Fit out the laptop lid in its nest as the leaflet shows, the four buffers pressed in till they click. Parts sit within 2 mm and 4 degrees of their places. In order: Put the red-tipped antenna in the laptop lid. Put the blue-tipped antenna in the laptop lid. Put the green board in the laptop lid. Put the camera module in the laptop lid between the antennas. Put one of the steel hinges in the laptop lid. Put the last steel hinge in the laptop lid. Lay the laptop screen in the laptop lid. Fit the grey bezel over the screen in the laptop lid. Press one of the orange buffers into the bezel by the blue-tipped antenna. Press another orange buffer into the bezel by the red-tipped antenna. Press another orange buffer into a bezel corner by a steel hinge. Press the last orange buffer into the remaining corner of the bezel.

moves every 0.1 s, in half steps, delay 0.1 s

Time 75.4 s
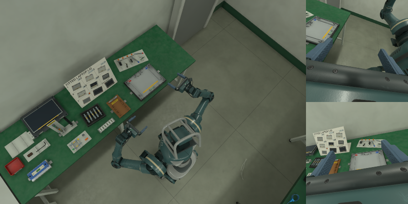C569 R567847433427523564566503575110e652892415 L506873350565533568574495432110e462922280

hold
R500494500e500494500 L500494500
R500482500e500482500 L500482500e500482500
R500464500e503464499 L500466500e500466500
R500452500e507446495 L500452500e499454502
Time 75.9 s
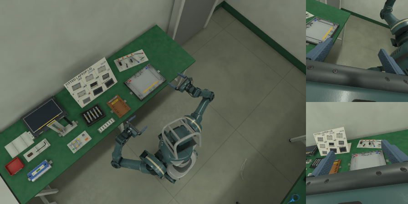C569 R567844433427523564566503575110e652890415 L506870350565533568574495432110e461920281

R500444500e512436493 L500444500e497446505
R500448500e510440494 L500448500e496448503
R500454500e504454497 L500456500e498456499
R500462500e494464504 L500462500e501462498
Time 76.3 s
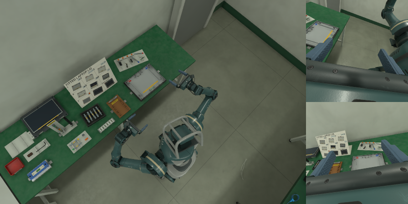C569 R568833433427523564566503575110e654878414 L506859350565533568574495432110e461910281

R498472499e481482511 L500472500e505470494
hold
R500498500 L500498500
hold
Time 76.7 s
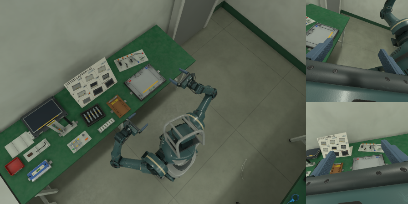C569 R567829432427523564566503575110e652874415 L506854350565533568574495432110e462903280

hold
hold
hold
B502498497
B506494493
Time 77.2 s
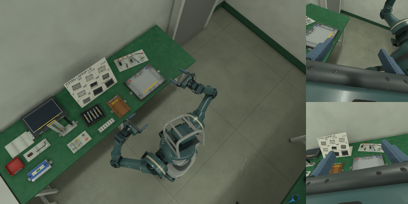C569 R567828433427523564566503575110e652874415 L506854350565533568574495432110e462904280

B511490488
B515486483
B519483478
B522479474
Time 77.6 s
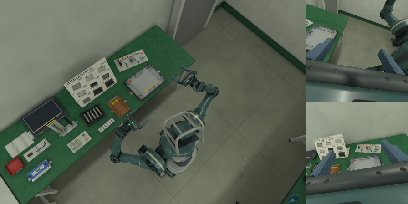C569 R571828438429523567569503573110e655874418 L508854357567533566571495430110e461904289

B526476470
B529472466
B532469463
B534466460
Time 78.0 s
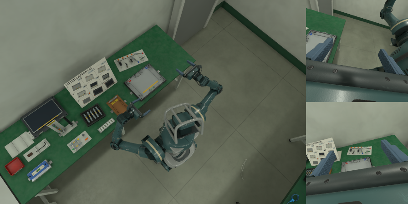C569 R584828455436523573576503565110e664874425 L513854381574533559564495423110e460904314

B536464457
B538462454
B540461452
B542459450
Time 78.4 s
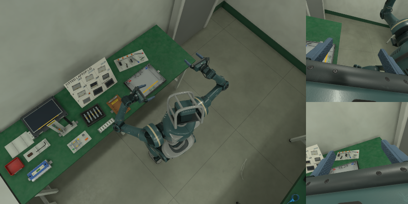C569 R604828474446523581583503555110e679874435 L524854410580533550554495416110e462904350

B543458449
B543458449
B542458449
B542458450
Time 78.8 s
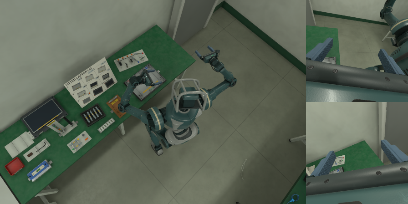C569 R630828494458523588591503542110e698874444 L541854442587533537541495409110e471903391

B542458450
B541460452
B539462453
B537463456
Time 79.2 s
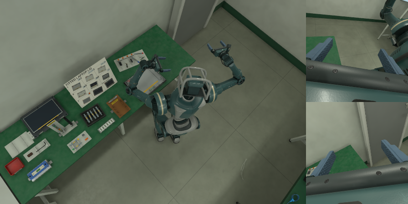C569 R657829509471523593596503529110e718874449 L562854471591533524527495404110e485903430

B535465458
B533468461
B530472464
B527475469
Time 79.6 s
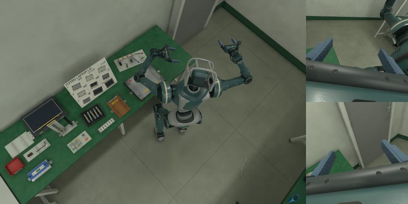C569 R682828518483523596598503517110e735874452 L582854491594533513516495401110e502903462

B523478473
B520481477
B516485481
B512489486
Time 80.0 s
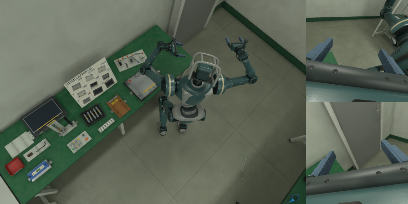C569 R697828523490523597599503510110e746874452 L597854504594533506508495400110e515903481

B508493491
B504496496
hold
hold
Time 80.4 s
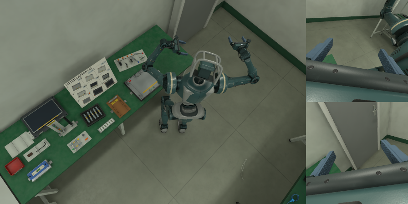C569 R702828524492523597600503507110e751874453 L601854507594533504506495400110e520903488

hold
hold
hold
E511502
E534505
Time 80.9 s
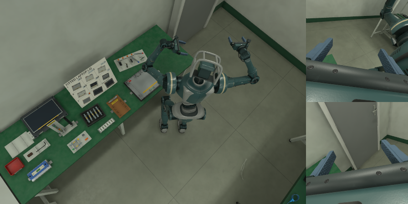C569 R702828524492523597600503507110e751874452 L601854507594533504506495400110e520903488

E565510
E598515
E626519
E647522
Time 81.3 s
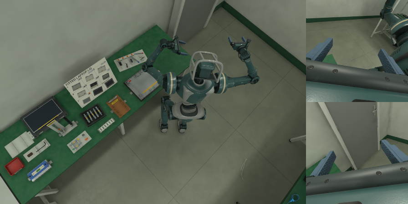C569 R702828524492523597600503507110e751874453 L601854507594533504506495400110e520903488

E659523
E660524
E650522
E630520
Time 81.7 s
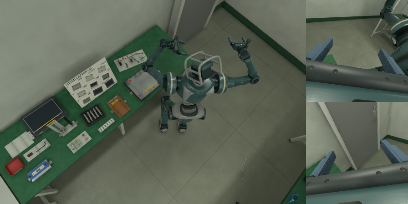C569 R702828524492523597600503507110e751874453 L601854507594533504506495400110e520903488

E602515
E567510
hold
hold
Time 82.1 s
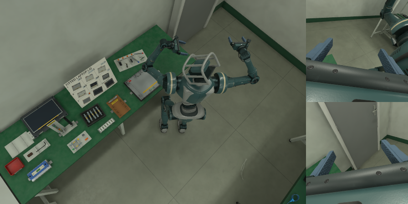C569 R702828524492523597600503507110e751874453 L601854507594533504506495400110e520903488

hold
hold
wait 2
L500502504498498501460
L498516530484488504460
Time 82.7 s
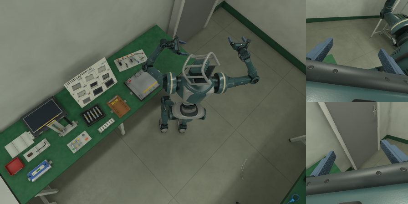C569 R702828524492523597600503507110e751874453 L601854507594533504506495400110e520903488

L497534561466476509460
L493550583455464513460
L489560593451458515460
L483566594450454516460
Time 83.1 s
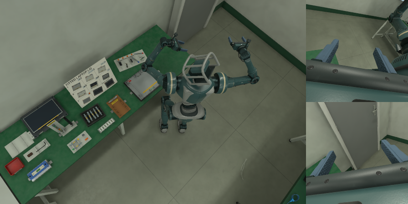C569 R702828524492523597600503507110e751874453 L600860518591540511522476405080e518902488

L477572592450452516460
L472578586451452518460
L468582579452450517467e503494505
L462584576455448518500
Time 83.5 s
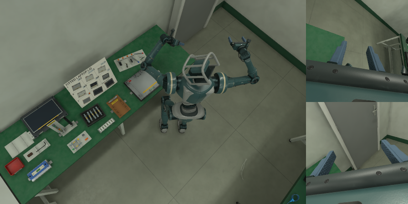C569 R702828524492523597600503507110e751874453 L596875537580556522554450432044e517899488

L456586570458448519500
L449588565460446519500
L445590558462444518500
L438588552465442519500
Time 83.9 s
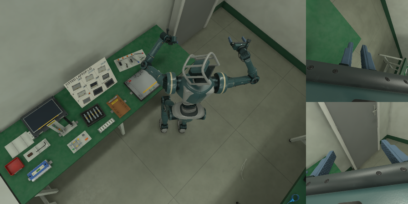C569 R702828524492523597600503507110e751874453 L588891550565571528576443469020e517898489

L431588545466442521500
L425586539470440524500
L422584532472440524500
L416578526475440525500
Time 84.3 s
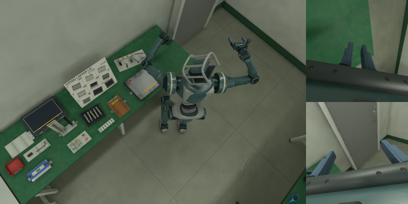C569 R702828524492523597600503507110e751874452 L572912562538588529586455524020e517897489

L410576519478440526500
L405570513481438528500
L402566508484438529500
L398560501488438532500
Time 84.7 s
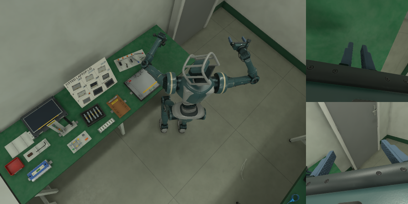C569 R702828524492523597600503507110e751874453 L554928566508597523572478566020e518897490

L395552496490440533500
L391534489494440535500
L390516487496440539500e496482505
L390508483499442539500e489470506
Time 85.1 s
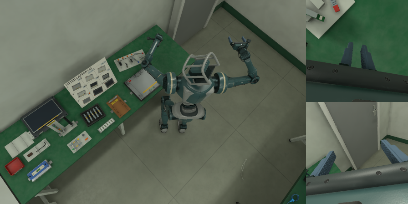C569 R702828524492523597600503507110e751874453 L532939566478597513539497592020e518897490

L393504479503446539500e487468505
L405512477506454536500e488472502
L423520480506462531500e497484504
L443520483504472523500e502494504
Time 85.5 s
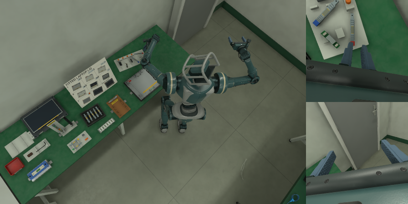C569 R702828524492523597600503507110e751874452 L512940562453588500505502600020e516891491

L462516489502482517500
L477508492501490511500
L488506495501494506500
hold
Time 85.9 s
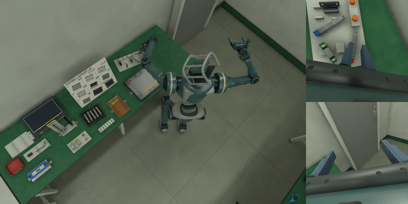C569 R702828524492523597600503507110e751874453 L501944559440579492485499599020e516891492

hold
hold
L488502495502500499503
L476504490
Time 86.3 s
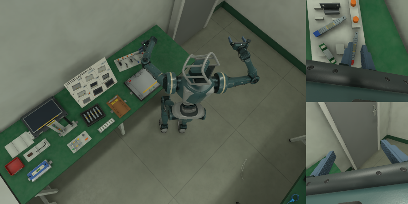C569 R702828524492523597600503507110e751874453 L500945558439579492484498599020e516891492

L473504488
L482504492502500499500
L489504497
L495504498
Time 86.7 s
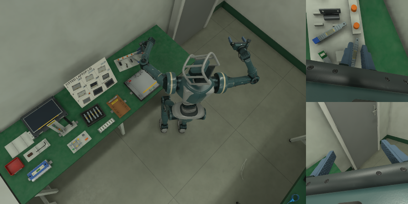C569 R702828524492523597600503507110e751874453 L495945556439579492484497599022e513891489

hold
hold
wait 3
L513494502500500488495
L525492504503502476500
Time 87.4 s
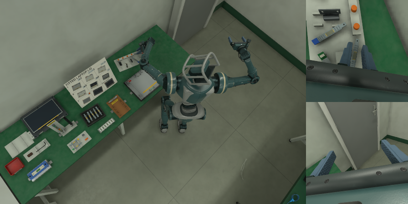C569 R702828524492523597600503507110e751874453 L495946556439579492484497599023e513891488

L528496505503502476500
L523504504501502481500
L515508503500500488500
L508506502501500493500
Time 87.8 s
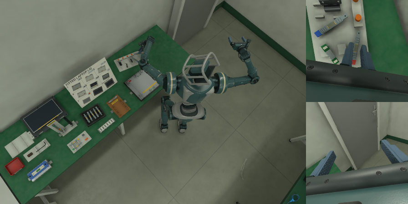C569 R702828524492523597600503507110e751874453 L500945557452587494485498599018e511891488

L503504501
hold
hold
hold
L496512500498500501505
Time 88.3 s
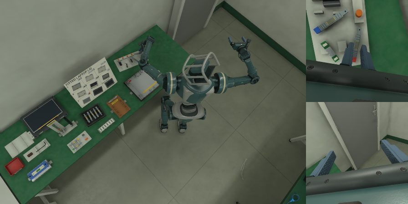C569 R702828524492523597600503507110e751874453 L501946557455589495485498599018e511891488

L491522500496498500500
L491528500496498500500
L496526500
L500522500
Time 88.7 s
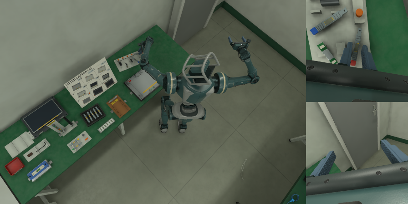C569 R702828524492523597600503507110e751874453 L499950557455589492484500599023e513892489

L500514500
hold
L500504500
L500504500500500500494
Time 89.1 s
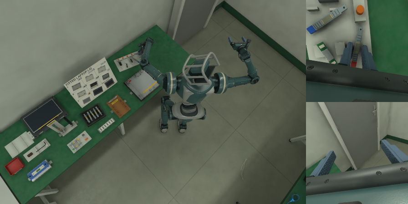C569 R702828524492523597600503507110e751874453 L499953557454589492484500599022e514893489

hold
hold
hold
L500504500500500500493
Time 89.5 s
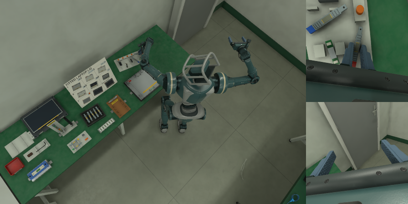C569 R702828524492523597600503507110e751874453 L499953557454589492484500599017e514893489

hold
L499504498498500501496
hold
L500504500500500500496
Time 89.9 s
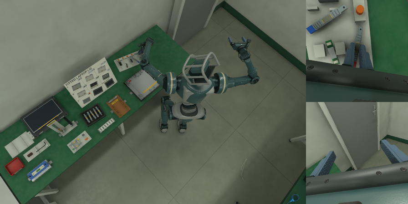C569 R702828524492523597600503507110e751874453 L500953557454589492484500599012e514893489

hold
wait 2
L499492498
L499478498499502498500
L496458489500512496500
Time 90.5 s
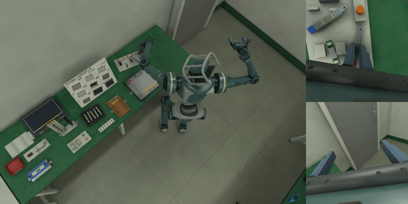C569 R702828524492523597600503507110e751874453 L499952557454589492484500599012e514893489

L493448474501526490500
L487458450499544482500
L481474433497558479500
L481486424495566478500
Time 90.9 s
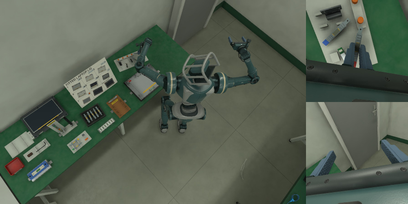C569 R702828524492523597600503507110e751874453 L498943550461592502507501600012e503889480

L484494425493566479500
L484500429490568482500
L483502432490568485500
L484502433491568487500
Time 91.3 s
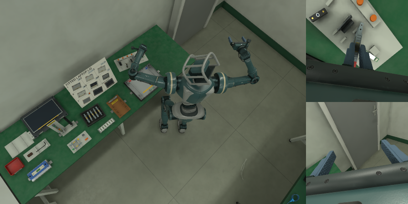C569 R702828524492523597600503507110e751874453 L494941534478597513553501585012e489883458

L484502433491568491500
L485500435493570495500
L485500435496570497500
L485502435500572500500
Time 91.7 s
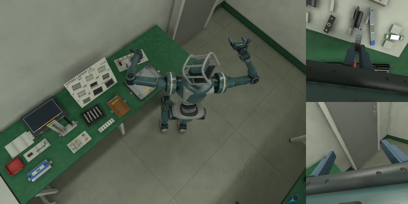C569 R702828524492523597600503507110e751874453 L492941521490598516587501549012e484875442

L484502433503572501500
L484502433507570501500
L484500433511570499500e508448427
L486502433512570498500
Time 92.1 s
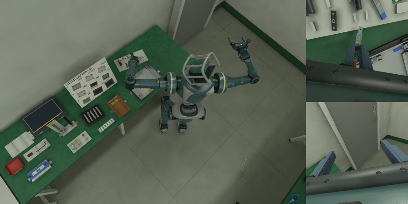C569 R702828524492523597600503507110e751874453 L488941507499597523600501501012e483864427

L486502433516568496500
L486506428517566493500
L484506429518564490500e518484445
L485508435515556490500e513502454
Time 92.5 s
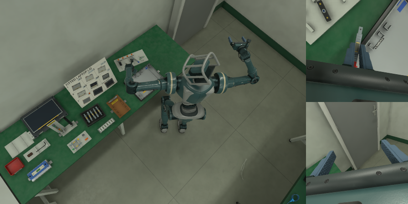C569 R702828524492523597600503507110e751874453 L486942494513594530592500461012e487855413

L489510442513548491500e509516463
L492512452510538492500
L493512463505528493500
L496508477503516496500
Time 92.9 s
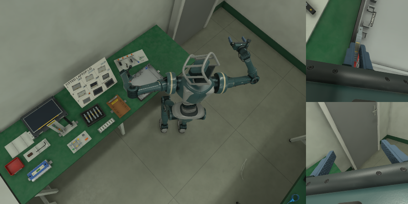C569 R702828524492523597600503507110e751874453 L483944481531589533572501431012e489856405

L498506488502508499500
L499502494500504500500
hold
hold
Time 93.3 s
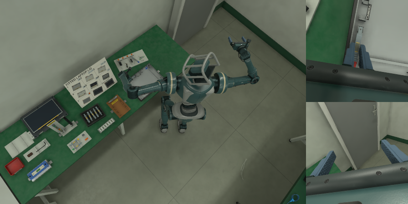C569 R702828524492523597600503507110e751874453 L482945479534589532568500427012e489857404

hold
L504504503501500497500
L508510502503498496500
L506516503
L503518501502500499500
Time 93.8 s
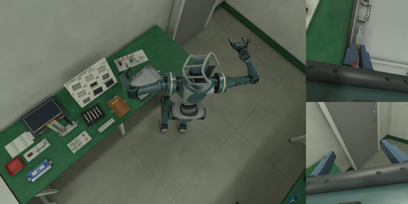C569 R702828524492523597600503507110e751874453 L483946479535588532568500427012e489858404

L500516500
L500512500
hold
hold
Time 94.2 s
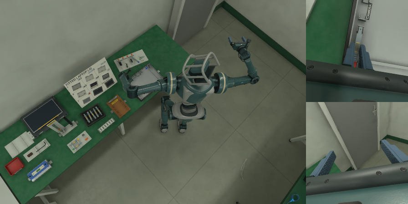C569 R702828524492523597600503507110e751874453 L483949479535588533568500427012e488859405

hold
L500500500500500500510
L502500499500500500504
hold
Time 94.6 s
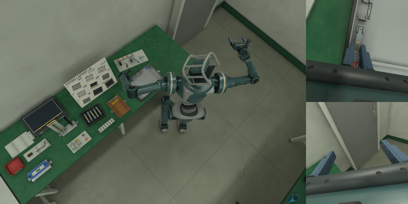C569 R702828524492523597600503507110e751874453 L484949479535588533568500427017e488859405

hold
hold
hold
L500494500
L500480500
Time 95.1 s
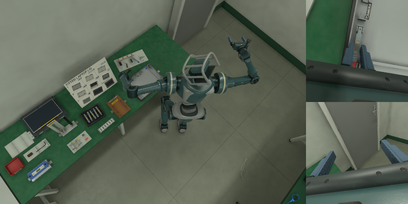C569 R702828524492523597600503507110e751874453 L484949479535588533568500427016e488859405

L500466500
L499458498
L499454498
L500446500
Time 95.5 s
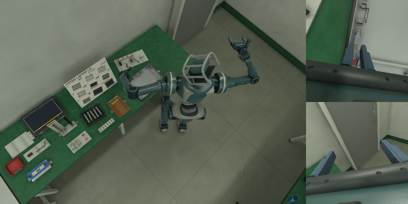C569 R702828524492523597600503507110e751874453 L484942479535588533568500427016e490857403

L500454500
L500476500
L500494500
hold
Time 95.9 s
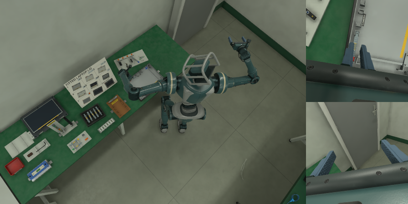C569 R702828524492523597600503507110e751874453 L484935479535588533568500427016e491854400

hold
B499501502
B497502510
B494505520
B491507532
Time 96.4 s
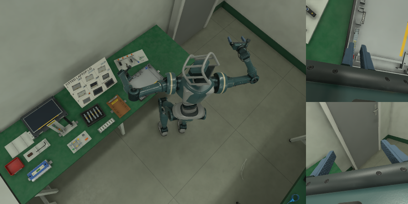C569 R700828525490523597600503509110e750874453 L482935476535588533569500428016e491854398

B488510542
B486512552
B483514560
B481515567
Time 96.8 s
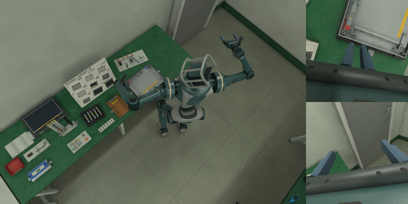C569 R682828529478523595598503522110e742874464 L472935452530588538578500438016e491854379

B479516573
B477517577
B476518581
B476519582
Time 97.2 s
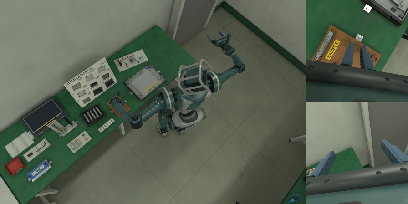C569 R651829530458523588591503542110e724874479 L463935411521588543590500456016e497854345

B476518583
B477518581
B477517578
B479516573
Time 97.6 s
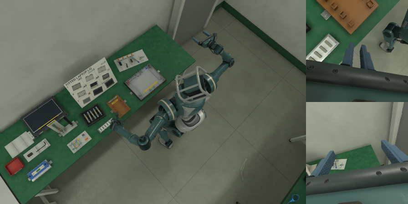C569 R617828524439523576578503563110e701874492 L463935364510588547598500478016e511854307

B480515567
B483514560
B485512552
B488510543
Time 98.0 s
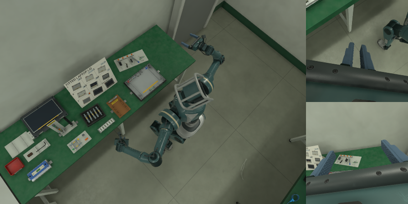C569 R592828514425523563565503576110e679874498 L471935327501587548600500497016e530854279

B491507533
B494505522
B497503511
hold
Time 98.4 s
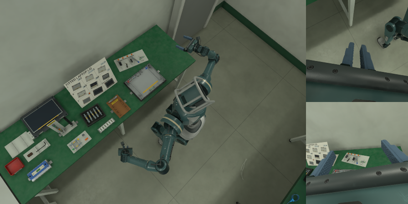C569 R582828508420523556558503582110e668874500 L477935311497588548600500506016e542854267

hold
hold
hold
hold
E497500
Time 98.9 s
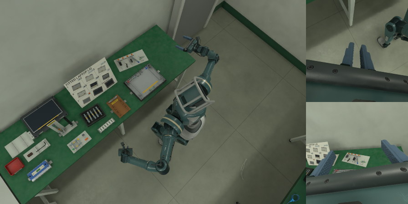C569 R581828508420523556558503582110e667874500 L477935311497588548600500506016e543854266

E480499
E453498
E419496
E387495
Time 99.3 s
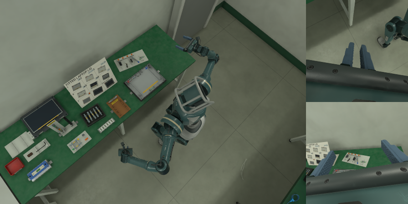C569 R581828508420523556558503582110e667874500 L477935311497588548600500506016e543854266

E362494
E348494
E345493
E353494
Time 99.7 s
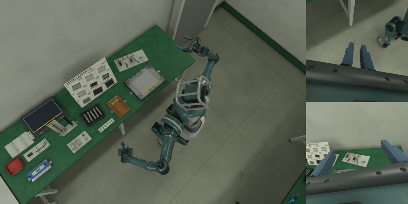C569 R581828508420523556558503582110e667874500 L477935311497588548600500506016e543854266

E373494
E402496
E438497
hold
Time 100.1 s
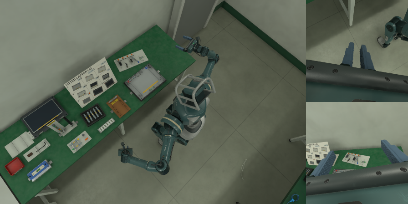C569 R581828508420523556558503582110e667874500 L477935311497588548600500506016e543854266

hold
hold
hold
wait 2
R482526506498500499460
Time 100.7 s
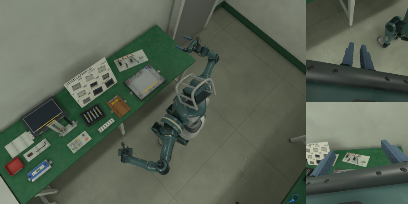C569 R581828508420523556558503582110e667874500 L477935311497588548600500506016e543854266

R460554514497500497460
R444578518495500496460
R438586519495500496460
R435588519494498498460
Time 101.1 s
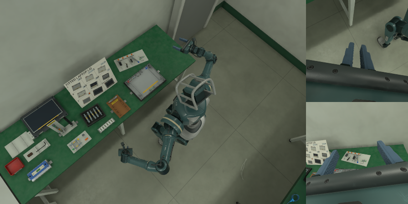C569 R574838510421525555558503581088e663880501 L477935311497588548600500506016e543854266

R435588522493498496460
R435588522494500495460
R437588520494500495462
R437588520492500494500
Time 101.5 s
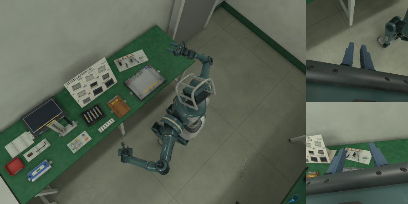C569 R561857515421530554558505582052e658890501 L477935311497588548600500506016e543854266

R435590522492500494500
R435588522492498494500
R437588520491498495500
R437588520491500495500
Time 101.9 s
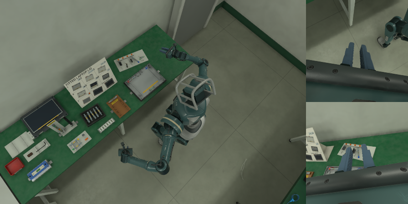C569 R547876519422537551557507582023e650900500 L477935311497588548600500506016e543854266

R435588522492500494500
R435588522492500494500
R435588522492500494500
R435588522492500494500
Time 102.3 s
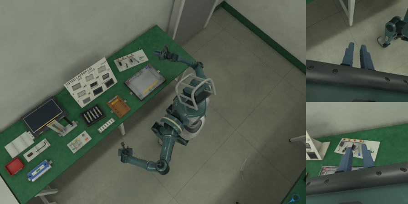C569 R533894524424543549558509581023e640909497 L477935311497588548600500506016e543854266

R435586522494500495500
R435586522494500495500
R435588522494500495500
R436586525494500495500
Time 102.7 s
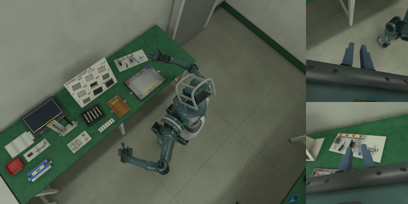C569 R520913529426549546558511581023e629915493 L477935311497588548600500506016e543854266

R436586525493500496500
R434582524493500496500
R434576524495500496500
R440562523495500496500
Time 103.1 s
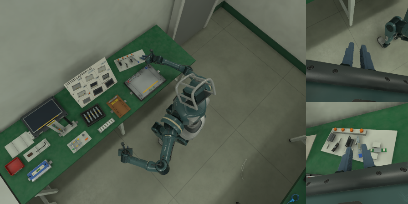C569 R506931533428554543558513581023e617918489 L477935311497588548600500506016e543854266

R449548521
R460530517
R471518513498500499500
R481508510
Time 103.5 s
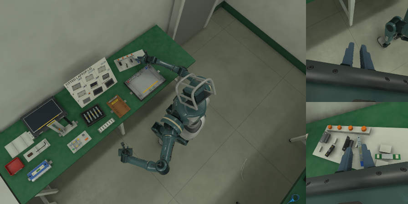C569 R495943537429556542558513581023e604916486 L477935311497588548600500506016e543854266

R489504504
R496502502
hold
hold
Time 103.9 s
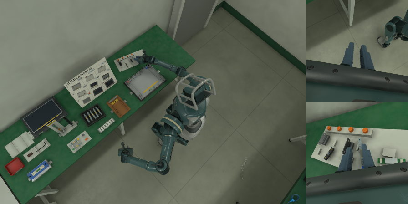C569 R492944538429557541558514580023e600914485 L477935311497588548600500506016e543854266

R503512505497502500500
R508526509
R505532507
R499528502
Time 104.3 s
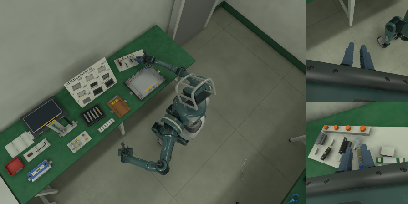C569 R493947539429557541558515580023e600914485 L477935311497588548600500506016e543854266

R496520499
R498514499
R500506500
hold
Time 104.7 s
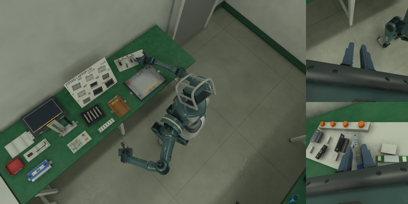C569 R493951539429557541558515580023e599915484 L477935311497588548600500506016e543854266

hold
R500500500500500500494
hold
hold
hold
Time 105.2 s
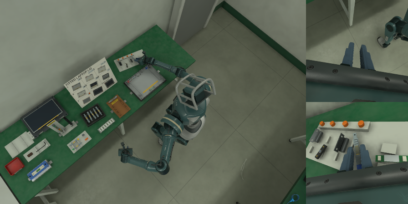C569 R493951539429557541558515580017e599915484 L477935311497588548600500506016e543854266

R500500500500500500494
hold
R500500500500500500495
hold
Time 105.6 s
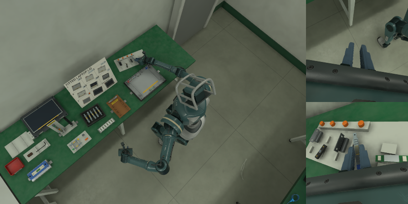C569 R493951539429557541558515580012e599915484 L477935311497588548600500506016e543854266

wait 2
R502488501
R503476500
R511460493501488498500
R521458484501472496500
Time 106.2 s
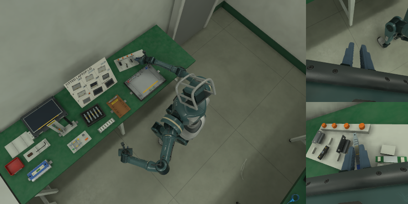C569 R493949539429557541558515580012e600915484 L477935311497588548600500506016e543854266

R534466468502452494500
R541480456504438493500
R542494452506430492500
R539498452507428495500
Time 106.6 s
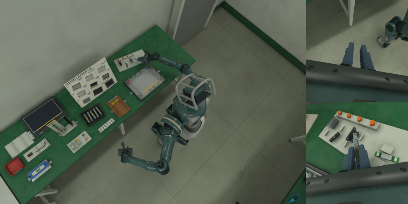C569 R500942532422560515527510596012e610911492 L477935311497588548600500506016e543854266

R538500454507428495500
R538500456508430496500
R538504456508430496500
R538508456507432498500
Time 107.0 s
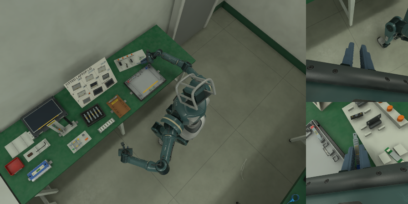C569 R508942522425563479477505597012e614908495 L477935311497588548600500506016e543854266

R537508458506440499500
R533510463507452501500
R526512472506464499500
R519512480504474498500
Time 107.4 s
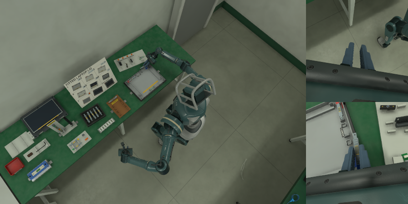C569 R515944514439564454441501581012e610906495 L477935311497588548600500506016e543854266

R513508485503486500500
R508504491502492501500
hold
R500500500
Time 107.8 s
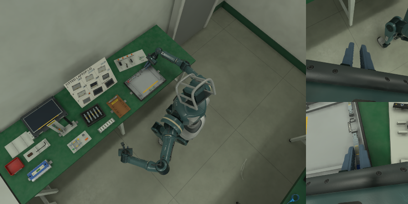C569 R518945511444565449433500574012e610905495 L477935311497588548600500506016e543854266

hold
hold
R498508499498500499500
R498514496
R498518496497498500500
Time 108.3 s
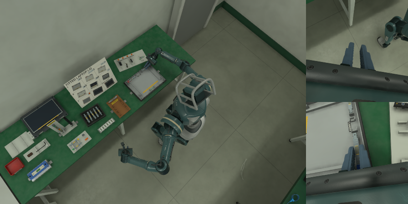C569 R518946511444565449433501574012e609905495 L477935311497588548600500506016e543854266

R500520497
R500516500500500500500
R500512500
R500508500
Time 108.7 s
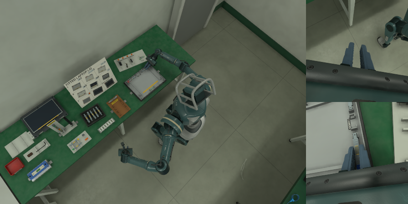C569 R517949511444564448432501574012e608906494 L477935311497588548600500506016e543854266

hold
hold
R500502500500500500510
R500502500500500500504
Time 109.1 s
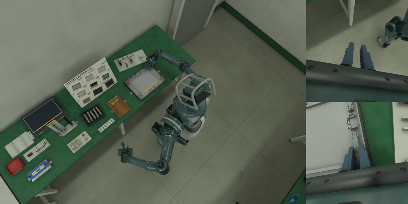C569 R517950511444564448432501574012e608906494 L477935311497588548600500506016e543854266

hold
R500500500
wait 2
R501492498
R501480498
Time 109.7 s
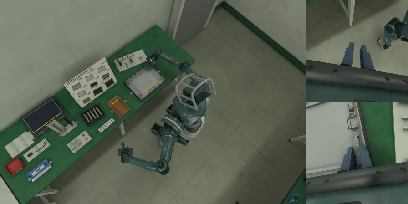C569 R518950511444564448432501574016e608907494 L477935311497588548600500506016e543854266

R499466504503506497500
R497458510508516491500e521494512
R494460521512530482540e525490513
R491470536516546474500
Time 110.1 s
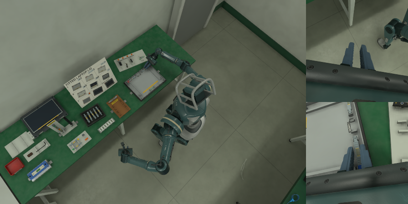C569 R517944511443567452436501577016e611906496 L477935311497588548600500506016e543854266

R486480545516554471500
R486490548513560472500
R486496548507564475500
R485498550504566483500
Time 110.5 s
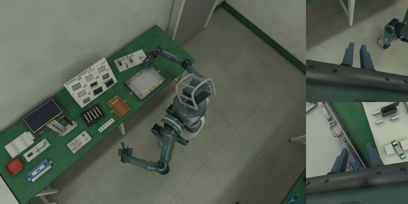C569 R515939520446582481468501595049e612901498 L477935311497588548600500506016e543854266

R486500548501566493500
R486502548500568503500
R488504547501566514500
R486506545505564522500
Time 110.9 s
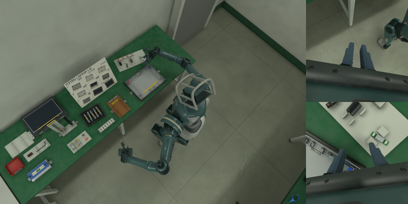C569 R512939531449586508516500599056e610899499 L477935311497588548600500506016e543854266

R487510544511560527500
R486510543516556531500
R488512540519550531500
R489512535518542525500
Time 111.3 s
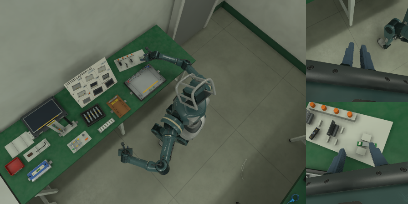C569 R510941540444574538556500583056e612904497 L477935311497588548600500506016e543854266

R492514529516532518500
R494512521513522513500e488502495
R496510515509514508500e494474513
R501506511506510505500e498466519
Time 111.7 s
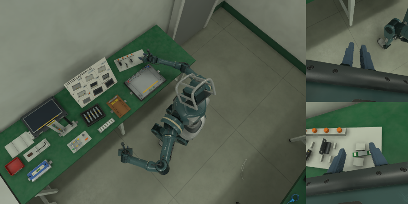C569 R508944546446562557573501568056e610909493 L477935311497588548600500506016e543854266

R501504506e498478512
Re499490504
R500502500
hold
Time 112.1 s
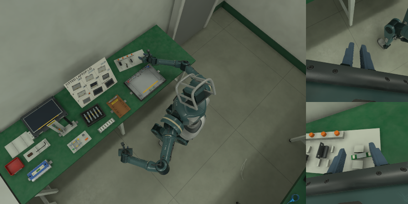C569 R508945548448557563577501563056e609904496 L477935311497588548600500506016e543854266

hold
R502512504
R504524508501502498500e494496501
R503530505e493492502
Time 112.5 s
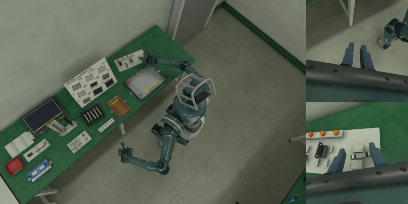C569 R508946548448557563577501563056e609904496 L477935311497588548600500506016e543854266

R500526503e493492502
R500522500498500499500e493496499
R502514501e494496501
R501508498
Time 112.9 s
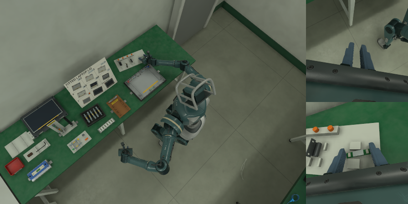C569 R508951549449558564578500563056e607903496 L477935311497588548600500506016e543854266

hold
hold
hold
R502508501498500499493
hold
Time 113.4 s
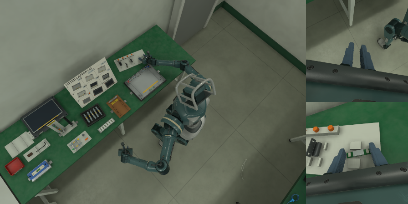C569 R508951549449557564578500563056e607902496 L477935311497588548600500506016e543854266

hold
R501508498498500499493
hold
hold
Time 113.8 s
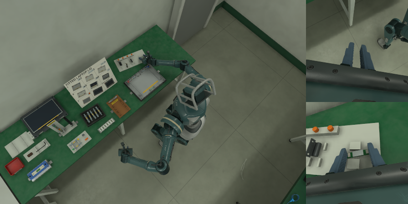C569 R508951549449557564578500563049e607902496 L477935311497588548600500506016e543854266

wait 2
R501496498
R503482497
R505462488497500497500
R508452471494500495500
R518460440488500490500
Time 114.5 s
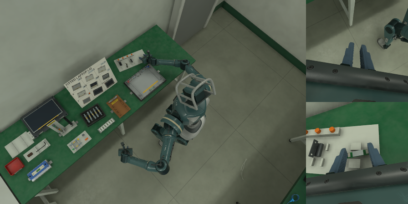C569 R509947548449559563578500563049e609901497 L477935311497588548600500506016e543854266

R527474411483498486500
R532488394480498484500
R535498391478498482500e515492507
R535502391483498483500e509494505
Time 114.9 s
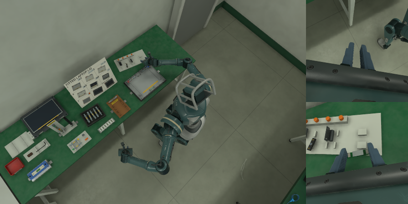C569 R513941531454569556577500564049e614898500 L477935311497588548600500506016e543854266

R533502390486498486500
R535502391489498491500
R533502393495498496500
R534502396503498503500
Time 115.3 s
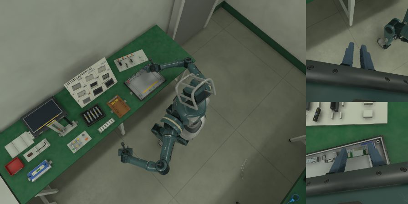C569 R520941509460578547576500565049e615898500 L477935311497588548600500506016e543854266

R531504396508498506500
R530502398511498512500
R528502399514498514500e476506491
R528504406514498514500e451456506
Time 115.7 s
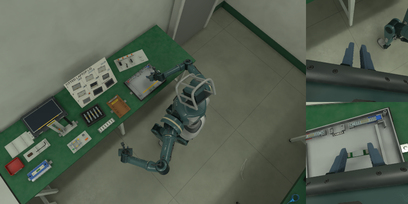C569 R527941487456574551575500566049e615903498 L477935311497588548600500506016e543854266

R526506418514500511500e421416511
R523508431512500510500e412418497
R521510440511500509500e414440481
R519510451508500506500e429464473
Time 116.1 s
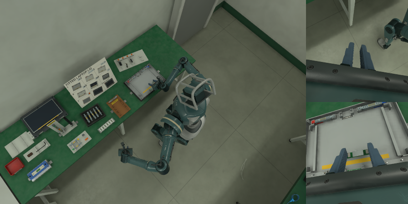C569 R532942469448563558574500567049e602891498 L477935311497588548600500506016e543854266

R514508465506500505500e448480475
R507508475e466488482
R504506485502500501500e476490485
Re486492491
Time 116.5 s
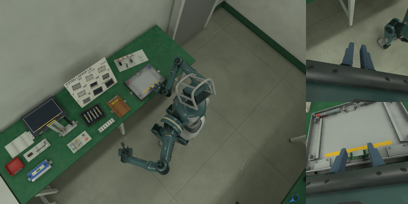C569 R535944461445558560574500567049e590886494 L477935311497588548600500506016e543854266

R500500497
hold
R500500500
hold
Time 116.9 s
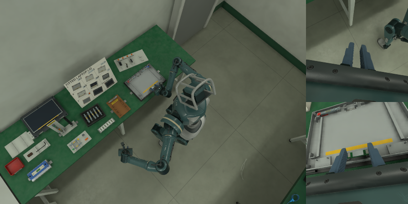C569 R535944460445558561574500567049e588885493 L477935311497588548600500506016e543854266

R497502500
R491502498502500501500e486494491
R488508498e482492488
R493516499e483492489
R499518502e488494490
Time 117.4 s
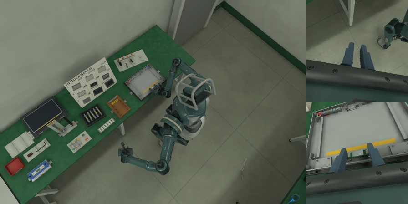C569 R533945460445557561574500567049e586884492 L477935311497588548600500506016e543854266

R502514501e489494491
Re489492494
R500502500501500498500
hold
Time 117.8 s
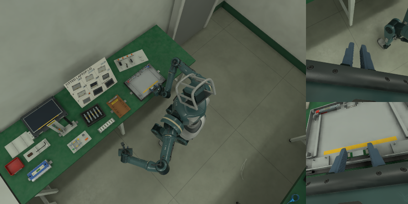C569 R533947460445557561574500567049e584883490 L477935311497588548600500506016e543854266

R500500500
hold
R500500500500500500510
R500500500500500500507
hold
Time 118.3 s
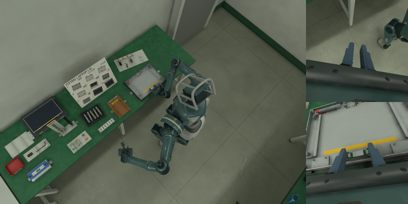C569 R533947460445557561574499567055e584883490 L477935311497588548600500506016e543854266

hold
R500494500e493486496
R500482500e487466497
R500468500e487456497
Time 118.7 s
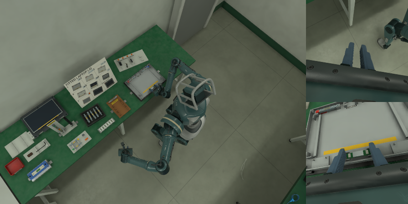C569 R533947460445557561574499567056e584882490 L477935311497588548600500506016e543854266

R500464500e496466502
R500460500e500470503
R502454501
R500458500
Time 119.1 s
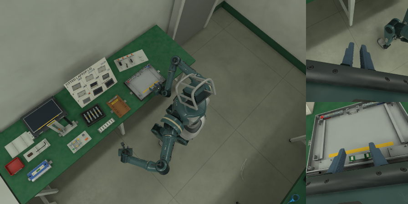C569 R533940460445557561574500567056e582874490 L477935311497588548600500506016e543854266

hold
R499494502
hold
hold
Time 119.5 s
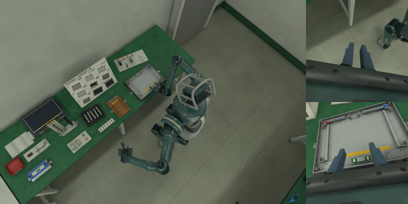C569 R533934460445557561574500567056e583871491 L477935311497588548600500506016e543854266

B500499501
B500496506
B499491512
B499486519
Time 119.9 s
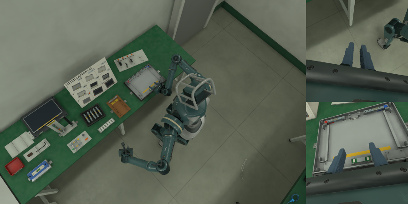C569 R533934460444557561573499568056e583871491 L478935310497588548600500507016e544854266

B498481526
B498477532
B498474537
B498471542
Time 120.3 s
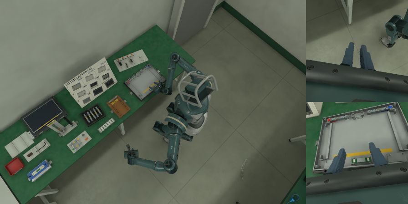C569 R532934460440557556568499573056e580871495 L490935306493588548599500515016e557854268

B498467546
B498465550
B498463552
B498462554
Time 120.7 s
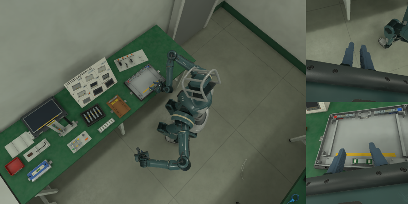C569 R531934460433557547557500582056e573871500 L509935301486588546596500528016e580854272

B497461555
B497461556
B498461555
B498462553
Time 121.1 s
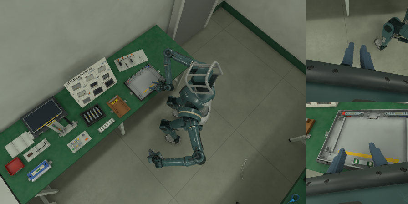C569 R529934459426557536543500590056e565871506 L533935299479588543590500543016e608854282

B498464551
B498466548
B498469544
B498472539
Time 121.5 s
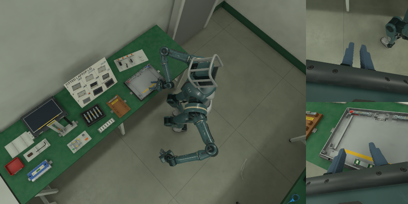C569 R527934458421557525530500595056e556871510 L555935301473588540583500556016e632854295

B498476534
B498480529
B498484523
B499488516
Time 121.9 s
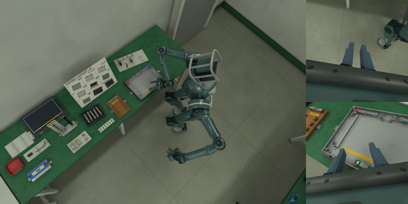C569 R526934457419557517520500598056e549871512 L569935304469588537577500564016e647854306

B499493509
hold
hold
hold
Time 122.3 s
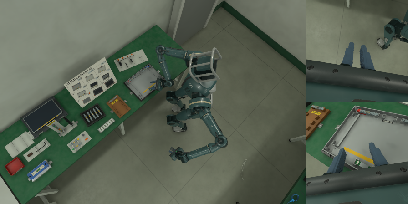C569 R526934457419557515518500598056e547871513 L573935305468588536576500566016e652854309

hold
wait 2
E488505
E469512
E452518
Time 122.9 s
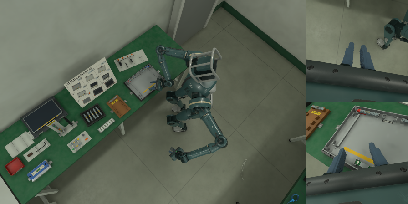C569 R526934457419557515518500598056e547871513 L572935305468588536576500565016e652854309

E455517
hold
hold
hold
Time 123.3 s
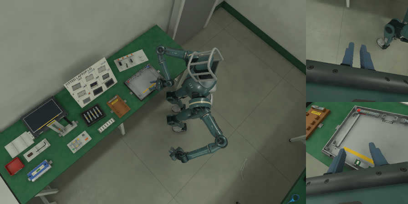C569 R526934457419557515518500598056e547871513 L572935305468588536576500565016e652854309

hold
hold
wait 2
R480502523498498492500
R457504546498494481500
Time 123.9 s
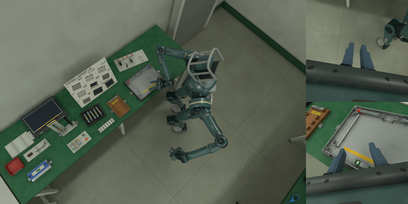C569 R526934457419557515518500598056e547871513 L572935305468588536576500565016e652854309

R440506567496490471500
R434504572496488467500
R430504574495486465500e554456590
R428504574496486467500e549462570
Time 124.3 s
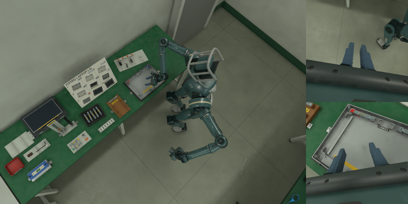C569 R515936470430571510512499599056e555863532 L572935305468588536576500565016e652854309

R429504576497484475500e542476553
R429504576499482483500e533486540
R427504577499482494500
R426504578498482505500e533522540
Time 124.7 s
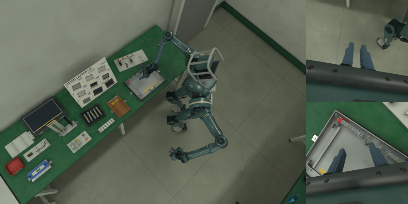C569 R500937486445583501501499600056e564858544 L572935305468588536576500565016e651854309

R426506580498482519500
R426508580497484528500
R426508578496486535500
R428510574495486537500
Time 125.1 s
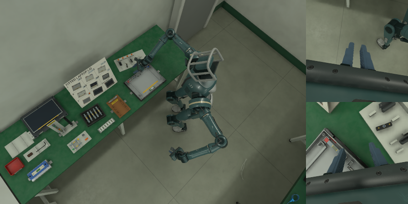C569 R487938501439579494490500600056e570863551 L572935305468588536576500565016e652854309

R441512564495488533500
R453512550496492524500
R466512535497494517500
R476510524499496512500
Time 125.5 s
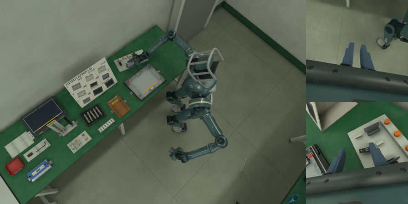C569 R472940517422561485481500598056e574871555 L573935305468588536576500565016e652854309

R487508515499498507500
R492504506e504520500
Re508514503
hold
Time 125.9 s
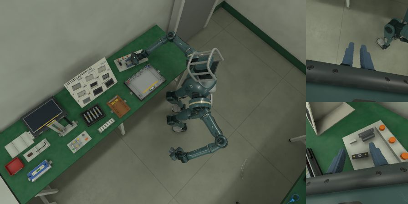C569 R469942520419557483479500598056e575876555 L572935305468588536576500565016e652854309

hold
R500498500
R500502500
R498510501500502500500
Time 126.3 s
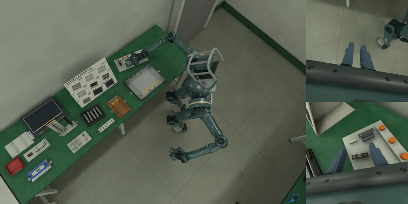C569 R469942520419557483479500598056e575877555 L572935305468588536576500565016e652854309

R498520501
R498526501
R500526500
R499520498
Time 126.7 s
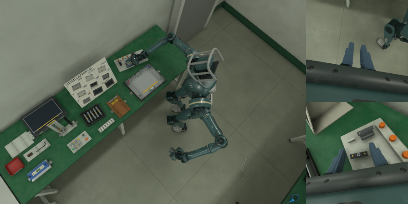C569 R468944521419557484480500598056e575880554 L572935305468588536576500565016e652854309

R500514500
R500506500
hold
hold
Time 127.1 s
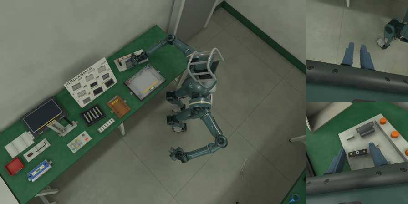C569 R468948521419557484480500598056e575883554 L572935305468588536576500565016e652854309

R500500500500500500494
hold
hold
hold
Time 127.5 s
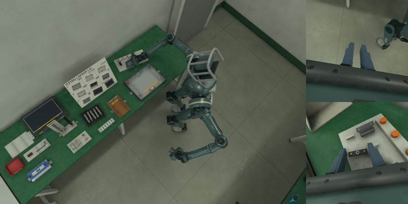C569 R468948521419557483480500598050e575883554 L572935305468588536576500565016e652854309

R500500500500500500493
hold
R500500500500500500493
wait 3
R500488500
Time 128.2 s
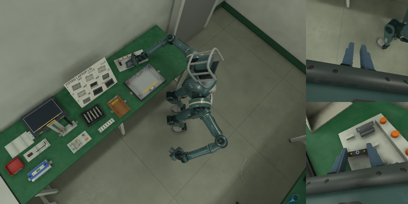C569 R468948521419557483480500598045e575883554 L572935305468588536576500565016e652854309

R502476499502502499500
R508466494503510492500
R519464485503518483500e500474504
R533472472503532472500e489478494
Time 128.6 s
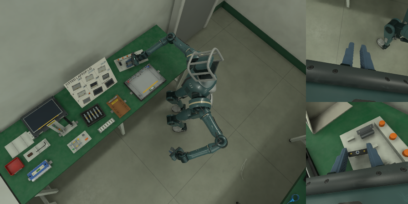C569 R469944520420558486482499598045e575880555 L572935305468588536576500565016e652854309

R547486463502544466500e477478484
R553494458500554467500
R556498459499558474500
R554502460499562489500
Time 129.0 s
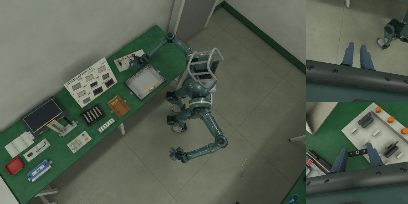C569 R478940513433574508511499599045e571875552 L572935305468588536576500565016e652854309

R552504461502562504500
R551506462509558516500e455518446
R548506465514552522500
R541506468517542523500
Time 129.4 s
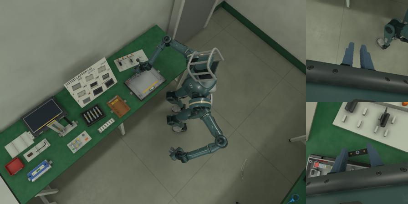C569 R489941505443574536552499586045e563878543 L572935305468588536576500565016e652854309

R535508475515532519500e467522442
R527508481513524514500e472510449
R520508486511516510500e477500460
R514506492507510506500e485498472
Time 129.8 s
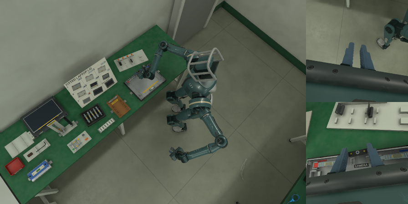C569 R497942499444560557571499570045e556882531 L572935305468588536576500565016e652854309

R507502497e491494484
R502500499500502500500
hold
hold
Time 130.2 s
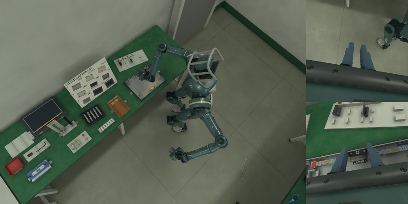C569 R498943498445557562575499567045e554881528 L572935305468588536576500565016e652854309

hold
R501504497
R503510497498500501500e497496493
R501518497e493490490
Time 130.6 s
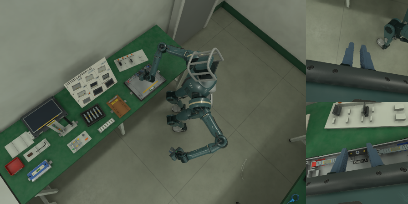C569 R499943497446557562575499567045e554881527 L572935305468588536576500565016e652854309

R500520500e495496489
R500518500e497502493
R500510500
hold
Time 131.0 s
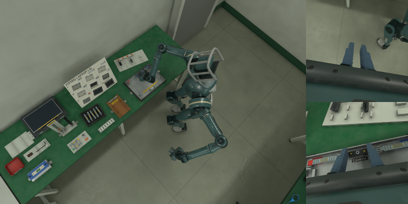C569 R499947497445557561575500567045e553880525 L572935305468588536576500565016e651854309

hold
hold
R500500500500500500510
R500500500500500500507
hold
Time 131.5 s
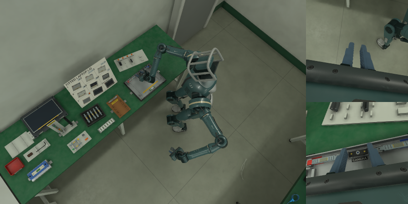C569 R499947497445557561575500567052e553881525 L572935305468588536576500565016e652854309

hold
R500494500
R500480500
R500466496498498496500
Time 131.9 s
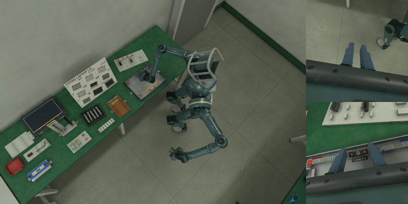C569 R499947497445557561574500567052e553881525 L572935305468588536576500565016e652854309

R501460488497496488500
R501466478493488475497
R501482464488478459500
R501496453482468451500
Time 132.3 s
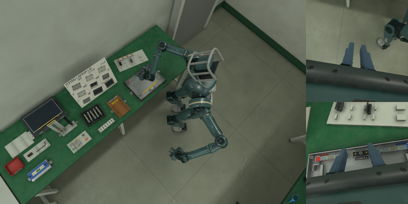C569 R499939494450566556570493571049e553876527 L572935305468588536576500565016e652854309

R500500452476462452500
R495500456472458458500
R492500462470456463500
R487500471467452471500
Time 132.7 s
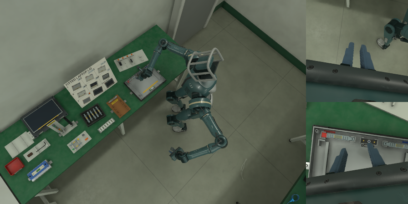C569 R498939484464588530544488589049e554872530 L572935305468588536576500565016e652854309

R483500481464448479500
R475498498463446491500
R469500514461446502500
R464500536464450517500
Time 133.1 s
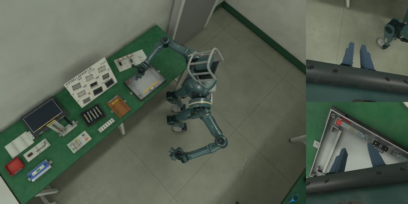C569 R494939482471595493508509599049e559873538 L572935305468588536576500565016e652854309

R458500561469454528500
R459498583475460538500
R464500595484468542500
R470500602491478544500
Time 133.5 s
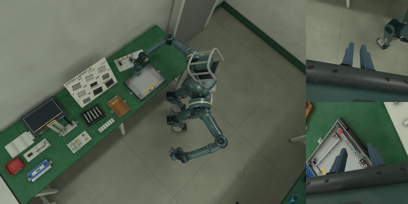C569 R486939495459584464473527592049e571879551 L572935305468588536576500565016e652854309

R476500606499484542500
R482500605505488540500
R488500604508492538500
R493500596509496533500
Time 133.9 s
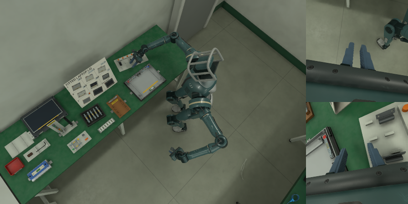C569 R481939517441569458456517588049e583883559 L572935305468588536576500565016e652854309

R499500580510498526500
R501502559509498520500
R499504542507500515500
R500506529504500509500
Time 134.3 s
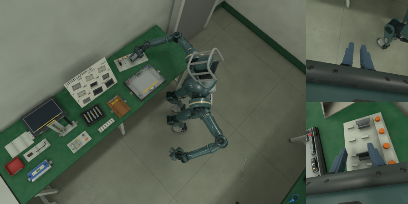C569 R481939533430560461453503588049e591886563 L572935305468588536576500565016e652854309

R500504515502500505500
R501502506
hold
R500500500
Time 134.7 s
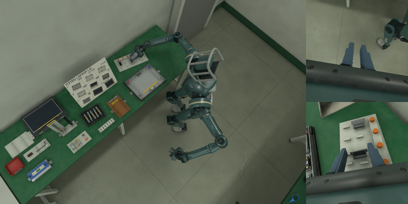C569 R481940536428558462453500588049e593887563 L572935305468588536576500565016e652854309

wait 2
R500514500500500500504
R502528499
R502534499502500499500e493508494
R502530499
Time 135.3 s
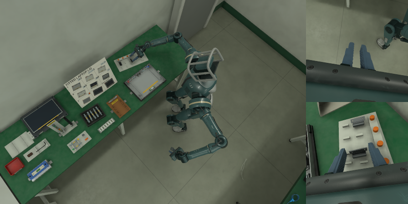C569 R481943536428558462453500588053e592888563 L572935305468588536576500565016e652854309

R500526500
R502528499
R500520500
R500514500
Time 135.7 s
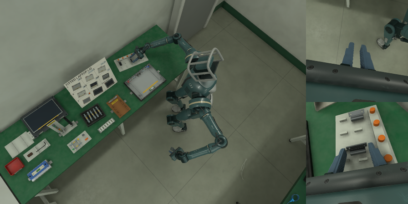C569 R482949536428559462453500588053e591891562 L572935305468588536576500565016e652854309

hold
R500502500
hold
R500500500500500500493
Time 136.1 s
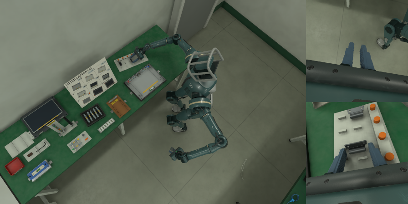C569 R482951536428559462453500588053e591892561 L572935305468588536576500565016e652854309

hold
hold
hold
R500500500500500500493
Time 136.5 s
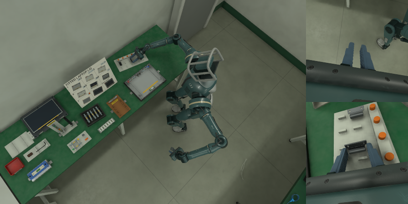C569 R482951536428559462453500588046e591892561 L572935305468588536576500565016e652854309

hold
R500500500500500500493
hold
hold
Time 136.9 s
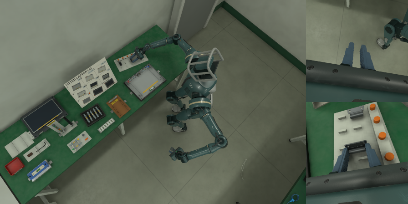C569 R482951536428559462453500588039e591892561 L572935305468588536576500565016e652854309

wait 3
R500488500
R501476497
R510460489503504497500
R524456480504510489500
R535464471507514486500
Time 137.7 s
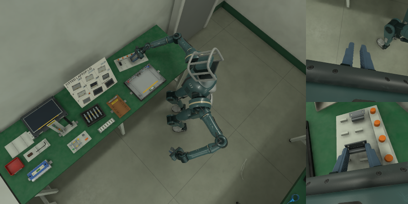C569 R482946535429560463454499589039e592888563 L572935305468588536576500565016e652854309

R542484466505516482500
R542494463505516482500
R544494462506520480500
R558496449508528470500
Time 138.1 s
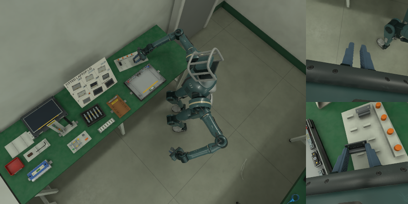C569 R490941528432569474464500593039e594879566 L572935305468588536576500565016e652854309

R574498440509540461500
R580498435508546455500
R582498434505548449500
R579500433500548447500
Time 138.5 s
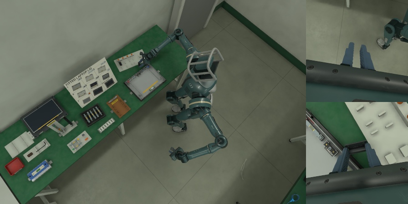C569 R504941517448585494489500599039e591878565 L572935305468588536576500565016e652854309

R579502433496548449500
R580502435492548449500
R582500434488548449500
R583500431482548451500
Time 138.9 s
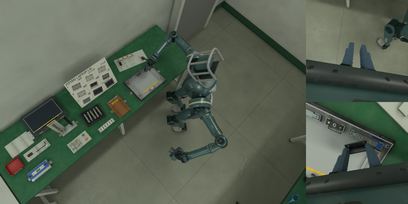C569 R521941503481598505524500597039e579879558 L572935305468588536576500565016e652854309

R584500429478548453500
R588502427475546454500
R588504427473544460500
R578508434475536470500
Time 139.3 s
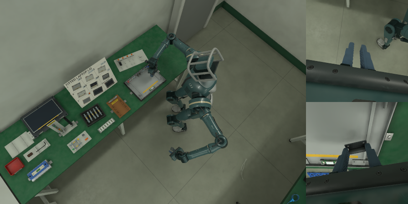C569 R538941489513599491555500583039e575882554 L572935305468588536576500565016e652854309

R564508447481528478500
R546510461486518484500
R532510474491512489500
R518508485493506494500
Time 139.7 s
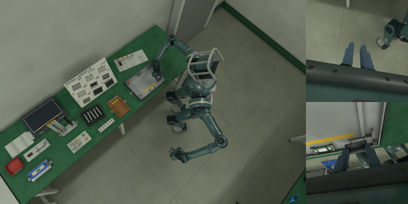C569 R552943477526593473571500570039e578887555 L572935305468588536576500565016e652854309

R509504491497504499500
hold
R502500499500500500500
R500500500
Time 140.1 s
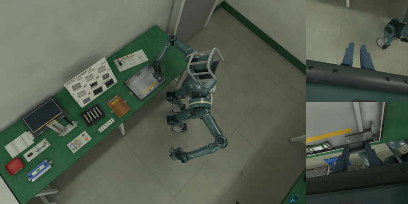C569 R554944475527591470574500567039e579888555 L572935305468588536576500565016e652854309

hold
R498502501
R499510503
R499518503
R501522502
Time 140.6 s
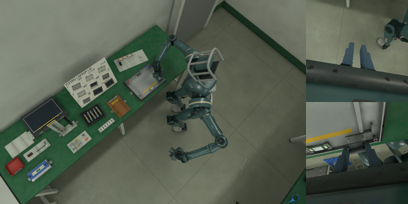C569 R554945475527591470574500568039e579888555 L572935305468588536576500565016e652854309

R500520500
R500516500
R500510500
R500506500
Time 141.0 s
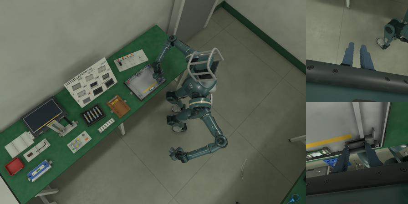C569 R554948475527591470574500568039e579890555 L572935305468588536576500565016e652854309

R500502500502502499500
hold
hold
R500502500500500500510
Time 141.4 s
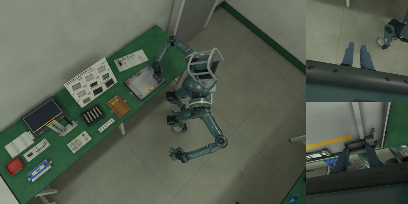C569 R554949475528591470574500567039e579890555 L572935305468588536576500565016e652854309

R498502501500500500507
hold
R500500500
R500498500
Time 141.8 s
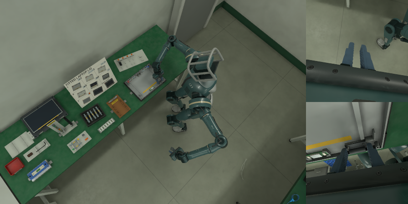C569 R554949475528591470574500567046e579890555 L572935305468588536576500565016e652854309

R500486500
R498472501
R488458499497498503500
R472452497493492510504
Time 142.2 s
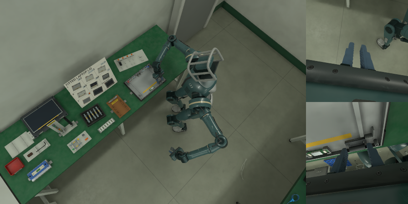C569 R554947475528591470574500567046e579889555 L572935305468588536576500565016e652854309

R436466494486484522500
R402488492478478534500
R383500494478474543500e490504492
R378502498480474547500e490502492
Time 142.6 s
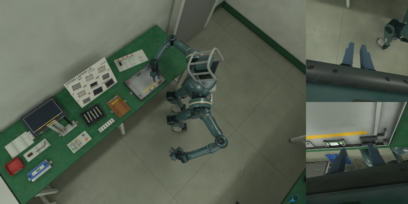C569 R542940474518591463566517573050e577887554 L572935305468588536576500565016e652854309

R377498505480474549500
R380498511483474550500
R382490516488476551500
R383480523493478552500
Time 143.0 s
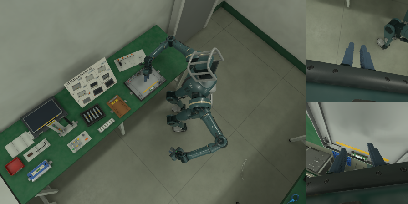C569 R517940475496588452540545580050e575889552 L572935305468588536576500565016e652854309

R385474533495478553500
R388474540498480554500
R393476549503482554500
R395480554507482554500
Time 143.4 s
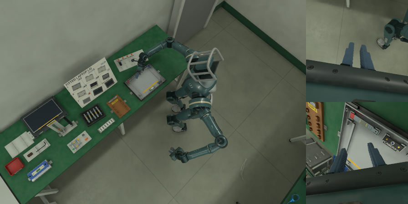C569 R496935480476581447512557581050e573890550 L572935305468588536576500565016e652854309

R399484564511484554500
R406488574515488552500
R412496582519490551500
R420506589524490548500
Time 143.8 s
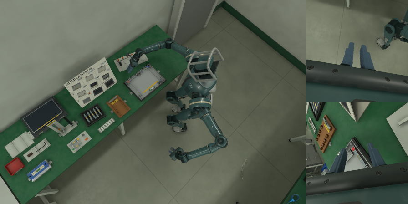C569 R473931494451570447478548585050e571892547 L572935305468588536576500565016e652854309

R432518592530492546500
R443526592530494541500
R459532583528496533500
R471532566524498524500
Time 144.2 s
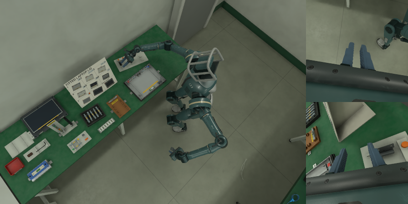C569 R458934513433560456460521589050e570895544 L572935305468588536576500565016e652854309

R483528550520500515500
R491522533514500511500
R496514520510500507500
R499508512
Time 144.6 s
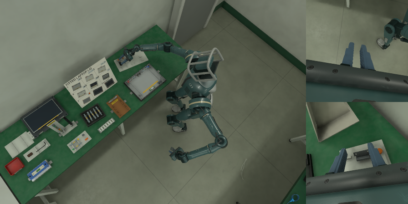C569 R454940524426557463457503590050e569898542 L572935305468588536576500565016e652854309

R498502505503500501500
hold
hold
hold
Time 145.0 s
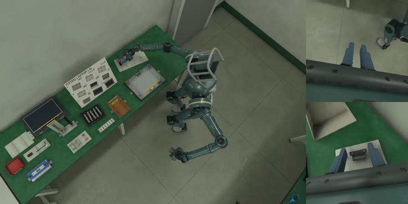C569 R454941526426556464457500590050e569899542 L572935305468588536576500565016e652854309

R502512499500500500497
R504526498500498500500
R503532497
R501528497500498500500
R502526499
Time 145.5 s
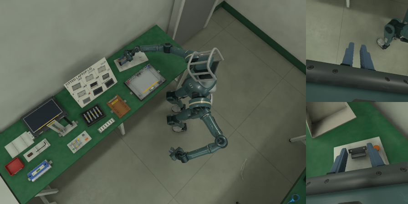C569 R454945525426557464456500590047e569901540 L572935305468588536576500565016e652854309

R502526499
R499520498
R498514501
hold
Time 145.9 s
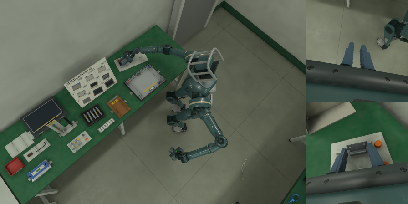C569 R455950525426557463456500590047e568903538 L572935305468588536576500565016e652854309

R500502500
hold
R500500500500500500493
hold
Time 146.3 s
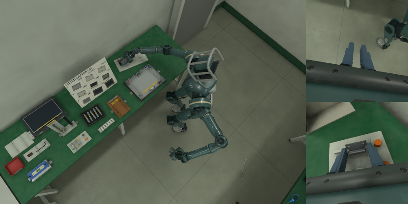C569 R454951525426557463456500590047e568903537 L572935305468588536576500565016e652854309

R500500500500500500493
hold
hold
R500500500500500500493
R500500500500500500504
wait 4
R500488500
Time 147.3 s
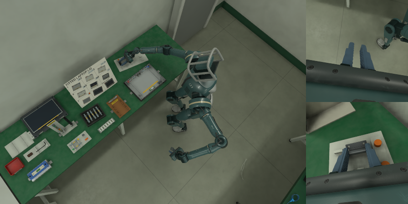C569 R454951525426557463456500590039e568903537 L572935305468588536576500565016e652854309

R501474497502500499500
R508460488504504494500
R517456475506508489500
R531468457507514481500
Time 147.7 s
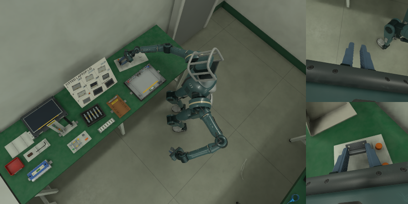C569 R455945523427559466458500591039e569900540 L572935305468588536576500565016e652854309

R541482446506518475500
R546492437507520473500
R551496428508526465500
R557500419510534458500
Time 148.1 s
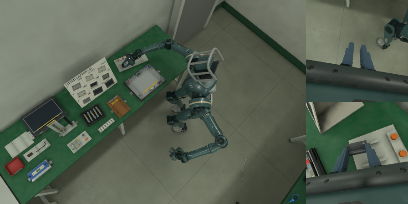C569 R462941514433571477467500595039e571892547 L572935305468588536576500565016e652854309

R562498415509540452500
R563498412507544453500
R565498411502546455500
R566500408499546459500
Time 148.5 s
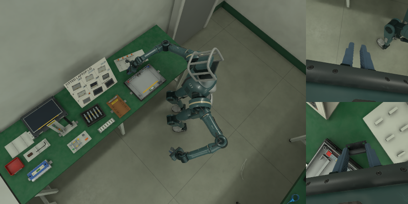C569 R476941494458591500498500600039e563888539 L572935305468588536576500565016e652854309

R568502408494546463500
R567500406493546470500
R566500408493546479500
R566500408495546485500
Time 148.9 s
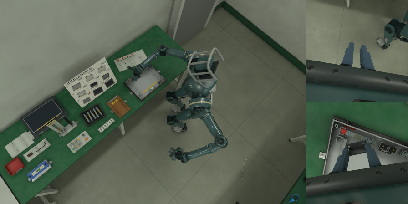C569 R490941475482598506531500595039e555889526 L572935305468588536576500565016e652854309

R566502408495544489500
R565500411498540495500
R562502415499536498500
R559506418500534500500
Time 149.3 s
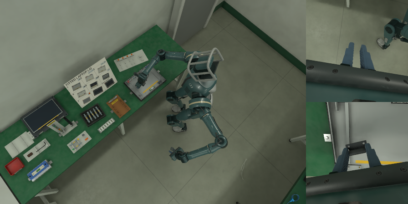C569 R504941456489599508558500581039e552892515 L572935305468588536576500565016e652854309

R550510431500528500500
R540512444500520500500
R530512460500512500500
R521512473500508500500
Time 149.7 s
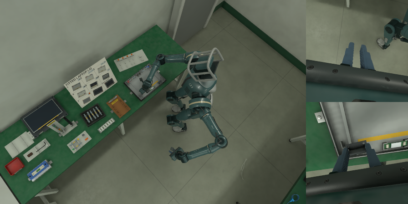C569 R514943443491599510572499570039e551895505 L572935305468588536576500565016e652854309

R510508484
R505504491500502500500
hold
hold
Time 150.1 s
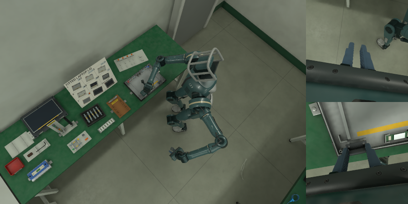C569 R516944440491599511574500568039e551897502 L572935305468588536576500565016e652854309

R501502502
R501508502500502500500
R499516503
R498520501500502500500
R500520500
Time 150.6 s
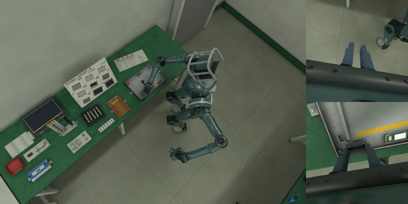C569 R516946440491599511574499567039e551898502 L572935305468588536576500565016e652854309

R502516499
R500512500
hold
hold
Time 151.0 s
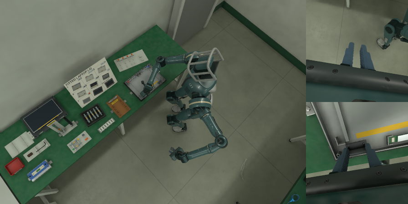C569 R516949440491599511575500567039e552899502 L572935305468588536576500565016e652854309

R500502500498500501510
R500502500498500501507
hold
hold
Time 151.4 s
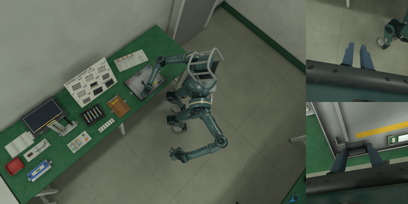C569 R516950440491599511575500567046e552899502 L572935305468588536576500565016e652854309

R500498500 L495500502501498502504
R500486500 L466498513505492506500
R500472500499500498500 L435496525510486513500
R503456497497496497500 L407492536515480518500
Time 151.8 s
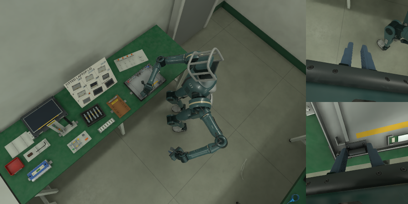C569 R516949440491599510575500567046e552899503 L570935306466587537574501567020e651854309

R508450494490492493500 L396488541520474520500
R517466490475480485500 L391482545523472520500
R525486488460466479500 L392480547525470521500
R525498493448460482500 L393476549529470520500
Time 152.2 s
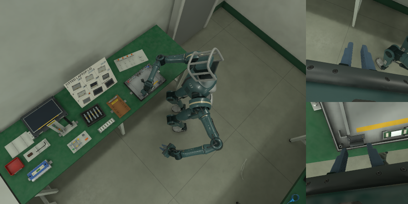C569 R518940439496600501570502572046e551897505 L549932313449576540561500579020e643859306

R521500503444462488500 L395474550532468516500
R512500521443464500500 L398472551533466516500
R502500539442468509500e564546587 L399468553537466514500
R495500562444472521500 L401466554540464510500
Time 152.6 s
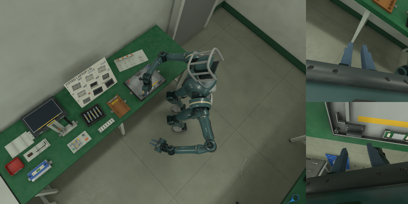C569 R522940439509593464548528583046e559904520 L527927323431559541543487590020e633864303

R491500581448478530500 L402466556544462509500
R489500597458484539500 L406468558547462507500
R490500603467488544500 L408468558551460505500
R494500606479492545500 L414472557553458500500
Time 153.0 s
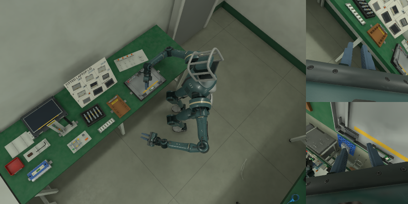C569 R520940453502577436529561574046e577910540 L509921333419544538523465591020e620869302

R497502609486496546500 L424478559554460497500
R502502611495498546500 L433484559555460495500
R507500611501498546500 L442494557555460490500e434536519
R510494610507498545500 L450498558553460487500
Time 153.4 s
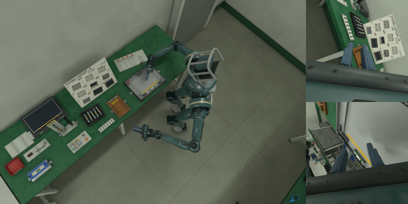C569 R520940478480564425499576565046e596907556 L491917346408531525495429570020e605875304

R515490610510498546500 L459506560552460483500
R519484610516498545500 L470510564549462482500
R524480606520498544500 L480516562546464481500
R521480580519498533500e543390531 L488516547533472485500
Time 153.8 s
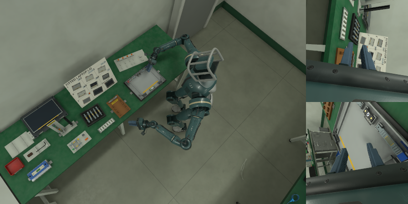C569 R523938502460559430474566570046e614894567 L482918359407535511470411534020e591882310

R516486554515498524500e511388519 L495512528519484489500
R513488538513496518500e492386510 L499508518512490492500
R514488540514496516500 L500506515510490493500
R514486546515498518500 L500508520510490493500
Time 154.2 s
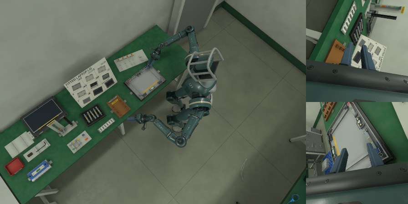C569 R526934515450558436461551576046e619870572 L480921367409542504459410513020e584885315

R518476560522496525500e518418492 L500508520510490493500
R526466572530494532500e536422488 L503508521510490493500
R528460575535494533500e549432487 L503506516508492494500
R527462565533492529500e553454487 L501504511507496497500
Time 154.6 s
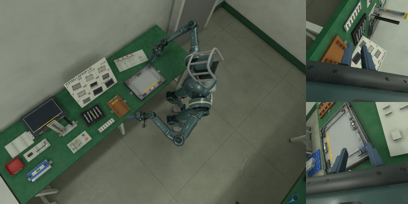C569 R530929527441558443451531582046e621852570 L481922371411546500454411503020e580887317

R522470547528492522500e543472489 L500502504504498498500
R516476530521494517500e531480490
R509484520514496511500
R505492511507498506500
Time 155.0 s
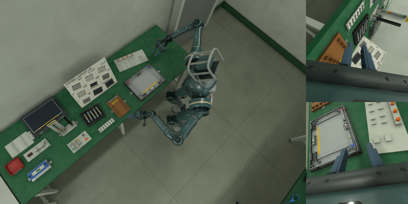C569 R535922538433557452445505583046e631844568 L481923372412548500452412499020e579887318

R502496504503498503500
hold
hold
hold
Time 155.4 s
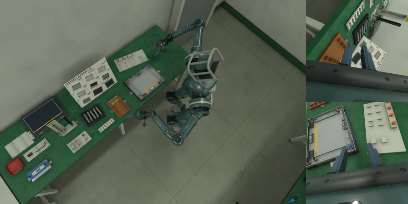C569 R536921539432557454443500582046e632843567 L481923372412548500452412499020e579887318

E512498
E538495
E569491
E591488
E593488
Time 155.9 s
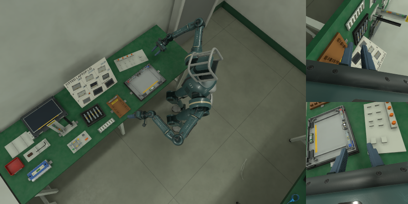C569 R536921539432557454443500582046e632843567 L481923372412548500452412499020e579887318

E573490
hold
hold
hold
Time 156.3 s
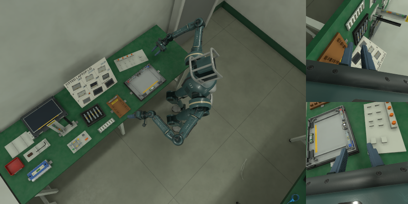C569 R536921539432557454443500582046e632844567 L481923372412548500452412499020e579887318

hold
hold
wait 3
B501502499
B501503498
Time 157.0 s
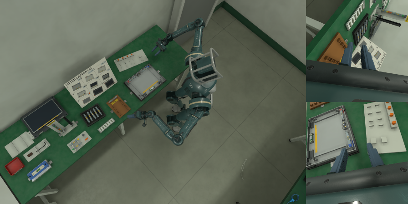C569 R536921539432557454443500582046e632844567 L481923372412548500452412499020e579887318

B502505498
B502506498
B503507497
B504509495
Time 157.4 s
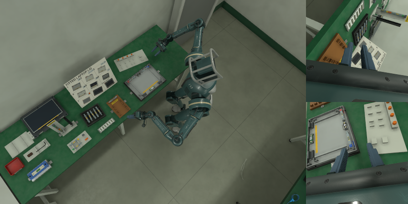C569 R535921538432557454444500583046e632844566 L480923371412548501452412499020e578887317

B505511494
B505512494
B506513494
B506515493
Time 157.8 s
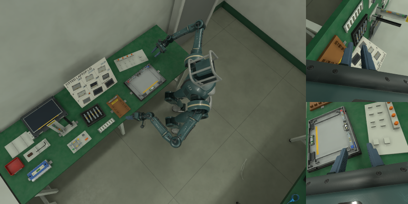C569 R535921535431557455445500584046e633844561 L477923369412548502452412500020e574887313

B507516492
B507518491
B508519491
B509520490
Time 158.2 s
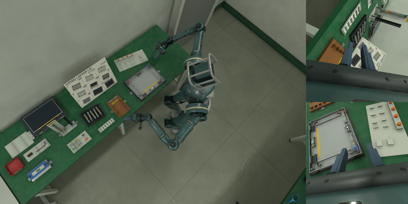C569 R535921531430557457447500585046e632844555 L473923366412548504452412501020e568887308

B510522490
B510523489
B510524488
B511525487
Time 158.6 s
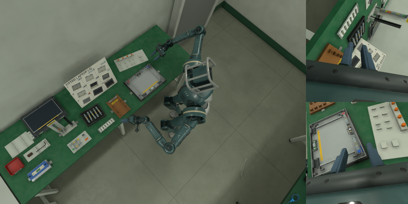C569 R533921525429557459450500586046e632844546 L466923362412548506452412503020e560887301

L500500500 B512527487
B512528487
B512529486
B513530485
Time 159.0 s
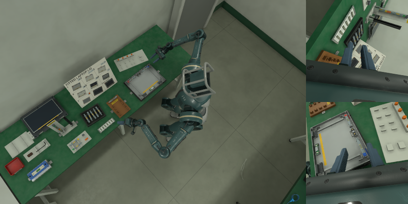C569 R532921517428557461453500588046e631844535 L459923358413548510452412504020e551887293

B514532484
B514533484
B515533484
B515534484
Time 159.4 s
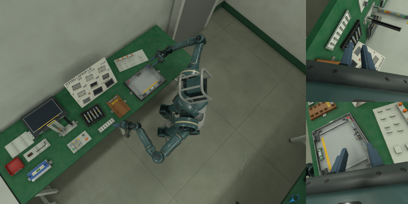C569 R530921509426557465457500590046e630844522 L450923353413548514452412507020e538887284

B515535483
B515536482
B516537482
B517538482
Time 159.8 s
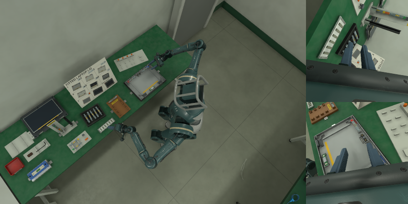C569 R527921500424557468461500592046e628844508 L439923347414548518453412509020e524887275

B517538481
B517539481
B517539481
B518540481
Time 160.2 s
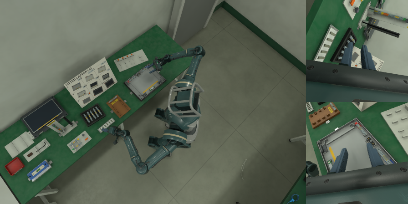C569 R523921490423557473466500594046e624844492 L427923342415548523453412512020e508887265

B518540480
B518541480
B518542480
B518542480
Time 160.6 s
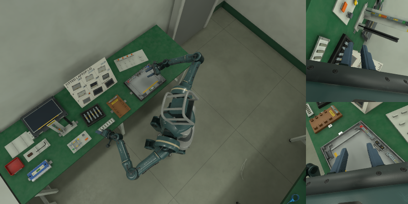C569 R519921479421557477472500596046e620844476 L415923338417548527454412514020e491887256

B519542479
B519542479
B519543479
B519543479
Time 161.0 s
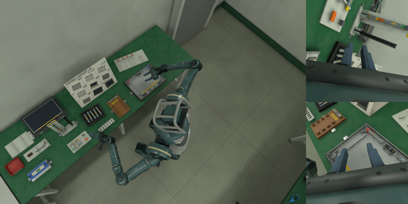C569 R513921469420557482478500597046e614844459 L401923334418548532455412517020e472887247

B519543479
B519542479
B518542479
B518542479
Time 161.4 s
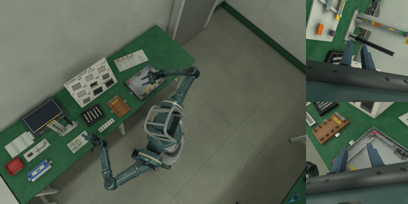C569 R507921458419557487484500599046e607844443 L387923330421548537456412520020e453887240

B519543480
B519543480
B519542479
B518541479
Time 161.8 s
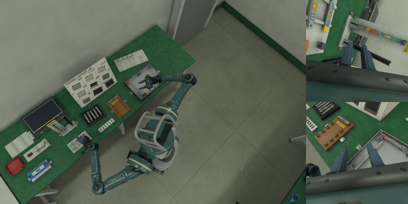C569 R502921449418557491489500599046e599844427 L375923328423548541457412522020e433887233

B518541480
B518541480
B518541480
B518540481
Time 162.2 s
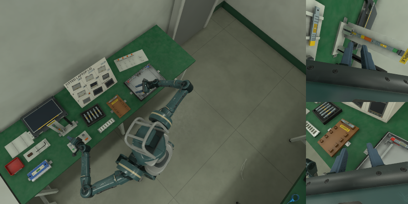C569 R494921439418557497496500600046e591844411 L359923326426548547459412525020e414887229

B517540481
B517539481
B517538481
B517537482
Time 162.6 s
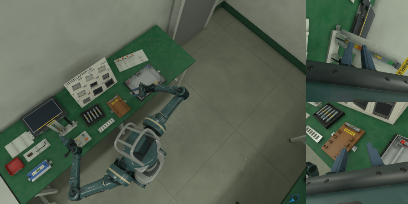C569 R487921430418557501501500600046e582844397 L346923325428548551460412527020e395887225

B516537482
B515536482
B515535483
B515534484
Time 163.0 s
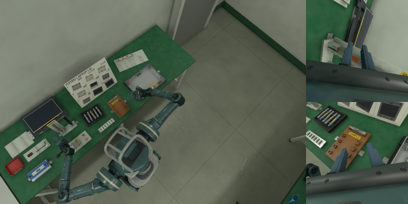C569 R479921423418557506507500600046e573844385 L333923326431548554462412529020e377887222

B515533484
B514532484
B513531484
B513531485
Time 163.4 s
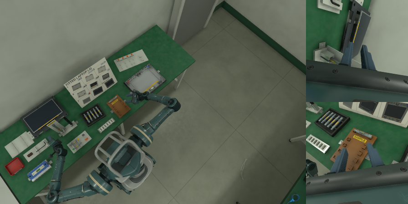C569 R473921416419557509511500599046e564844374 L322923326434548558463412531020e361887221

B513530486
B512528487
B511526487
B511525487
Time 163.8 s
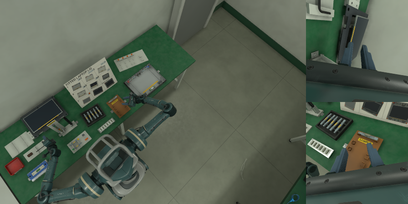C569 R466921411419557513515500599046e556844365 L312923327436548560464412532020e346887220

B511525488
B510523489
B509522490
B509520490
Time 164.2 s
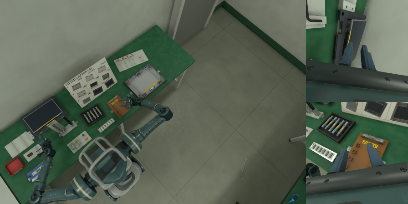C569 R461921406420557516519500598046e549844357 L304923328438548563466412534020e334887220

B508519491
B508518491
B507516492
B506515493
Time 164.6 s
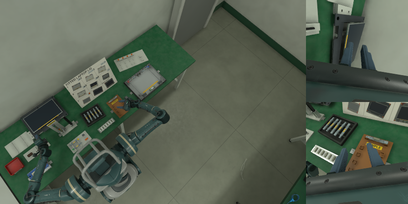C569 R457921403420557518522500598046e543844352 L297923329440548564467412534020e325887221

B505513494
B505512494
B505510495
B504509496
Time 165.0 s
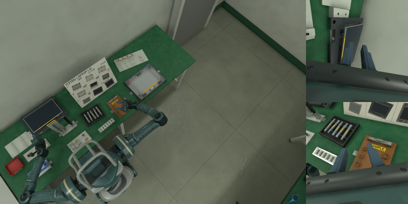C569 R454921401420557519523500597046e539844348 L293923330441548565467412535020e318887221

B503508496
B502506497
B502504498
B501503499
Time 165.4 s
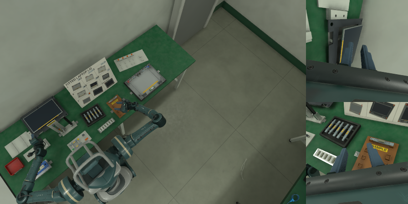C569 R452921399421557520525500597046e537844345 L290923331442548566468412535020e315887221

hold
hold
hold
hold
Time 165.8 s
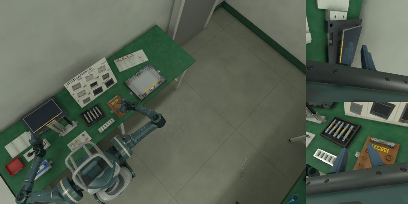C569 R451921399421557520525500597046e536844345 L290923331442548566468412535020e314887221

hold
L509520522
L518540545500498500500
L525556563
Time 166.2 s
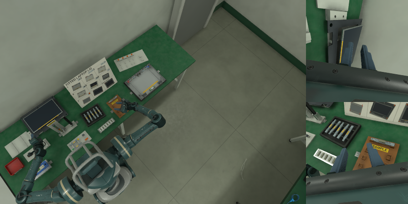C569 R451920399421557520525500597046e536843345 L290924332442548566468412535020e314888223

L527558565499496501500
L525552557
L519542546499498501500
L512530534
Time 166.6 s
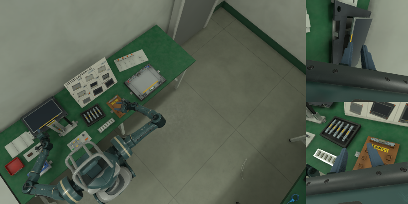C569 R451921399421557520525500597046e536843345 L295936345441548565468412536020e317897237

L510522524500498500500
L506514514
L504508507
L500502503
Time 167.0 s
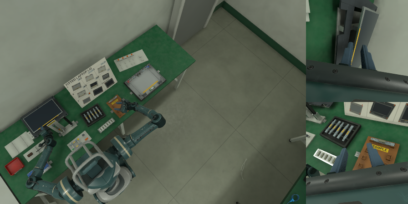C569 R451921399421557520525500597046e536843345 L297941350440548564468412535020e319900243

hold
hold
hold
L489506509
L479512519
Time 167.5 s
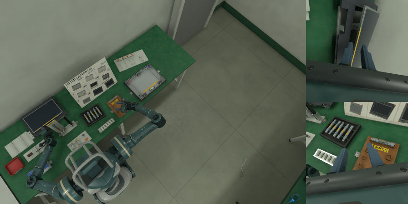C569 R451921399421557520525500597046e536843345 L297941351440548564468412535020e320901244

L478516523
L481514520499500499500
L483512517
L488510513
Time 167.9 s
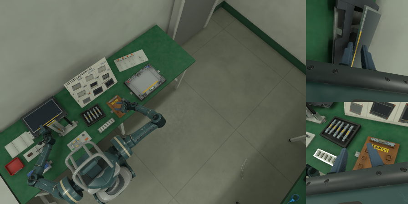C569 R451921399421557520525500597046e536844345 L293944355440548564467412536020e321901248

L494506506
hold
hold
L500500500500500500492
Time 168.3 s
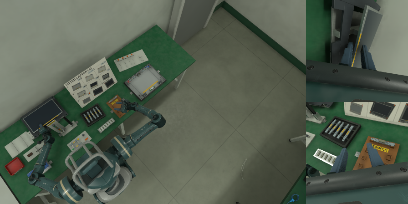C569 R451921399421557520525500597046e536843345 L291945357440549564467413536020e321902250

hold
hold
L500500500500500500496
hold
hold
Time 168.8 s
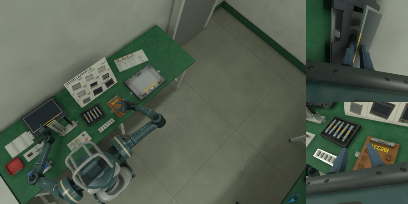C569 R451921399421557520525500597046e536843345 L291945357440548564467412535014e321902250

L500494500
L500486500500500500490e493486499
L499474501
L499470501497500497494
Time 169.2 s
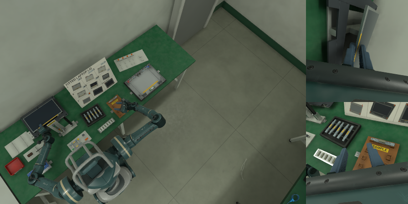C569 R451921399421557520525500597046e536844345 L291942357439546564469411534012e321901249

L496464504
L493460507497500497495
L490456510499500499495
L487454510
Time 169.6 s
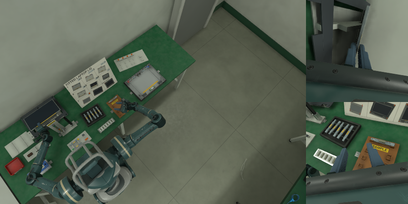C569 R451921399421557520525500597046e536844345 L290934358439547564468412535007e319897250

L490446504
L491432495
L480426472
L464438446
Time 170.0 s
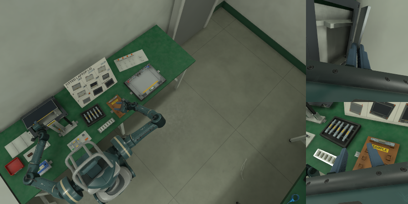C569 R451921399421557520525500597046e536844345 L288922358440549564467413536005e317891250

L450460427
L447472422e483474420
L445484419
L443488418
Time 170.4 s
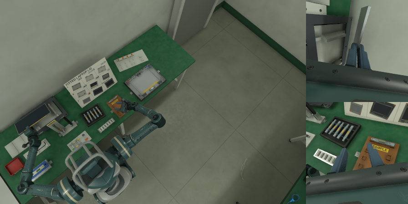C569 R451921399421557520525500597046e536844345 L278915343440549564467413536005e313885236

L443492418
L446490418
L450490416
L457492412
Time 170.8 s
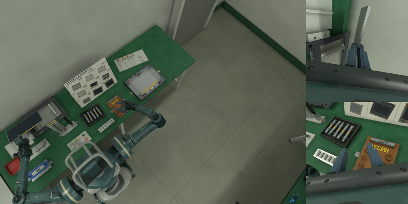C569 R451921399421557520525500597046e536844345 L267913326440549564467413536005e313881220

L471492409
L487492404
L508494405
L525496408
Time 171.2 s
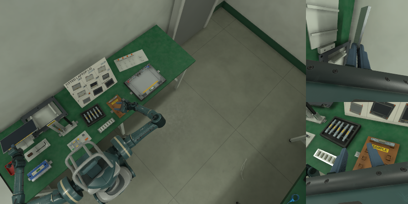C569 R451921399421557520525500597046e536844345 L263912306440549564467413536005e316877203

L545496416
L556498421
L562498427
L562498432500500500500
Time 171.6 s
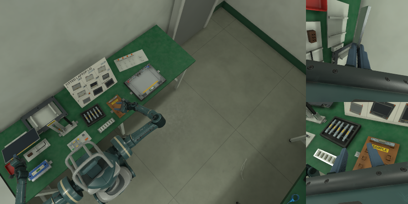C569 R451921399421557520525500597046e536844345 L272911289440548564467413536005e324871186

L555500442
L544500454
L532500467e530488468
L522500477
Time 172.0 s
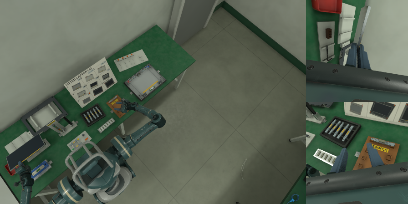C569 R451921399421557520525500597046e536844345 L283911277440549563467413536005e334864174

L514498486
L507500493
L503498497
hold
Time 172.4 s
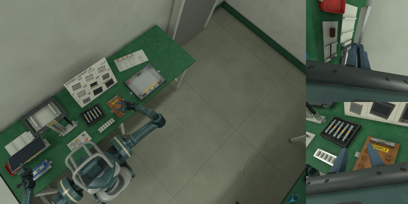C569 R451921399421557520525500597046e536843345 L286911275440549563467413536005e337863171

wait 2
L500498500504500501500 B498498500
B492493500
B484486500
L503494500 B476479500
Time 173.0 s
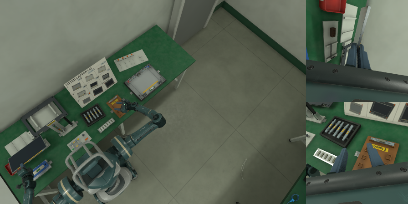C569 R452921399421557520525500597046e538843345 L287912274440548564467412535005e339863171

B469473499
B464468499
B461466499
B461465500
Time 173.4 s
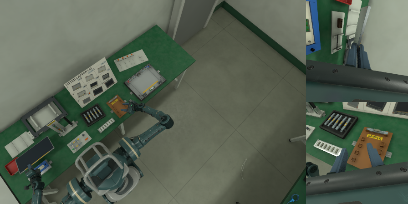C569 R469921397421557521525500597046e554843342 L303912272440548564467412535005e355863169

B463467500
B466470500
B471475500
B478481500
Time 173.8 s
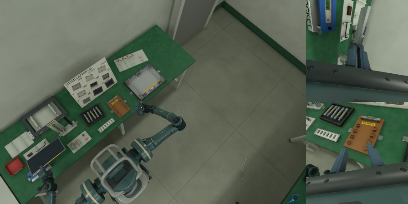C569 R488921394421557521525500597046e575843340 L322911270440548564468412535005e375863166

B487488500
hold
B500498499
B501497499
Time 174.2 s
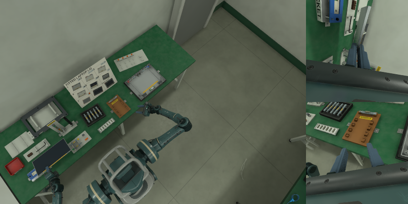C569 R499921393421557521525500597046e583843339 L333911268440548564468412535005e384863165

B500494499
B500491498
B500487498
B501485497
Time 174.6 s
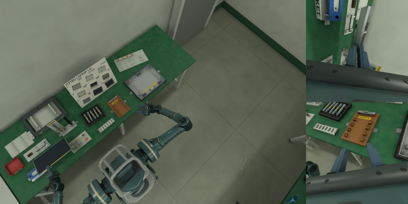C569 R500921394421557521525500597046e585843340 L334911271440548564468412536005e385863167

B501482497
B501480496
B501478496
B501476496
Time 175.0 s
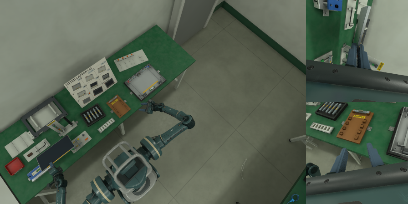C569 R507921399421557522526500596046e591843344 L339912277441548564468412536005e389863173

B501474496
B501472495
B501470494
B501467494
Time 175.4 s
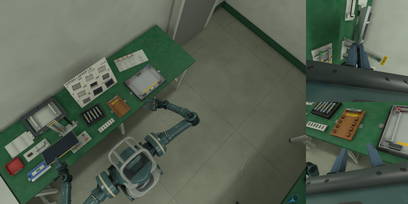C569 R516921406421557523527500596046e600843350 L347911286441548565468412536005e396863181

B502466494
B502464494
B502463494
B501462493
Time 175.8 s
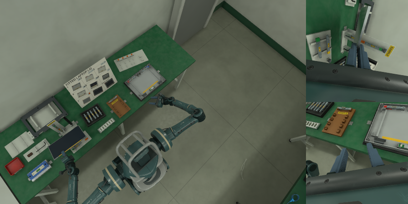C569 R528921414422557524529500596046e612843357 L357911297442548566469412537005e405863193

B502461493
B502460493
B502460493
B501459493
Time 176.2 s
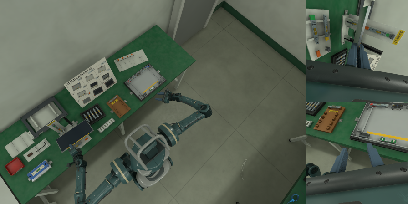C569 R545921426422557526531500595046e626843366 L371911312444548567470412537005e416863205

B502458493
B502458492
B502458492
B501459493
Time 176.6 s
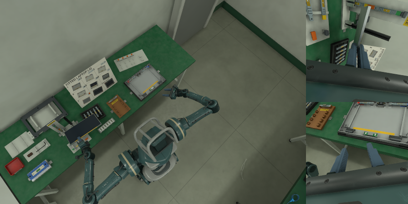C569 R561921436423557527533500594046e641843375 L385911326445548569471412538005e428863219

B502459493
B502460493
B502460493
B501461493
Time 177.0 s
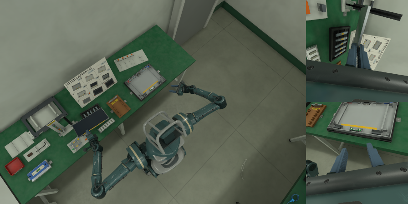C569 R576921445423557529535500594046e656843383 L398911338447548570471412539005e440863232

B502462493
B502463493
B502464494
B501466494
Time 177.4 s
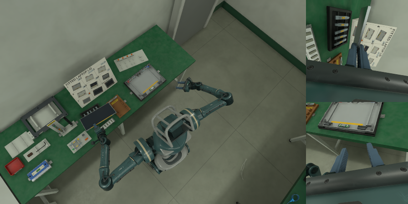C569 R593921456424557530537500593046e671843391 L413911353448548571472412539005e451863244

B501468494
B501469494
B501471495
B501473496
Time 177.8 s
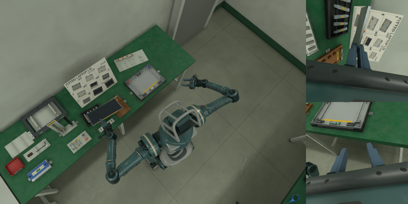C569 R607921463424557532539500592046e683843397 L425911364450548572473412540005e461863254

B501476496
B502478496
B501480496
B501483497
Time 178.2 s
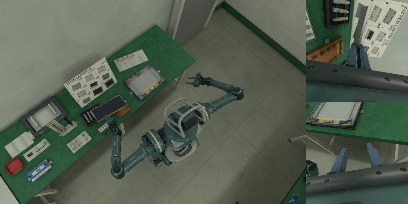C569 R617921469425557533540500592046e693843402 L434911371450548572473412540005e469863261

B501485497
B501488498
B500490498
B500493499
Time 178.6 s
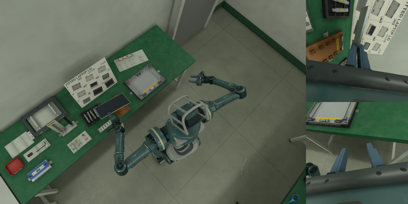C569 R624921472425557533541500591046e699843405 L440911377451548573474412540005e474863266

B500496499
hold
hold
L503498502
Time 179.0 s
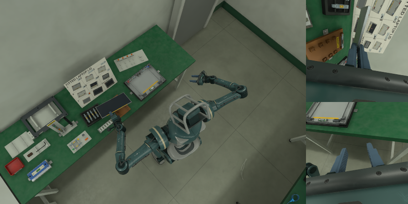C569 R626921473425557533541500591046e701843405 L442911378451548573474412540005e475863267

L518500520
L536504539
L553506558503498499500
L563506567
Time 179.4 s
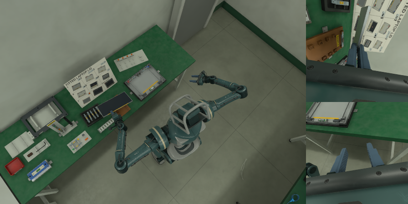C569 R626921473425557534541500591046e701843405 L445912382451548573474412540005e472865270

L569506573504498498500
L570508572504496498500
L570508572504494498500
L570506572503494499500
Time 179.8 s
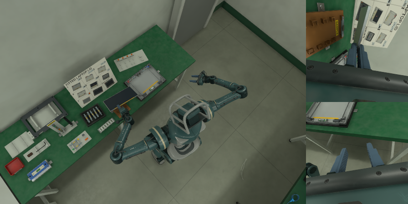C569 R626921473425557534541500591046e701843405 L458914396449548571472412539005e463873288

L568506570501494498500e484540624
L569508569502494497500e494534624
L569508569504494498500
L571508570503494499500
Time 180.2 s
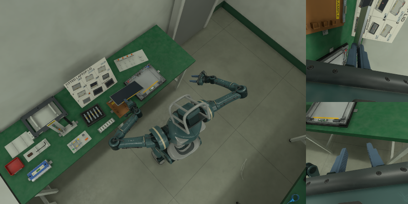C569 R626921473425557534541500591046e700843405 L472916411445549568469413538005e459882314

L569508569503494499500
L569508569503496499500
L569508569501496498500
L570508572501496498500e552518605
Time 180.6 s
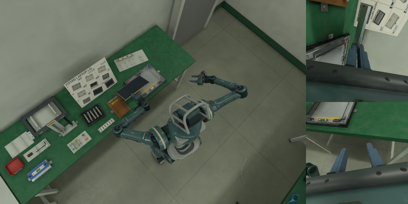C569 R626921473425557534541500591046e701843405 L486918425442549565468413536005e464890338

L570512572503496499500e558514597
L567514569
L565518568
L560520565
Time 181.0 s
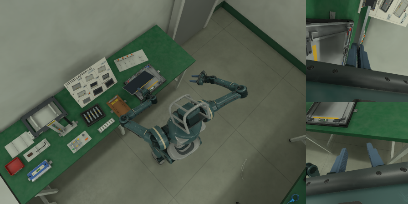C569 R626921473425557534541500591046e701843405 L498921438440549563466413535005e476893359

L552522555
L540522544
L529518532
L520514521
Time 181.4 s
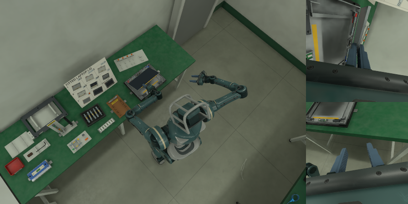C569 R626921473425557534541500591046e701843405 L511926452440549563466413535005e487897370

L511510512
L506506506
hold
hold
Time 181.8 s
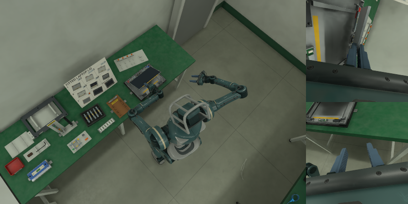C569 R626921473425557534541500591046e701843405 L514929456440549564466413535005e491898372

L500498500503498499500
hold
hold
hold
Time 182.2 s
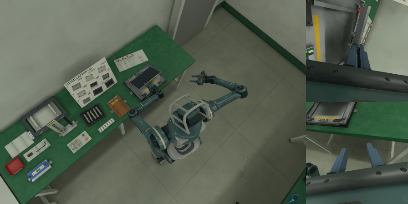C569 R626921473425557534541500591046e701843405 L514929456440549563466413535005e491898372

hold
L498506499499500502500
L497512498
L497514498499502502500
L498510499
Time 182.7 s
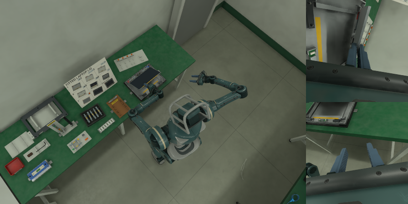C569 R626921473425557534541500591046e701843405 L513931455440549563466413536005e491899372

L500510500502500501500e499498502
L500508500
hold
hold
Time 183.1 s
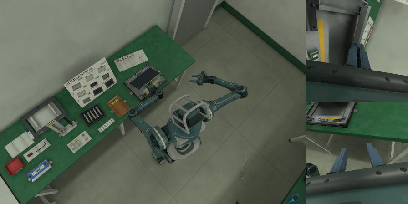C569 R626921473425557534541500591046e700844405 L513933455440549563467413537005e491899372

hold
L498500499498500499511
L498504499495500497500
L504516493493500493500
L511530488490500490500
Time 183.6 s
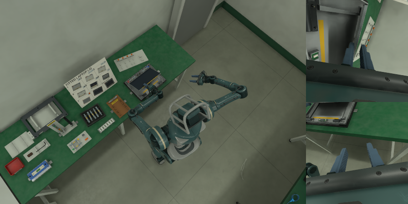C569 R626921473425557534541500591046e700843405 L513933455440551562466414538016e491899372

L513538485488500489500
L515540486486500488500
L513542487487500487500
L512540489487500487500
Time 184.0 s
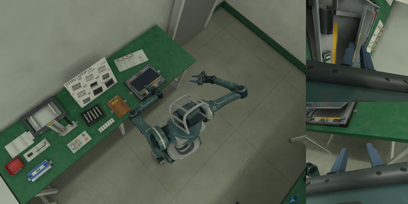C569 R626921473425557534541500591046e701843405 L515940452444560557460420545016e492901371

L507536490488500489500
L504530493490500490500
L501522498493500493500
L499518502496500495500
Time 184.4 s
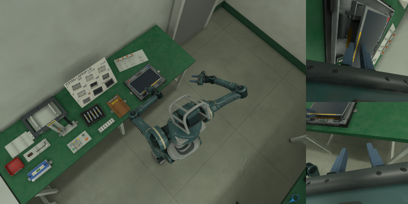C569 R626921473425557534541500591046e701843405 L517948450450569551453428551016e493904370

L500510500497500498500
L502502497
L506498494
L507498493
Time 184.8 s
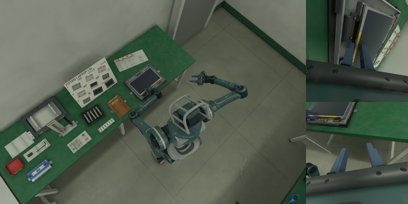C569 R626921473425557534541500591046e701843405 L517950450451572550452431553016e493905370

L506498494
hold
hold
hold
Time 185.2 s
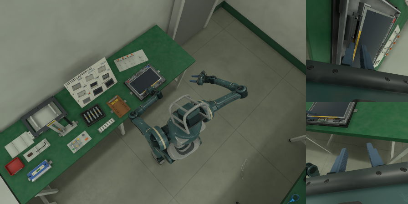C569 R626921473425557534541500591046e700843405 L518950449451572550452430553016e493905370

L503496495
L506488492
L504478493
L502468497
L502452497497504498500e487474505
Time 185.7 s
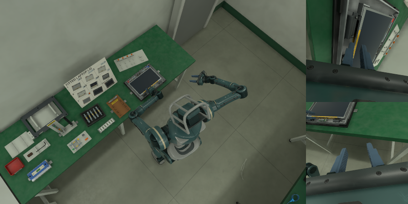C569 R626921473425557534541500591046e701843405 L519947448451572550452431553016e493905370

L503442492492512494500e477466501
L500458483483530486500e456470480
L494484469477546480520
L466500458481556482500
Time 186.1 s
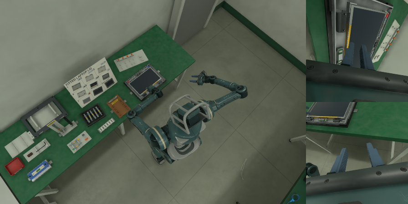C569 R626921473425557534541500591046e701843405 L520938446460577550454436562016e488899369

L437500450490558490500
L416500446499550502500
L407500444505542511500
L404502442507534519500
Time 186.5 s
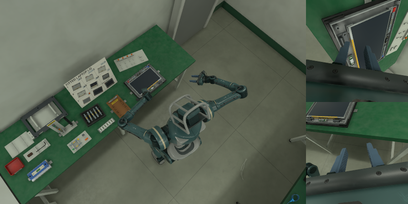C569 R626921473425557533541500591046e701843405 L509937436487584553478446581036e470895349

L403502439508528524500
L406502436505524528500
L405502433503522531500
L406500432503522536500
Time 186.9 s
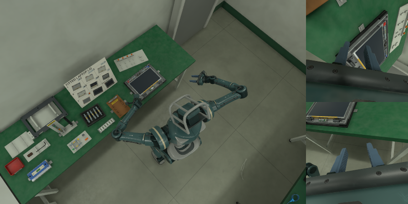C569 R626921473425557534541500591046e701843405 L489937424486579560505440580036e461889326

L408500428502520540500
L411502425498520542500
L412502423497520544500
L414500420494520549500
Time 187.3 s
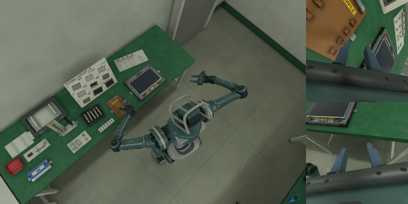C569 R626921473425557534541500591046e701844405 L470937408475573563533445577036e460883305

L418498418491522552500
L422488418487522554500
L429474423485522555500
L443464435485518550500
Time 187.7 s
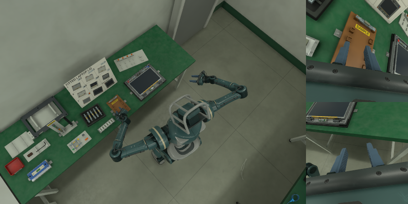C569 R626921473425557534541500591046e701843405 L453936392460565564561467572036e463875288

L455460448486516542500
L469466464490512529500
L480474477493508522500
L490484486495504514500
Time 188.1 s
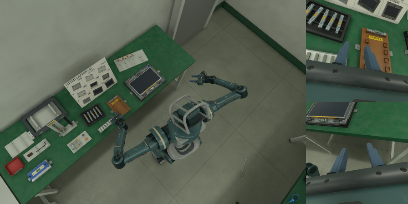C569 R626921473425557534541500591046e701843405 L444929381450559564575493566036e468868277

L496492492497502508500
hold
L498500499
hold
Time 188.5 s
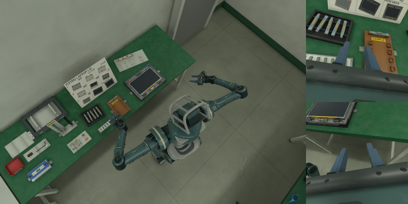C569 R626921473425557534541500591046e701843405 L442926378447556564578502563036e469867275

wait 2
B500502500
B500504500
B501507500
B501509501
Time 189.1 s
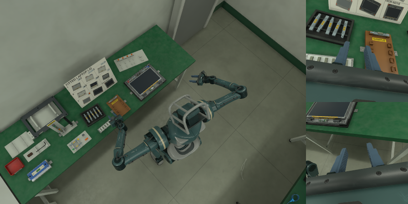C569 R625921472425557534541500591046e700843405 L441926377447556563577502563036e469867274

B501511501
B501513501
B502515500
B502518501
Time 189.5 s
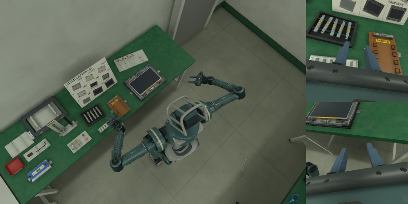C569 R620921470425557533541500591046e696843403 L436926375447556563577502563036e465867272

B502520501
B502522501
B503523501
B503525502
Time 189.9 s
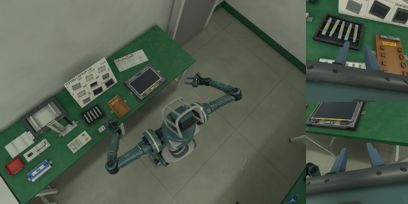C569 R612921467425557533540500592046e688843400 L429926371446556563577502564036e458867269

B503527502
B503529501
B503531501
B503532502
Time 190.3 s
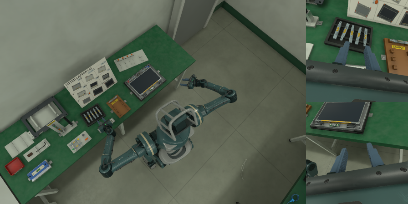C569 R601921462425557533540500592046e678843396 L418926366446556563577502564036e448867263

B503534502
B503535502
B504536502
B504537502
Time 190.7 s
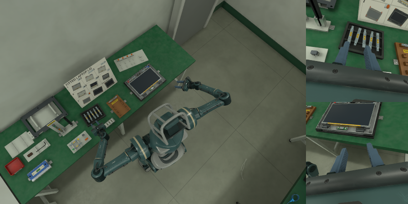C569 R587921456425557532539500592046e665843390 L405926358446556563576502564036e436867256

B504538502
B504539502
B504540502
B504541502
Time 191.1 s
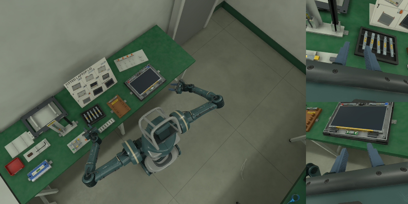C569 R572921449424557532539500592046e650843384 L390926350445556562576502565036e422867249

B504542502
B504542503
B504542503
B505542502
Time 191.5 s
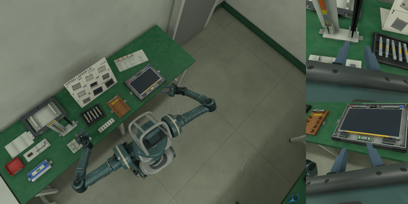C569 R555921441424557531538500592046e634843376 L374926341445556562576502565036e406867240

B505542502
B504542502
B504542502
B504542502
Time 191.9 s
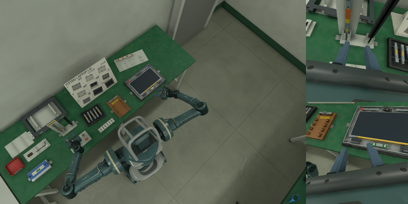C569 R539921433424557531538500593046e618843369 L358926332445556562575502566036e391867231

B504541503
B504540503
B504540502
B504539502
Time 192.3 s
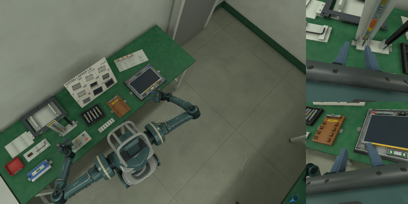C569 R522921426424557530537500593046e602843362 L343926323444556561575502566036e376867222

B504538502
B504537502
B504536502
B504535502
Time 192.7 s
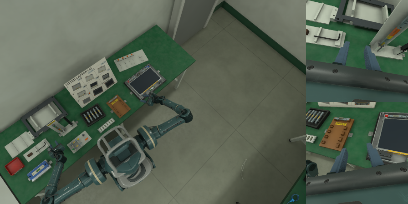C569 R507921418424557530536500593046e587843355 L328926315444556561574502567036e362867214

B504534502
B503532501
B503530501
B503529501
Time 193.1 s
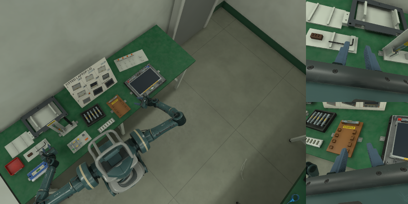C569 R494921412424557530536500593046e574843349 L316926308444556561574502567036e350867207

B503527502
B502525502
B502523502
B502522501
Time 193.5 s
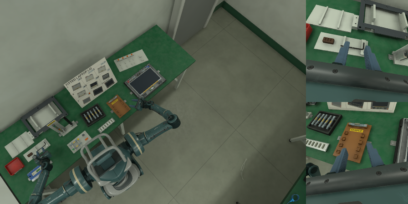C569 R484921407423557529536500593046e563843344 L306926301443556560574502568036e340867201

B502520501
B502517501
B502515501
B502513500
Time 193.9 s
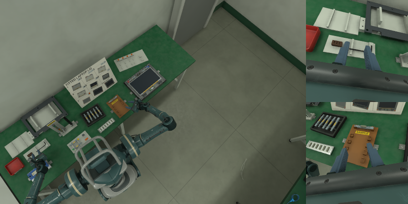C569 R476921403423557529535500594046e556843340 L298926297443556560574502568036e333867196

B501511500
B501508500
B500506501
B500504501
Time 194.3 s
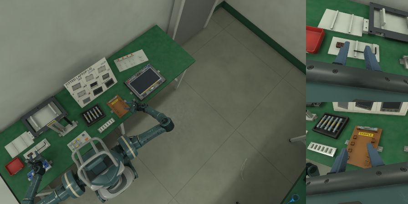C569 R473921401423557529535500594046e552843338 L295926295443556560573502568036e329867194

hold
hold
hold
L484506531
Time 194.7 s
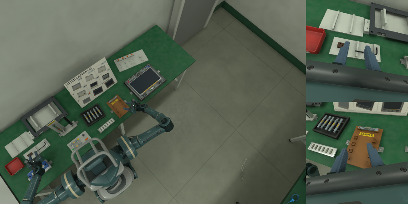C569 R472921401423557529535500594046e551843338 L294926295443556560573502568036e328867193

L467514563
L454522589
L450522598
L449522602500498497500
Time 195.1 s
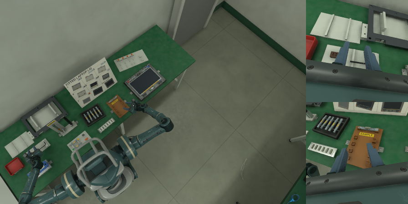C569 R472921401423557529535500594046e551843338 L287930308443556560573502568036e322873203

L448522604
L447522601
L447522601500500500500
L447524601498500499500
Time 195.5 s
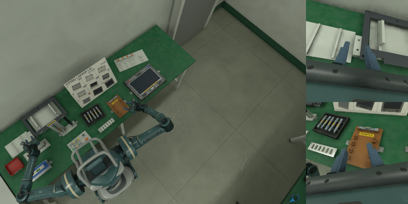C569 R472921401423557529535500594046e551843338 L276935329444557560573501568036e317883223

L450524598
L455520584
L463518570
L472514552
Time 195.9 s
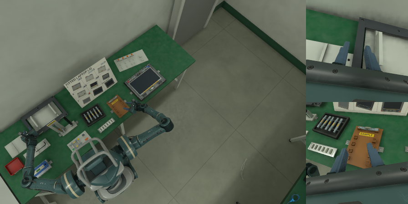C569 R472921401423557529535500594046e551843338 L266939348444558559573501568036e316888245

L480512535
L487506520
L493504512
hold
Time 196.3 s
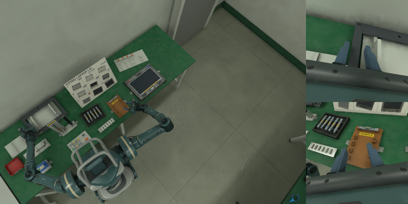C569 R472921401423557529535500594046e551843338 L262941355444558559573501568036e319890256

hold
hold
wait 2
L498512499
L498522499
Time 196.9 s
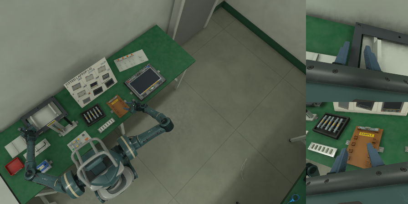C569 R472921401423557529535500594046e551843338 L262942355444558559573501568036e319890256

L500528500
L500526500
L500522500
L502514501
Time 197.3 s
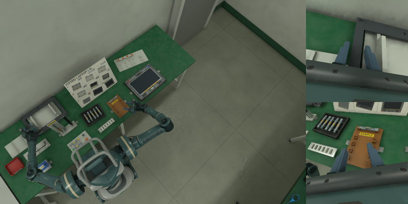C569 R472921401423557529535500594046e551843338 L261947355444558559573501568036e320892258

L500508500
hold
hold
L500500500500500497494
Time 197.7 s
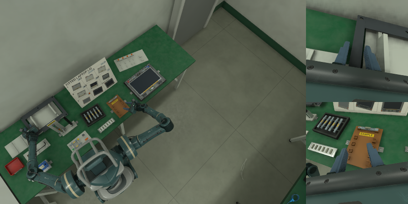C569 R472921401423557529535500594046e551843338 L261949355444558559573501568036e321893258

hold
L500498500500500500500
hold
hold
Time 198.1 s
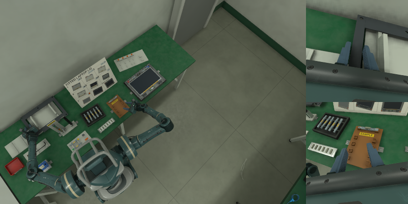C569 R472921401423557529535500594046e551843338 L262949355444558559573500568030e320893258

hold
L500500500500498500470
hold
L500500500500500500500
hold
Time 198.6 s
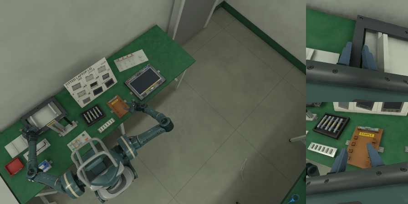C569 R472921401423557529535500594046e551843338 L262949355444558559572500569026e320893258

hold
hold
L500478500
L498452499
L495422494
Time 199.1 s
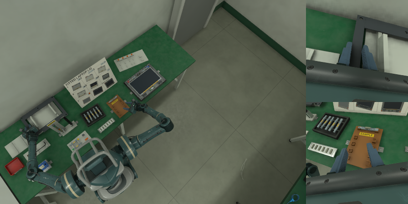C569 R472921401423557529535500594046e551843338 L262948355444558559573501569025e320892258

L488414483
L469424458
L455446437
L444466422502498501500
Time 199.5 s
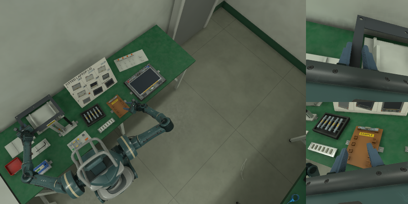C569 R472921401423557529535500594046e551843338 L260933353444558559573501568025e316884251

L444478419502496501500
L444488416501494498500
L445490414501494498500
L451492409501494498500
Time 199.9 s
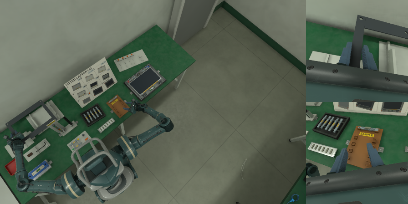C569 R472921401423557529535500594046e551843338 L248927334443558558572501570025e315880239

L464494406500494500500
L483496401500494500500
L502496403501494498500
L523496404501494498500
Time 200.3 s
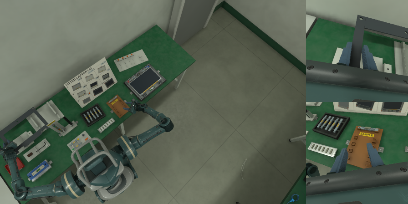C569 R472921401423557529535500594046e551843338 L240925315441558556569501573025e315878225

L540498409501494498500
L553498415
L563498422501496498500
L569500427501496498500
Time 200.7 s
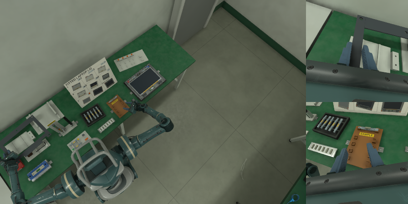C569 R472921401423557529535500594046e551843338 L247924295438558553566501575025e321873206

L571502428501496498500
L568502429501496498500e547470433
L565500432e549476437
L556500440501498498500
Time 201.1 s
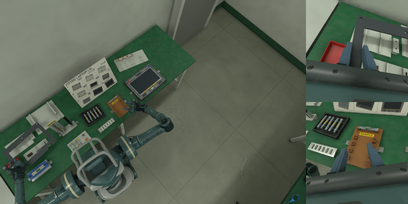C569 R472921401423557529535500594046e551844338 L262924280437558551563501577025e330866191

L548500451501498498500
L535504464
L524500476
L515500484
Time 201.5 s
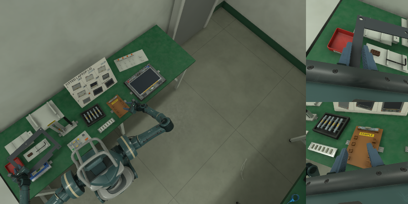C569 R472921401423557529535500594046e551843338 L272924269436558550562500578025e338862182

L507500490
L502500497
hold
hold
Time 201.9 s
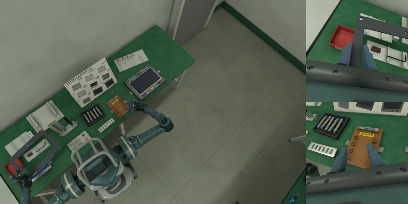C569 R472921401423557529535500594046e551843338 L274925267436558550562500578025e340861180

hold
B498499501
B494494504
B487487509
B480480513
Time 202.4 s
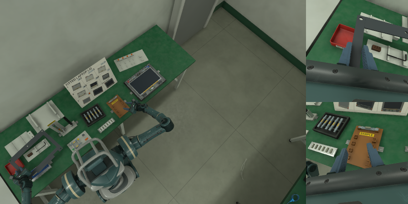C569 R473921400423557528534500594046e551843338 L276925265436558550562500579025e342861179

B473474517
B469470520
B466466522
B464464523
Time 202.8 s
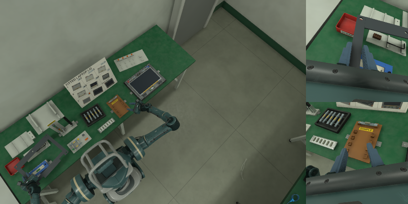C569 R481921399422557524529500596046e562843340 L292925254433558547557500582025e360861172

B463463524
B464464524
B467467522
B471471519
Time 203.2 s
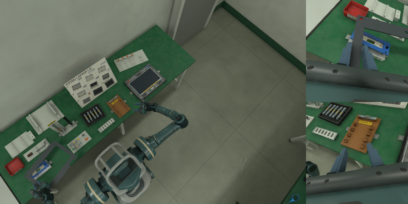C569 R493921397420557519523500597046e577843344 L314924240430558542552500586025e387861163

B476476516
B481482512
B488489508
B495495504
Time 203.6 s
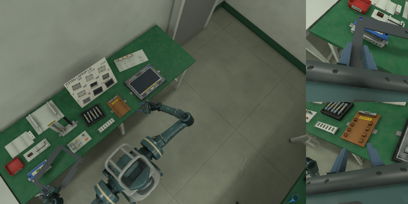C569 R500921397419557515519500598046e588843348 L328924232428558539548500588025e407861157

B500498501
B501497499
B501494498
B501491498
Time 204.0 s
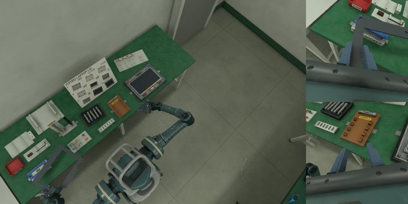C569 R501921398419557515518500598046e589843349 L329925232429558539548500588025e410861157

B501488497
B502485497
B502482496
B502480496
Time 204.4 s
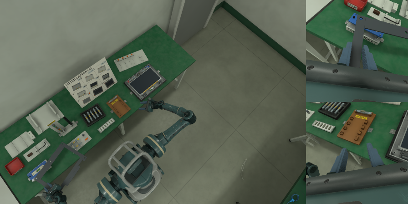C569 R505920402420557516519500598046e593843352 L332925237429558539548500587025e412861162

B502478495
B503476495
B504474495
B504472494
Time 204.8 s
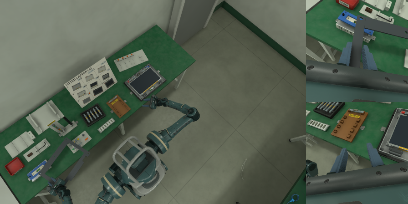C569 R514921409420557517521500598046e600843358 L338925247429558540550500587025e416861170

B504470493
B504468493
B504466493
B504465493
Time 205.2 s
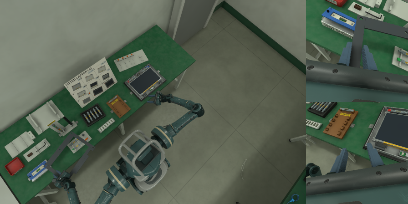C569 R524921419420557519522500597046e610843366 L346925261430558542551500586025e422861181

B504463492
B505462492
B505461492
B505460492
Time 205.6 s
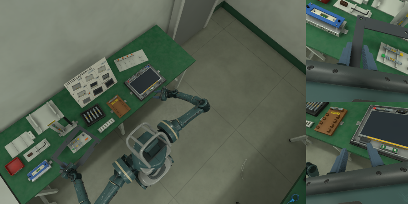C569 R538921431421557520525500597046e622843375 L356925276431558543553500585025e430861195

B505459491
B505459491
B505459491
B505459491
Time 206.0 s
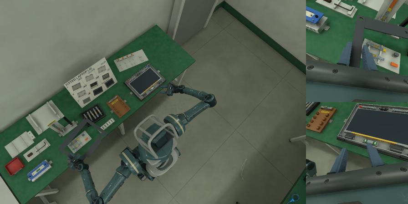C569 R553921443421557522527500596046e635843386 L367925293432558545555500583025e439861210

B505458491
B505458491
B505458491
B505459491
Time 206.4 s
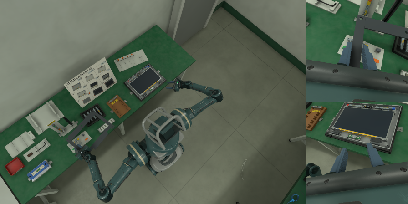C569 R569921455422557524530500596046e650843396 L379925311433558547558500582025e449861226

B505460492
B505461492
B505462492
B505463492
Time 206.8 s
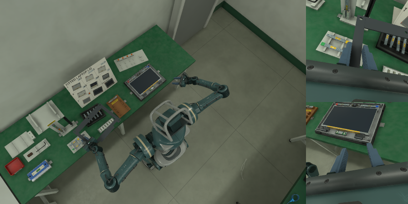C569 R583921465422557526532500595046e664843405 L390925325434558548559500581025e459861240

B504464492
B504466492
B504468493
B504470494
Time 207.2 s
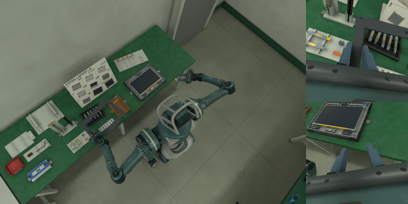C569 R599921476423557528534500594046e677843413 L402924341436558550561500579025e468861253

B504471494
B503473494
B503475495
B503478495
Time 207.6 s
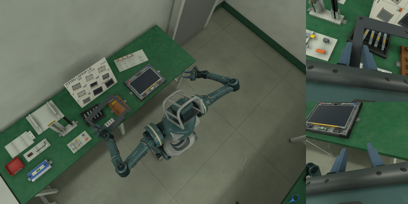C569 R610921484423557529536500593046e687843420 L411925352437558551563500578025e476861263

B503480496
B502482496
B502485497
B501488497
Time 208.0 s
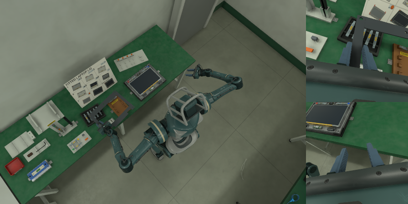C569 R618921489424557530537500593046e694843424 L417925359437558552564500577025e481861270

B501490498
B501492498
hold
B500498500
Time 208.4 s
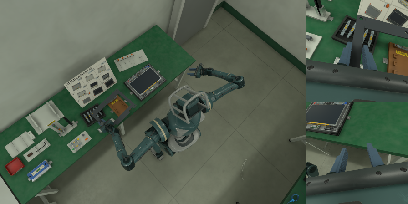C569 R622921492424557531537500593046e698843426 L420924363437558552564500577025e484861274

hold
hold
hold
hold
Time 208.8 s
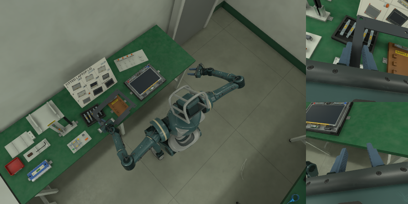C569 R622921492424557531537500593046e699843427 L421925363437558552564500577025e485861274

L517502520
L535506543
L550508567
L559510575501504498500
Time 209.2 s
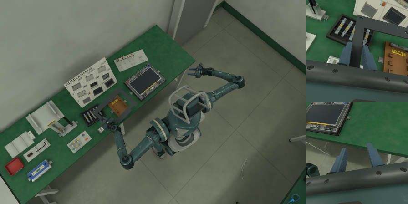C569 R622921492424557531537500593046e699843427 L425926369437558552564501577025e483863276

L563512580
L561512582503506500500
L560512584
L561512582502506497500
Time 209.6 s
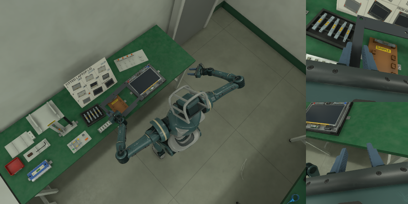C569 R622921492424557531537500593046e699843427 L437928385438558553566501575025e474867286

L563512583502506497500
L561510582503506500500
L560510584503506500500e467528595
L560512584501506498500
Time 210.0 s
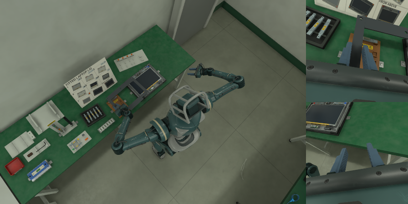C569 R622921492424557531537500593046e699843427 L450931403440558556568500573025e465874302

L560510584501506498500
L563512580
L563512580502504497500
L563512580
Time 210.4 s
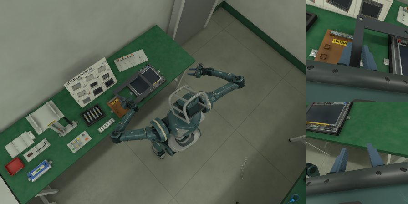C569 R622921492424557531537500593046e699843427 L462934420442558557570500571025e461880323

L563514580501504498500
L564514579503504500500
L562516575e525524595
L560518571e530520591
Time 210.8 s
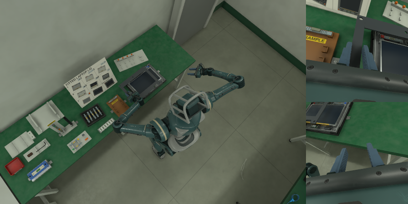C569 R622921492424557531537500593046e699843427 L473936435443558558572500570025e463887344

L552520561
L543520549
L531516535
L521514525
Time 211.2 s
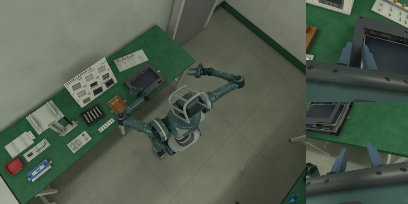C569 R622921492424557531537500593046e699843427 L484941448443558559572500569025e469891361

L512510514
L505504506
L502500501
L500500500
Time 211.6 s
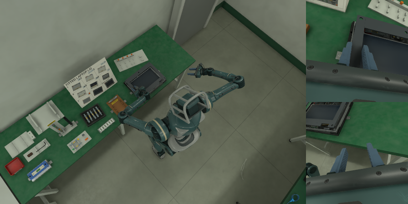C569 R622921492424557531537500593046e699843427 L487943452444558559572500569025e471893365

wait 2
L500512497498500499500
L496522495497500500500
L498524496
L501516498
L503510500
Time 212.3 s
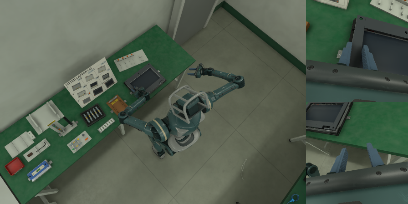C569 R622921492424557531537500593046e699843427 L486947451443559558572502569025e472894364

L500508500
hold
hold
hold
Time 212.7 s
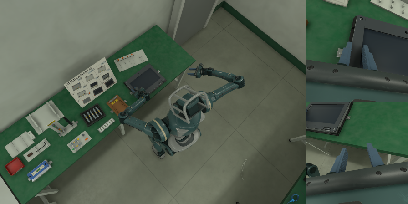C569 R622921492424557531537500593046e699843427 L486948451443558558572501569025e472895364

L500502500498500499510
L500502500498500499508
hold
hold
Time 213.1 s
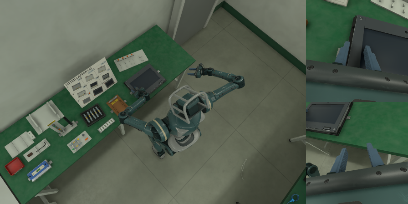C569 R622921492424557531537500593046e699843427 L486948451444559558572502569033e472895365

R483496500500494503500 L500494500
R450490501504480505500 L500480500
R419484503506468509500 L490468493
R399480503509462511500 L474464478
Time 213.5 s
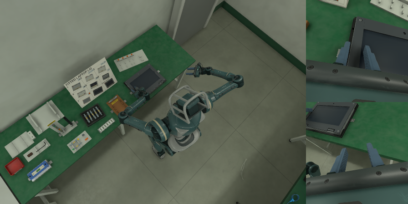C569 R615919492420555524529499596046e698845429 L486946451444559558572501569033e472894364

R400478508511464508493 L457468464500502500500
R414478516511472505500e490600540 L448472457502506501500
R428478524512480504493 L444478451502508501500
R442480549514494501493 L437478444499508502500
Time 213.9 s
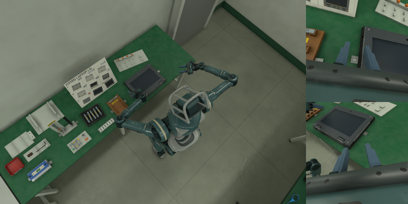C569 R596915494414550508506494600036e695861440 L478939443445559560574501567033e466889355

R457486582512510497493 L426476436499508502500
R480492605508528496494 L418474430499510502500
R510506611501542496500 L414474427500510500500
R538518607495550496500 L419474428500510500500
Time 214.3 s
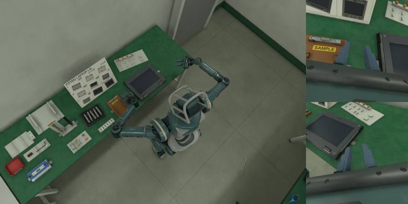C569 R589913511416550520516487598026e688885445 L462934429449559563578502562033e461882334

R556530596490554497500 L419472431500510500500
R562536578487550498500 L426476436499508502500
R557536557486544499500 L436480446499506502500
R546530539487532501500 L454486459500504500500
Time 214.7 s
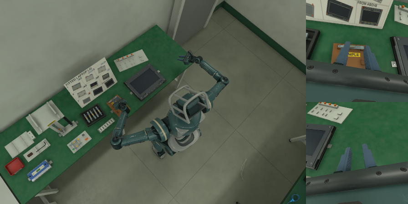C569 R600919529429554544549494587026e687886447 L447929415453559566582502557033e462874311

R534524525492524501500 L465490470500502500500
R522516514494516501500 L477492481500502500500
R512510507497508500500 L485496489
R508504503498504499500 L494498495
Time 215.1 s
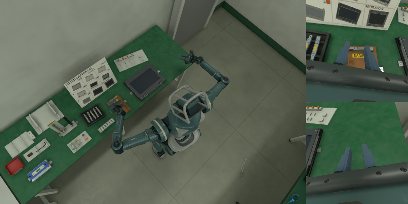C569 R606923534436557552562500578026e687885447 L440927410455559567583501555033e465872302

hold
hold
hold
B500500501
B501497506
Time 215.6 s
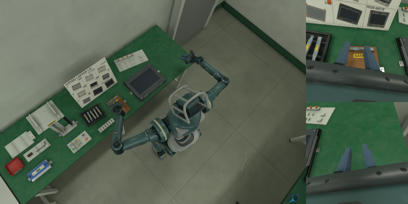C569 R607924534436557552563500578026e688884447 L440926409454559567583501555033e465872302

B502493514
B503488524
B504483534
B506479544
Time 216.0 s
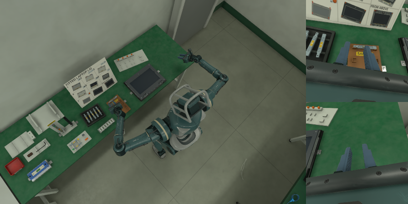C569 R600924537434557549559500581026e686884452 L439927404451559565581501559033e469872299

B508475552
B509471559
B510468565
B511466571
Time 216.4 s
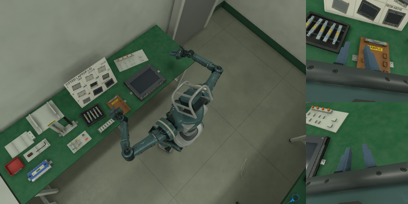C569 R578924545427557538546500589026e677884473 L440927389442559556570501571033e484872290

B511464575
B512463578
B512462579
B513462580
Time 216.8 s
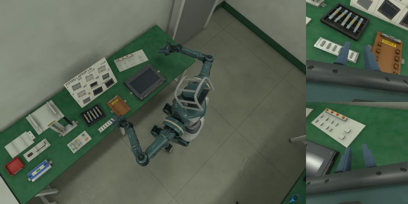C569 R546924550421557521525500597026e659884501 L446926367431558542553501585033e510872281

B512463579
R500500500 B512464576
B511465572
B511467568
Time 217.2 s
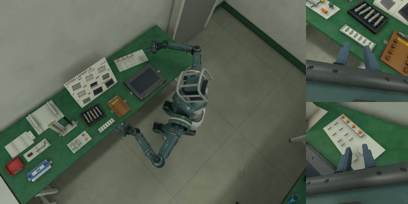C569 R512924548418557503503500600026e633884525 L455926347423558526533501595033e538872278

B509470563
B508473556
B507477547
B506481538
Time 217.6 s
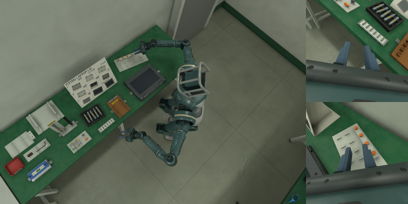C569 R486924541419557488485500599026e608885541 L466926334420558512515501599033e561872280

B504486529
B502491520
B501496510
hold
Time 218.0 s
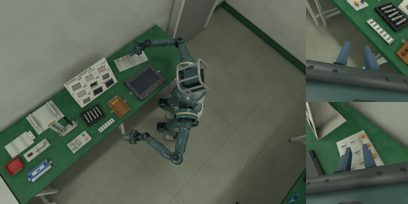C569 R476924537420557482478500597026e595884546 L472926328419559505508501600033e572872282

hold
hold
hold
hold
E488501
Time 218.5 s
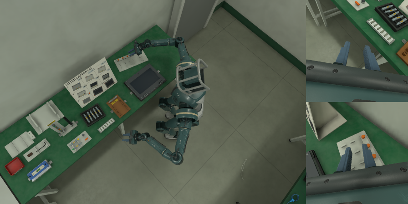C569 R476924537420557482478500597026e594884547 L472927328419559505508501600033e572872282

E462504
E428507
E398509
E382511
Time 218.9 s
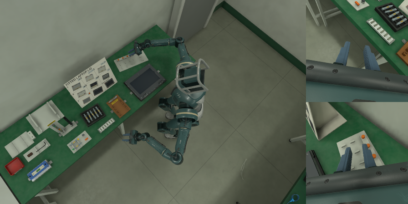C569 R476924537420557482478500597026e594884547 L472927328419559505508501600033e572872282

E384510
E405509
E440505
hold
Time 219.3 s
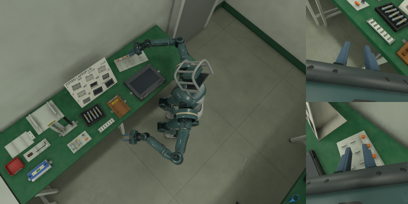C569 R476924537420557482478500597026e594884547 L472926328419559505508501600033e572872282

hold
hold
hold
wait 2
R477520502
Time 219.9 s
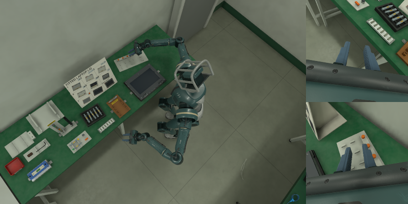C569 R476924537420557482478500597026e594884547 L472927328419559505508501600033e572872282

R453540504
R439556504
R437556505
R443550505
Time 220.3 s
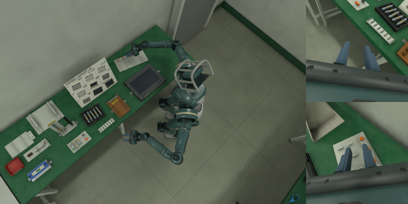C569 R468931537420557481477500597026e587893543 L472927328419559505508501600033e572872282

R453540504
R466528504
R477520502
R487514503
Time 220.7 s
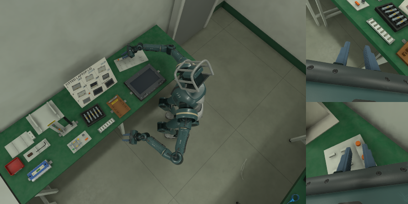C569 R458940538420557481477500597026e576901536 L472927328419559505508501600033e572872282

R493508501
hold
hold
hold
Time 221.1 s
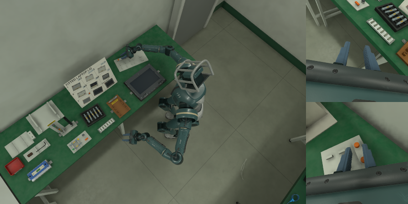C569 R456941538420557481477500597026e573902535 L472927328419559505508501600033e572872282

R508510512500502500500
R514520522500504500500
R512526519
R504526507
R500520500
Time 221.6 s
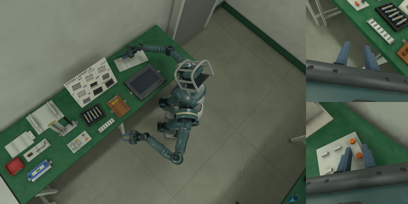C569 R458945541420557483479500598026e575903535 L472926328419559505508501600033e572872282

R500514500
R500506500
hold
hold
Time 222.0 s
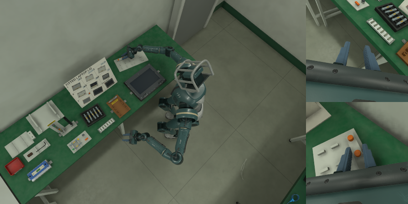C569 R458948541420557483479500598026e574905534 L472926328419559505508501600033e572872282

R500500500500500500494
hold
hold
hold
R500500500500500500480
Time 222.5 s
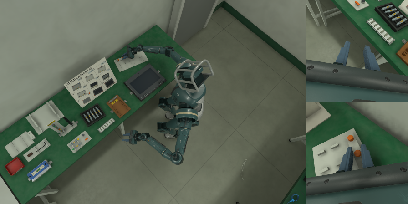C569 R458948541420557483479500598020e574905534 L472927328419559505508501600033e572872282

hold
hold
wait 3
R500490500
R504478499
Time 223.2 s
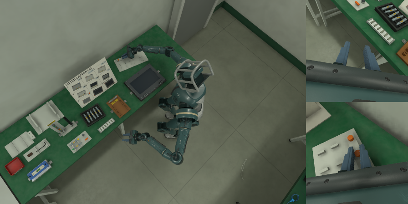C569 R458948541420557483479500598014e574905534 L472927328419559505508501600033e572872282

R520468496500500506500
R543468491498500510500
R566478487495500518500
R579488481493498522500
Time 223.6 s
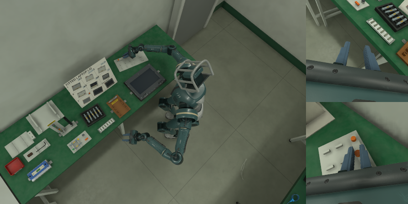C569 R462943540418554483479500598014e581902538 L472927328419559505508501600033e572872282

R583496479494498524500
R579498481495500521500
R578500482495500521500
R586500482496500517500
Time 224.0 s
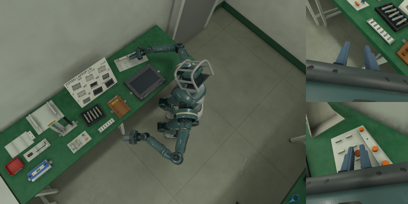C569 R477941537411542481479500598014e601900542 L472926328419559505508501600033e572872282

R597502483497500511500
R605500479500500503500
R607500479502500493500e597470486
R606500478504500483500e587442495
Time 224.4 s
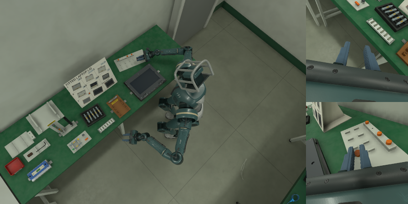C569 R498941532408532480479500598014e622904537 L472926328419559505508501600033e572872282

R602502476504500475500e575424500
R596502476506500473500e564424497
R585502478504498475500e560452484
R570502483503500479500e557490468
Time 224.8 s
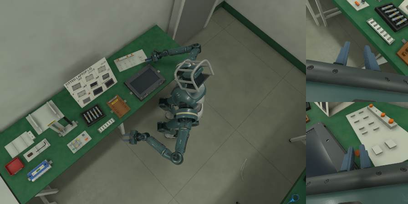C569 R519940528413546481479500598014e638890536 L472926328419559505508501600033e572872282

R553502490502500485500e549514462
R536502495502500490500e535520467
R520502498e520520477
R509502498500500497500e509516486
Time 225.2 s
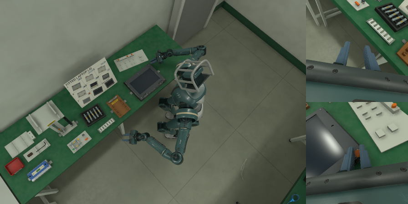C569 R531940525419556482479500598014e648890529 L472926328419558505508501600033e572871282

hold
hold
hold
hold
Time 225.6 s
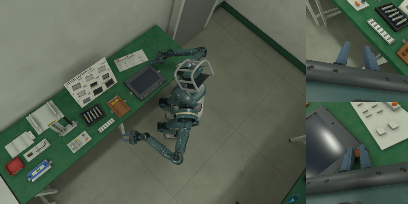C569 R532941525420557482479500598014e649892528 L472926328419559505508501600033e572872282

R489504497501500499500e492516500
R476508494e482532500
R472510493e477534502
R478508493e480528502
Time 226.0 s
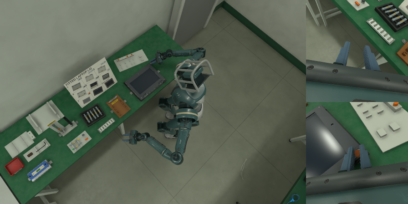C569 R529942524420558483479500598014e647895528 L472927328419559505508501600033e572872282

R483504496e487524498
R489504499e490522495
R494504500501500499500e495520491
R497502500e498520489
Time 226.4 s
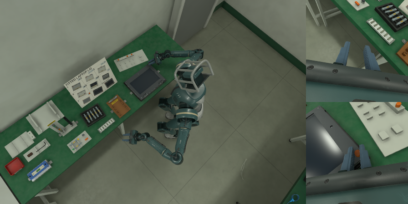C569 R526943523420558483479500598014e644901527 L472927328419559505508501600033e572872282

R499502499e499520487
R499508499e501518489
R497508500e499512493
R497508500
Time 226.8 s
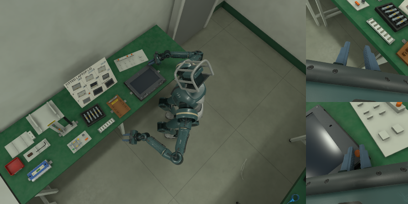C569 R525944523421559483479499598014e644905525 L472927328419559505508501600033e572872282

R500506500
R500506500
R500508500
R500510500
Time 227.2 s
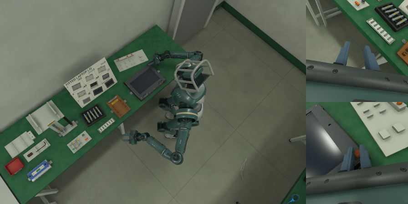C569 R525945523421559483479499598014e643905525 L472927328419559505508501600033e572872282

R500510500
R500514500500500497500
R500520500500500494500
R501526501
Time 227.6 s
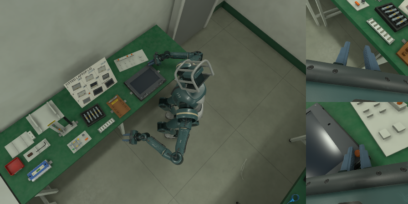C569 R525946523420558483479499598014e643906524 L472926328419558505508501600033e572871282

R501526501500500494500
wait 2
R500526500499500493500
R500528500
R500528500500500492500
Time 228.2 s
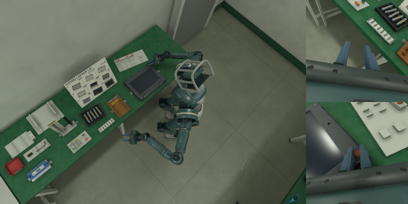C569 R525946523420558483479499598014e643906525 L472927328419558505508501600033e572872282

hold
R501518501499500496500
R501510501497500500500
R501504501
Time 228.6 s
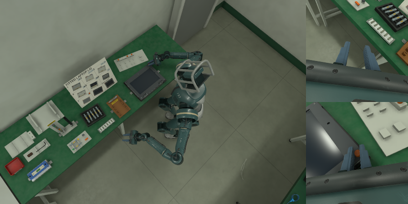C569 R525947523421559483479499598014e643906525 L472927328419558505508501600033e572872282

R501500501
R500496500499500499500
R500494500
hold
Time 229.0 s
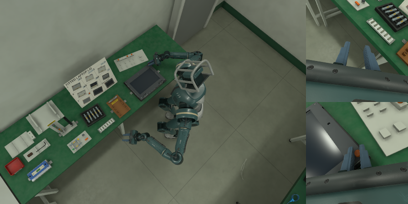C569 R525947523421559483479500598014e643906525 L472927328419559505508501600033e572872282

hold
hold
R501498501
R501500501501500501510
R501500501500500500508
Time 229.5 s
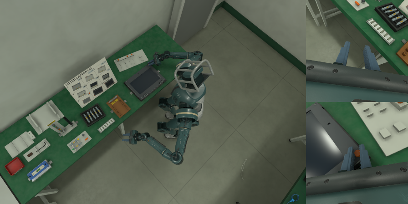C569 R525946523421559483478500598014e643906525 L472926328419559505508501600033e572872282

hold
hold
R501500499
R501488499
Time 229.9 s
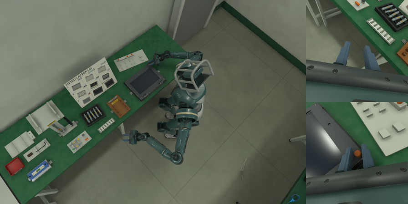C569 R525946523421559483478500598022e643906525 L472926328419559505508501600033e572872282

R496476501
R475480508
R451488520500496500504
R425498530500492500500
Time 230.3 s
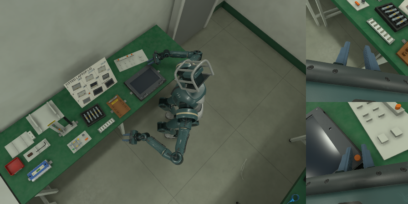C569 R522942524421559483478500598022e642905526 L472926328419559505508501600033e572872282

R407500537500488500500
R403500541500486500500
R404500543500486500500
R408500541500486500500e398488529
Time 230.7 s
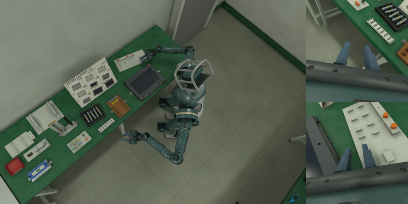C569 R506942531423559476471500596026e623903537 L472927328419559505508501600033e572872282

R414500539501486501500
R417498539501488501500
R414500536500488500500
R417500533501488499500
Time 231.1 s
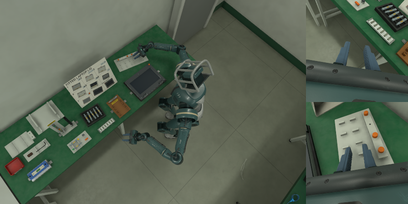C569 R488942539425558469462500592026e602904540 L472926328419559505508501600033e572872282

R428500527503490500500
R445498522501494501500
R461498516500496500500
R474500510
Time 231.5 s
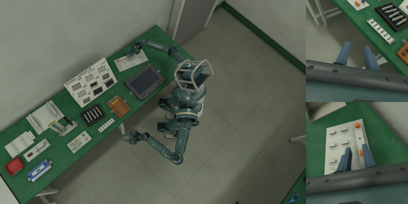C569 R472942545428558463455500589026e582907535 L472926328419559505508501600033e572872282

R484500506
R493500504
hold
hold
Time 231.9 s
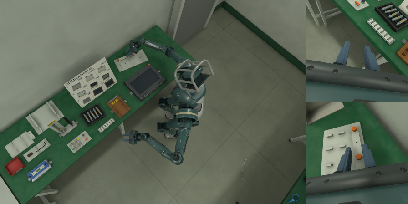C569 R469942546428559463454500589026e576906533 L472927328419559505508501600033e572872282

hold
R501510499
R503522497500500503500
R503528497
R503526500
R500518500
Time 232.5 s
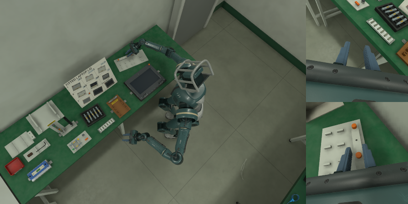C569 R469945546428558462454500589026e576908532 L472927328419559505508501600033e572872282

R500514500
hold
R500502500
R500500500500500500494
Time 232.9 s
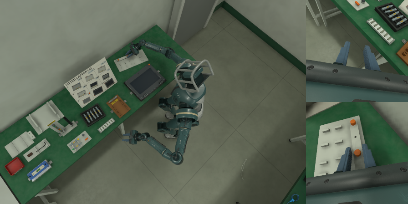C569 R470948546427558463454500589026e576909532 L472927328419559505508501600033e572872282

hold
hold
hold
R500500500500500500480
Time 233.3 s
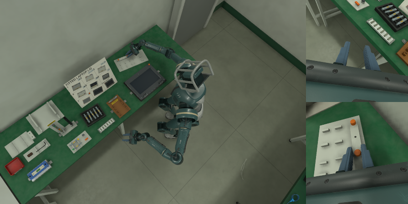C569 R470948546427558463454500589020e576909532 L472927328419559505508501600033e572872282

hold
hold
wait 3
R500488500
R500476497
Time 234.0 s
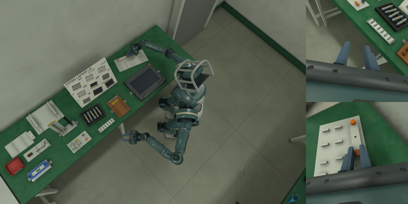C569 R470948546427558462454500589014e576909532 L472927328419559505508501600033e572872282

R501468480503500495500
R504470456503500489500
R508478428510500481500
R511488404513498475500e512488511
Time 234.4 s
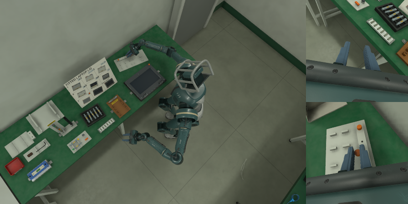C569 R470942540430562464454500589014e578907534 L472927328419559505508501600033e572872282

R511496392514498474500
R511498392511500477500
R513498392508500482500
R512498390502500490500
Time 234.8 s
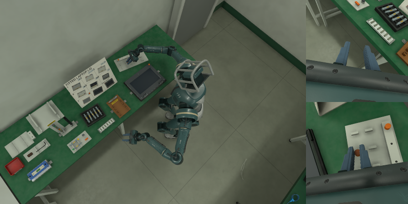C569 R472941519443577471454499589014e579904536 L472927328419559505508501600033e572872282

R512500390496500501500
R512500390492500512500
R512500390487500522500
R512498396484500525500
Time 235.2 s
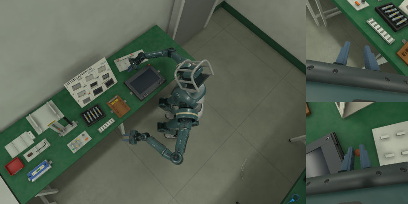C569 R474941496440574470454499589014e579908534 L472927328419559505508501600033e572872282

R511498410486498523500
R507498427489498521500
R505498445492500515500
R504498462494500508500
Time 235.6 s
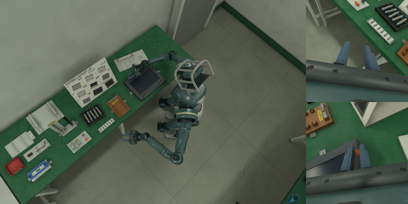C569 R476941478430561463454500589014e583915530 L472927328419559505508501600033e572872282

R503500479497500505500
R502502490
R502500496
hold
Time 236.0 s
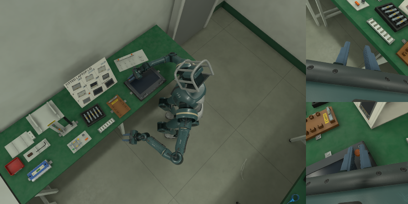C569 R477941474427558462454500589014e584918527 L472926328419559505508501600033e572872282

hold
hold
R486504496
R472508493
R469510490
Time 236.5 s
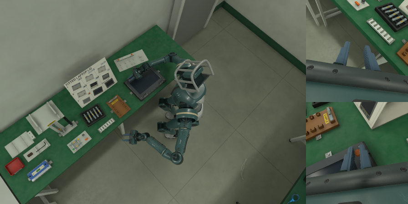C569 R476941474427558462454500589014e583918527 L472926328419559505508501600033e572872282

R476506492
R485504495
R487502498
R493502498
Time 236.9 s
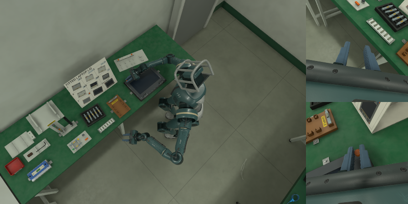C569 R471942472428558462454500589014e578920523 L472926328419559505508501600033e572872282

R496502498
R497506500
R499508501
R499508499499500499500
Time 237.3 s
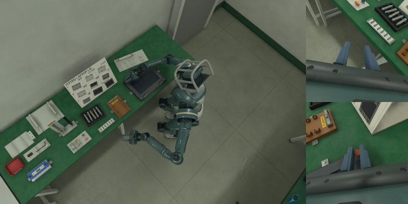C569 R469943472428558462454500589014e577920523 L472926328419559505508501600033e572872282

R499508499
R499506499
R500506500
R500508500
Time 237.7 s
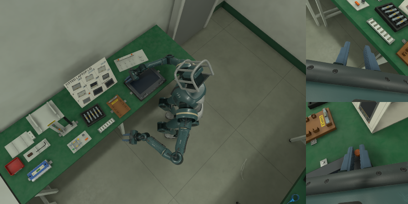C569 R469945471428558462454501589014e577921522 L472927328419559505508501600033e572872282

R500510500
R500512500
R500516500501500499500
R500522500502500496500
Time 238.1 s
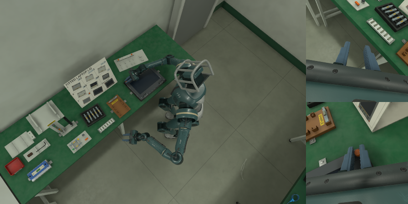C569 R469946471428558462454501589014e578921522 L472926328419559505508501600033e572872282

R500528500503500495500
R500530500
hold
hold
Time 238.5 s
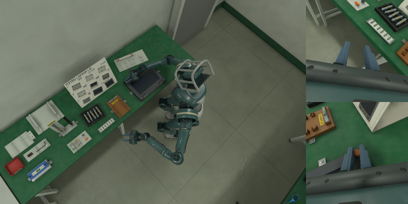C569 R469946471427558462454500589014e578921522 L472926328419558505508501600033e572872282

R500532500
R500534500
R500534500503500492500
R500532500
R500524500500502494500
R500514500
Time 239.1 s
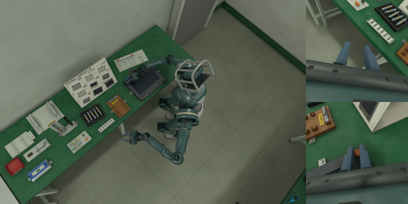C569 R469946471428558462453500589014e577921522 L472926328419558505508501600033e572872282

R500506500500500497500
R500502500
R500498500500500500500
R500496500
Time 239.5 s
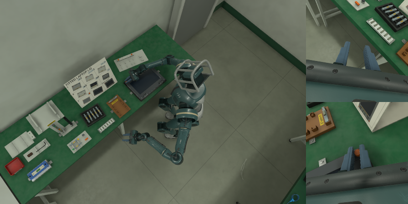C569 R469946471428558462454500589014e578921522 L472927328419559505508501600033e572872282

hold
hold
R500498500
hold
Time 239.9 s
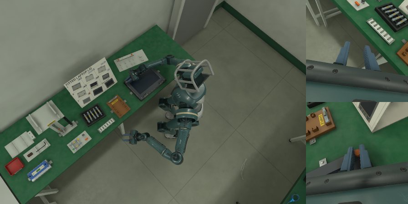C569 R469946471428558462454500589014e578921522 L472926328419559505508501600033e572872282

hold
R500498500
R500496500
hold
hold
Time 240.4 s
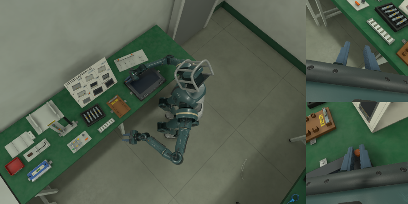C569 R469945471428558462454500589014e578921522 L472926328419559505508501600033e572872282

hold
R500492500
R501486501
R507482505
R514482506
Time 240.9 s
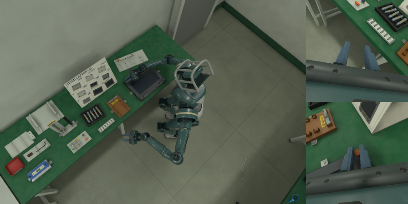C569 R469943471428558462454500589014e577921522 L472926328419559505508501600033e572872282

R521488511
R525496513
R522500510
R515500508
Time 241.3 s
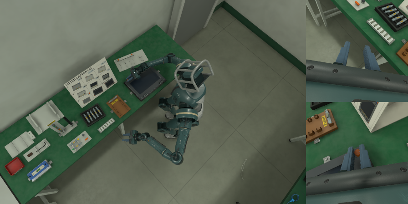C569 R473941473428558462454500589014e581919525 L472926328419559505508501600033e572872282

R510500505
hold
hold
hold
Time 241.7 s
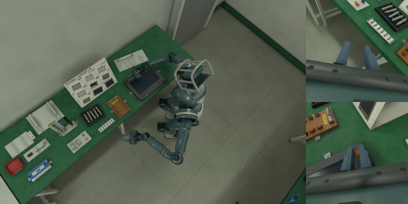C569 R475941475428558462454500589014e583918527 L472926328419559505508501600033e572872282

R488506495
R478508490
R475508487
R481506490
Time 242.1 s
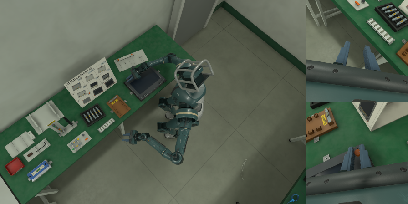C569 R473942474428558462454500589014e581919525 L472926328419559505508501600033e572872282

R486504494
R490504495
R495502497
hold
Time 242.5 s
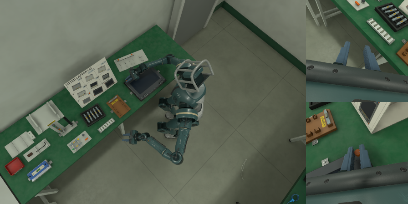C569 R470943472428558462454500589014e578920523 L472926328419559505508501600033e572872282

R500504500
R499510499
R499510499
R499508499
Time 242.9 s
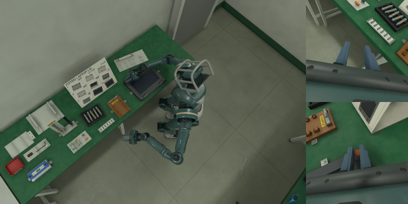C569 R470944472428558462454500589014e578921523 L472926328419559505508501600033e572872282

R499506499
R500508500
hold
R501504501
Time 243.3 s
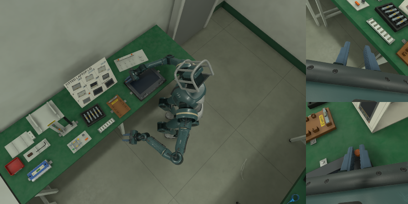C569 R469945471428558462454500589014e578921522 L472927328419559505508501600033e572872282

hold
hold
R501502501
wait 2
R501502501
R501504501500500500510
R501504501500500500508
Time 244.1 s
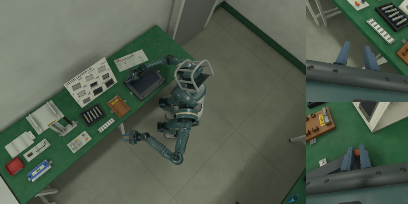C569 R469946471428558462454500589014e578921522 L472927328419559505508501600033e572872282

hold
hold
hold
R499490499
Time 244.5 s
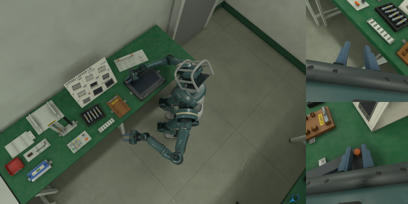C569 R470946472428558462454500589022e578921522 L472927328419559505508501600033e572872282

R497484503
R493486517
R491496526
R492502521
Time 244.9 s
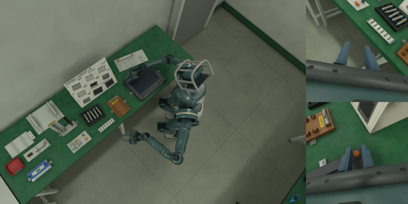C569 R469944474428558462454500589022e578920523 L472927328419559505508501600033e572872282

R497508508
R500516500
R501530499
R501542501
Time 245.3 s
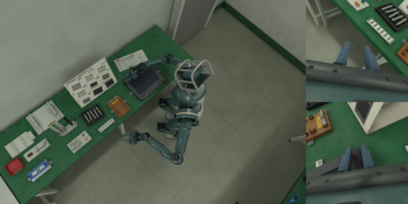C569 R468944475427556462454500589022e578920524 L472926328419558505508501600033e572872282

R504550502
R507552502
R508548500
R508536500
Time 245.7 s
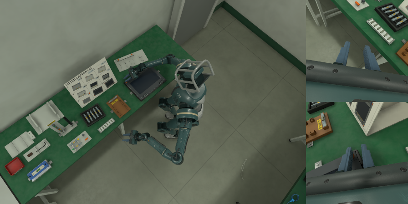C569 R467945475425553461454500589022e578920523 L472926328419558505508501600033e572872282

R508522500
R506510500
R504498499
R508496485
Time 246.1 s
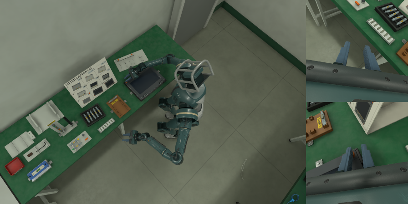C569 R468945475427556461454501589022e578920523 L472927328419559505508501600033e572872282

R509496474
R507502478
R503510492
R501512499
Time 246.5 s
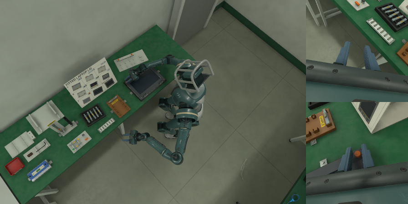C569 R469944472428558462454500589022e578921522 L472926328419559505508501600033e572872282

R500510500
hold
hold
R500502500500500500478
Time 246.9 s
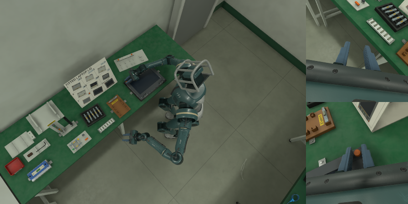C569 R469946472428558462454500589022e578921522 L472926328419559505508501600033e572872282

hold
hold
hold
hold
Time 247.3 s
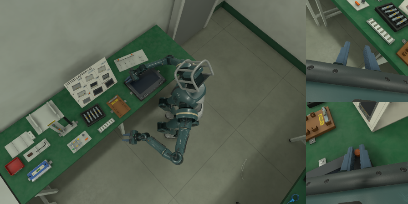C569 R469946471428558462454500589014e578922522 L472926328419559505508501600033e572872282

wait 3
R499498501
R499494501
hold
R499494501500500500500
hold
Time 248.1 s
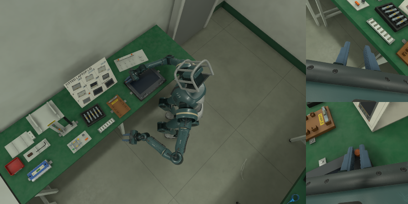C569 R469946471428558462454501589014e578921522 L472927328419559505508501600033e572872282

hold
R500496503
R500496503500500503510
R500498503500500503508
R500498500500502500500
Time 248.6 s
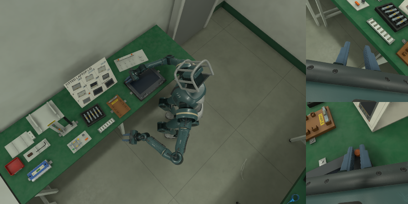C569 R469946472428558462454501589019e578921522 L472926328419559505508501600033e572872282

hold
R500498497500500500500
R500486500
R500476506
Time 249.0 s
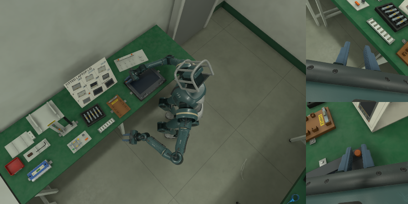C569 R469946471428558462454501589022e578921522 L472927328419559505508501600033e572872282

R490478528500502500500
R480488555500504500504
R468496585500508500500
R462498601500510500500
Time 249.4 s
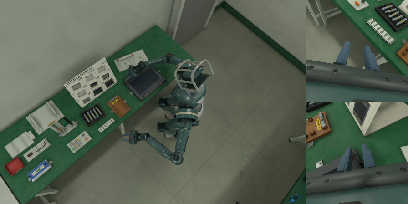C569 R467942479427558464456501590026e577919524 L472927328419559505508501600033e572872282

R460500608500514500500
R460500611500516500500
R460500611500516500500
R459498614500516500500
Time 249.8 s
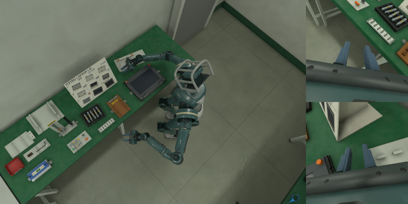C569 R458942502424558471465501594026e575914527 L472927328419559505508501600033e572872282

R460498611503516500500
R461500604503514500500
R468500590500512500500
R473500575500508500500
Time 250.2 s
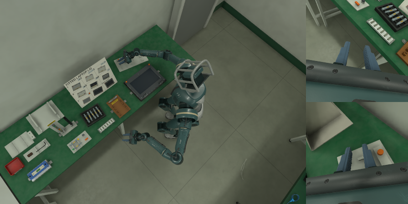C569 R450941524421558479474501597026e569910527 L472927328419559505508501600033e572872282

R480500555500506500500
R485500540
R492500524
R495500512503502500500
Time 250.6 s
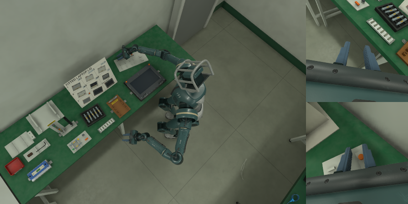C569 R447941535421558481477501597026e563908525 L472926328419559505508501600033e572872282

hold
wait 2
R500500500
R500502500
R504510499
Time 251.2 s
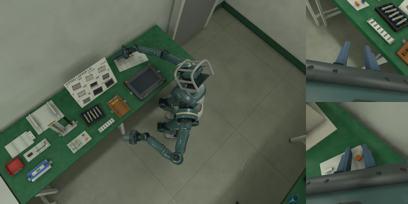C569 R446941536420558482478500598026e562907525 L472927328419559505508501600033e572872282

R507522496
R506528498
R500526497
R500520500
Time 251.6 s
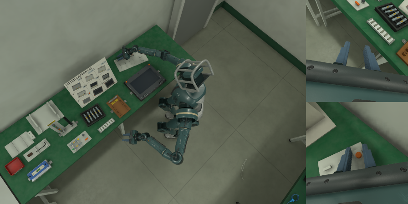C569 R447945535420558482478500598026e563908525 L472926328419559505508501600033e572872282

R500514500
R500508500
hold
hold
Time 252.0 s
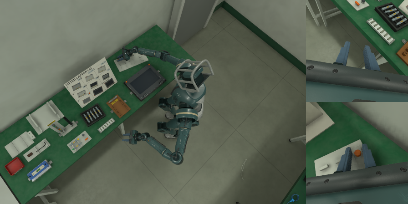C569 R447948535420558482478500598026e563909524 L472926328419559505508501600033e572872282

R500500500499502499494
hold
R500498500500500500500
hold
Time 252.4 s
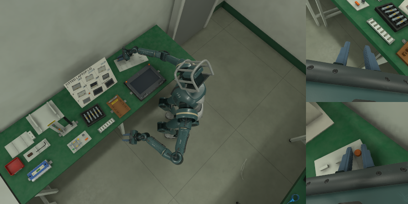C569 R447948535421558482479501598020e563909524 L472927328419559505508501600033e572872282

hold
hold
R500502500500500500480
hold
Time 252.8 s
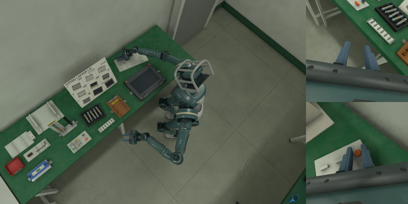C569 R447948535421558482479501598016e563909524 L472927328419559505508501600033e572872282

hold
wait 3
R500490500
R501476499
R505454490500496500500
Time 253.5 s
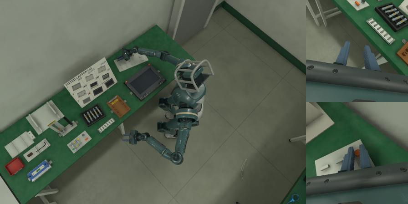C569 R447947535421558482479501598014e563909524 L472927328419559505508501600033e572872282

R513442475500492500500
R530448447499486501500
R547464418499478501500
R557482398500474500500e550512520
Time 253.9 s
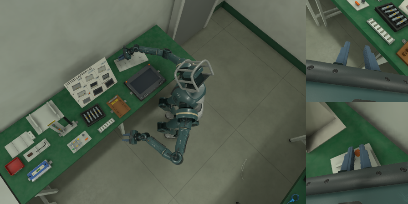C569 R452937527422558477472501596014e568907529 L472927328419559505508501600033e572872282

R559492394499472499500
R560498393499468499500
R561496394499466501500
R560498393499466501500
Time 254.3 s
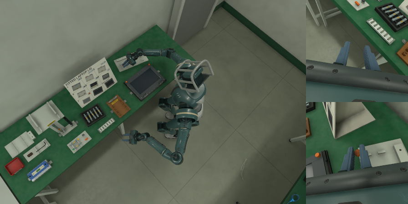C569 R462935509427558464456501590014e577909532 L472927328419559505508501600033e572872282

R560498393499468499500
R560498393499468499500
R560498396500468500500
R558500397500470500500
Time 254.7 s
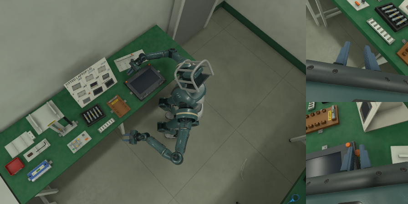C569 R476934484439558446434501575014e582910533 L472926328419559505508501600033e572872282

R555500400500474500500
R549498414500478500500
R539498430500484500500
R530498449499490499500
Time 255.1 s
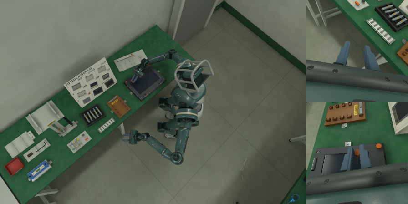C569 R487934464449558436422500562014e582912532 L472927328419559505508501600033e572872282

R521500463497492500500
R513500478
R506500489500498500500
hold
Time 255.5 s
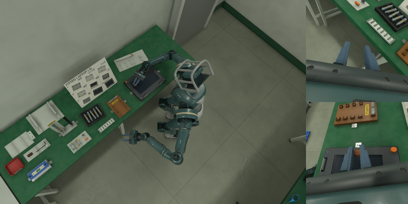C569 R491934458452558434419501559014e582913531 L472927328419559505508501600033e572872282

hold
R500500500
hold
B500500499
B498497491
B494492476
B488487459
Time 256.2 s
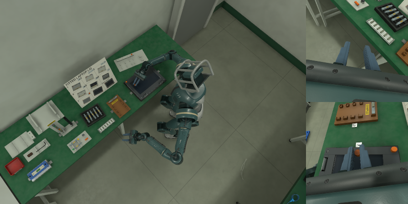C569 R491934458452558434419501559014e583913531 L471927329419559506508501600033e571872283

B484483444
B482480435
R500500500 B481478430
B481478431
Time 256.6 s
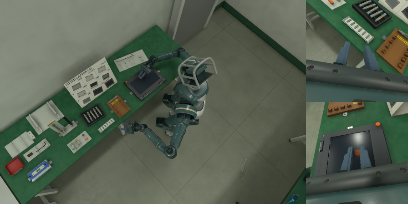C569 R506934481443558442429501571014e607913540 L467927357421559518523501597033e559872296

B482480436
B485484447
B489488461
B494494479
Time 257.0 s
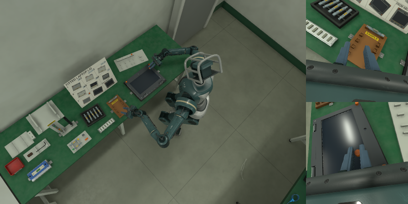C569 R529934507433558453443501582014e639913546 L467926392426559532541502591033e547872315

B498497489
B500494485
B500486468
B498478451
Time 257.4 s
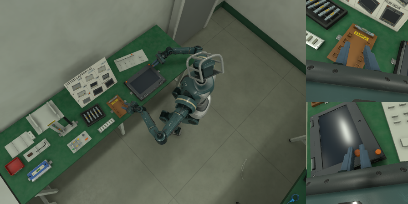C569 R536934513431558457448501585014e648913546 L468927401427559536545501589033e543872321

B497473438
B496470432
B496470430
B496471433
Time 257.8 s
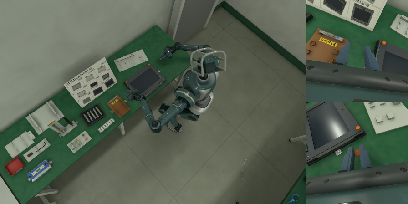C569 R557934536425558469463501593014e673913550 L472927437434559548560501580033e533872345

B497475441
B498481455
B499488471
hold
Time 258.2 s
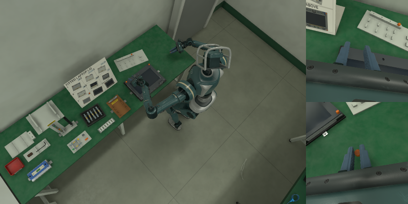C569 R584934556420558482479501598014e700913549 L483926473443559558572502569033e526872371

hold
hold
hold
hold
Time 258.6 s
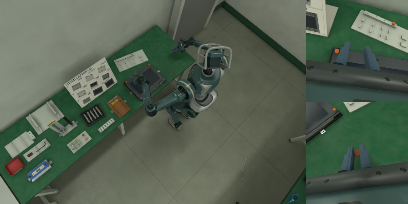C569 R586934557420558484481501598014e703913549 L484927476445559559574501568033e526872374

hold
hold
E508500
E529500
E561500
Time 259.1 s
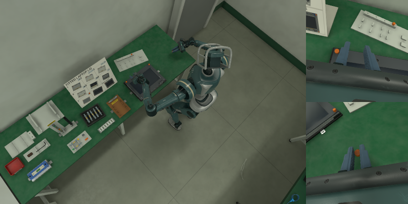C569 R586934557420558484481501598014e703913549 L484927476445559559574501567033e526872374

E595500
E625500
E644500
E652500
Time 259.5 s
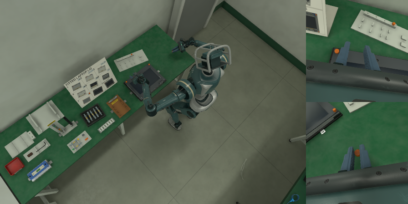C569 R586934557420558484481501598014e703913549 L484927476445559559574501567033e526872374

E648500
E632500
E605500
E570500
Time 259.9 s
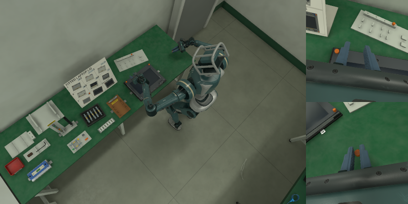C569 R586934557420558484481501598014e703913549 L484927476445559559574501567033e526872374

hold
hold
hold
hold
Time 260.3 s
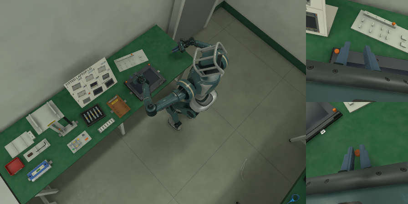C569 R586934557420558484481501598014e703913549 L484927476445559559574501567033e526872374

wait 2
R498500494
R493502469500496500500
R485506440500490500500
R479508414500484500500
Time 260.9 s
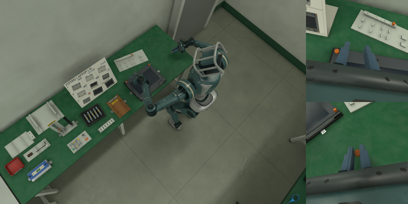C569 R586934555420558483480501598014e702914549 L484926477445559559574501567033e526872374

R475510401500478500500
R474510395500476500500
R474508395500474500500
R475508393500472500500
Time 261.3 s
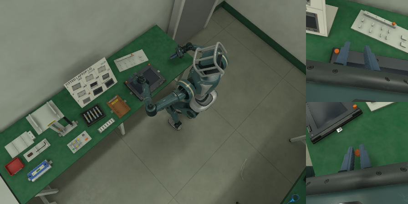C569 R582936538423558474469501595014e697919547 L484926476445559559574501567033e526872374

R475508395500472500500
R474510395500472500500
R474508397501474502500
R475510401500476500500
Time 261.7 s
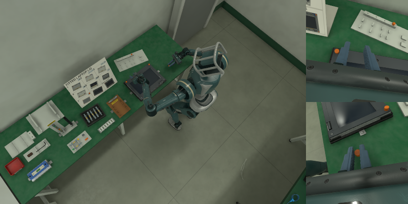C569 R575939514430558458449500586014e686924544 L484926476445559559574501567033e526872374

R477508407500480500500
R481506420500484500500
R485506436500488500500
R489504455500492500500
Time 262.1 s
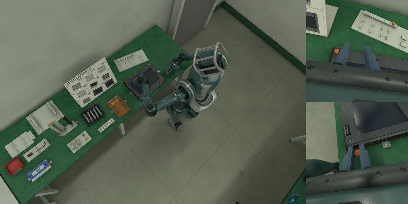C569 R570940494437558448436500577014e675929540 L484927476445559559574501567033e526872374

R493502469500494500500
R495502483
R497502490
hold
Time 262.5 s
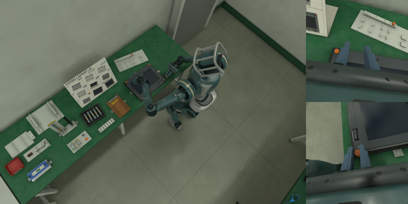C569 R568941487440558445433500574014e671930537 L484927477445559559574501567033e526872374

hold
R500500500
hold
R498500499
R490504493
R481506485
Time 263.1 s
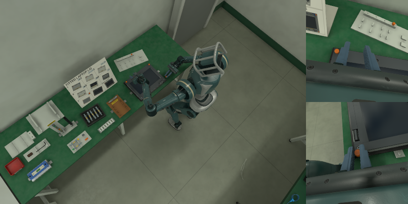C569 R568941486440558445433500574014e670930537 L484926476445559559574501567033e526872374

R480506483
R483504486
R488504489
R491504492
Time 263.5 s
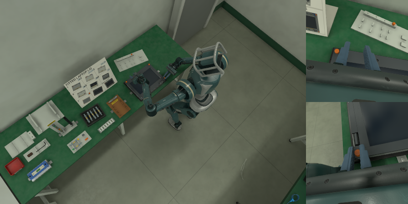C569 R564943483440558445433500574014e666931535 L484927476445559559574501567033e526872374

R494502495
R498502499
R498504501
R500508500
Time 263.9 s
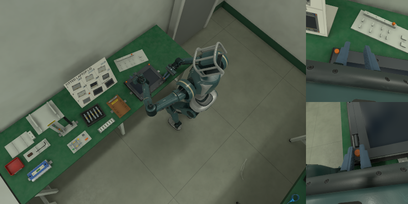C569 R563943482440558445433500574014e665932534 L484927476445559559574501567033e526872374

R499508498
R499508498
R498506499
R500506500
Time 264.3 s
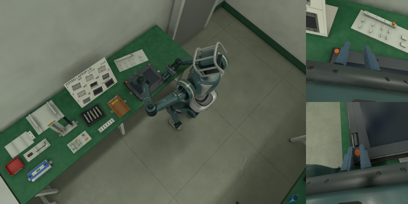C569 R563945482440558445433500574014e665932534 L484927476445559559574501567033e526872374

R500506500
hold
hold
hold
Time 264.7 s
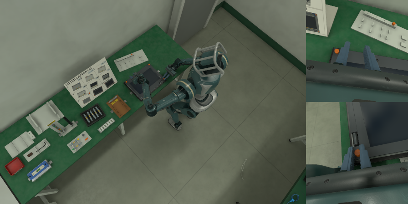C569 R563946482440558445433500574014e665932533 L484927476445559559574501567033e526872374

R500502500
R500504500500500500510
R500502500500500500508
hold
R500500500
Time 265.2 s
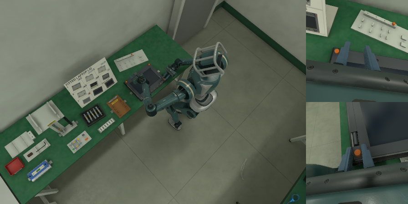C569 R563946482440558445433500574022e666932533 L484927476445559559574501567033e526872374

R500500500
R500492500
R499486502
R491488513
R486496523
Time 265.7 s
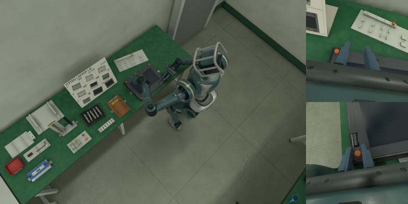C569 R563944482440558445433500574022e665932534 L484926476445559559574501567033e526872374

R487502518
R494506508
R500516500
R502528499
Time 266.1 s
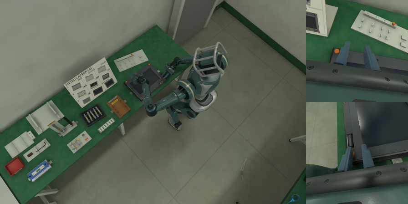C569 R560945485440558445433500574022e664931535 L484926476445559559574501567033e526872374

R502538499
R502546501
R505546503
hold
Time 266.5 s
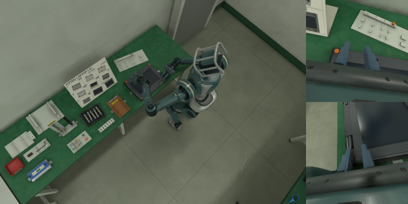C569 R560945485438554444433500574022e665932534 L484926476445558559574502567033e526872374

R507534504
R507520502
R505508503
R504498499
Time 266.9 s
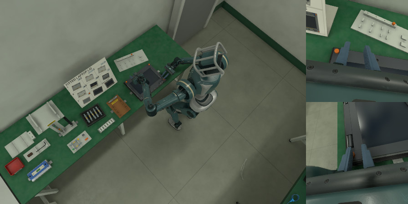C569 R560945485439556444433501574022e665932534 L484927476445559559574501567033e526872374

R511496486
R516496475
R513504480
R504510493
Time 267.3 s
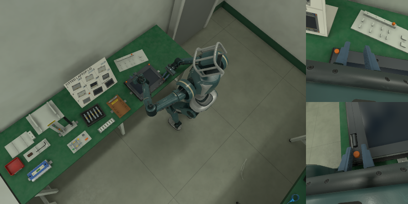C569 R562944483440558445433500574022e665932534 L484926477445559559574501567033e526872374

R500512500
R500508500
R500504500
hold
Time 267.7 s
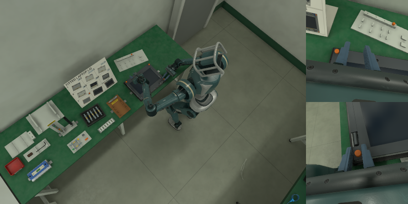C569 R563946482440558445433500574022e665932533 L484926476445559559574501567033e526872374

R500502500500500500478
hold
hold
hold
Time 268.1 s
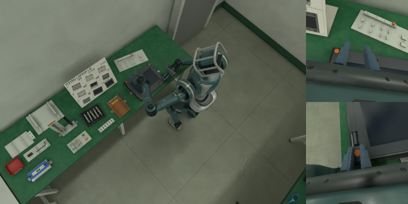C569 R563947482440558445433500574014e666932533 L484926476445559559574501567033e526872374

R500500500
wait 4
R500498500
R500496500
hold
R500494500
hold
hold
R500496500498500501500
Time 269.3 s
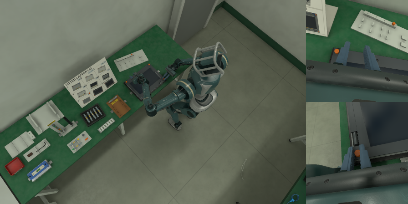C569 R563946482440559446433500574014e665932533 L484927477445559559574501567033e526872374

hold
R500494500
hold
R500494500
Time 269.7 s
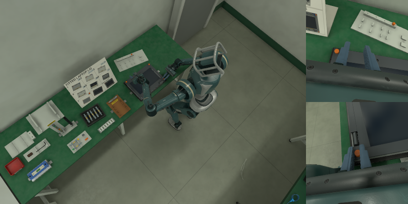C569 R563946482440559445433501574014e665932533 L484927477445559559574501567033e526872374

hold
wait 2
R500502500
R500504500500500500510
R500504500500500500508
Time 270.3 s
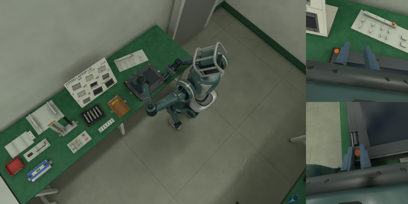C569 R563946482440559445433501574014e665932534 L484927477445559559574501567033e526872374

hold
R502504501
R502502501 L500502506500500500493
R502488499 L499506534
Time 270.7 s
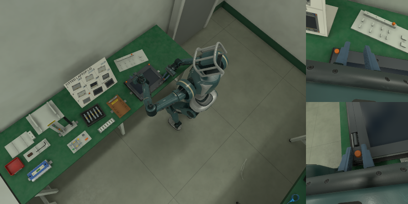C569 R563946482440559445433500574022e665932533 L484927476445559559574501567033e526872374

R503476503 L499512567
R513474523500504500500 L496518595
R528480546500508500500 L495520606
R545484568500514500500 L497520611
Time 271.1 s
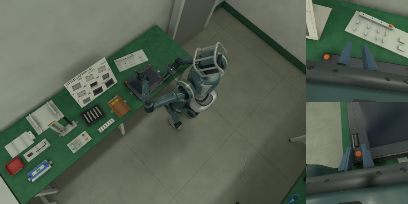C569 R564942483440559446434500575022e666931535 L483929488445559559574501567026e520875385

R553486582500520500500 L497520611
R557486589498524501500e591482519 L497522611
R558486591500526500500 L497522611
R558486591500528500500 L497520611
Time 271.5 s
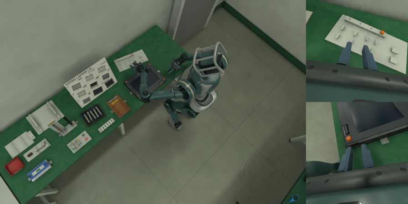C569 R574939499433558454444500583022e682928540 L482934512445559559574502567026e516880408

R558486591500530500500 L497520609
R558486591500532500500 L496520607
R558486591500534500500 L497520605500498500500
R559486593500534500500 L497516590
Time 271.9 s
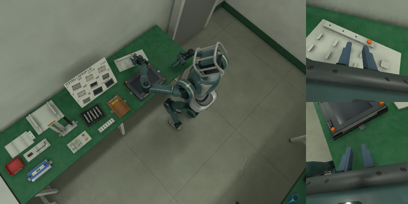C569 R587936519424558470463500593022e701921543 L481938535445559559574502567026e518884432

R559486593499534498500 L499514573
R559484593499534498500 L497510553
R559484593500534500500 L497508538
R559486593500532500500 L497504524
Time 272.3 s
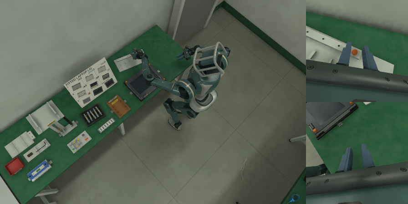C569 R599932538420559490487501599022e718908543 L481941551444559559573502568026e525887449

R559486593500530500500 L499502511
R558488591500528500500 L499500502
R557488588500526500500e533372513
R547490574500520500500
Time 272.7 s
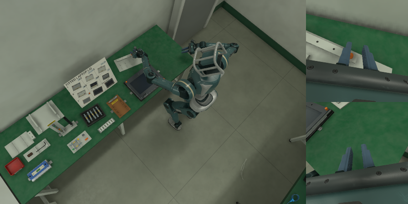C569 R612929558419558507510501600022e731889543 L480942554444559559573502568026e528888453

R535492556500514500500
R526494540500508500500
R523492535500508500500 L500500500
R514498519
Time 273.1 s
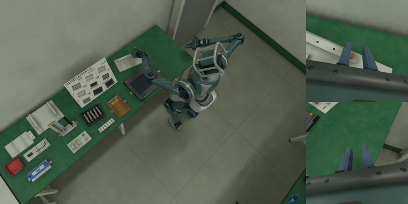C569 R620927571420558517521500598022e730861548 L480942554444559559573502568026e528888453

R505500509
R503502503
hold
hold
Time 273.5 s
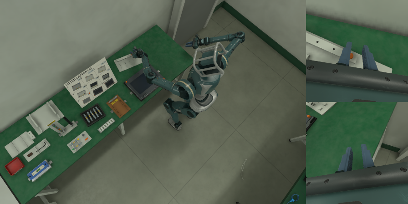C569 R622926573421558518522500597022e729858548 L480942554444559559573502568026e528888453

hold
L497512488
L492526479502498499500
L493532483
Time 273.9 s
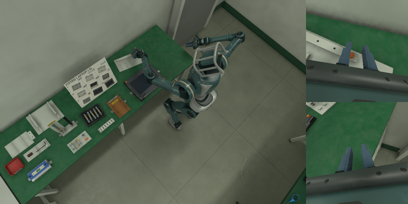C569 R622926574421558518522500597022e729857548 L480943553444559559573502568026e527888452

L496528495
L500520500
L500514500
L499508498
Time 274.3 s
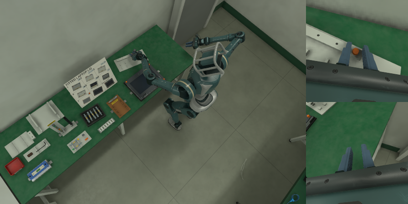C569 R622926574421558518522500597022e729858548 L479949551444558559573501569026e528891452

L500502500
hold
L500500500499500498494
hold
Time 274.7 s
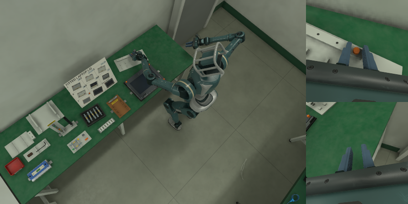C569 R622926573421558518522500597022e729858548 L479949551444558559573501569026e528892452

L500500500500500500500
hold
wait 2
L500500500500500500480
hold
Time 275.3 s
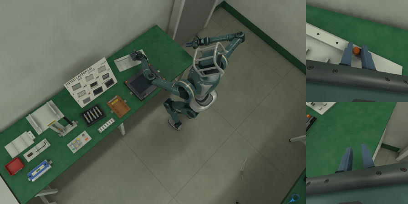C569 R622926573421558518522500597022e729858548 L479949551444559559573501569020e528892452

hold
hold
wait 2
L500488500
L501476498
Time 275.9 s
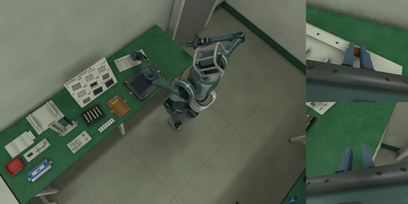C569 R622926573421558518522500597022e729858548 L479949551444559559573501569014e528892452

L505466480502502501500e476478467
L509468458506504505500e465480437
L512478428509506508500
L521492406511508509500
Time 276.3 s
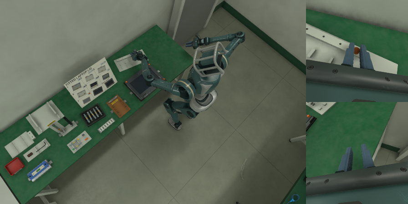C569 R622926574421558518522500597022e729858548 L480943547444557560573501568014e524888445

L524498395514510511500
L525500395515512510500
L524502395515514510500
L524502395514514511500
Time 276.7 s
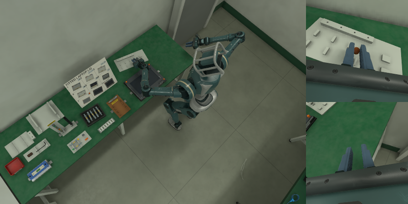C569 R622926573421558518522500597022e729857548 L485942527444547569578500563014e518891420

L523502393514514511500
L525502393513514509500
L525504393510514505500
L523504393505516503500
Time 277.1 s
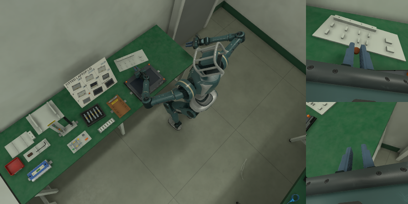C569 R622926573421558518522500597022e729857548 L490942505448535578583501555014e521892394

L523504393502516501500
L523502393500516500500
L525502393495516497500
L524502391491514496500
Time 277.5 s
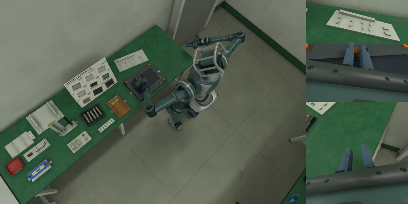C569 R622926573421558518522500597022e729858548 L495942482457533584589500546014e528884374

L524502391488514495500
L524502391486514494500
L524502389484514494500
L524502389482514495500e537424470
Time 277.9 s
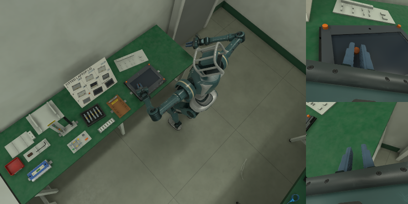C569 R622926573421558518522500597022e729858548 L501942460467541585593501536014e534867363

L524502391481512493500
L522500396483510492500
L522502410486510494500
L518502426489508497500
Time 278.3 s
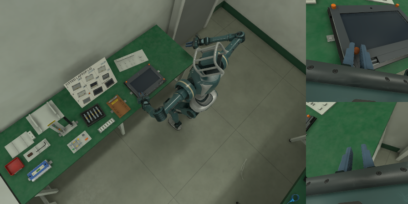C569 R622926573421558518522500597022e729858548 L506941437476552582596500528014e541850359

L513502446491504498500
L508500462494502500500
L504500478498502499500
L503500489
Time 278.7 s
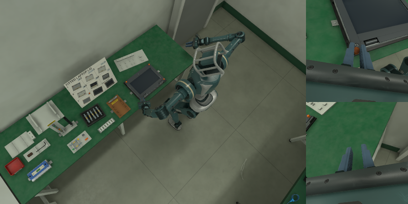C569 R622926573421558518522500597022e729858548 L509942426480558579597501524014e543843360

L501500496
hold
hold
L496500516
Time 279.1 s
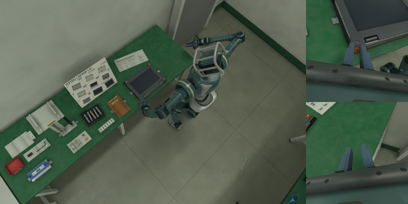C569 R622926573421558518522500597022e729858548 L509941423481558579597500523014e543842360

L494498531501500502500
L493498533502500501500
L495498526
L495498518
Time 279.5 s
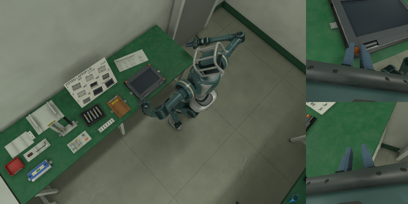C569 R622926573421558518522500597022e729858548 L508941428481558579597501523014e542844360

L498498513
L500500508502500499500
L499500504
L499504502
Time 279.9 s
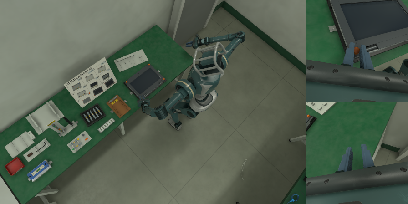C569 R622926573421558518522500597022e729858548 L508941431481557580597500523014e542845360

L501508502
L501510502
L498506501
L498506501
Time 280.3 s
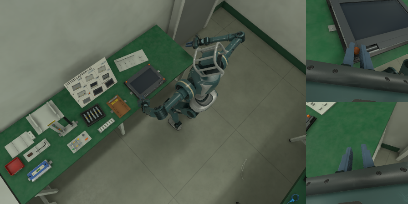C569 R622926573421558518522500597022e729858548 L508942431481557580597500523014e541846360

L500506500
L502506499
L500504500
hold
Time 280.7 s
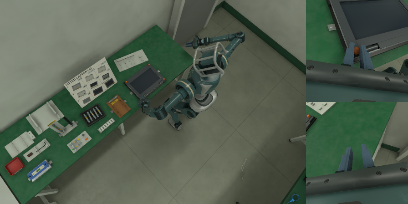C569 R622926573421558518522500597022e729858548 L508943432481557580597500523014e541847360

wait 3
L499500498
hold
hold
L499502498
L499504498498500501510
L499504498498500501508
hold
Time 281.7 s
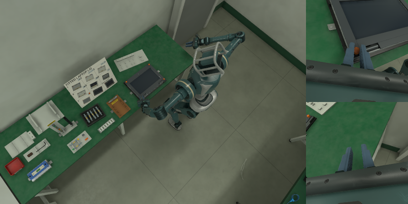C569 R622926573421558518522500597022e729858548 L508944431481557580597500523016e541848360

hold
L500498500
L500490500
L502484501
L516488504
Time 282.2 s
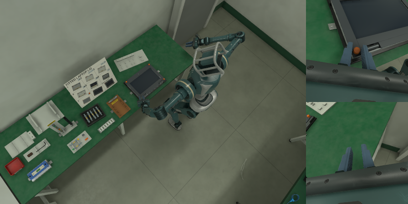C569 R622926573421558518522500597022e729858548 L507944431481557580597500523022e541847360

L528496502
L523502502
L509506502
L502514501
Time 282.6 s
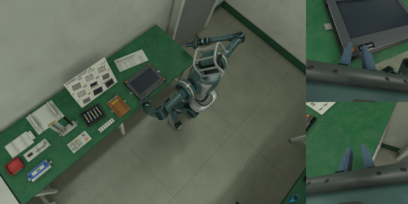C569 R622926573421558518522500597022e729858548 L511942432480557580597501523022e542845359

L500522500
L501532498
L501538496
L502538493
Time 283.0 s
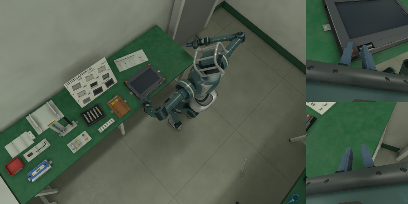C569 R622926573420558518522500597022e729858548 L511943433480555581597502523022e541848359

L502536491
L502526491
L502516491
L502504493
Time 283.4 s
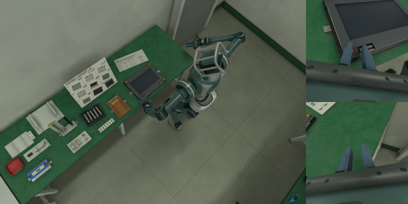C569 R622927574420558518522500597022e729858548 L511943433479554582597503523022e541848359

L501496496
L485494498497500497500
L472494498
L479504498
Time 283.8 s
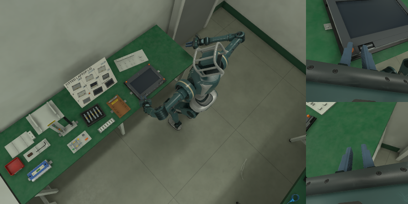C569 R622926573421558518522500597022e729858548 L510942432480557580597501523022e542846360

L491512498
L498512501
L500508500
L500504500
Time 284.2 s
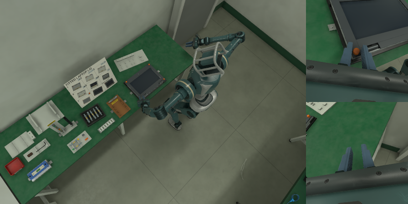C569 R622926573421558518522500597022e729857548 L508944431481557580597501523022e540847360

hold
L500500500500500500478
hold
hold
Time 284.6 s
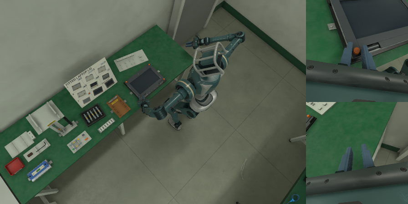C569 R622926573421558518522500597022e729858548 L508944431481557580597501523018e540848360

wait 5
L498498501
L498496501
hold
hold
L498492501
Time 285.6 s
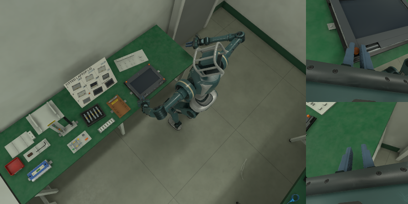C569 R622926573421558518522500597022e729858548 L508944431481557580597500523014e540847360

L498490501
hold
hold
hold
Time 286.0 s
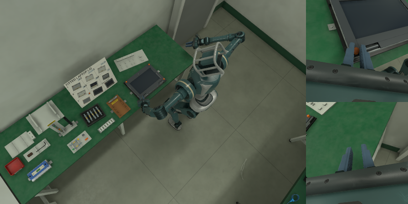C569 R622926573421558518522500597022e729858548 L508943431481558580597500523014e541847360

L498500501
L500504500501500502510
L500504500501500502508
hold
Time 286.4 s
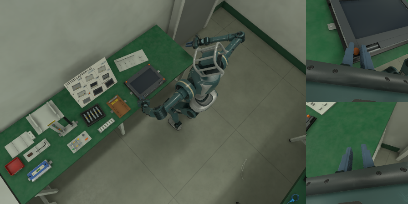C569 R622926573421558518522500597022e729858548 L507944432481557580597501523020e540847360

hold
L500498500
L500486500e509492495
L501474498
L515460487
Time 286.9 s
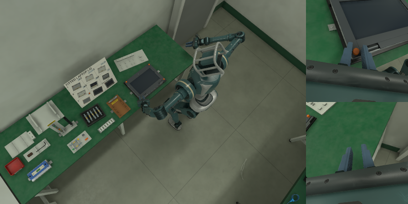C569 R622926573421558518522500597022e729858548 L508944432481557580597501523022e541847360

L530450475500500500538
L547438461
L555428455
L557428454
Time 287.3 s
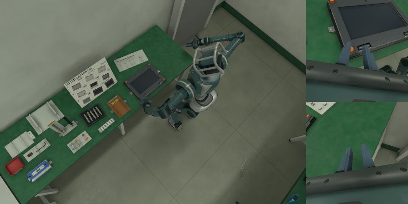C569 R622926573421558518522500597022e729858548 L513933427480557580597501524033e548835360

L551436460e558426519
L533462476501502498500e537458512
L512486492e512486505
hold
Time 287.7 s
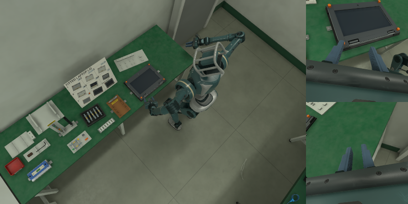C569 R622926574421558518522500597022e729858548 L523920419480557580597501524060e559820363

hold
hold
hold
hold
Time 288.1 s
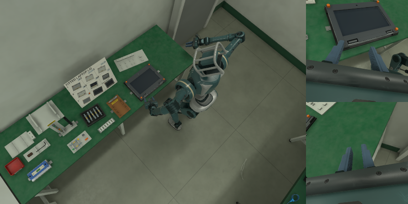C569 R622926573421558518522500597022e729858548 L523920419481557580597500523060e559820363

hold
hold
hold
hold
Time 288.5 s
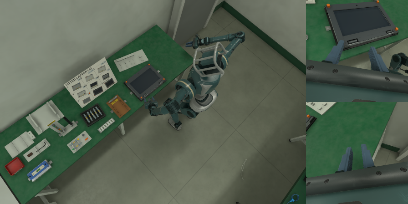C569 R622926573421558518522500597022e729858548 L523920419481557580597500523060e559820363

hold
hold
hold
hold
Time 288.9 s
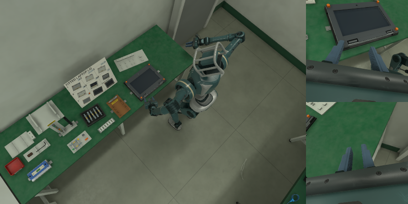C569 R622926573421558518522500597022e729858548 L523920419481557580597500523060e559820363

done
